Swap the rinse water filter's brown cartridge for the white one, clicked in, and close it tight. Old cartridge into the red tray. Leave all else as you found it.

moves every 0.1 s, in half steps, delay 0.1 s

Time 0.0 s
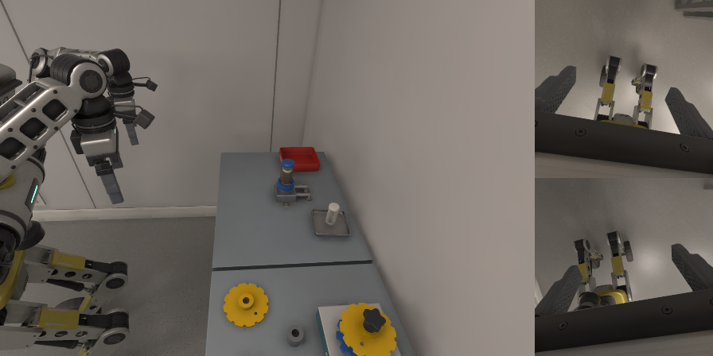C539 R428598362500600500539500408110e391577310 L401616443500600500539500408110e336575472

hold
R500496500 L500496500
R500486500e500486500 L500486500e500486500
R500474500e500472498 L500474500e500472500
R500462500e500462500 L500462500e500462500
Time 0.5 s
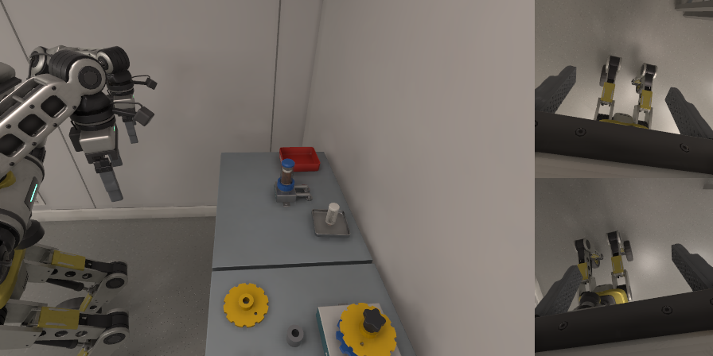C539 R428595362500600500539500408110e391574310 L401613443500600500539500408110e336572471

R500454500e499458504 L500454500e500460498
R500450500e499458506 L500450500e502458498
R500456500e500458502 L500456500e502460500
R500460500e500460500 L500460500e500460500
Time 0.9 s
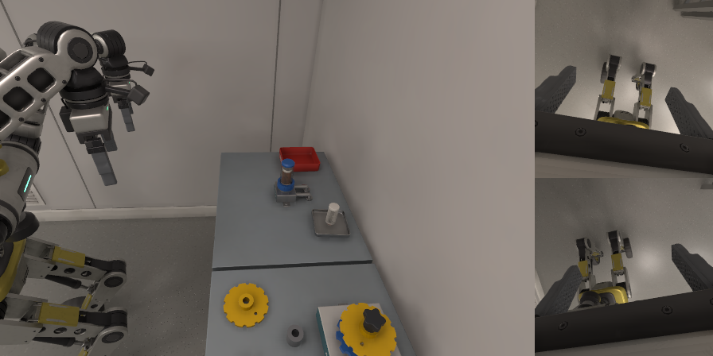C539 R428584362500600500539500408110e391564311 L401603443500600500539500408110e336563471

R500460500e500460500 L500462500e500460500
R500460500e500460500 L500460500e500460500
R500460500e500460500 L500460500e500460500
R500462500e500460500 L500460500e500460500
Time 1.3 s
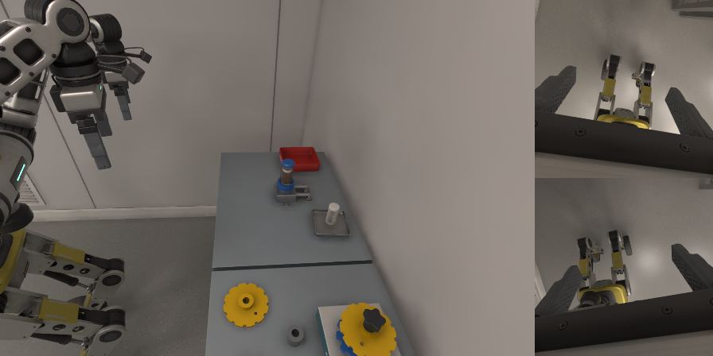C539 R428575362500600500539500408110e391555311 L401594443500600500539500408110e336554471

R500462500e500460498 L500462500e500460500
R500462500e500460498 L500462500e500460500
R500462500e502460498 L500462500e500460502
R500460500e502460500 L500460500e500458500
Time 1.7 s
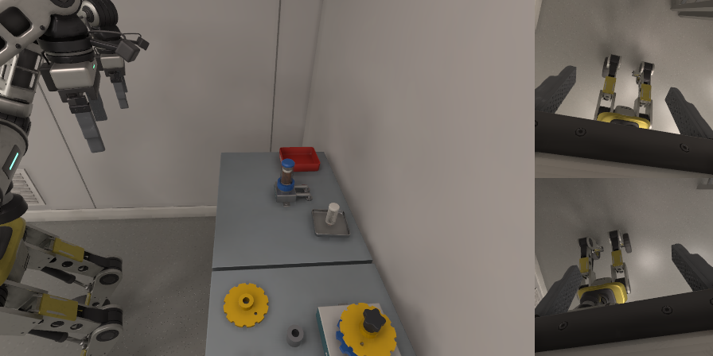C539 R428567362500600500539500408110e391547310 L401585443500600500539500408110e336545471

R500462500e500460498 L500462500e500460500
R500472500e501462494 L500472500e498462502
R500484500e501476494 L500486500e499476504
hold
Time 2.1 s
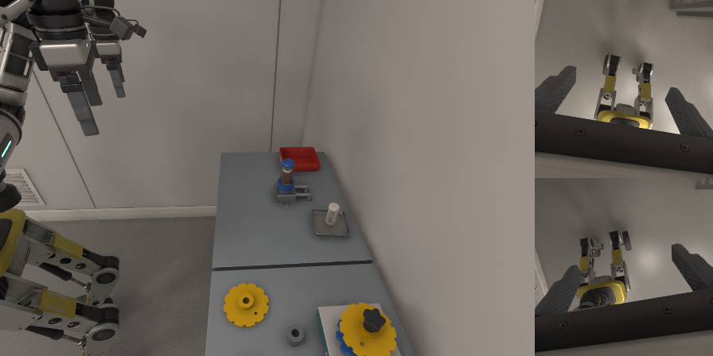C539 R428561362500600500539500408110e391539309 L401579443500600500539500408110e336538472

hold
hold
hold
L500498500
B502500497
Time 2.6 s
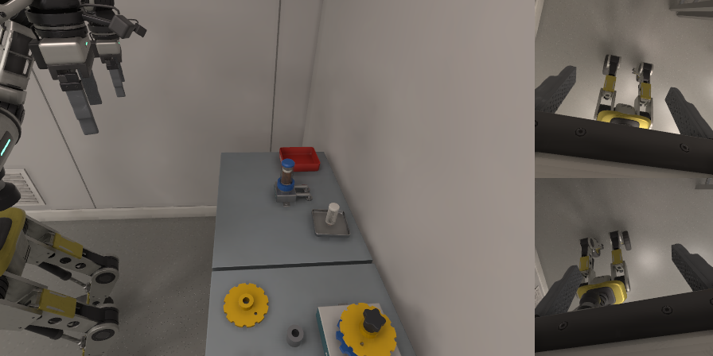C539 R428561362500600500539500408110e391539310 L401579443500600500539500408110e336538472

B507500489
B516500478
L504500499 B524499466
R504502499 B532499455
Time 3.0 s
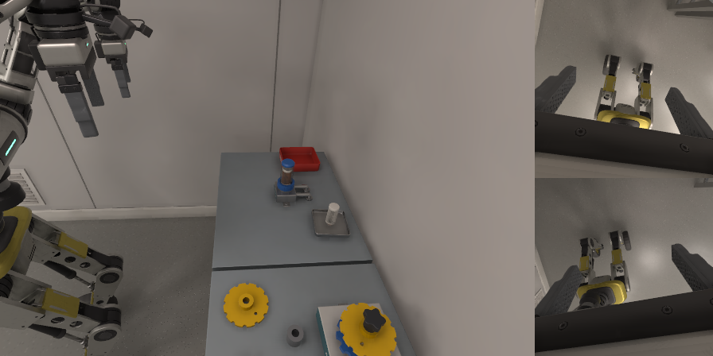C539 R432560357500600500533500406110e392539308 L410579441500600500533500406110e347538473

B538498445
R502500498 B543497438
B547497432
L502500498 B550497427
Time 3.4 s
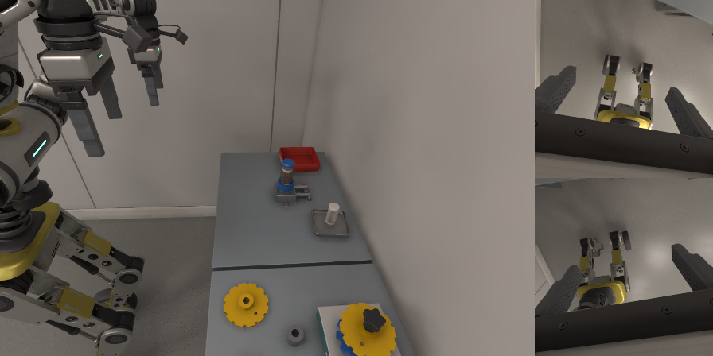C539 R444561342500600500515500401110e395539301 L438579429500600500515500401110e382538472

B552497424
R500500498 B553496424
B552496425
B549496428
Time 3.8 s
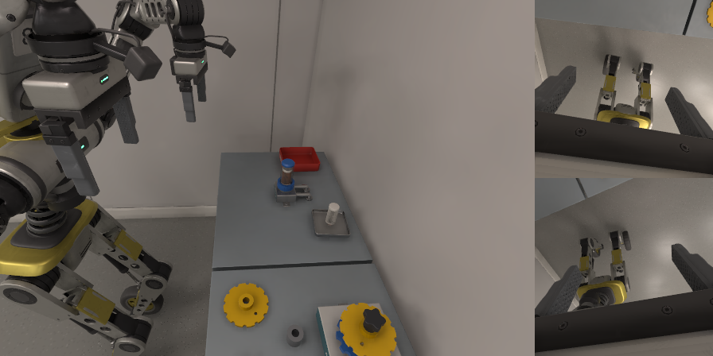C539 R454561322500600500492500400110e397539293 L468579407500600500492500400110e423538462

B546497433
B541498440
B535498448
B529499458
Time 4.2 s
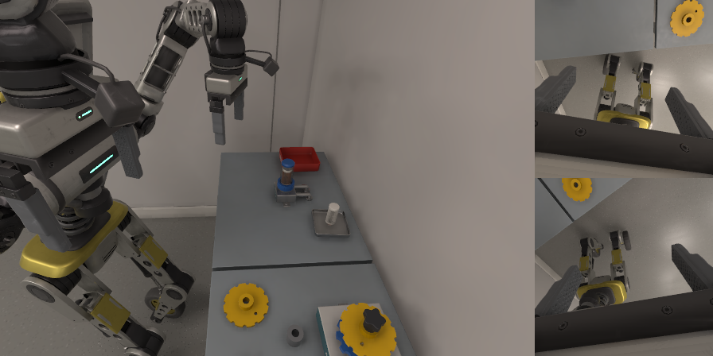C539 R458561303500600500473500404110e396539286 L488579384500600500473500404110e454538447

B522499468
R501498504 B514500480
L498500502 B506500492
L499500504
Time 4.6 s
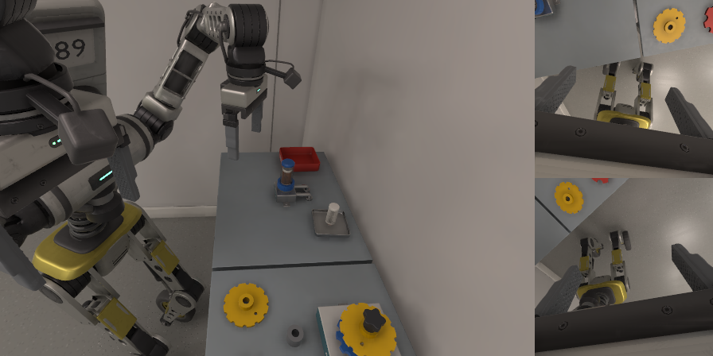C539 R459561297500600500467500406110e396539283 L494579375500600500467500406110e465538440

hold
hold
hold
L508514521500500500462
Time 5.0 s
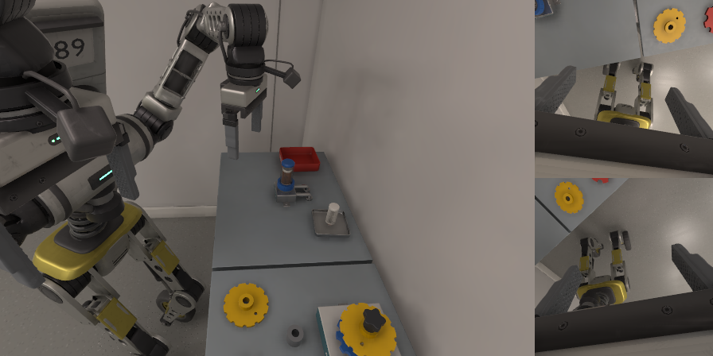C539 R459560297500600500467500406110e396539284 L494579376500600500467500406110e465538441

L518530543500498500500
L526544564e522532563
L530550576
L533554581500498500500
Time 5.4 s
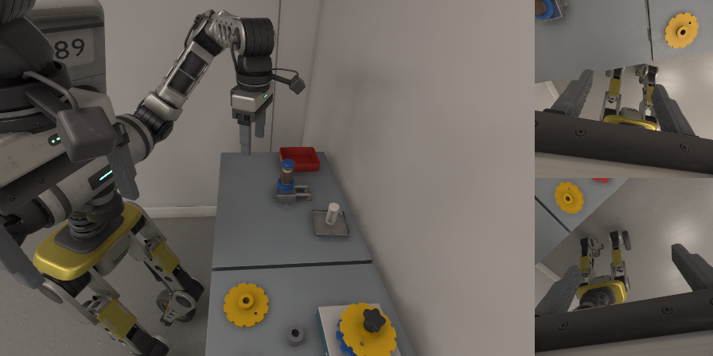C539 R459560297500600500467500406110e396539284 L499588389500600500468500405072e468544453

L533556581
L533556581e515556570
L533554581500498500500
L534554583
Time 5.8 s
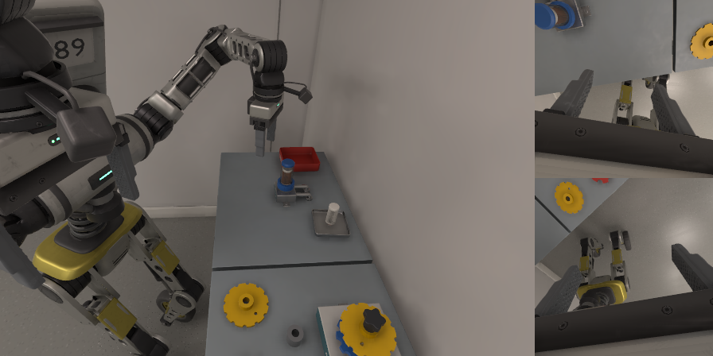C539 R459560297500600500467500406110e396539283 L507600407500600499469499405072e471555469

L533556581
L533556581502498500500
L533554581e495560548
L533554581500498500500e490558545
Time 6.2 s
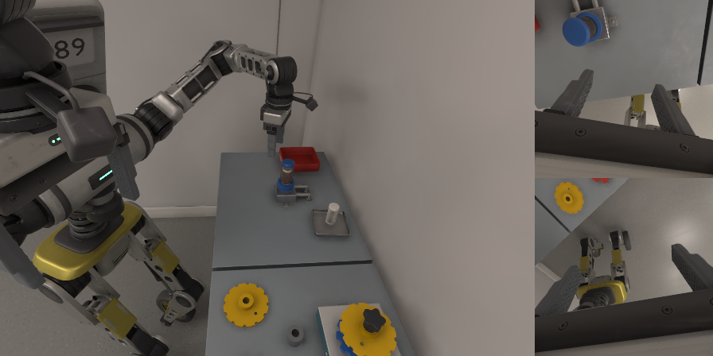C539 R459560297500600500467500406110e396539283 L514613425500600500470500404072e470568481

L533554579500498500500e489556539
L529544568e491550530
L522536553502498500500
L514522532
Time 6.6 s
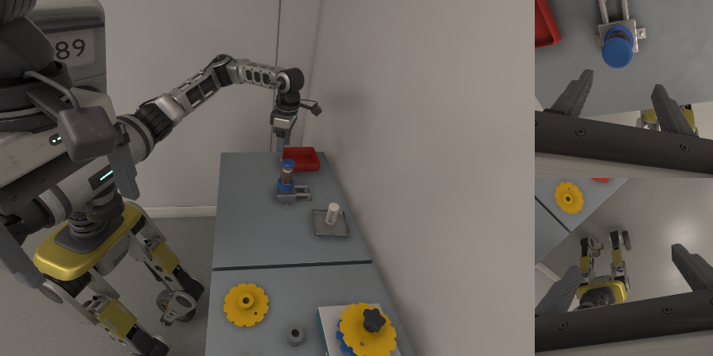C539 R459560297500600500467500406110e397539284 L520623440500600500472500404072e467579488

L507512517500498500500
hold
L500502502
hold
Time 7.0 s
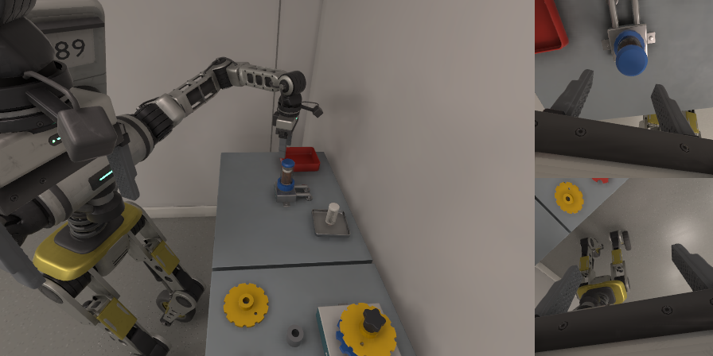C539 R459560297500600500467500406110e397539284 L521624442500600500472500404072e467580489

hold
L512514490500504500500
L525534479500508500500
L521562482500508500500
L509584492500508500500
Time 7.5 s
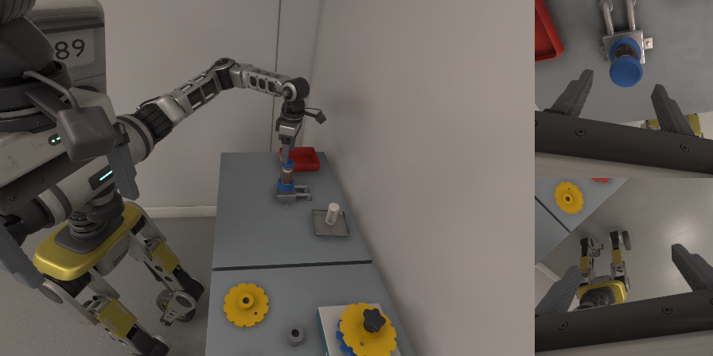C539 R459561297500600500467500406110e397539284 L524632439499600500468500405072e470580486

L500592500500508498500e507544507
L498588502500510498500e505544507
L500568502500510500500
L500546500500508500500
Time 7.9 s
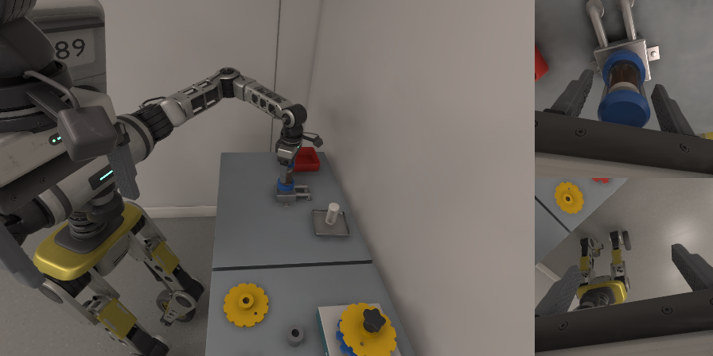C539 R459560297500600500467500406110e396539284 L524650439499600500462500408072e471588487

L500528500500508498500
L500518500500508500500
L500508500
L500506500
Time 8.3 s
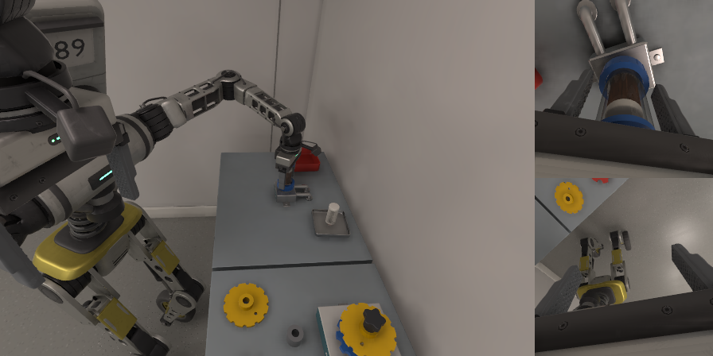C539 R459560297500600500467500406110e396539284 L525654439500600500457500410072e472589487

hold
L500506500500500500500
L500506500500500500460
L500506500500500500460
L500506500500500502460
L500506500500500502490
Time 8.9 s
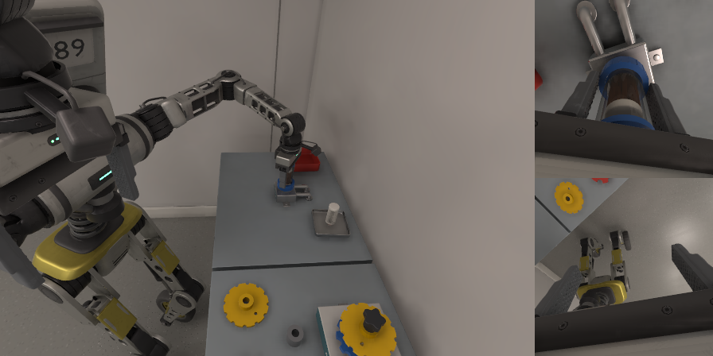C539 R459560297500600500467500406110e396539284 L525654439500600500457500410058e472589487

L500506500500492500490
L500504500500454500490
L500502500500412500500
L500500500500392500500
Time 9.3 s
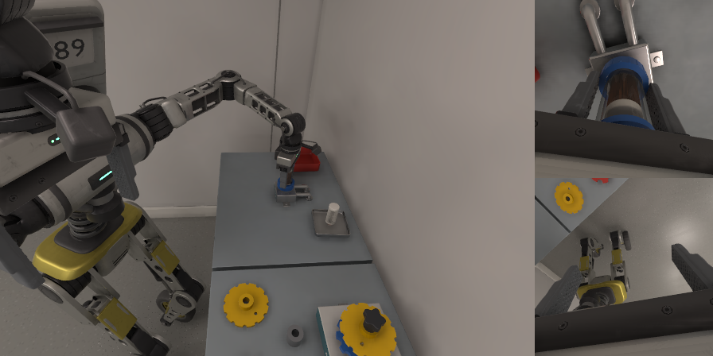C539 R459560297500600500467500406110e396539284 L525654439500600500479500402058e472589487

L500500500500388500500e502494498
L500498500500388500500
L500498498500390500500
L500498498500390500500
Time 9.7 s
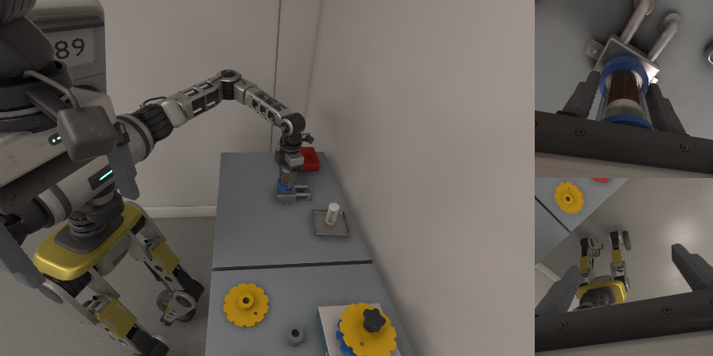C539 R459560297500600500467500406110e396539284 L525654440500600500559500419058e472589487

L500498498500390500500e503492495
L500498498500390500500
L502498498500390500500
L502498498498390500500
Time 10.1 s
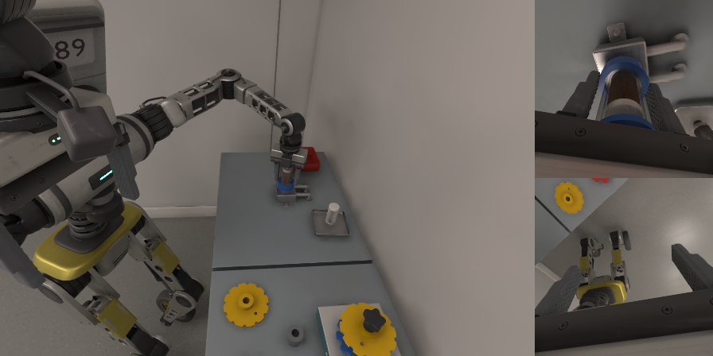C539 R459560297500600500467500406110e396539284 L524654440500600501599500489058e472588487

L502498498498390500500
L502498498500388500500
L502498498500388500500
L504498497500390498500
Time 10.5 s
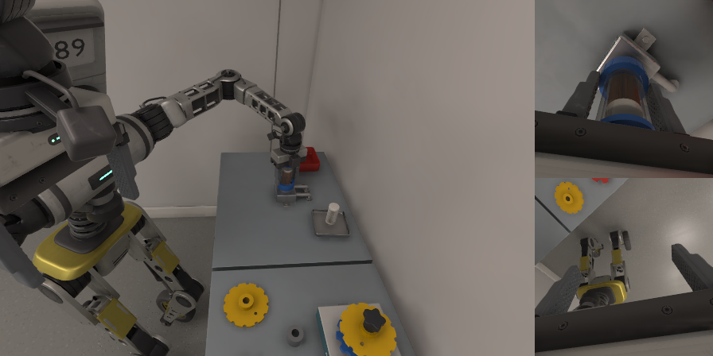C539 R459560297500600500467500406110e396539284 L524654440499600501575500566058e472589487

L504498497500390498500
L504498499500390498500
L504498499500390498500
L504498499500388498500e498492500
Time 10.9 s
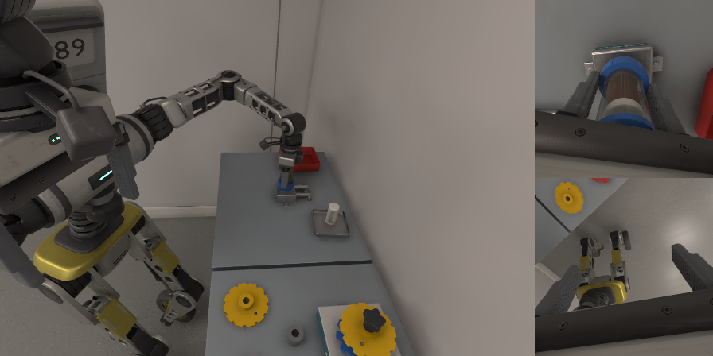C539 R459560297500600500467500406110e396539284 L524654439499600500502500600058e472589487

L504498499502388498500
L504498499502390498500
L504498499500390500500
L502498502500390500500
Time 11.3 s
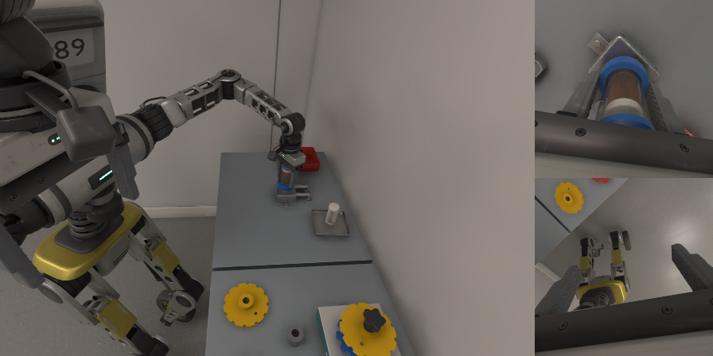C539 R459560297500600500467500406110e396539284 L524654439500600500427500568058e472589487

L502498502500390500500e503492495
L502498502502388500500
L502498502502396500500
L502498502500436500500
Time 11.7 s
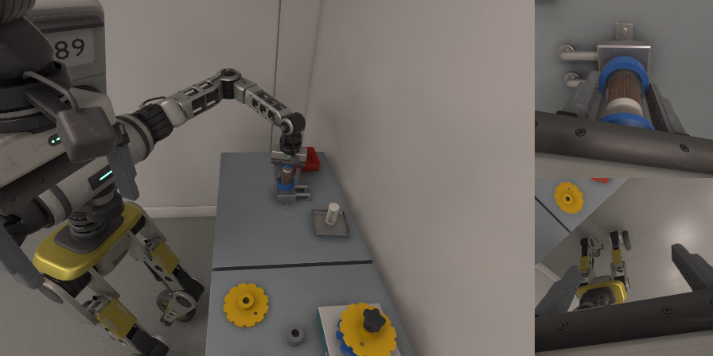C539 R459560297500600500467500406110e396539284 L524654439500600500400500492058e472588487

L502498502500478500500
L502498502500496500500
hold
L500498502500500500510
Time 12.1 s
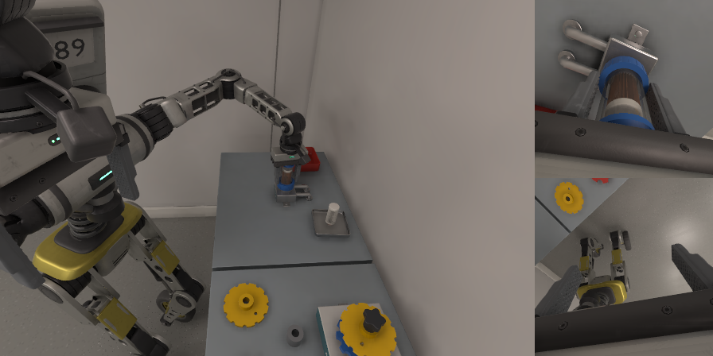C539 R459560297500600500467500406110e396539284 L524654439500600500404500473058e472588487

hold
L500500500
hold
L500500500500508500500
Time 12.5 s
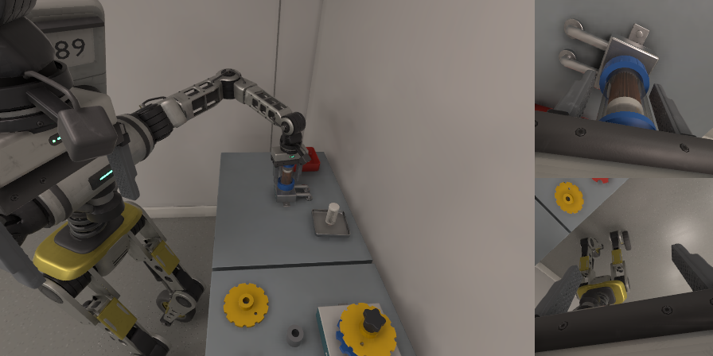C539 R459560297500600500467500406110e396539284 L525653439500600500404500473068e472588487

L500500500500548500500
L498500500500588500500
L498500500500606500500e500500500
L500500500500610500500
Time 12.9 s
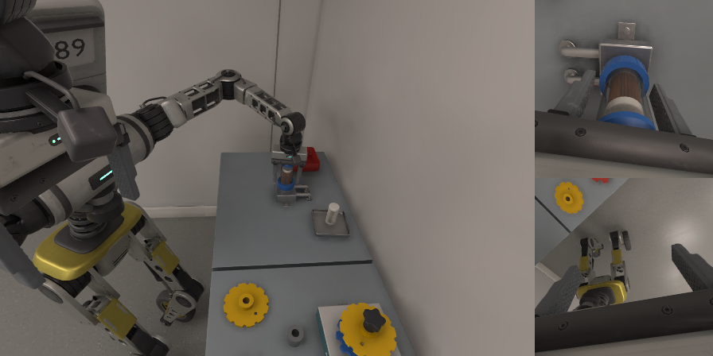C539 R459560297500600500467500406110e396539284 L524654439500600500404500527068e471588487

L502500500500610500500
L500502500500610500500
L500500500500610500500e500500500
L500500500500610500500
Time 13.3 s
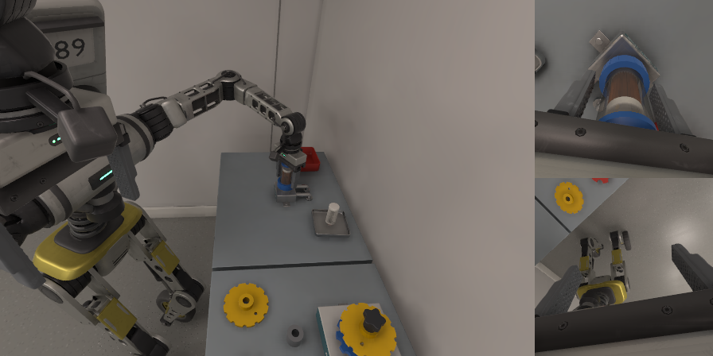C539 R459560297500600500467500406110e396539284 L524654439500600500456500590068e472589487

L500500500500610500500
L500500500500610500500e502498498
L500500500500610500500
L500500500500610500500
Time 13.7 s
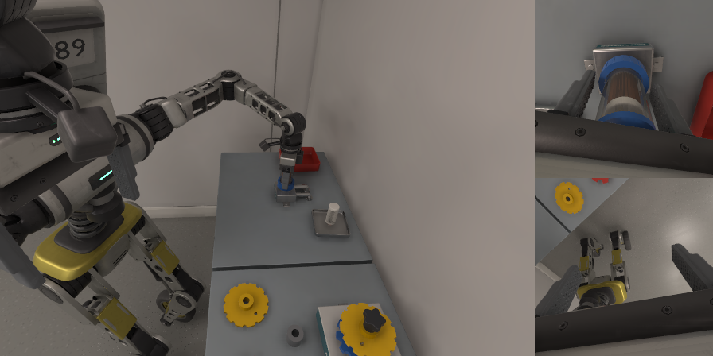C539 R459560297500600500467500406110e397539284 L524654439500600500537500593068e472589487

L500500500500610500500
L500500500500610500500e500498500
L500500500500612500500
L500500500500612500500
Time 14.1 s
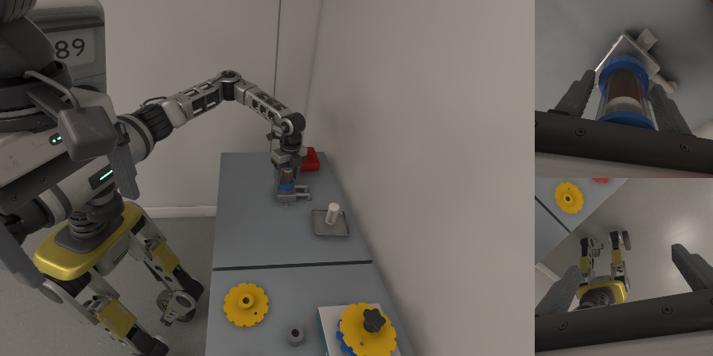C539 R459560297500600500467500406110e396539283 L524654439500600500594500535068e472589487

L500502500500610500500
L500500500500610500500
L500500500500610500500e498494500
L500500500500610502500
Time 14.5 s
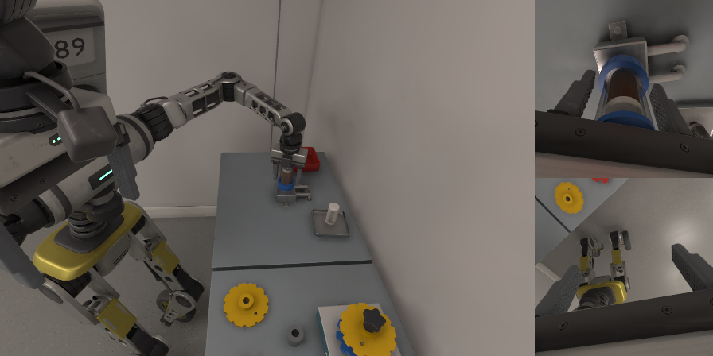C539 R459560297500600500467500406110e396539283 L524654439500600500589500454068e472589488

L500498500500610500500
L500500500500610500500
L500502500500610500500
L500502500500610500500
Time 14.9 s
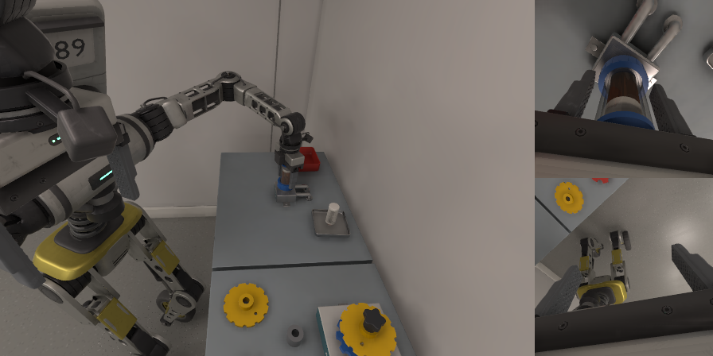C539 R459560297500600500467500406110e396539284 L524654439500600500525500403068e472590488

L500500500500610500500e502496498
L500500500500602502500
L500498500500564500500
hold
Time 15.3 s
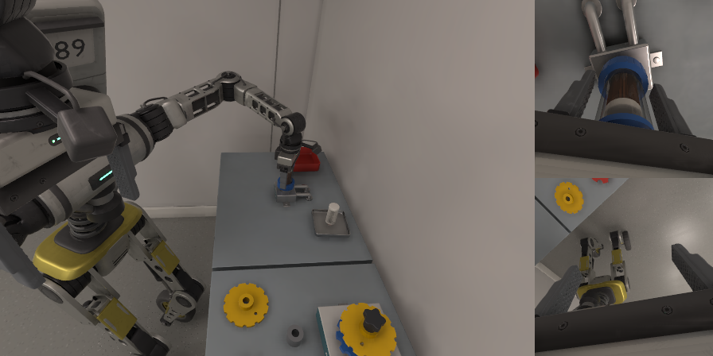C539 R459560297500600500467500406110e396539284 L524654439500600500458500409068e472590488

hold
L500500500500500500500
hold
hold
L500500500500500500460
L500500500500500500460
L500500500500500500460
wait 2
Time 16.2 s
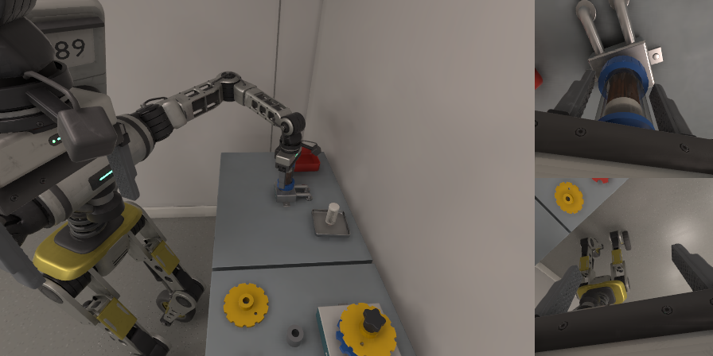C539 R459560297500600500467500406110e397539284 L524654439500600500457500410065e471590488

L500500500500500500460
L500500500500492500490
L500500500500454500490
L500500500500412500490
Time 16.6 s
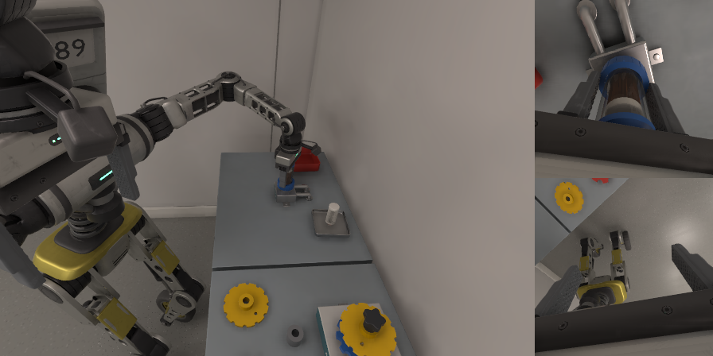C539 R459560297500600500467500406110e397539284 L524654439500600500463500407056e471590488

L500500500500394500500
L500500500500390500500e502492498
L500500500500388500500
L500500500500390500500
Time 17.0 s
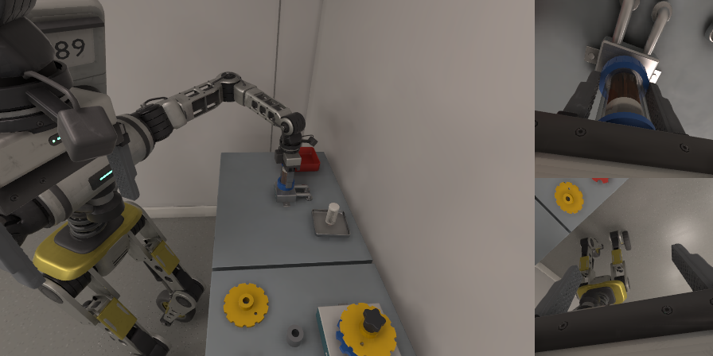C539 R459560297500600500467500406110e396539283 L524654439500600500541500409056e471590488

L500500500500390500500
L500500500500390500500
L500500500500390500500e502496498
L500500500500390500500
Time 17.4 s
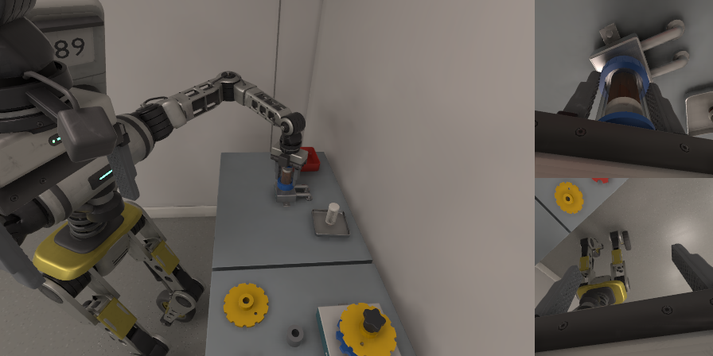C539 R459560297500600500467500406110e396539283 L524654439500600500595500468056e472590488

L500500500500388500500
L500500500500388500500e502496498
L500498500500390500500
L502498500500390500500
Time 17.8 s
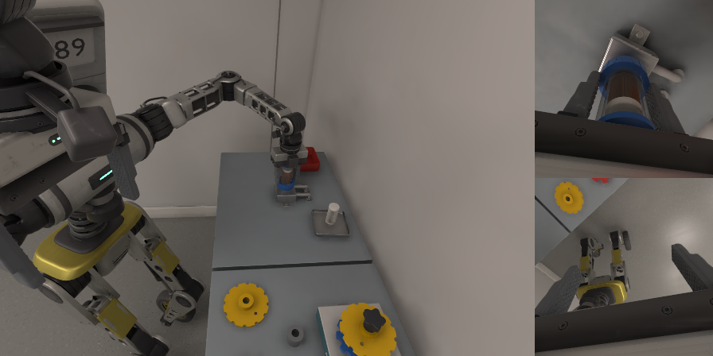C539 R459560297500600500467500406110e396539284 L524654439500600500587500550056e472589488

L502498500500390500500
L502500500500390500500e502494498
L502500500500390498500
L502500500500390498500
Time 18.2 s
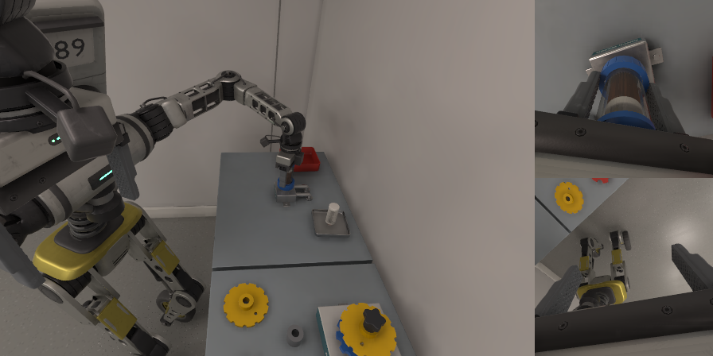C539 R459560297500600500467500406110e396539284 L524653439500600500522500598056e472589487

L502498500500388500500
L502498500500388500500e502496498
L502498500500390500500
L502498500502390500500
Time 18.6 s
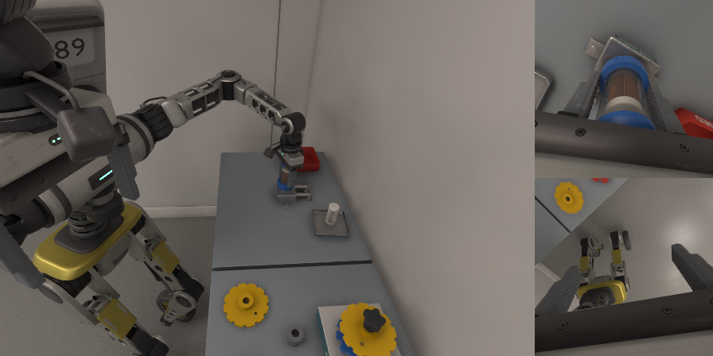C539 R459560297500600500467500406110e396539284 L524653439500600500442500582056e472589487

L502498500502390500500e502496498
L502498500500390500500
L502498500500390500500e498492500
L500498500500396500500
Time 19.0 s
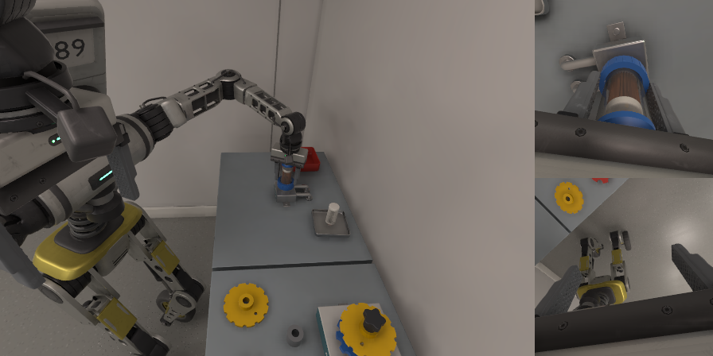C539 R459560297500600500467500406110e396539284 L524653439500600500401500512056e472588487

L500500500500436500500
L500500500500478500500
hold
hold
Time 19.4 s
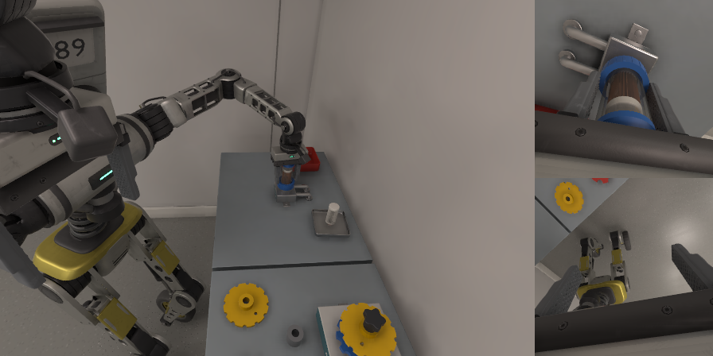C539 R459560297500600500467500406110e396539284 L524653439500600500404500473056e472588487

L500500500500500500512
hold
hold
hold
L500500500500508500500
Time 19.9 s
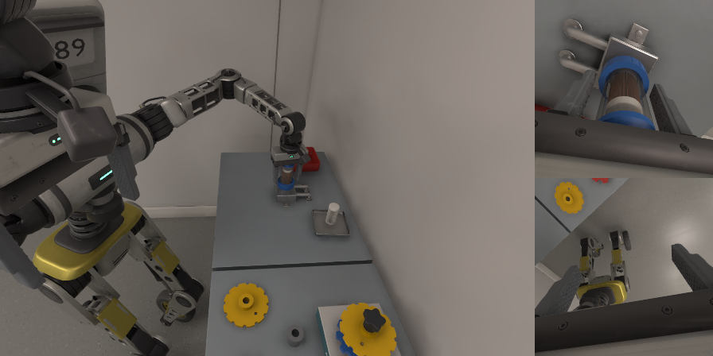C539 R459560297500600500467500406110e396539284 L524653439500600500404500473068e472588487

L500500500500546500500
L500500500500588500500
L500500500500606500500e500500500
L500500500500610500500
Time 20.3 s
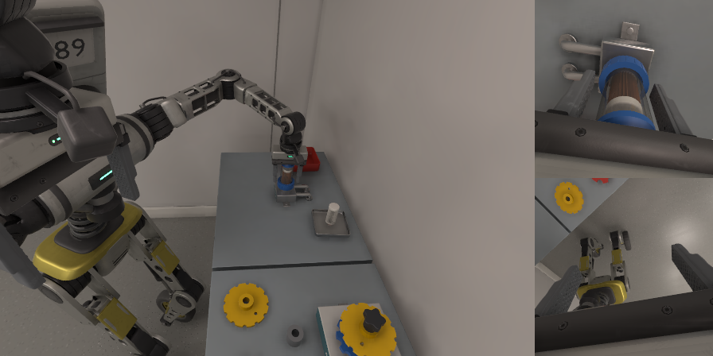C539 R459560297500600500467500406110e396539284 L524653439500600500402500518068e472588487

L500500500500610500500
L500502500500610500500
L500500500500610500500e498494500
L500500500500610500500
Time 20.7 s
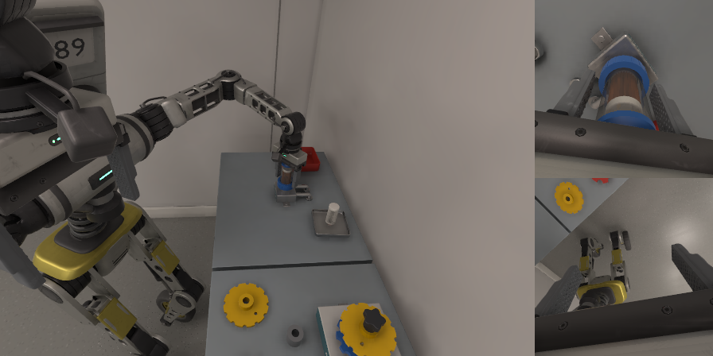C539 R459560297500600500467500406110e396539283 L524653439500600500447500585068e472588487

L502500498500610500500
L500502500500610500500
L500500502500610500500
L500500500500610500500
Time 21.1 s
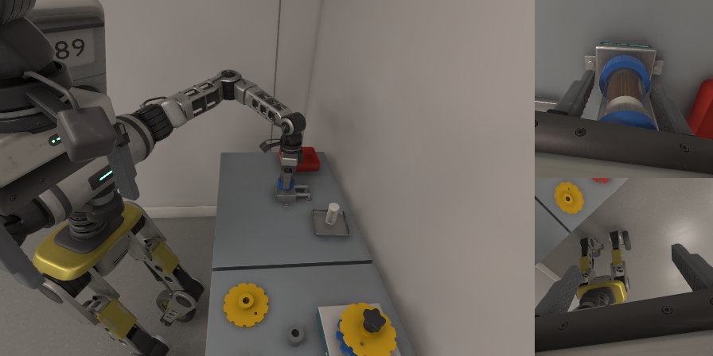C539 R459560297500600500467500406110e396539284 L524653439500600500527500596068e472589487

L500500500500610500500e500500500
L500500500500610500500
L500500500500610500500
L500502500500610500500e500500500
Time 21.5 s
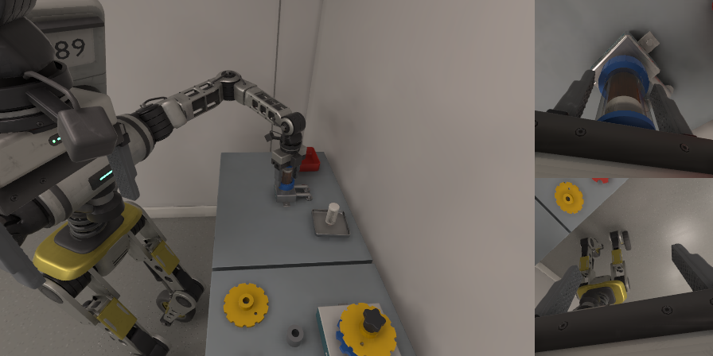C539 R459560297500600500467500406110e396539284 L524653439500600500589500545068e472590488

L500502500500610500500
L500500500500612500500
L500500500500610500500e500500500
L500500500500610502500
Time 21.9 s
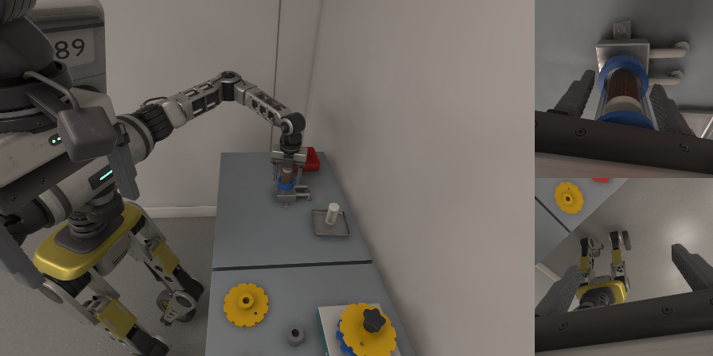C539 R459560297500600500467500406110e396539284 L524654439500600500593500463068e472590488

L500500500500610500500
L500502500500610500500
L500500500500610500500e502496498
L500500500500610500500
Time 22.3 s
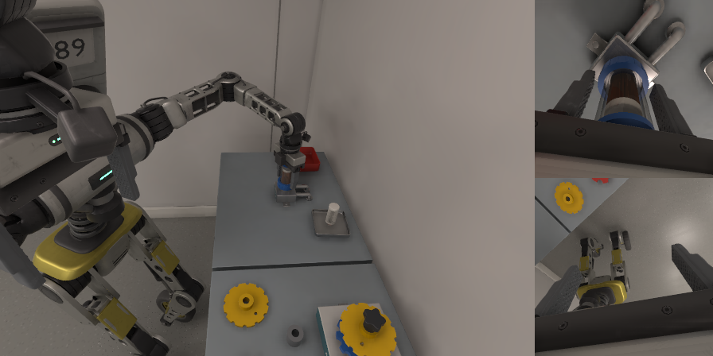C539 R459560297500600500467500406110e396539284 L524654439500600500536500407068e472590488

L500500500500610500500
L498502502502604500500
L500500500500564500500
L500500500500522502500
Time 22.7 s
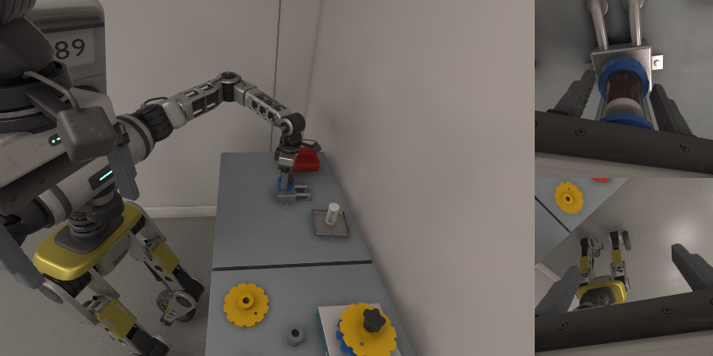C539 R459560297500600500467500406110e396539284 L524654439501600500460500408068e471591488

hold
hold
L500500500500500500460
L500500500500500500460
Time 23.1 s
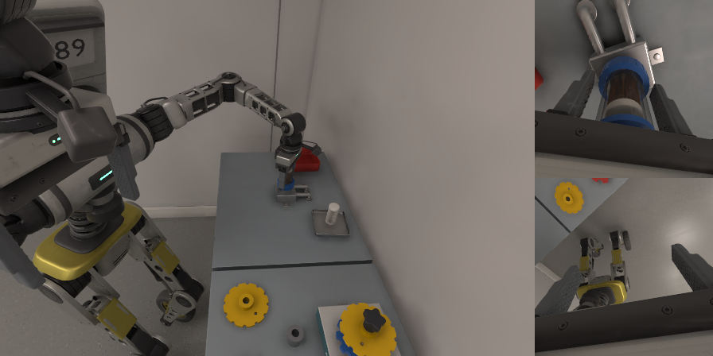C539 R459560297500600500467500406110e396539284 L524654439500600500457500410068e472591488

L500500500500500500460
L500500500500500500490
L500500500500492498490
L500498500500452498490
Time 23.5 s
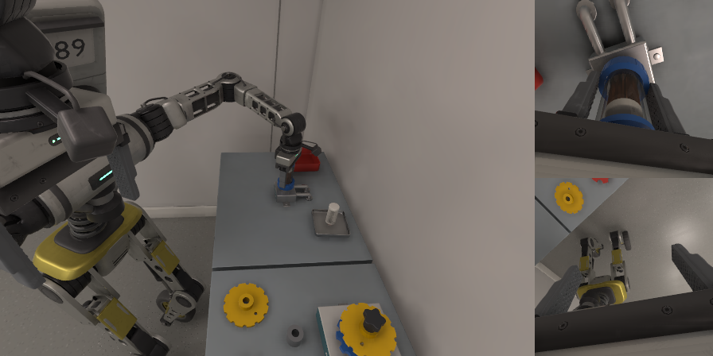C539 R459560297500600500467500406110e396539284 L524654439500600500457500410057e472591488

L500498500500412500500e498490500
L500496500500394500500
L500496498500390500500
L500496498500390500500
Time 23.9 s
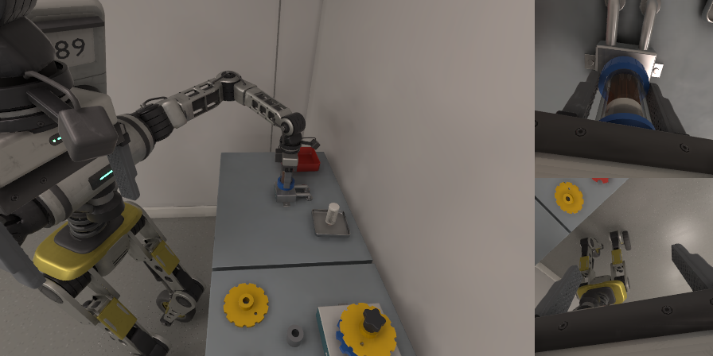C539 R459560297500600500467500406110e396539284 L524654439500600500521500402057e472590488

L500496498500390500500
L500496498500390500500
L500496498500390500500e498492500
L500496498500390500500
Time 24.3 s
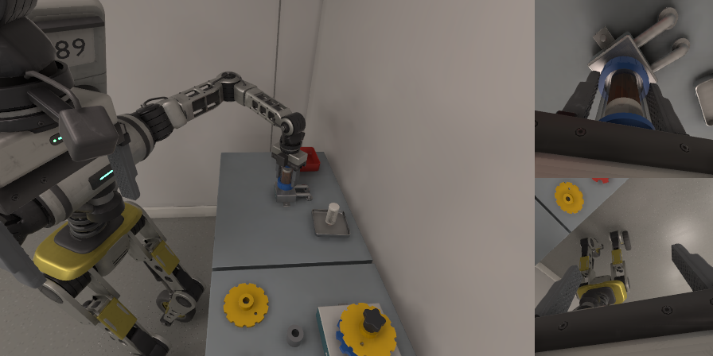C539 R459560297500600500467500406110e396539284 L524654439500600500586500449057e472590488

L500496498500388500500
L500496498500388498500
L500496498500390498500e502496498
L500496498500390500500
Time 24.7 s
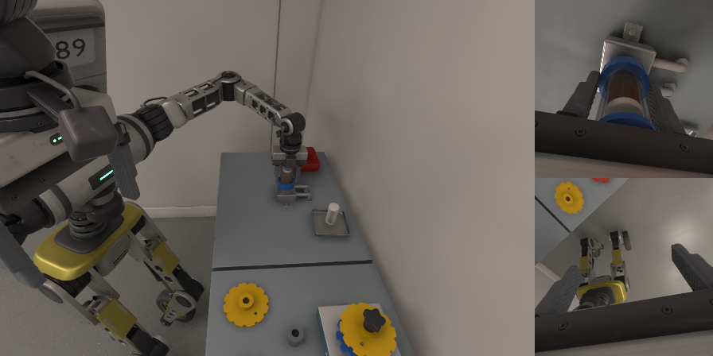C539 R459560297500600500467500406110e396539284 L524654439500600500595500531057e472589488

L500496498500390500500
L500496498500390498500
L500496498500390498500e498494500
L500496498500390500500
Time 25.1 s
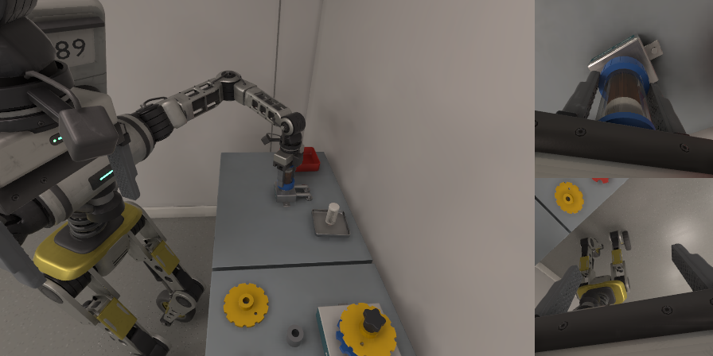C539 R459560297500600500467500406110e396539284 L524654439500600500542500591057e471589488

L500496498500390500500
L500496500500390500500
L500496500500390500500e502494498
L500496500500388500500
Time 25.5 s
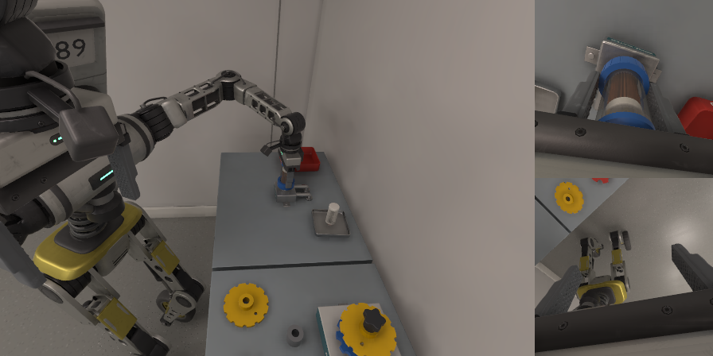C539 R459560297500600500467500406110e396539284 L524654439500600500461500592057e471589488

L500496500500388500500
L500496500500390500500
L500496500500390500500e498494500
L500496500500390500500
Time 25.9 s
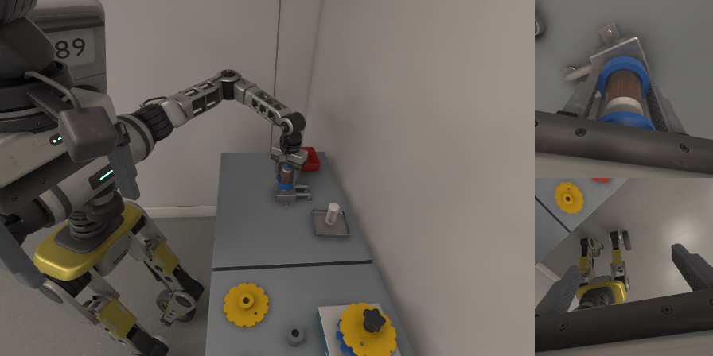C539 R459560297500600500467500406110e396539284 L524653439500600500405500533057e471588487

L500498500500398500500
L500502500500436500500
L500502500500476500500
hold
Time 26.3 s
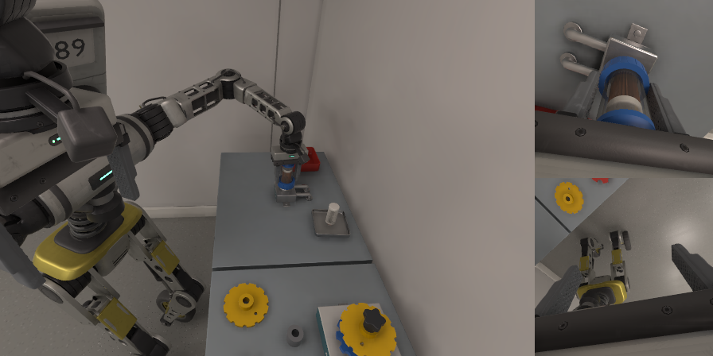C539 R459560297500600500467500406110e396539284 L524653439500600500404500474057e472588487

L500500500
L498500500500500500510
L500500500500500500509
hold
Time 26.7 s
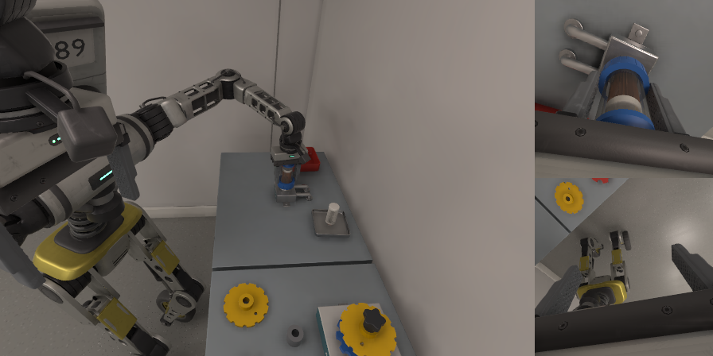C539 R459560297500600500467500406110e396539284 L524653439500600500404500473067e471588487

L500500500
L500498500
L500486500
L500472500
L500468500
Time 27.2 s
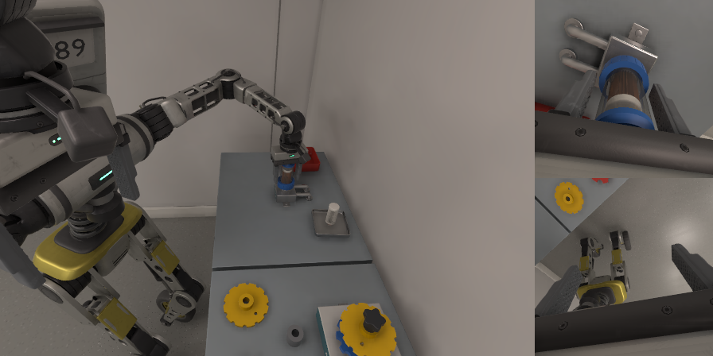C539 R459560297500600500467500406110e396539284 L524651439500600500404500473066e471587488

L500472500
L500484500
L500494500
hold
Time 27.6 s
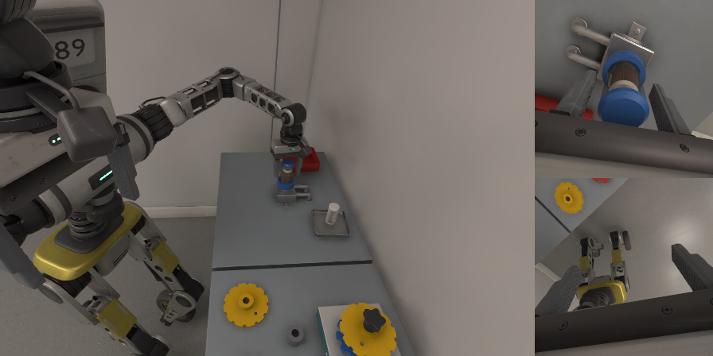C539 R459560297500600500467500406110e396539284 L524646439500600500404500473066e471587488

hold
L500500500500500500460
L500500500500500500460
L500500500500500500460
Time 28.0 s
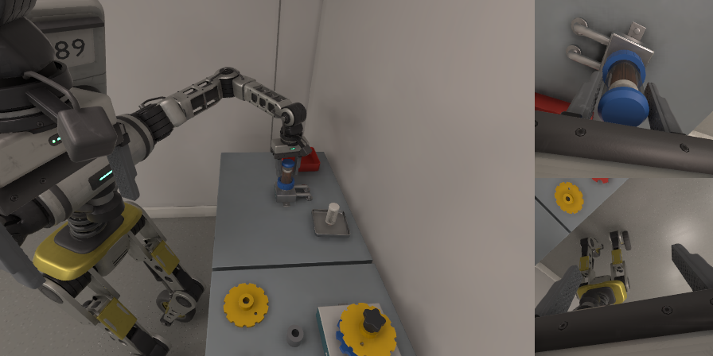C539 R459560297500600500467500406110e396539284 L524646439500600500404500473043e471587488

L500500500500500500490
L500498500500502500490
L500486500500510500490
L500468500498518500500
L500446500500522500500e496480499
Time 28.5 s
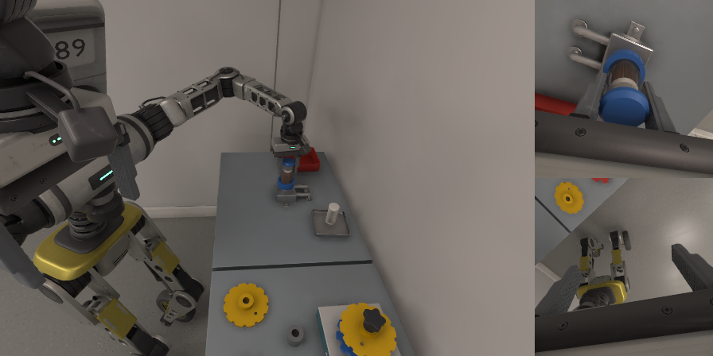C539 R459560297500600500467500406110e396539284 L524643439500600500402500480043e471586488

L500426500500524500500
L494410501500524500500
L485412509500522500500
L458446526500522500500
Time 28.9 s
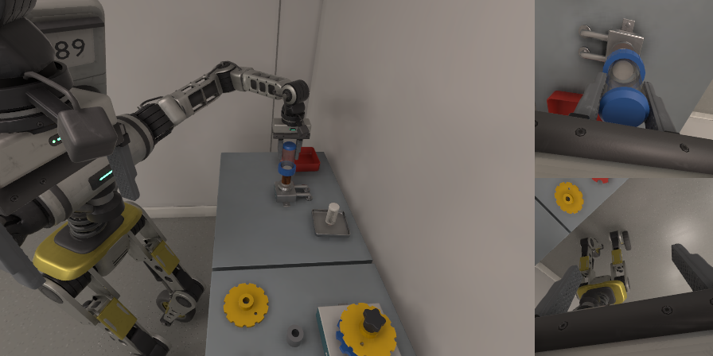C539 R459560297500600500467500406110e396539284 L523625440501600499400500498043e469581488

L429484544500522502500
L416510552500522502500
L418524552500524500500
L430548541500524500500
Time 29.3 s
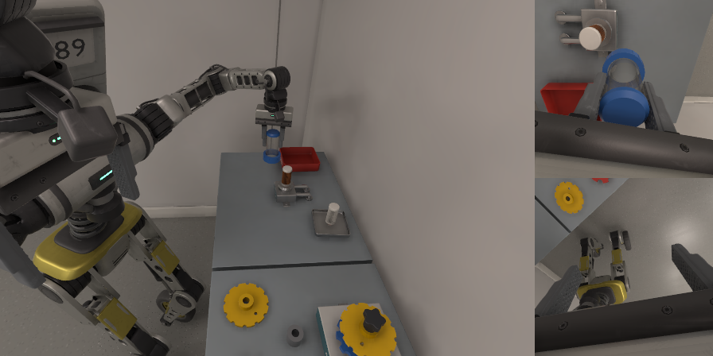C539 R459560297500600500467500406110e397539284 L506625450500600499401501515043e456593498

L445572533502522502500
L467590518502522502500
L487592506500522500500
L496576503500522500500
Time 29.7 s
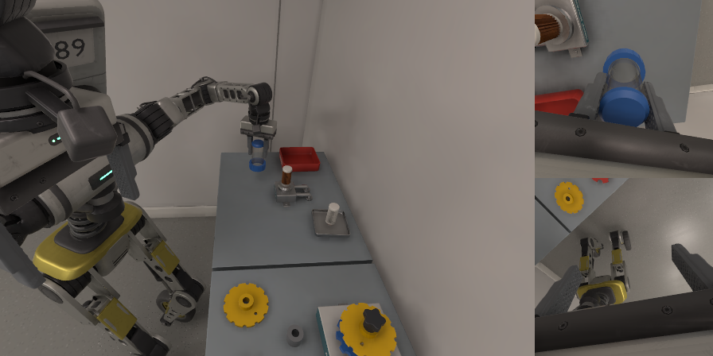C539 R459560297500600500467500406110e396539284 L498643455500600500405500532043e446603502

L500556500500522500500
L500530500
hold
L500500500500500500500
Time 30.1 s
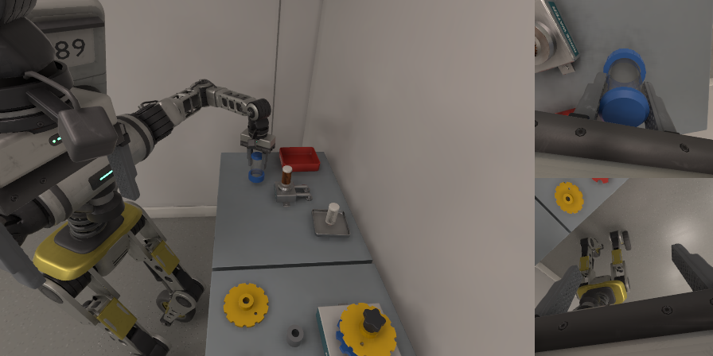C539 R459560297500600500467500406110e396539284 L498651455500600500409500541043e445604503

hold
L500502500
L500516500
L500530500
L500534498
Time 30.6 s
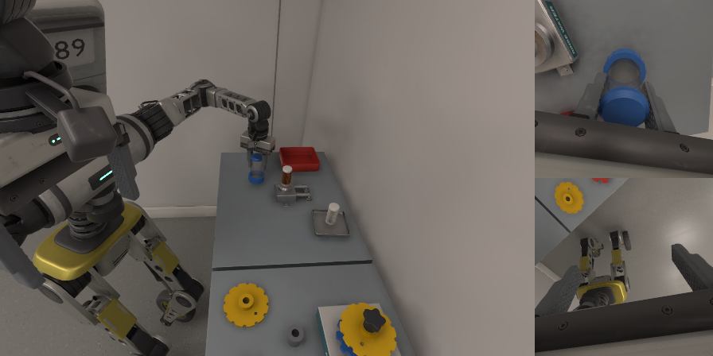C539 R459560297500600500467500406110e396539284 L498654455500600500409500541043e445604503

L500532498
L500522500
L500514500
hold
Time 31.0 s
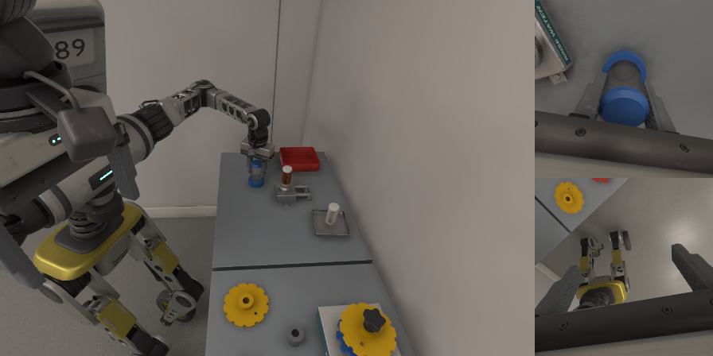C539 R459560297500600500467500406110e396539284 L498659455500600500409500541043e445604503

L500502500
hold
hold
L500502500500500500523
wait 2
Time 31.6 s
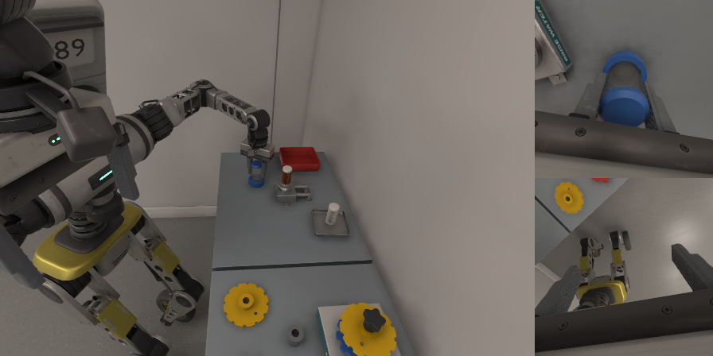C539 R459560297500600500467500406110e396539284 L498660455500600500409500541066e444604503

hold
L500486500
L500460500
L502432500
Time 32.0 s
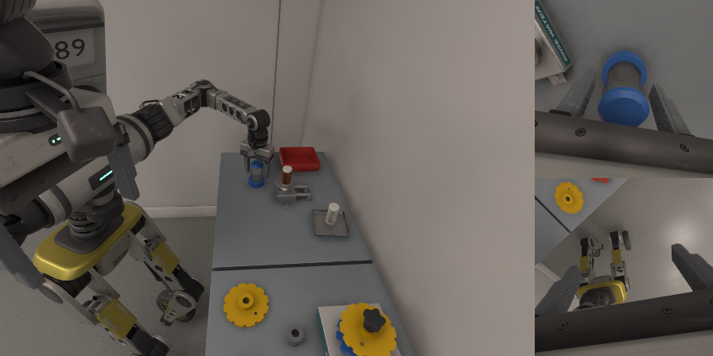C539 R459560297500600500467500406110e396539284 L498657455500600500409500541066e445604503

L504410499
L518408488
L544422474
L568450459
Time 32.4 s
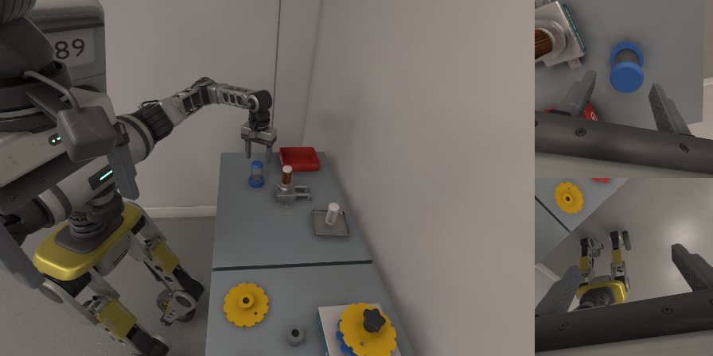C539 R459560297500600500467500406110e396539284 L501639453500600500409500541066e452598500

L582478450
L584508448e572452452
L577536453e562464452
L557550467
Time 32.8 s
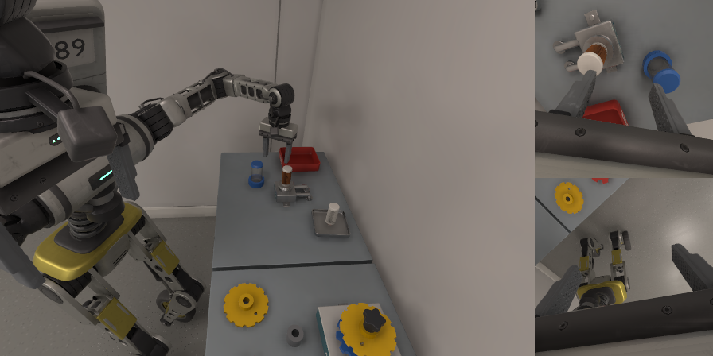C539 R459560297500600500467500406110e396539284 L519636442500600500409500541066e468588490

L530556484
L509552496
L500538500
L498522500
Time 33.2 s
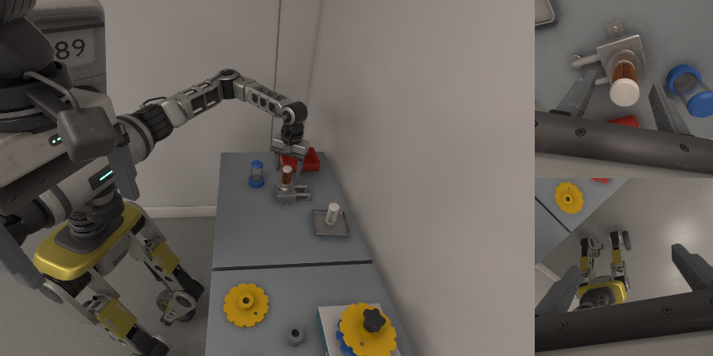C539 R459560297500600500467500406110e396539284 L525647439500600500409500541066e471589488

L500510500
hold
hold
hold
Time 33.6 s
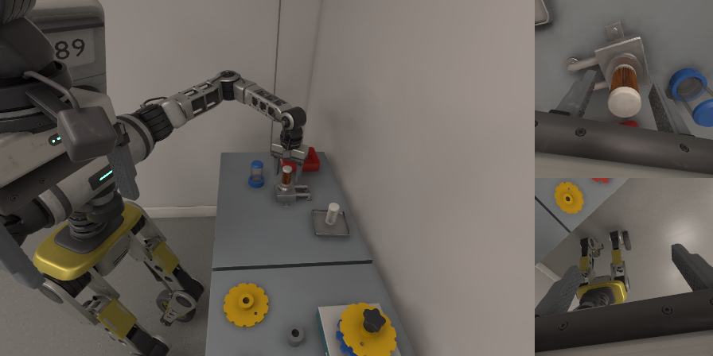C539 R459560297500600500467500406110e396539284 L525649439500600500409500541066e471589488

L500500500500500500460
L500500500500500500460
L500500500500500500460
L500500500500500500469
hold
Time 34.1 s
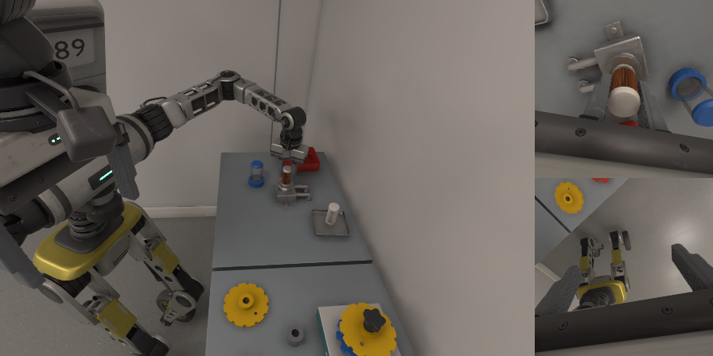C539 R459560297500600500467500406110e396539284 L524649439500600500409500541030e471589488

hold
L502494500
L502484500
L502470500
L502456500
L504444511
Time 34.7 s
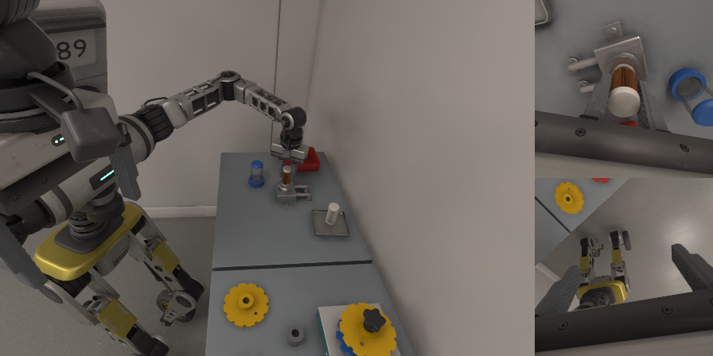C539 R459560297500600500467500406110e397539284 L525646439500600500409500541030e471588488

L510460535
L520476561
L525498581
L529512592
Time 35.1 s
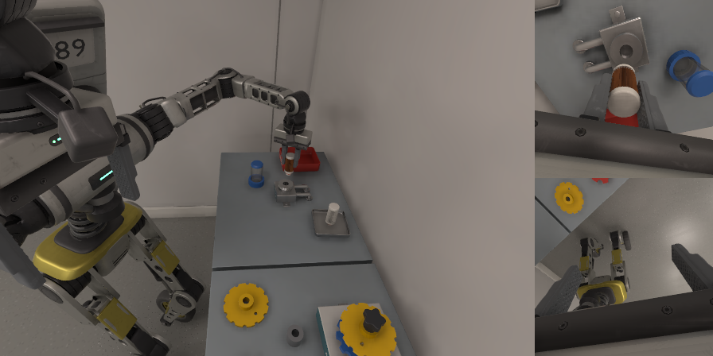C539 R459560297500600500467500406110e396539284 L528639449500600500409500541030e468589490

L530518596
L530518596e489504508
L530516594
L529516592
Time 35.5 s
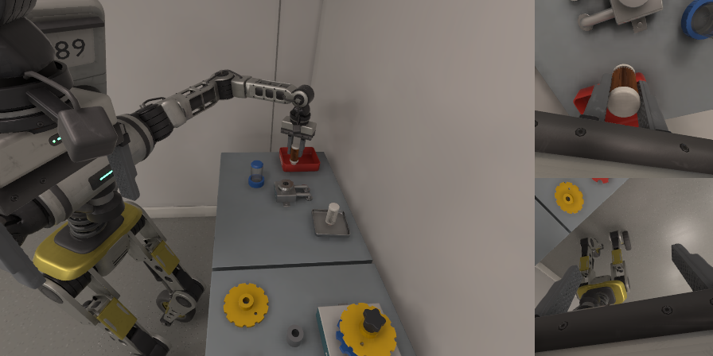C539 R459560297500600500467500406110e396539284 L534642470499600500409500541030e466591492

L529518592
L527514582
L522510563
L513506538
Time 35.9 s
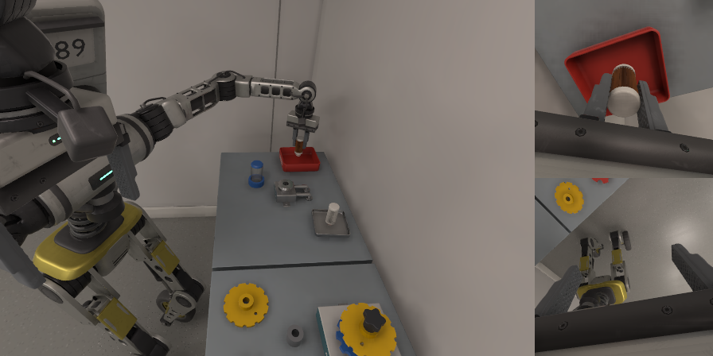C539 R459560297500600500467500406110e396539284 L540646489499600500409500541030e468592490

L505502515
hold
hold
hold
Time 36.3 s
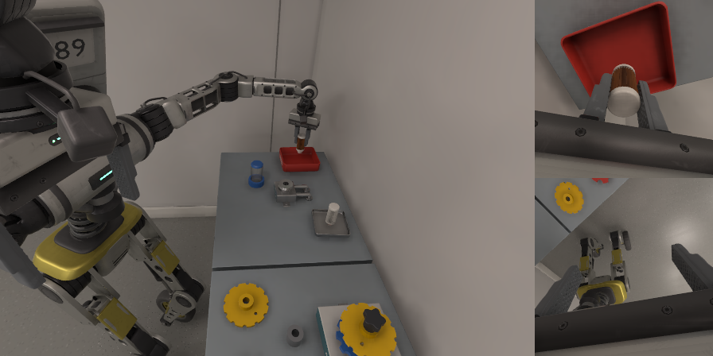C539 R459560297500600500467500406110e396539284 L541646492500600500409500541030e469592490

hold
L500524500
L500546500
L500550500498500500500
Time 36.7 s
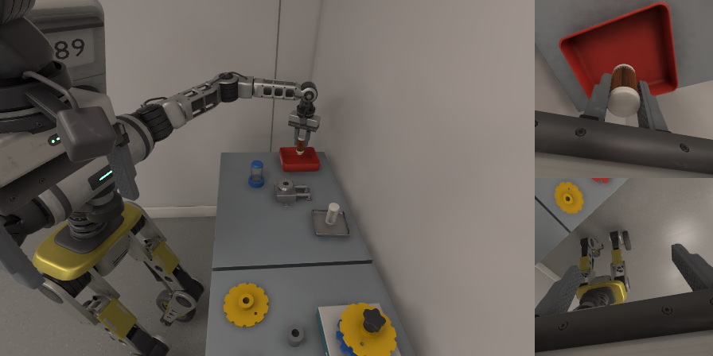C539 R459560297500600500467500406110e396539284 L541651492500600500409500541030e469593490

L500542500
L500530500
L502518498
L502508500
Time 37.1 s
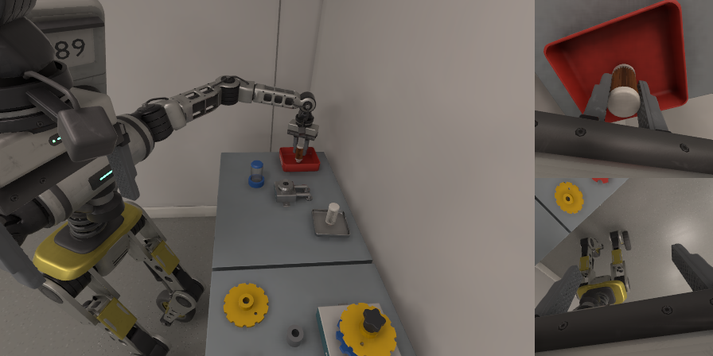C539 R459560297500600500467500406110e396539284 L541658492500600499409500541030e470595490

hold
hold
L500504500500500500540
hold
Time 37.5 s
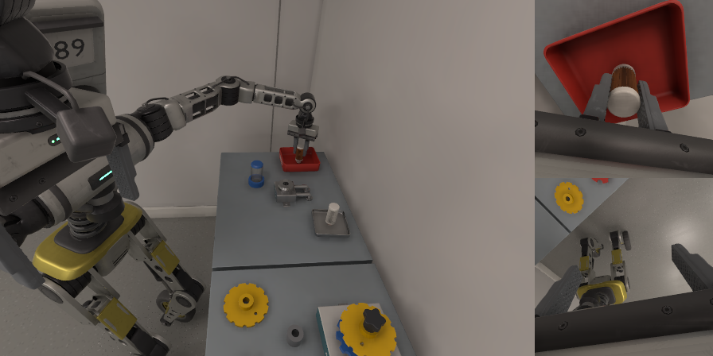C539 R459560297500600500467500406110e396539284 L541659492500600499409500541045e470595490

hold
hold
L498494500
L500474500
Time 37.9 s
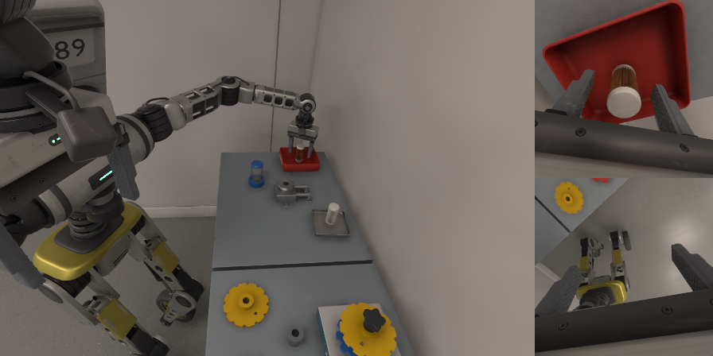C539 R459560297500600500467500406110e396539284 L541659492500600499409500541070e470595490

L500448500
L503424493e498476498
L504418479e503470493
L513444447
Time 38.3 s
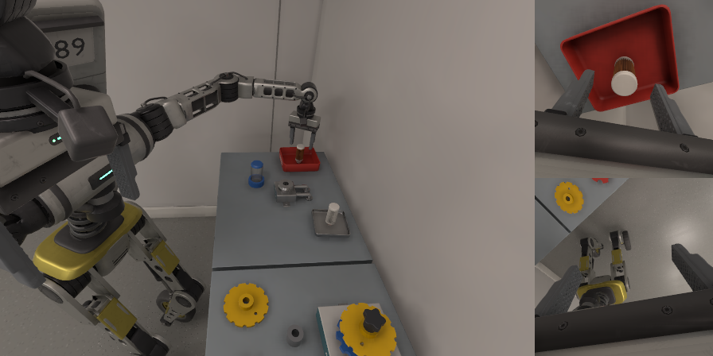C539 R459560297500600500467500406110e396539283 L542644490500600499409500541070e469590490

L517478417
L521498403
L522504400
L522504398
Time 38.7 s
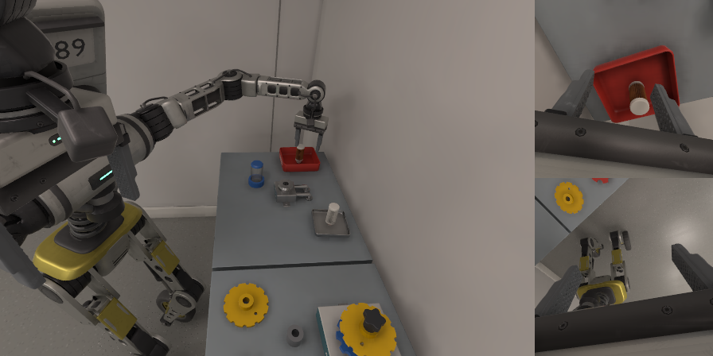C539 R459560297500600500467500406110e396539284 L546641470500600500409500541070e475588484

L522504400
L522504400
L522504400
L522504400e536488442
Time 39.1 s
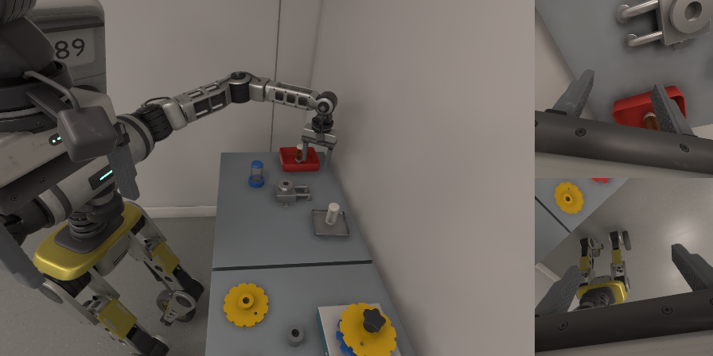C539 R459560297500600500467500406110e396539284 L551642448500600500409500541070e483586474

L520504401
L522502400
L523504402
L523504402
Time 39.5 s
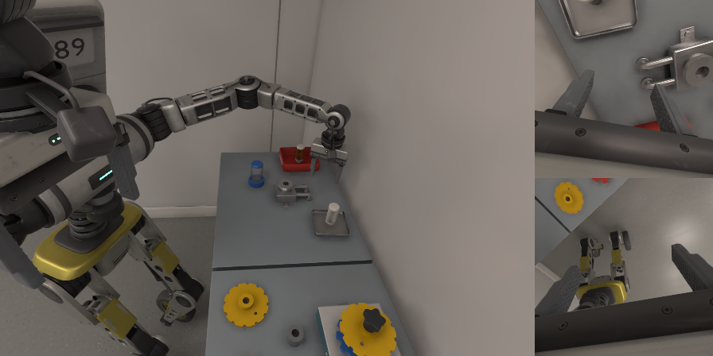C539 R459560297500600500467500406110e396539283 L556643426500600499409500541070e491585458

L521504405
L518502419
L513502439
L509502460
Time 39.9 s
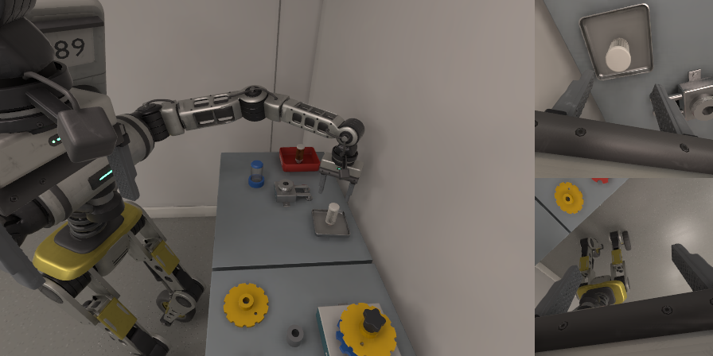C539 R459560297500600500467500406110e396539283 L560644408499600500409500541070e496587442

L504500479
L502500491
hold
hold
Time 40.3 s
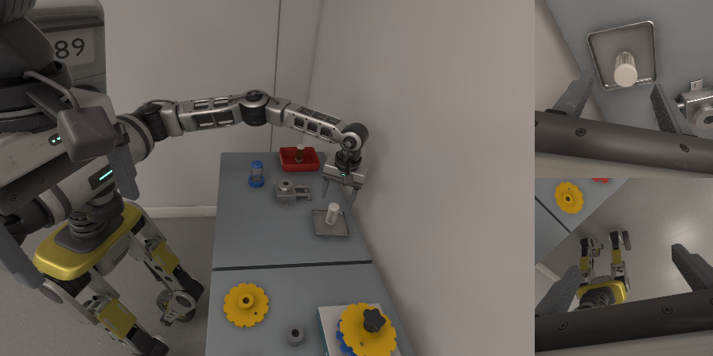C539 R459560297500600500467500406110e396539284 L560644405500600499409500541070e496587439

hold
hold
hold
L500498502
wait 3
L496526501
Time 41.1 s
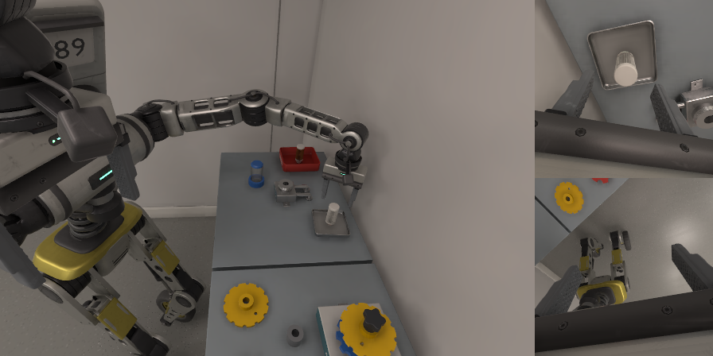C539 R459560297500600500467500406110e396539283 L560644405500600499409500541070e496587439

L496550499502500500500
L496558499
L500550498
L500540500
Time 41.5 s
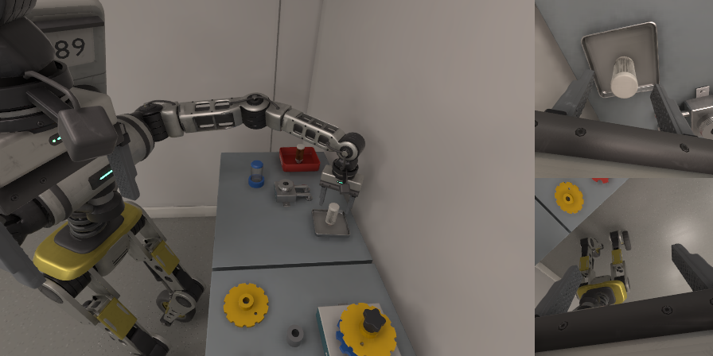C539 R459560297500600500467500406110e396539283 L559654405500600500409500541070e497592440

L500528500
L500514500
hold
hold
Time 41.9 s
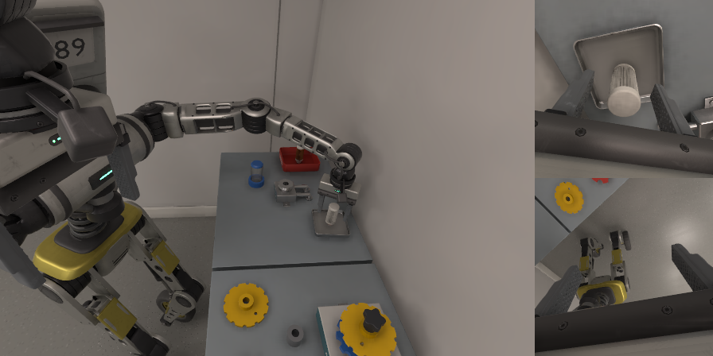C539 R459560297500600500467500406110e396539283 L560659405500600500409500541070e497594440

L500500500500500500460
L500500500500500500460
L500500500500500500460
L500500500500500500469
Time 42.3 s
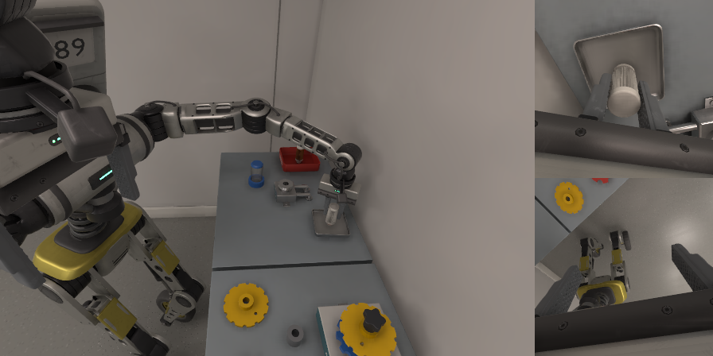C539 R459560297500600500467500406110e396539283 L560659405500600500409500541031e497594440

hold
hold
L500494500
L500472500
L495448505
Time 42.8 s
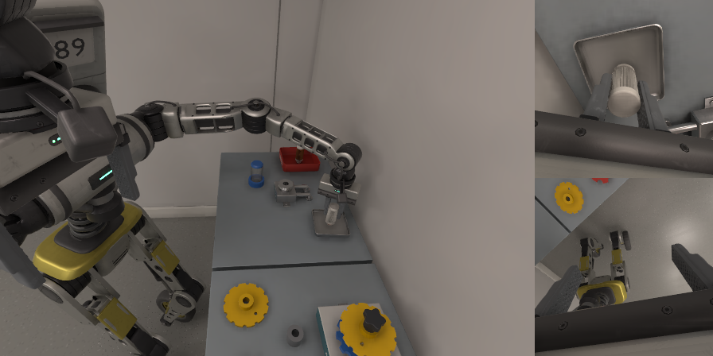C539 R459560297500600500467500406110e396539283 L560658405500600500409500541030e497592440

L478436522
L455438543
L438456560e466460600
L428476570
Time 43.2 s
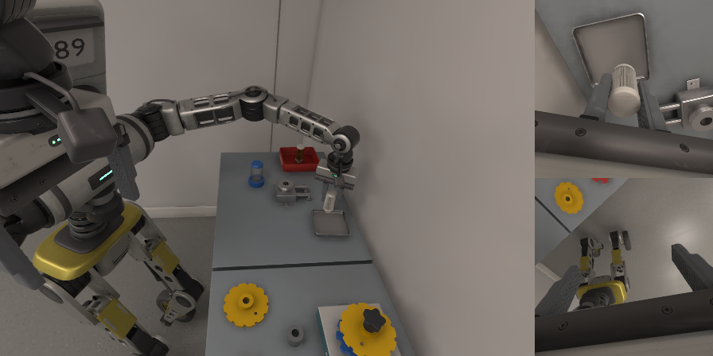C539 R459560297500600500467500406110e396539283 L553645412501600500409501541030e492584456

L424486573
L422490575
L422496575
L426500573
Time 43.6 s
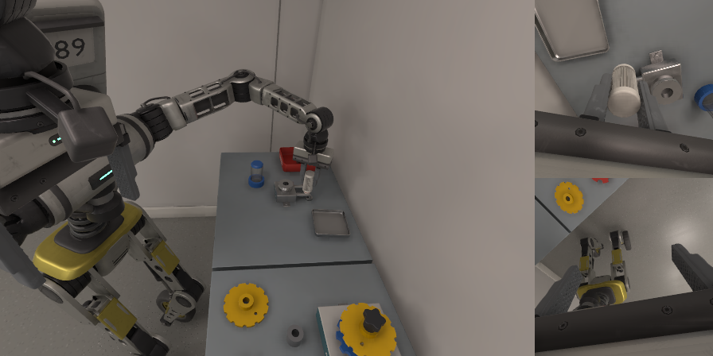C539 R459560297500600500467500406110e396539283 L536641428501600500409501541030e480584478

L440504558
L457506543
L478504522
L493502507
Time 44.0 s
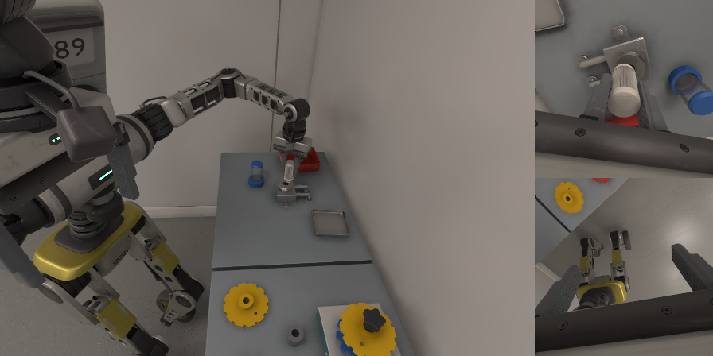C539 R459560297500600500467500406110e396539283 L525642439500600500409500541030e471587488

hold
hold
L500512500
L500522500
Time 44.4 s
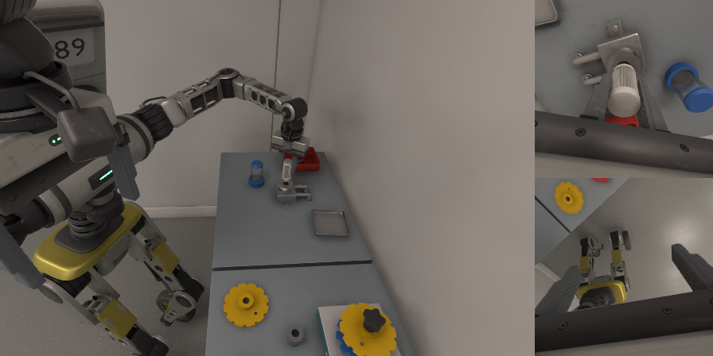C539 R459560297500600500467500406110e396539283 L524643439500600500409500541030e471588488

L500526500
L500522500
L500520500
L500518500
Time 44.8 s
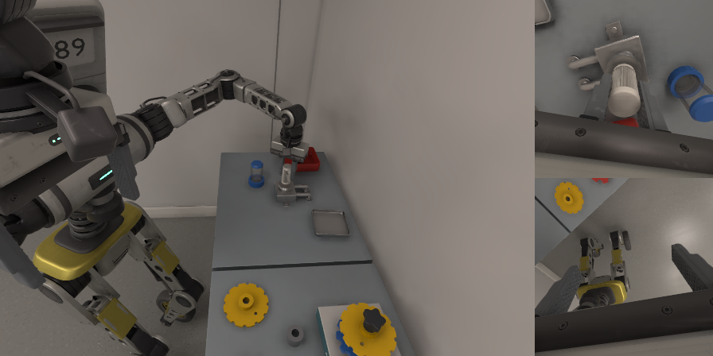C539 R459560297500600500467500406110e396539283 L524648439500600500409500541030e471589488

L500512500
hold
hold
L500514502
L500524502
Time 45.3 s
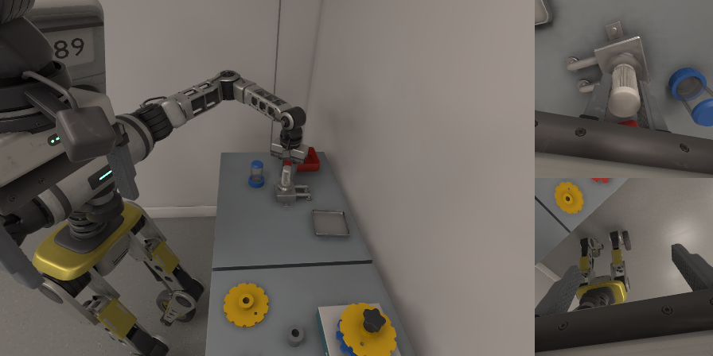C539 R459560297500600500467500406110e396539283 L524649439500600500409500541030e471589488

L500532502
L500540502e500502500
L500542500
L498540500
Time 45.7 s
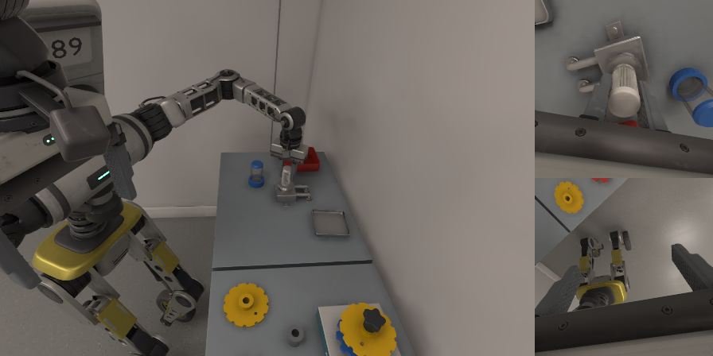C539 R458560297501600500467500406110e396539283 L524649439501600500409501541030e471588488

L498526502
L498510502
L498502500
L500496500
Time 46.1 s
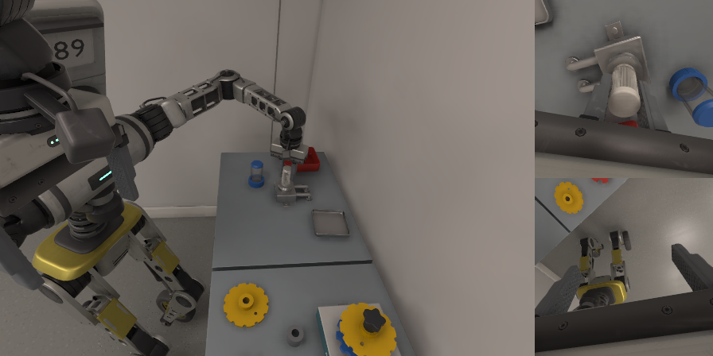C539 R459561297500600500467500406110e396539284 L524649439501600500409501541030e471589488

L500494500
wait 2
L500494500500500502540
L500494500500500502540
L498494500500500500540
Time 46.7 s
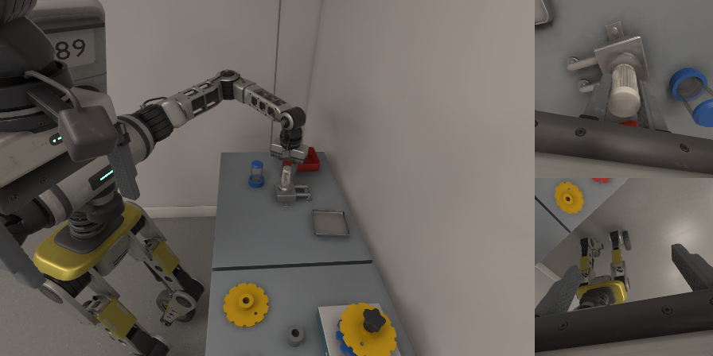C539 R459560297500600500467500406110e397539284 L524649439501600500409500541048e471589488

hold
hold
hold
L500486500
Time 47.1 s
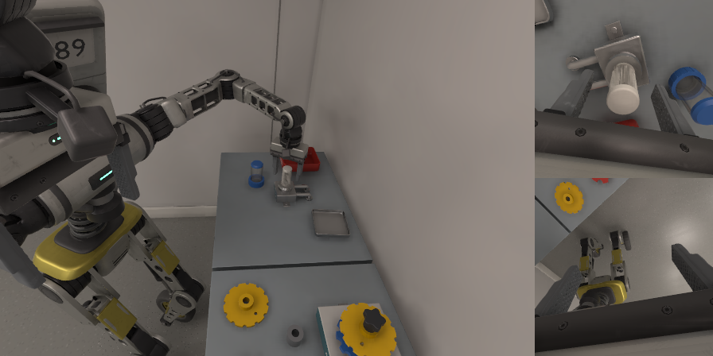C539 R459560297500600500467500406110e397539284 L524648439501600500409501541072e471589488

L500458500
L485440509
L460444524
L434466539
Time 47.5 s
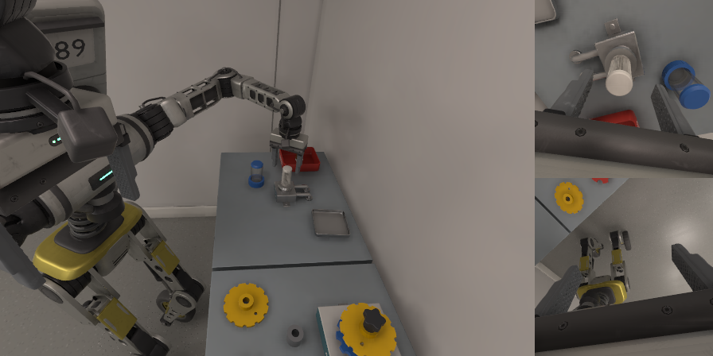C539 R459560297500600500467500406110e397539284 L520638442501600500409501541072e467588491

L418498550
L416516552500500502500
L425518544
L445514533
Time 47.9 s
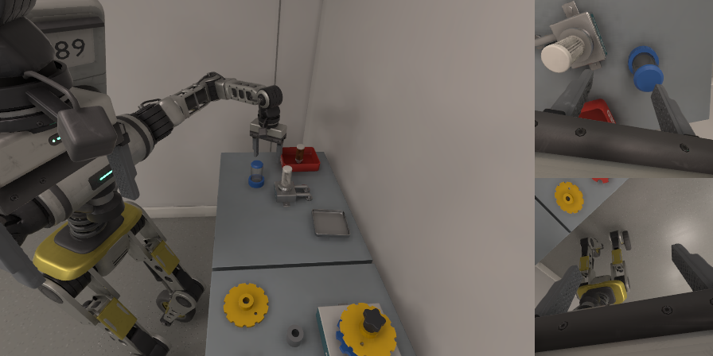C539 R459560297500600500467500406110e397539284 L503639452501600500409501541072e451599501

L467510518
L485506509
L494502503
hold
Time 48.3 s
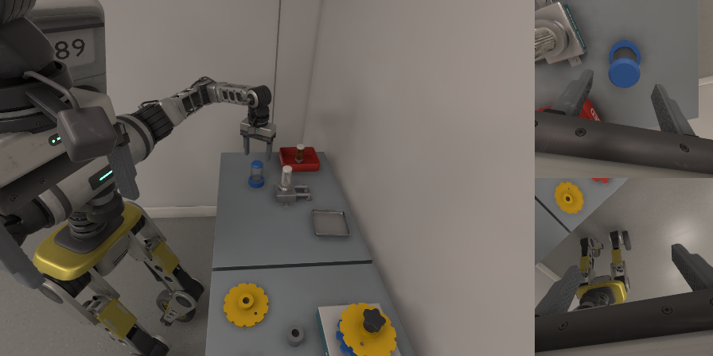C539 R459560297500600500467500406110e397539284 L498640455500600500409500541072e447602502

hold
hold
L502522500
L500544500
L500560500
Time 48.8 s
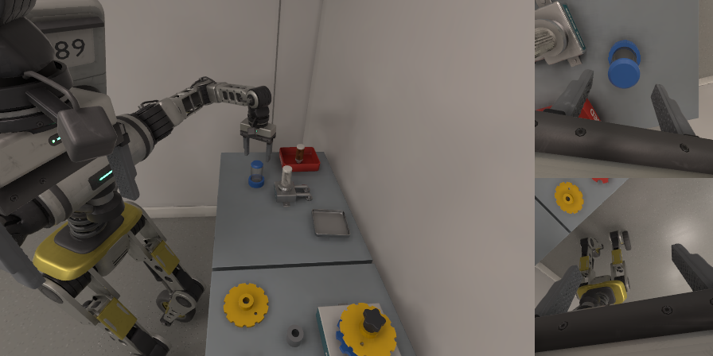C539 R459560297500600500467500406110e396539284 L498643455500600500409500541072e446602503

L500566500
L500556500e494510499
L500540500e496510501
L500528498
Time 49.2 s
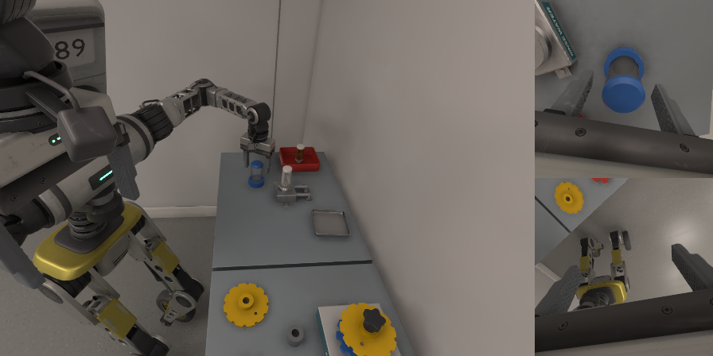C539 R459560297500600500467500406110e396539284 L498656455500600500409500541072e445604503

L500522498
L500512500
hold
hold
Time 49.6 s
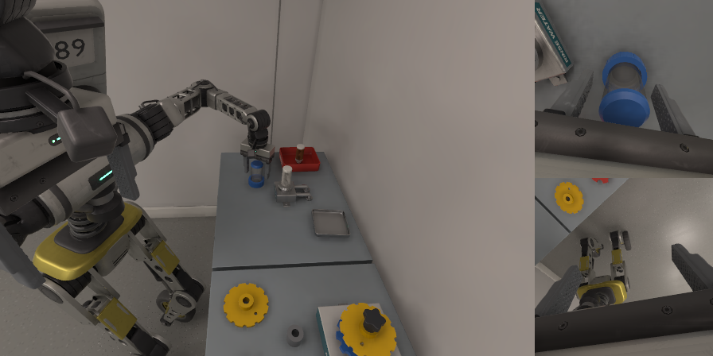C539 R459560297500600500467500406110e396539284 L498660455500600500409500541072e445604503

hold
L500500500500500500460
L500500500500500500460
L500500500500500500460
L500500500500500500460
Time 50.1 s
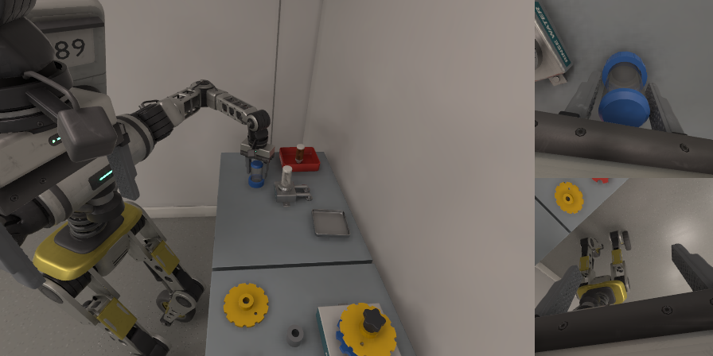C539 R459560297500600500467500406110e396539284 L498660455500600500409500541043e445604503

L500500500500500500490
L500500500500500500490
L500490500500494500490
L500474500500484500500
L500452500500476500500
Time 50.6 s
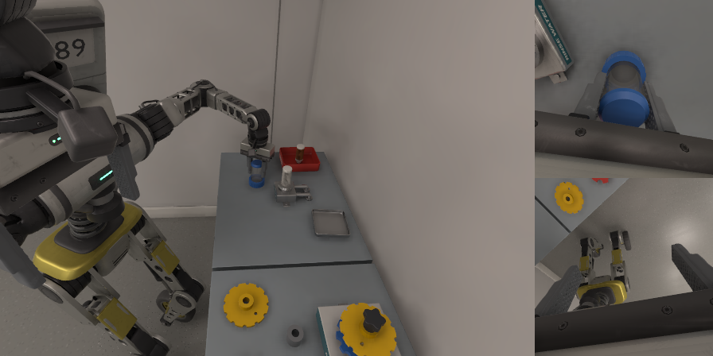C539 R459560297500600500467500406110e396539284 L498657455500600500407500536043e445604503

L500432500500474500500
L500414500500474500500
L502404500500474500500
L511404492500474500500
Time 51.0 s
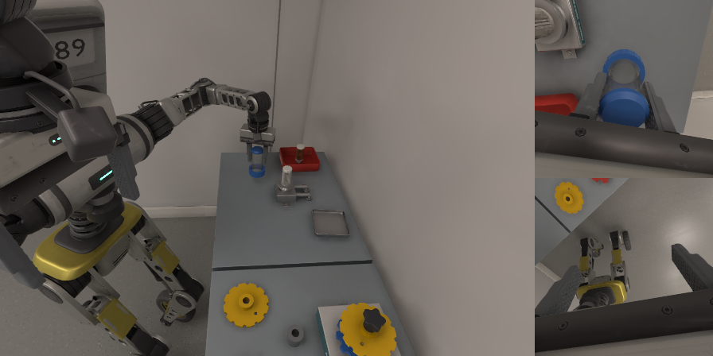C539 R459560297500600500467500406110e396539284 L498639455501600500401501517043e447602502

L527410483500474502500
L551430470500474502500
L572460458500474500500e566438461
L581484453500474498500e563440456
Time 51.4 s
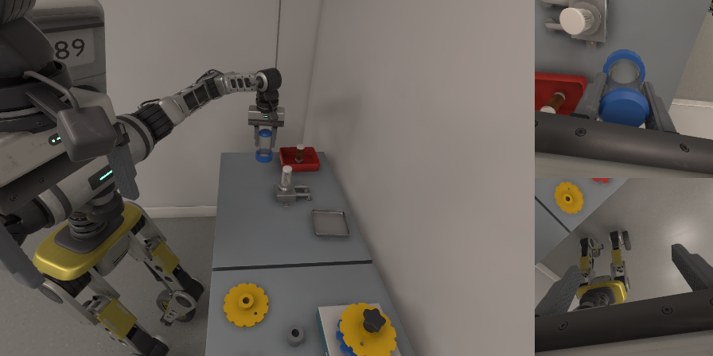C539 R459560297500600500467500406110e396539284 L509624448499600500400499497043e460591496

L581496455500474498500
L566504461500476500500
L546506473500476498500
L528504485500480498500
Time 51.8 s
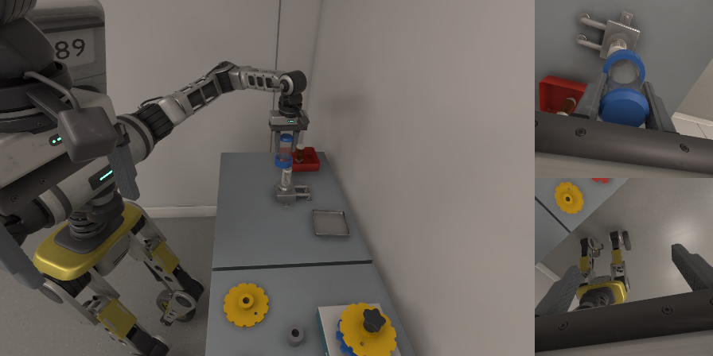C539 R459560297500600500467500406110e396539284 L523624440500600500403500478043e470583487

hold
hold
hold
hold
L500520500
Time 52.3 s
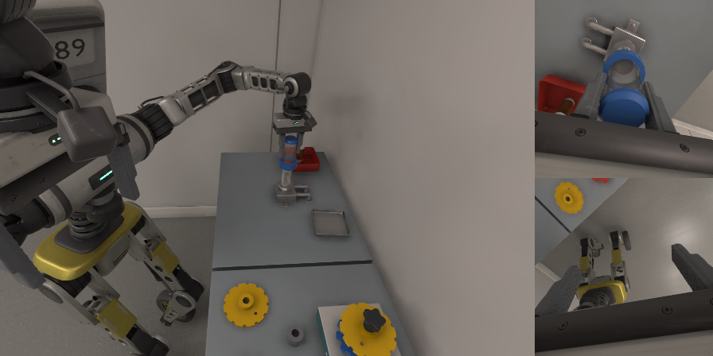C539 R459560297500600500467500406110e396539284 L524624439500600500404500474043e471582486

L500542500
L500556500
L500558500
L500558500
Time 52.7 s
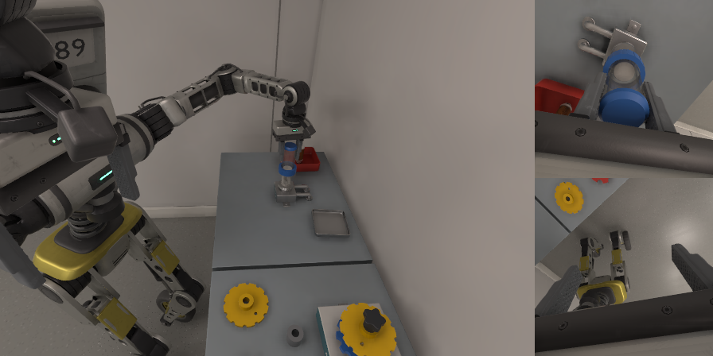C539 R459560297500600500467500406110e396539284 L525634439500600500404500474043e471586487

L500552500
L500538500
L500526500
L500520500
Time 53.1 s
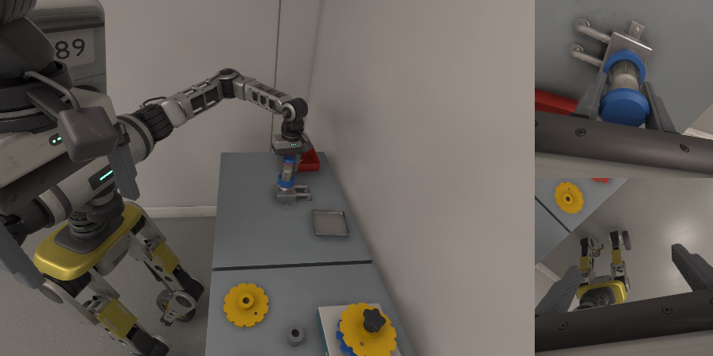C539 R459560297500600500467500406110e396539284 L524644439500600500404500474043e471588488

L500516500
hold
L500502500
hold
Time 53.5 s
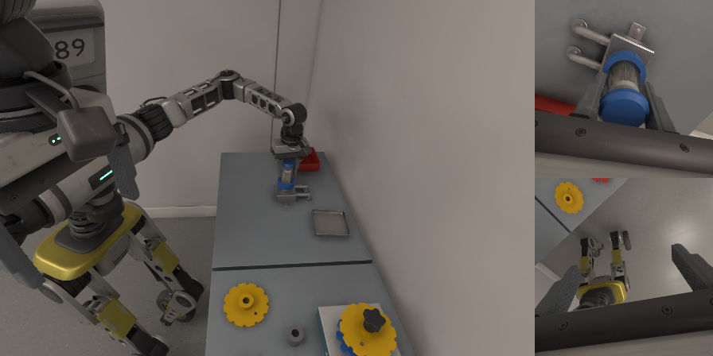C539 R459560297500600500467500406110e396539284 L525646439500600500404500474043e471589488

hold
L500502500500498500527
hold
L500502500
hold
L500508500
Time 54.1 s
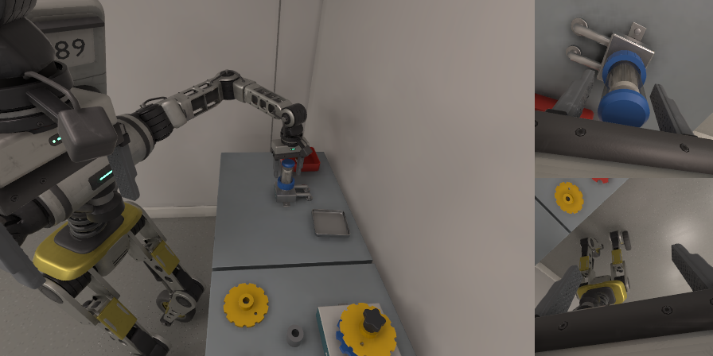C539 R459560297500600500467500406110e396539284 L524647439500600500404500473070e471589488

L500520500
L500528500e500500500
L498528500
L500520500
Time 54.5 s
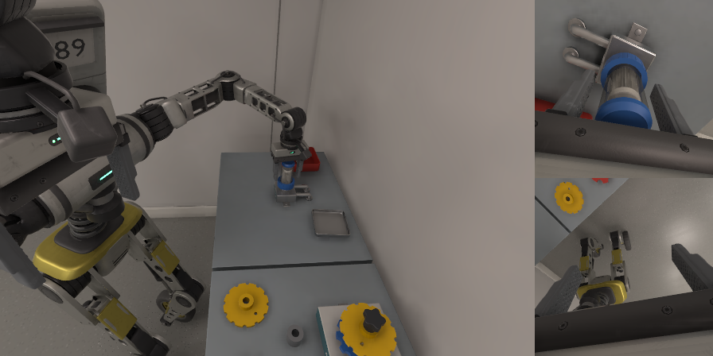C539 R459560297500600500467500406110e396539284 L524651439500600500404500473070e471589488

hold
hold
L500500500
hold
L500500500500500500460
L500500500500500500460
L500500500500500500460
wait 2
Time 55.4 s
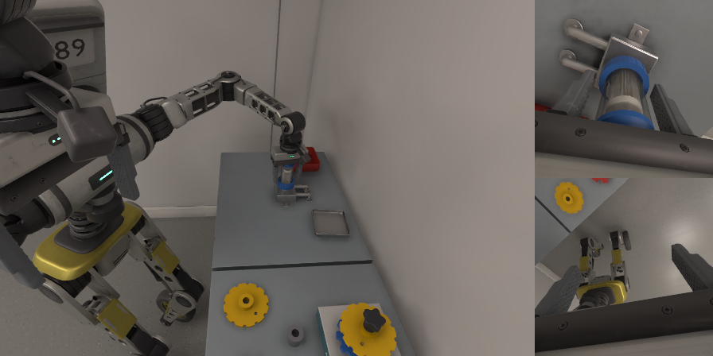C539 R459560297500600500467500406110e396539284 L524653439500600500404500473070e471590488

hold
L500500500500500500460
L500500500500500500490
L500500500500526500490
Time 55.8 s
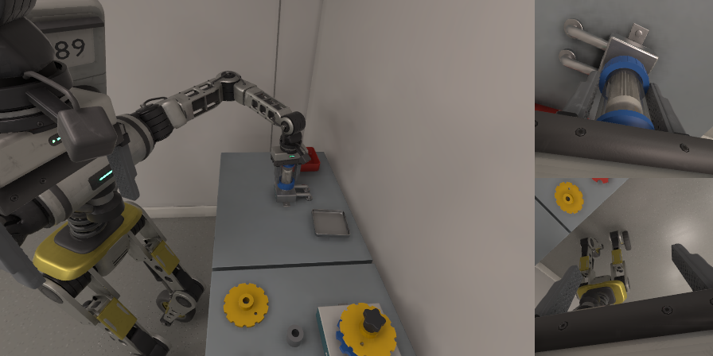C539 R459560297500600500467500406110e396539284 L524653439500600500404500473057e471590488

L500502500500570500490
L500502500500600500500
L500502500500608500500
L500502500500610500500e502496498
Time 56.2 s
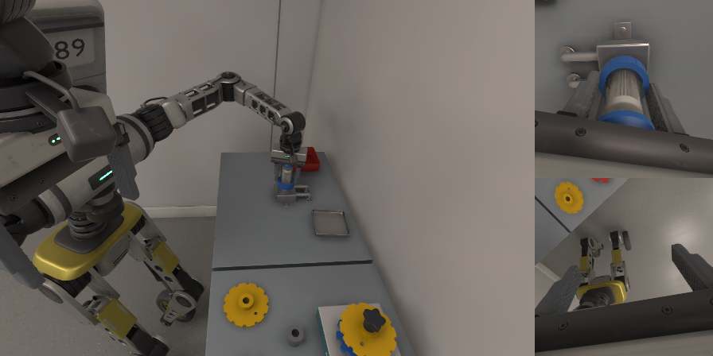C539 R459560297500600500467500406110e396539284 L524653439500600500407500537057e471591488

L500502500500610500500
L500502500500610500500
L500502500500612500500
L500502500500612500500
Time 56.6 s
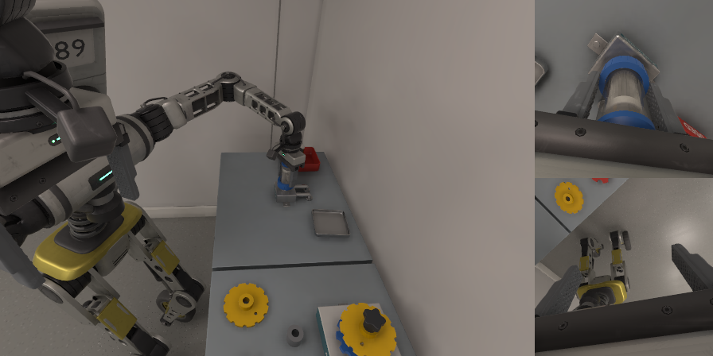C539 R459560297500600500467500406110e397539284 L524653439500600500466500594057e471591488

L500502500500610500500e500498500
L500502500500610500500
L500502500500610500500
L500502500500610500500
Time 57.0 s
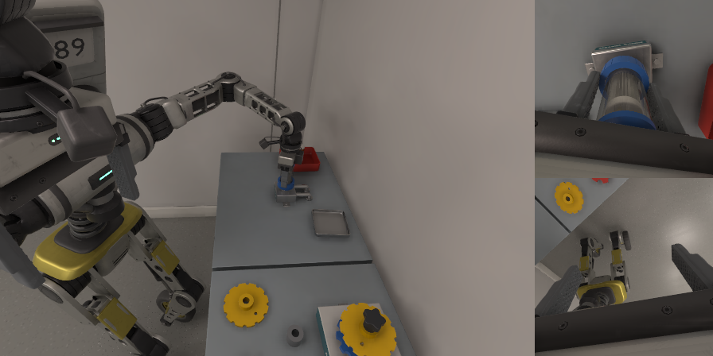C539 R459560297500600500467500406110e396539284 L524653439500600500546500589057e471591488

L500502500500610500500e502498498
L500502500500610500500
L500502500500610500500
L500502500500612500500
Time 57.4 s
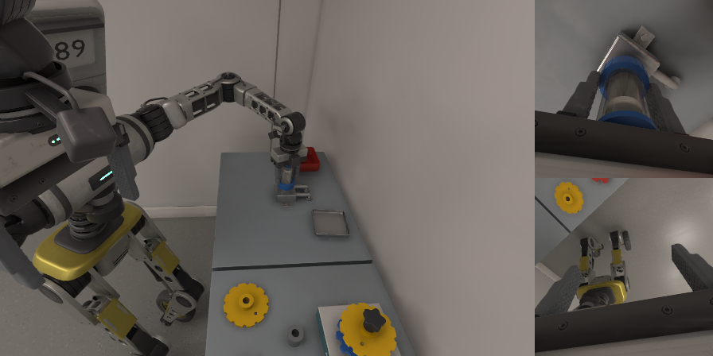C539 R459560297500600500467500406110e397539284 L524653439500600500597500526057e471591488

L500502500500612500500
L500502500500610500500e500498500
L500502498500610500500
L500502498500610500500
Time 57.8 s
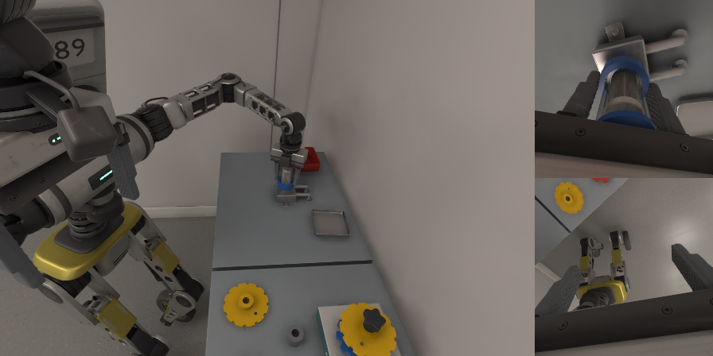C539 R459560297500600500467500406110e396539283 L524653439500600500584500445057e472591488

L500502498500610500500
L500502500500610500500e502498498
L500502500500612500500
L500502500500612500500
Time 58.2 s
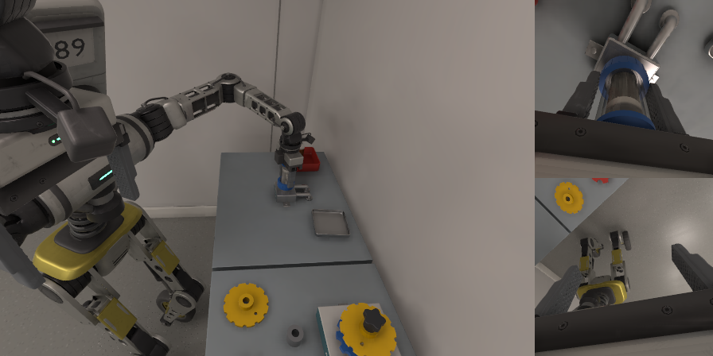C539 R459560297500600500467500406110e396539284 L524653439500600500515500401057e471592488

L500502498500610500500
L500502498500584500500
L500502500500542500500
hold
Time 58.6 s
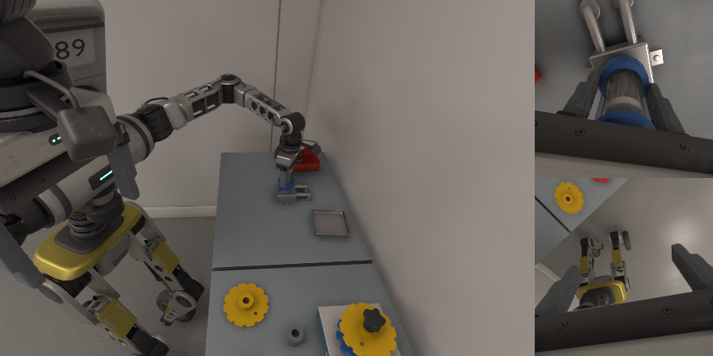C539 R459560297500600500467500406110e397539284 L524654439500600500457500410057e471592488

hold
hold
L500502500500498500511
hold
hold
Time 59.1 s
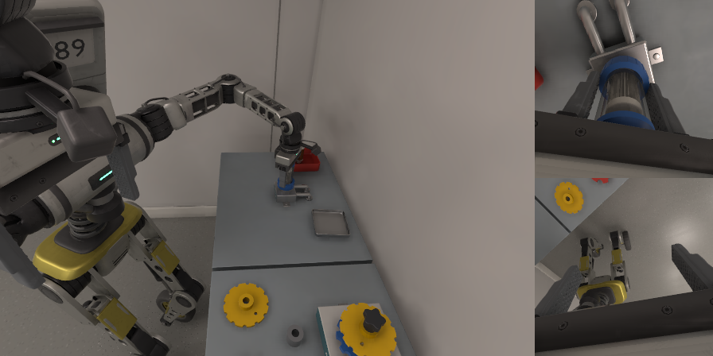C539 R459560297500600500467500406110e396539284 L524654439500600500457500410068e471592488

L500498500500500500500
L500498500500476500500e502492498
L500500500500430500500
L500500500500400500500
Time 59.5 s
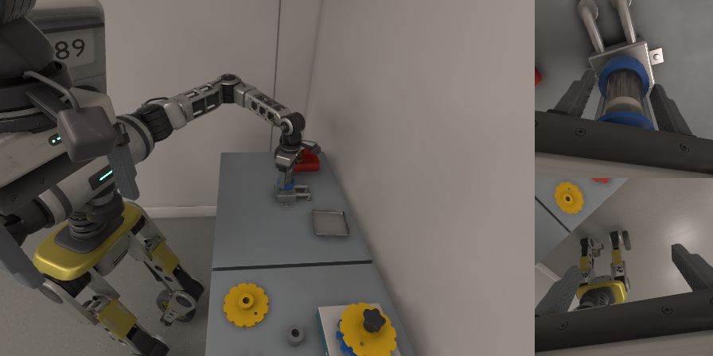C539 R459560297500600500467500406110e396539284 L524654439500600500470500404068e471592488

L500500500500392500500
L500500500500390500500
L500500500500388500500e502494498
L500500500500390500500
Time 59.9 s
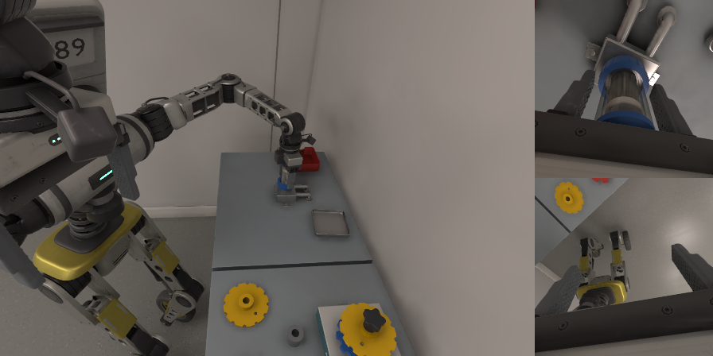C539 R459560297500600500467500406110e396539284 L524654439500600500550500413068e472592488

L502498500498390500500
L500500500498390500500
L500500500500390500500
L500500500500390500500e502496498
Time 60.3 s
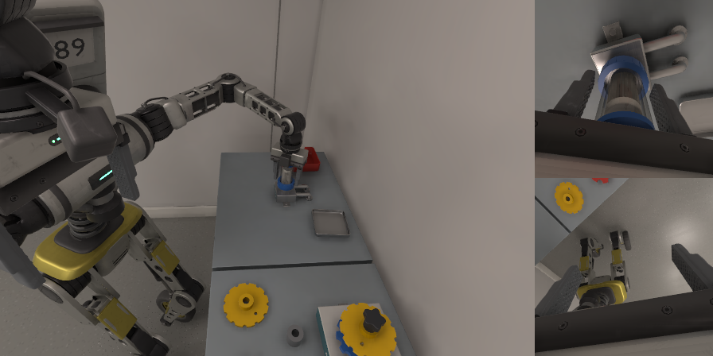C539 R459560297500600500467500406110e396539284 L524654439500600500598500479068e471592488

L500500500500390500500
L500500500500390500500
L500500500500390500500
L500500500500390500500e502494498
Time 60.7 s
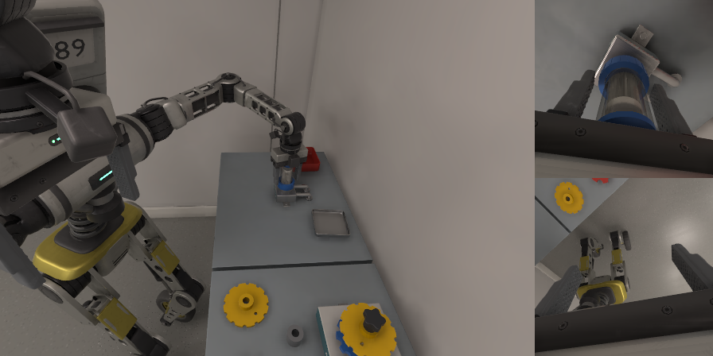C539 R459560297500600500467500406110e396539284 L524654439500600500581500558068e471592488

L500500500500390500500
L500500498500390500500
L500500500500390500500
L500500500500390500500e502494498
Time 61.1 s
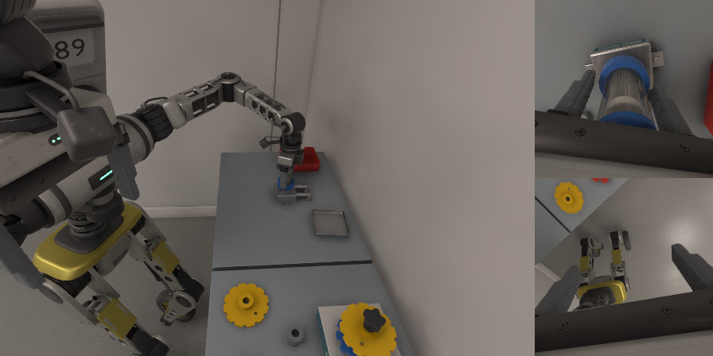C539 R459560297500600500467500406110e396539284 L524654439500600500512500599068e471591488

L500500500500388500500
L500498500500388500500
L498500500500390500500
L500500500500390500500
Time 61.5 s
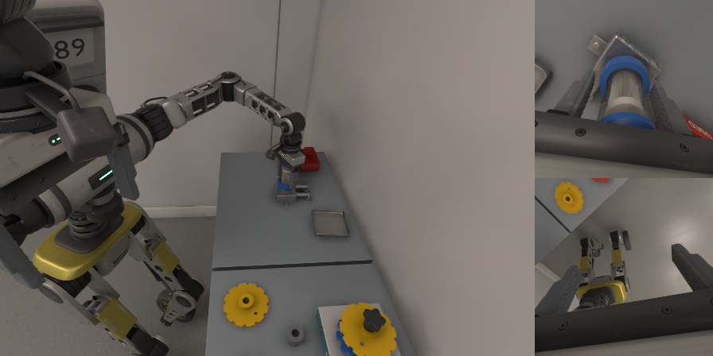C539 R459560297500600500467500406110e396539284 L524653439500600500434500575068e471591488

L500500500500390500500e502496498
L500500500500390500500
L500500500498390500500
L500500500498414500500
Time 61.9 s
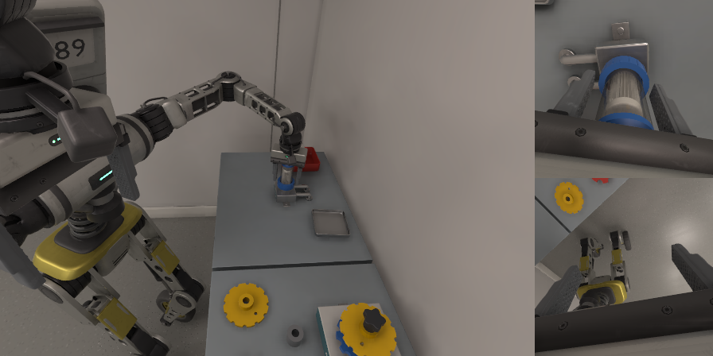C539 R459560297500600500467500406110e396539284 L524653439500600500400500501068e471590488

L500500500500460500500
hold
L500500500500500502500
hold
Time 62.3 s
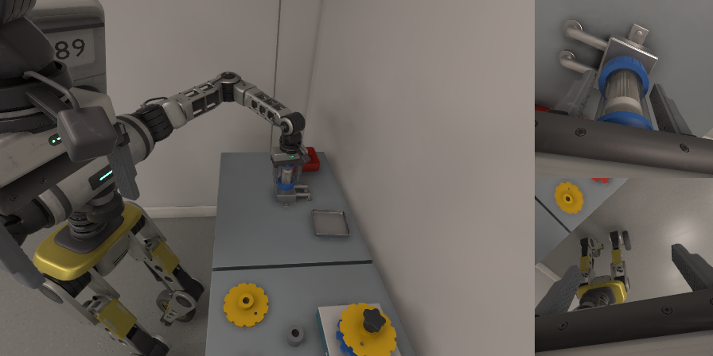C539 R459560297500600500467500406110e396539284 L524653439500600500404500473068e471590488

L500500500500500500500
hold
hold
L500500500500500500460
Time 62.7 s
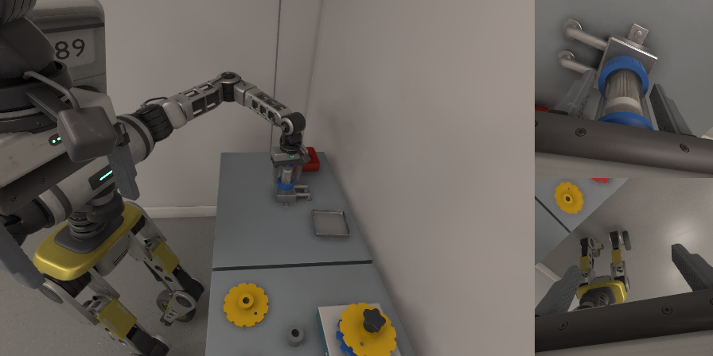C539 R459560297500600500467500406110e396539284 L524653439500600500404500473068e472590488

L500500500500500500460
L500500500500500500460
L500500500500500500490
L500500500500526500490
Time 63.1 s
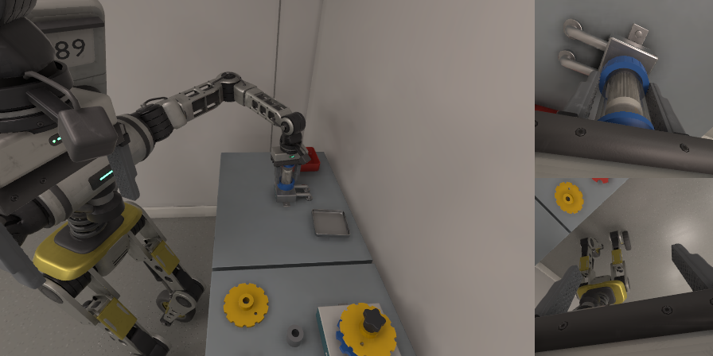C539 R459560297500600500467500406110e396539284 L524653439500600500404500473057e472590488

L500500500500570500490e502494498
L500500500500600500500
L500500500500608498500
L500502500500610498500
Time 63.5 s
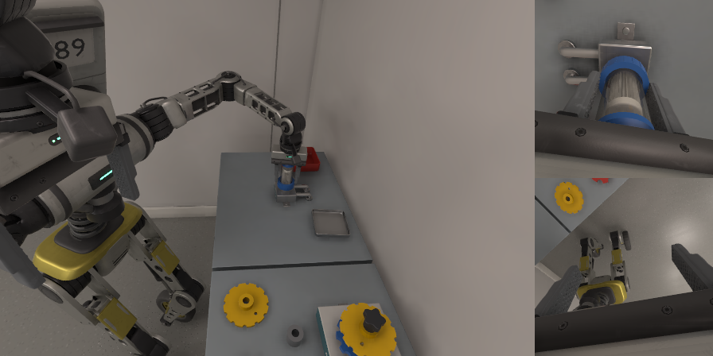C539 R459560297500600500467500406110e396539284 L524653439500600500404500528057e471590488

L500500500500610500500
L502500500500610500500e502496498
L502500500500610498500
L502500500500610498500
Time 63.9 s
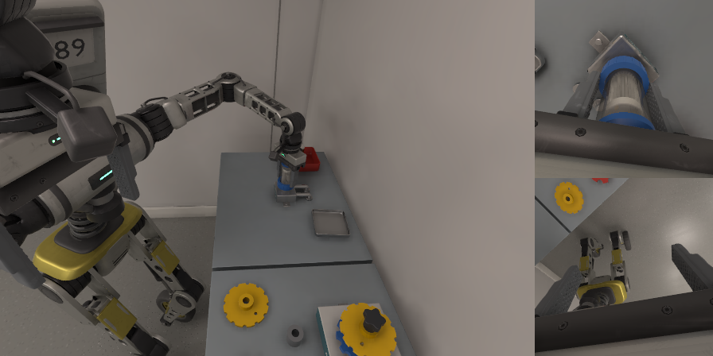C539 R459560297500600500467500406110e396539284 L524654439500600500456500590057e471590488

L502502500500610500500
L502502500500612500500
L502500500500612498500e496496503
L502500500500610498500
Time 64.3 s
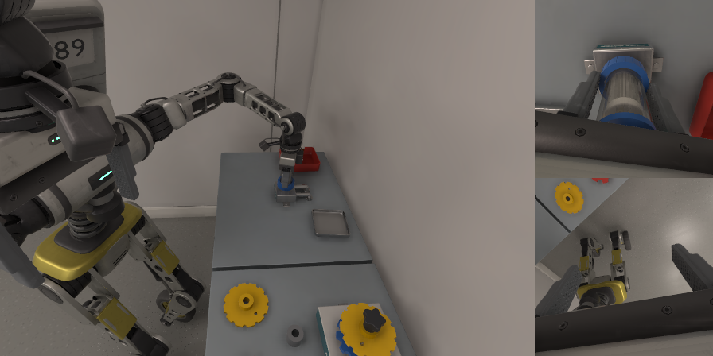C539 R459560297500600500467500406110e396539284 L524654439500600500537500593057e471591488

L502500500500610500500
L502500500500610500500
L502502498500610500500
L502502498500610500500e500498500
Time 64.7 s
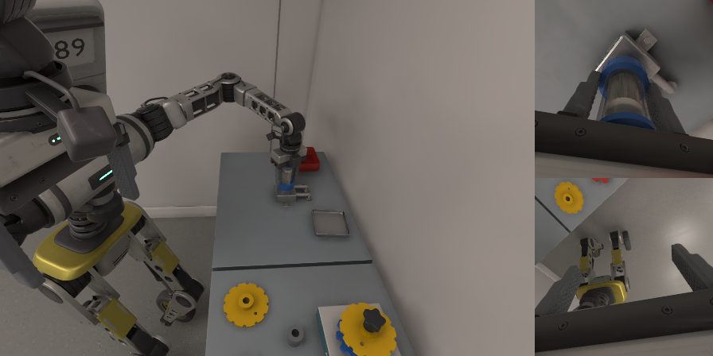C539 R459560297500600500467500406110e396539284 L524654440500600500594500535057e471591488

L500500498500610500500
L500500498500612500500
L500500498500612500500
L500500498500610500500e502498498
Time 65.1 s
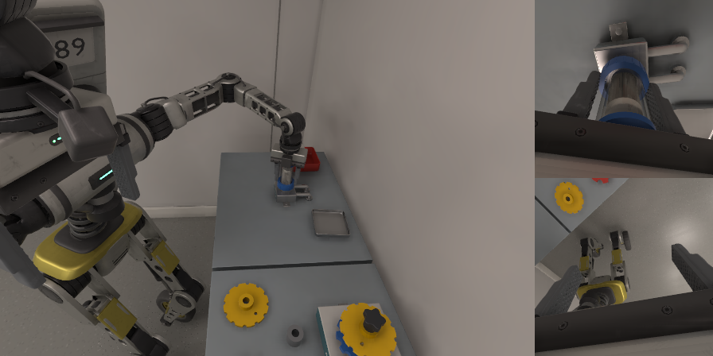C539 R459560297500600500467500406110e396539283 L524654439500600500589500454057e472592488

L500502498500610500500
L500502498500610500500
L500502500500610500500
L500500500500612500500e500498500
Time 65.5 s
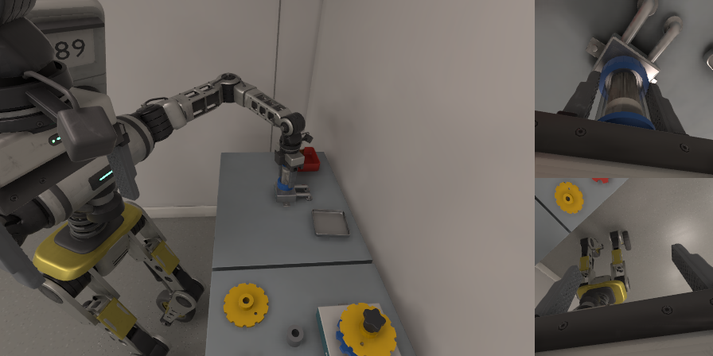C539 R459560297500600500467500406110e397539284 L524654439501600500526500403057e471592488

L500500500500612500500
L500500500500586500500
L500500500500540500500
hold
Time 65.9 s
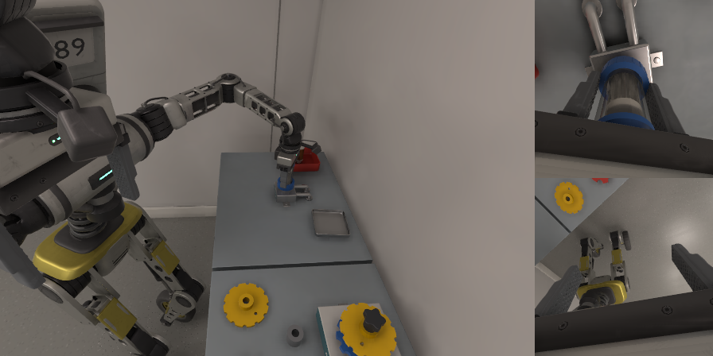C539 R459560297500600500467500406110e396539283 L524654439500600500458500409057e471592488

hold
L500500500500500500512
hold
L500500500500492500500
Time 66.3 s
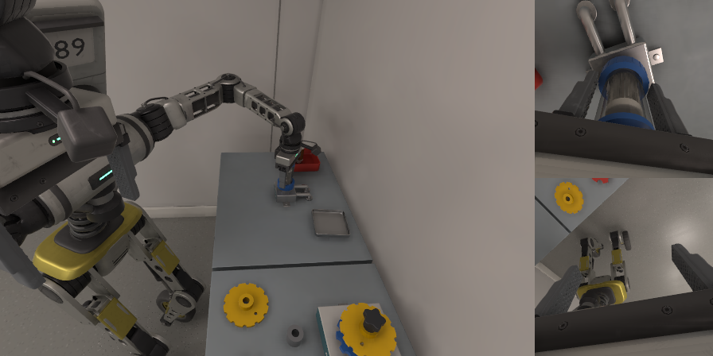C539 R459560297500600500467500406110e396539283 L524654439501600500457500410069e471592488

L500500500500454500500
L500500500500412500500
L500500500500394500500e502496498
L500500500500390500500
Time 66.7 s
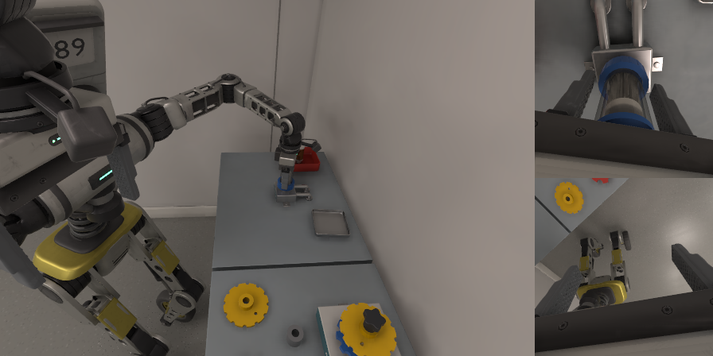C539 R459560297500600500467500406110e396539284 L524654439501600500500500400069e471592488

L500500500498390500500
L498500500498390500500
L500500500500390500500e502494498
L500500500500390500500
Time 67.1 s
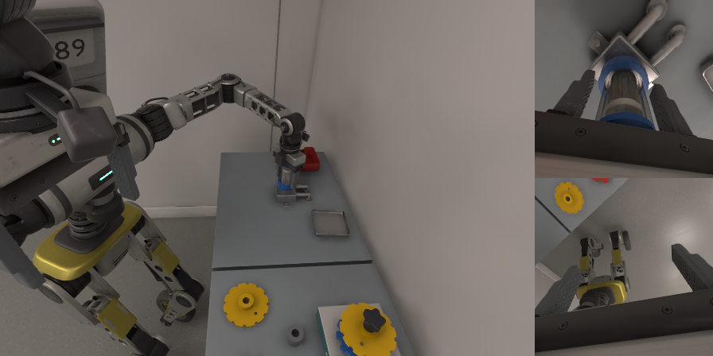C539 R459560297500600500467500406110e397539284 L524654439500600500574500433069e471591488

L500500500500390500500
L500500500498390500500
L500500500500390500500e500498500
L500500500500388500500
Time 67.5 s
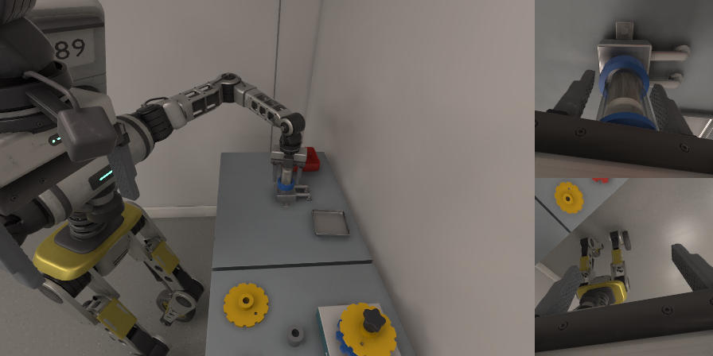C539 R459560297500600500467500406110e396539284 L524654439500600500600500510069e471591488

L500500500500390500500
L500500500500390500500e502496498
L500500500500390500500
L500498500500390500500
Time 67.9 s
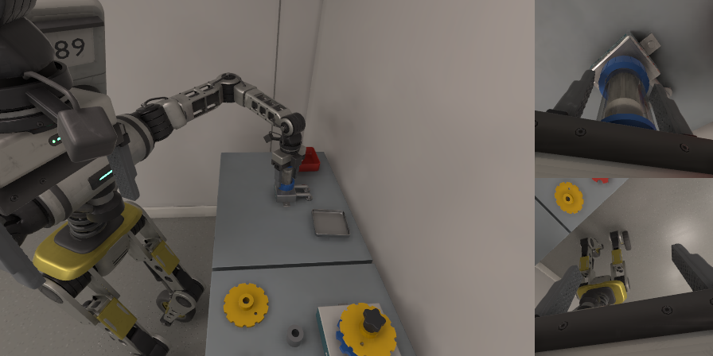C539 R459560297500600500467500406110e396539284 L524654439500600500560500580069e472591488

L500500500500390500500
L500500500500390500500e502494498
L500500500500390500500
L500498500500390500500
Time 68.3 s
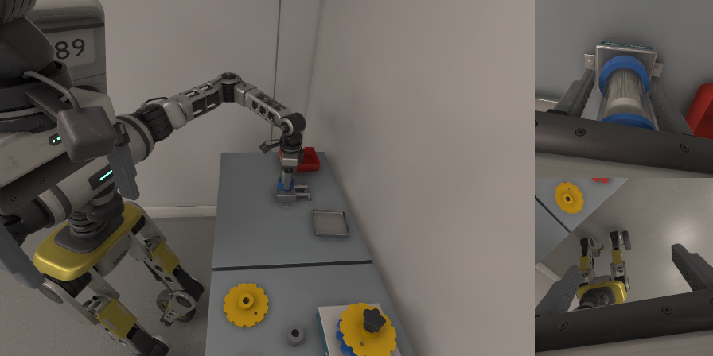C539 R459560297500600500467500406110e396539284 L524654439500600500481500598069e472590488

L500500500500388500500
L500500500500388500500
L500500500500390500500e498492500
L500500500500390500500
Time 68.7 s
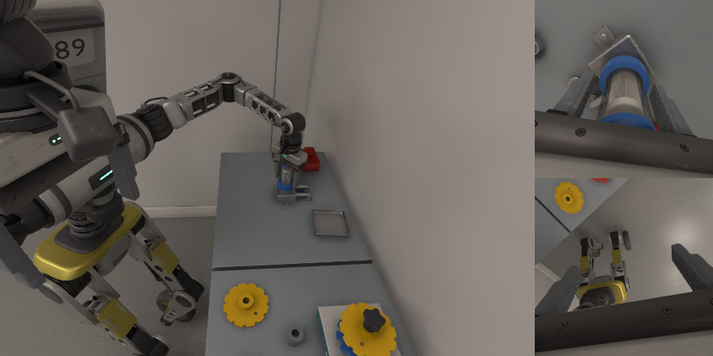C539 R459560297500600500467500406110e396539284 L524654439500600500414500551069e472590488

L500500500500390500500
L500502500500398500500
L500500500500436500500
hold
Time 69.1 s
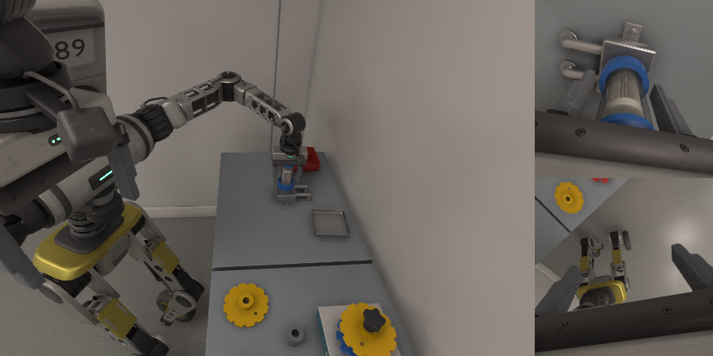C539 R459560297500600500467500406110e396539284 L524654439500600500403500477069e472590488

hold
L500500500500500500500
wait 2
L500500500500500500460
L500500500500500500460
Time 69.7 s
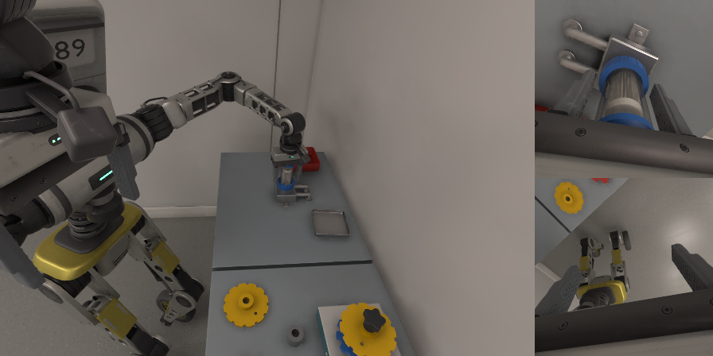C539 R459560297500600500467500406110e397539284 L524654439500600500404500473058e472590488

L500500500500500500460
L500500500500500500490
L500500500500508500490
L500500500500544500490
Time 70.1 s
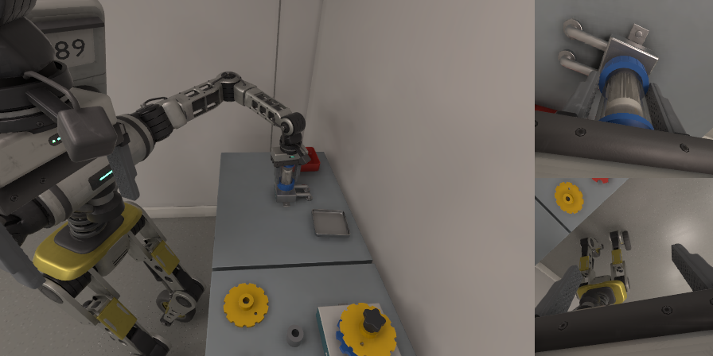C539 R459560297500600500467500406110e397539284 L524654439500600500403500475058e472590488

L500500500500582500500
L500500500500598500500e496496503
L500500500500602500500
L500500500500602500500
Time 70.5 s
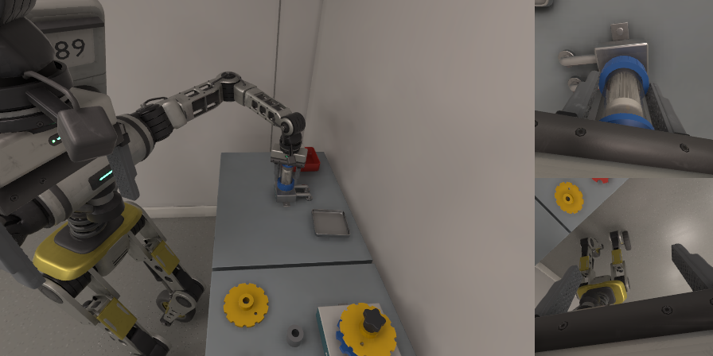C539 R459560297500600500467500406110e396539284 L524654439500600500409500542058e471590488

L500500500500602500500
L500500500500602500500
L500500500500602500500e500498500
L500500500500604500500
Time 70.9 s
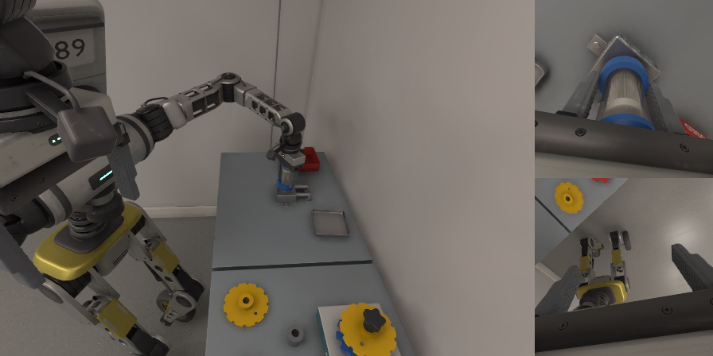C539 R459560297500600500467500406110e396539284 L524654439500600500464500593058e471591488

L502500500500604498500
L502500500500602498500
L502500500500602500500e502496498
L502500500500602500500
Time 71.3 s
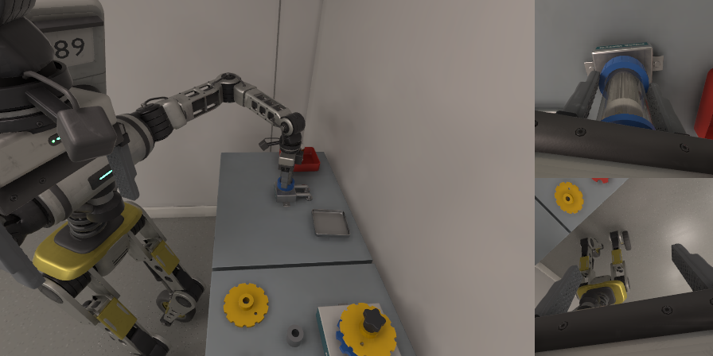C539 R459560297500600500467500406110e396539283 L524654439500600500540500592058e472591488

L502500500500602498500
L502500500500604498500
L502500500500604500500
L502500500500602500500e500498500
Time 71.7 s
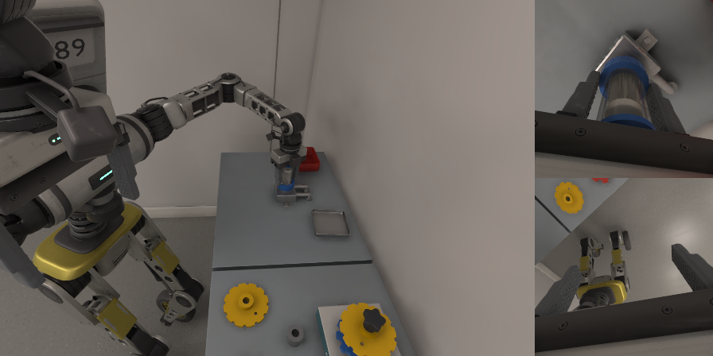C539 R459560297500600500467500406110e396539284 L524654440500600500593500537058e471592488

L500500498500602500500
L500500498500602500500
L500500498500602500500
L500500498500604500500e502496498
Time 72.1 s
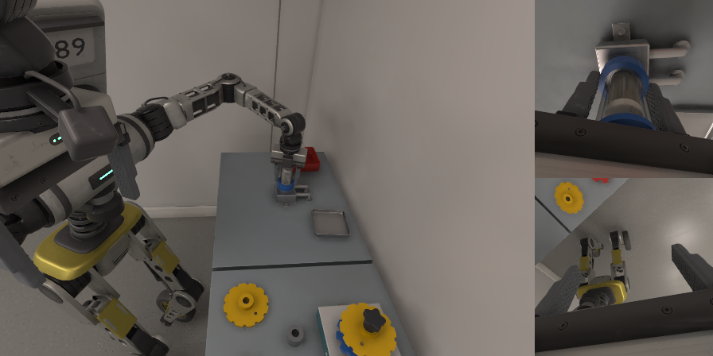C539 R459560297500600500467500406110e396539283 L524654440500600500592500462058e472592488

L500500498500604500500
L500500498500602500500
L500500498500602500500
L500500498500602500500
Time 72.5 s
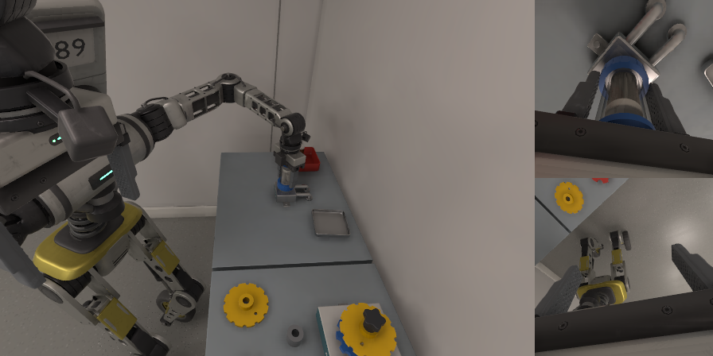C539 R459560297500600500467500406110e396539284 L524654439500600500539500408058e472592488

L500500500500596500500
L500500500500560500500e502496498
L500500500500524500500
hold
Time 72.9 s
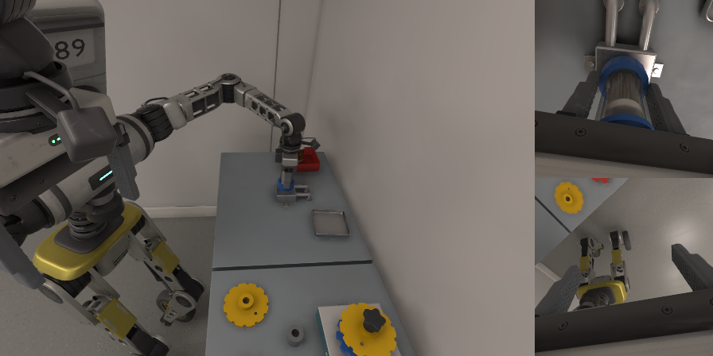C539 R459560297500600500467500406110e397539284 L525654439500600500497500400058e471592488

hold
L498500500500536500500
L498500500500568500500
L500500500500578500500
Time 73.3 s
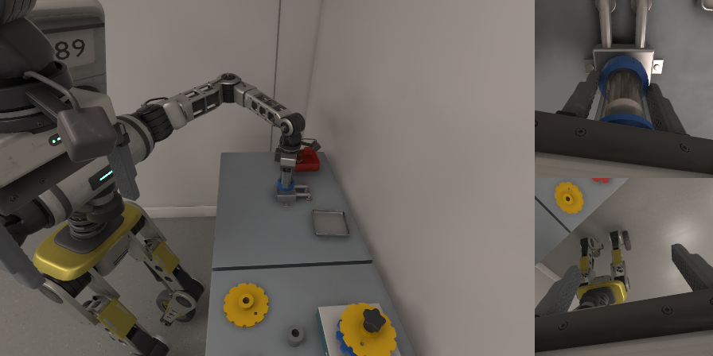C539 R459560297500600500467500406110e397539284 L524654439500600500473500404057e471592488

L500500500500572500490
L500500500500550500490
L500500500500522500490
hold
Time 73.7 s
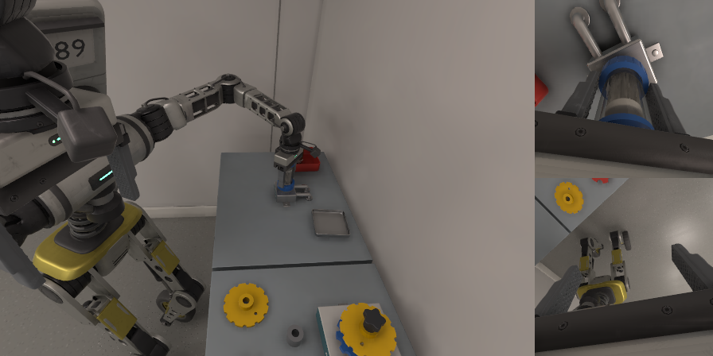C539 R459560297500600500467500406110e397539284 L524654439500600500444500417058e471592488

hold
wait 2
L500500500500506500522
hold
hold
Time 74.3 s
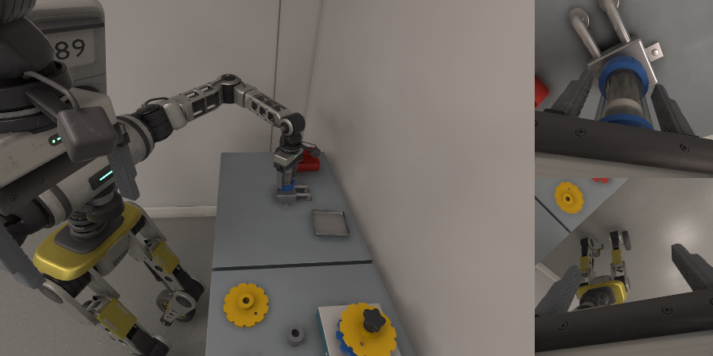C539 R459560297500600500467500406110e397539284 L524654439500600500443500418080e471592488

hold
L500486500500496500500
L500458500500484500500
L498430500500474500500e496480501
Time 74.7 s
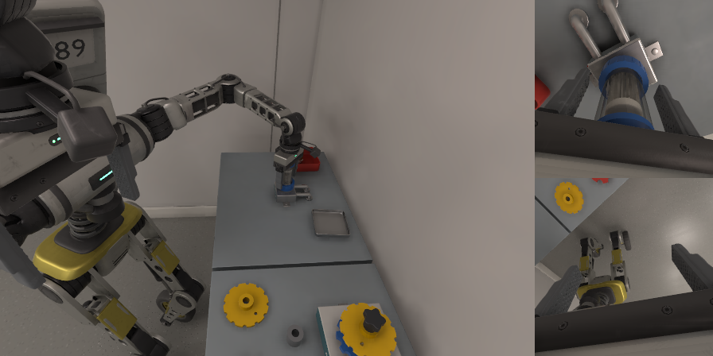C539 R459560297500600500467500406110e397539284 L524652439500600500445500417080e471592488

L498406500500472500500e499472496
L493400495500472500500e501470494
L481406483500472502500
L461430465500474502500
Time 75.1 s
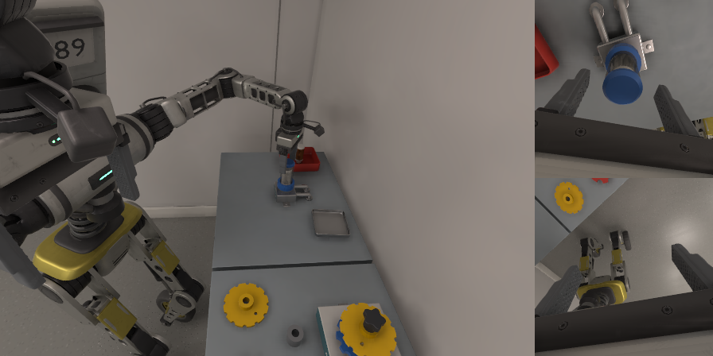C539 R459560297500600500467500406110e396539283 L523632438501600500464500407080e471585487

L437464445500474500500
L432486441500472500500
L444496451500472500500
L464498468500480500500
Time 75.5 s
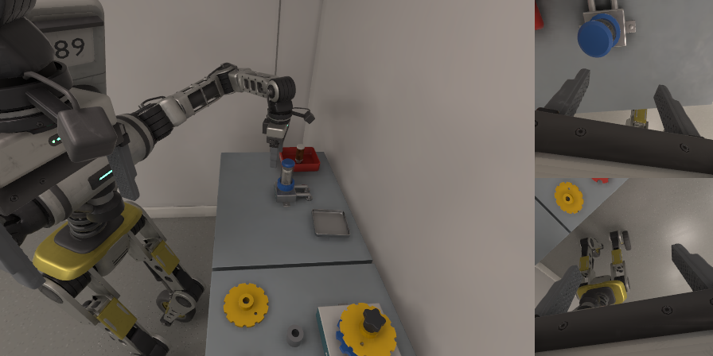C539 R459560297500600500467500406110e396539283 L511624427501600500484500401080e471583486

L483500487
L497500496498498502500
hold
hold
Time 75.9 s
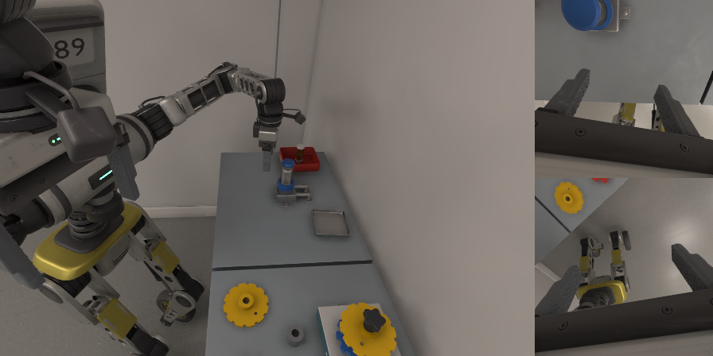C539 R459560297500600500467500406110e396539283 L507624425500600500490500400080e472583486

hold
hold
hold
hold
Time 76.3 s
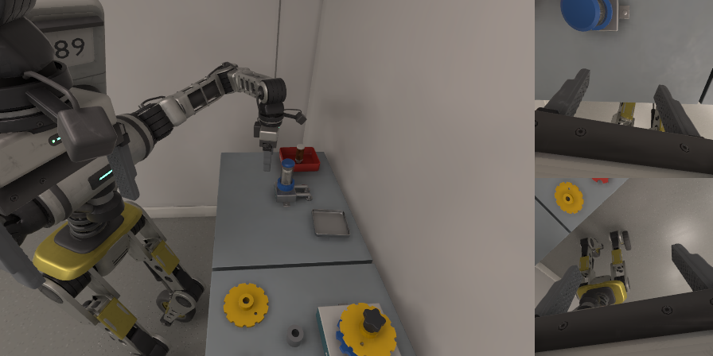C539 R459560297500600500467500406110e396539283 L507624425500600500490500400080e472583486

hold
hold
hold
hold
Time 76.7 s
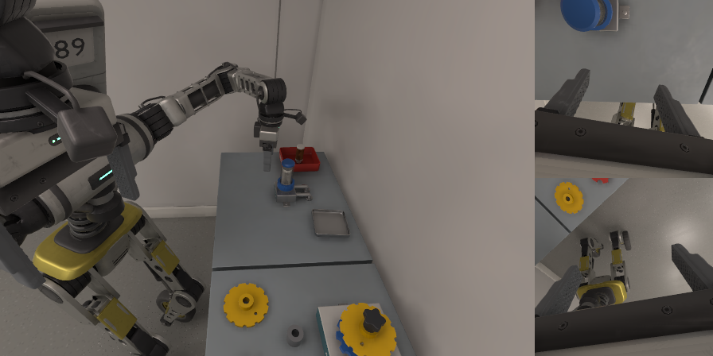C539 R459560297500600500467500406110e396539283 L507624425500600500490500400080e472583486

done
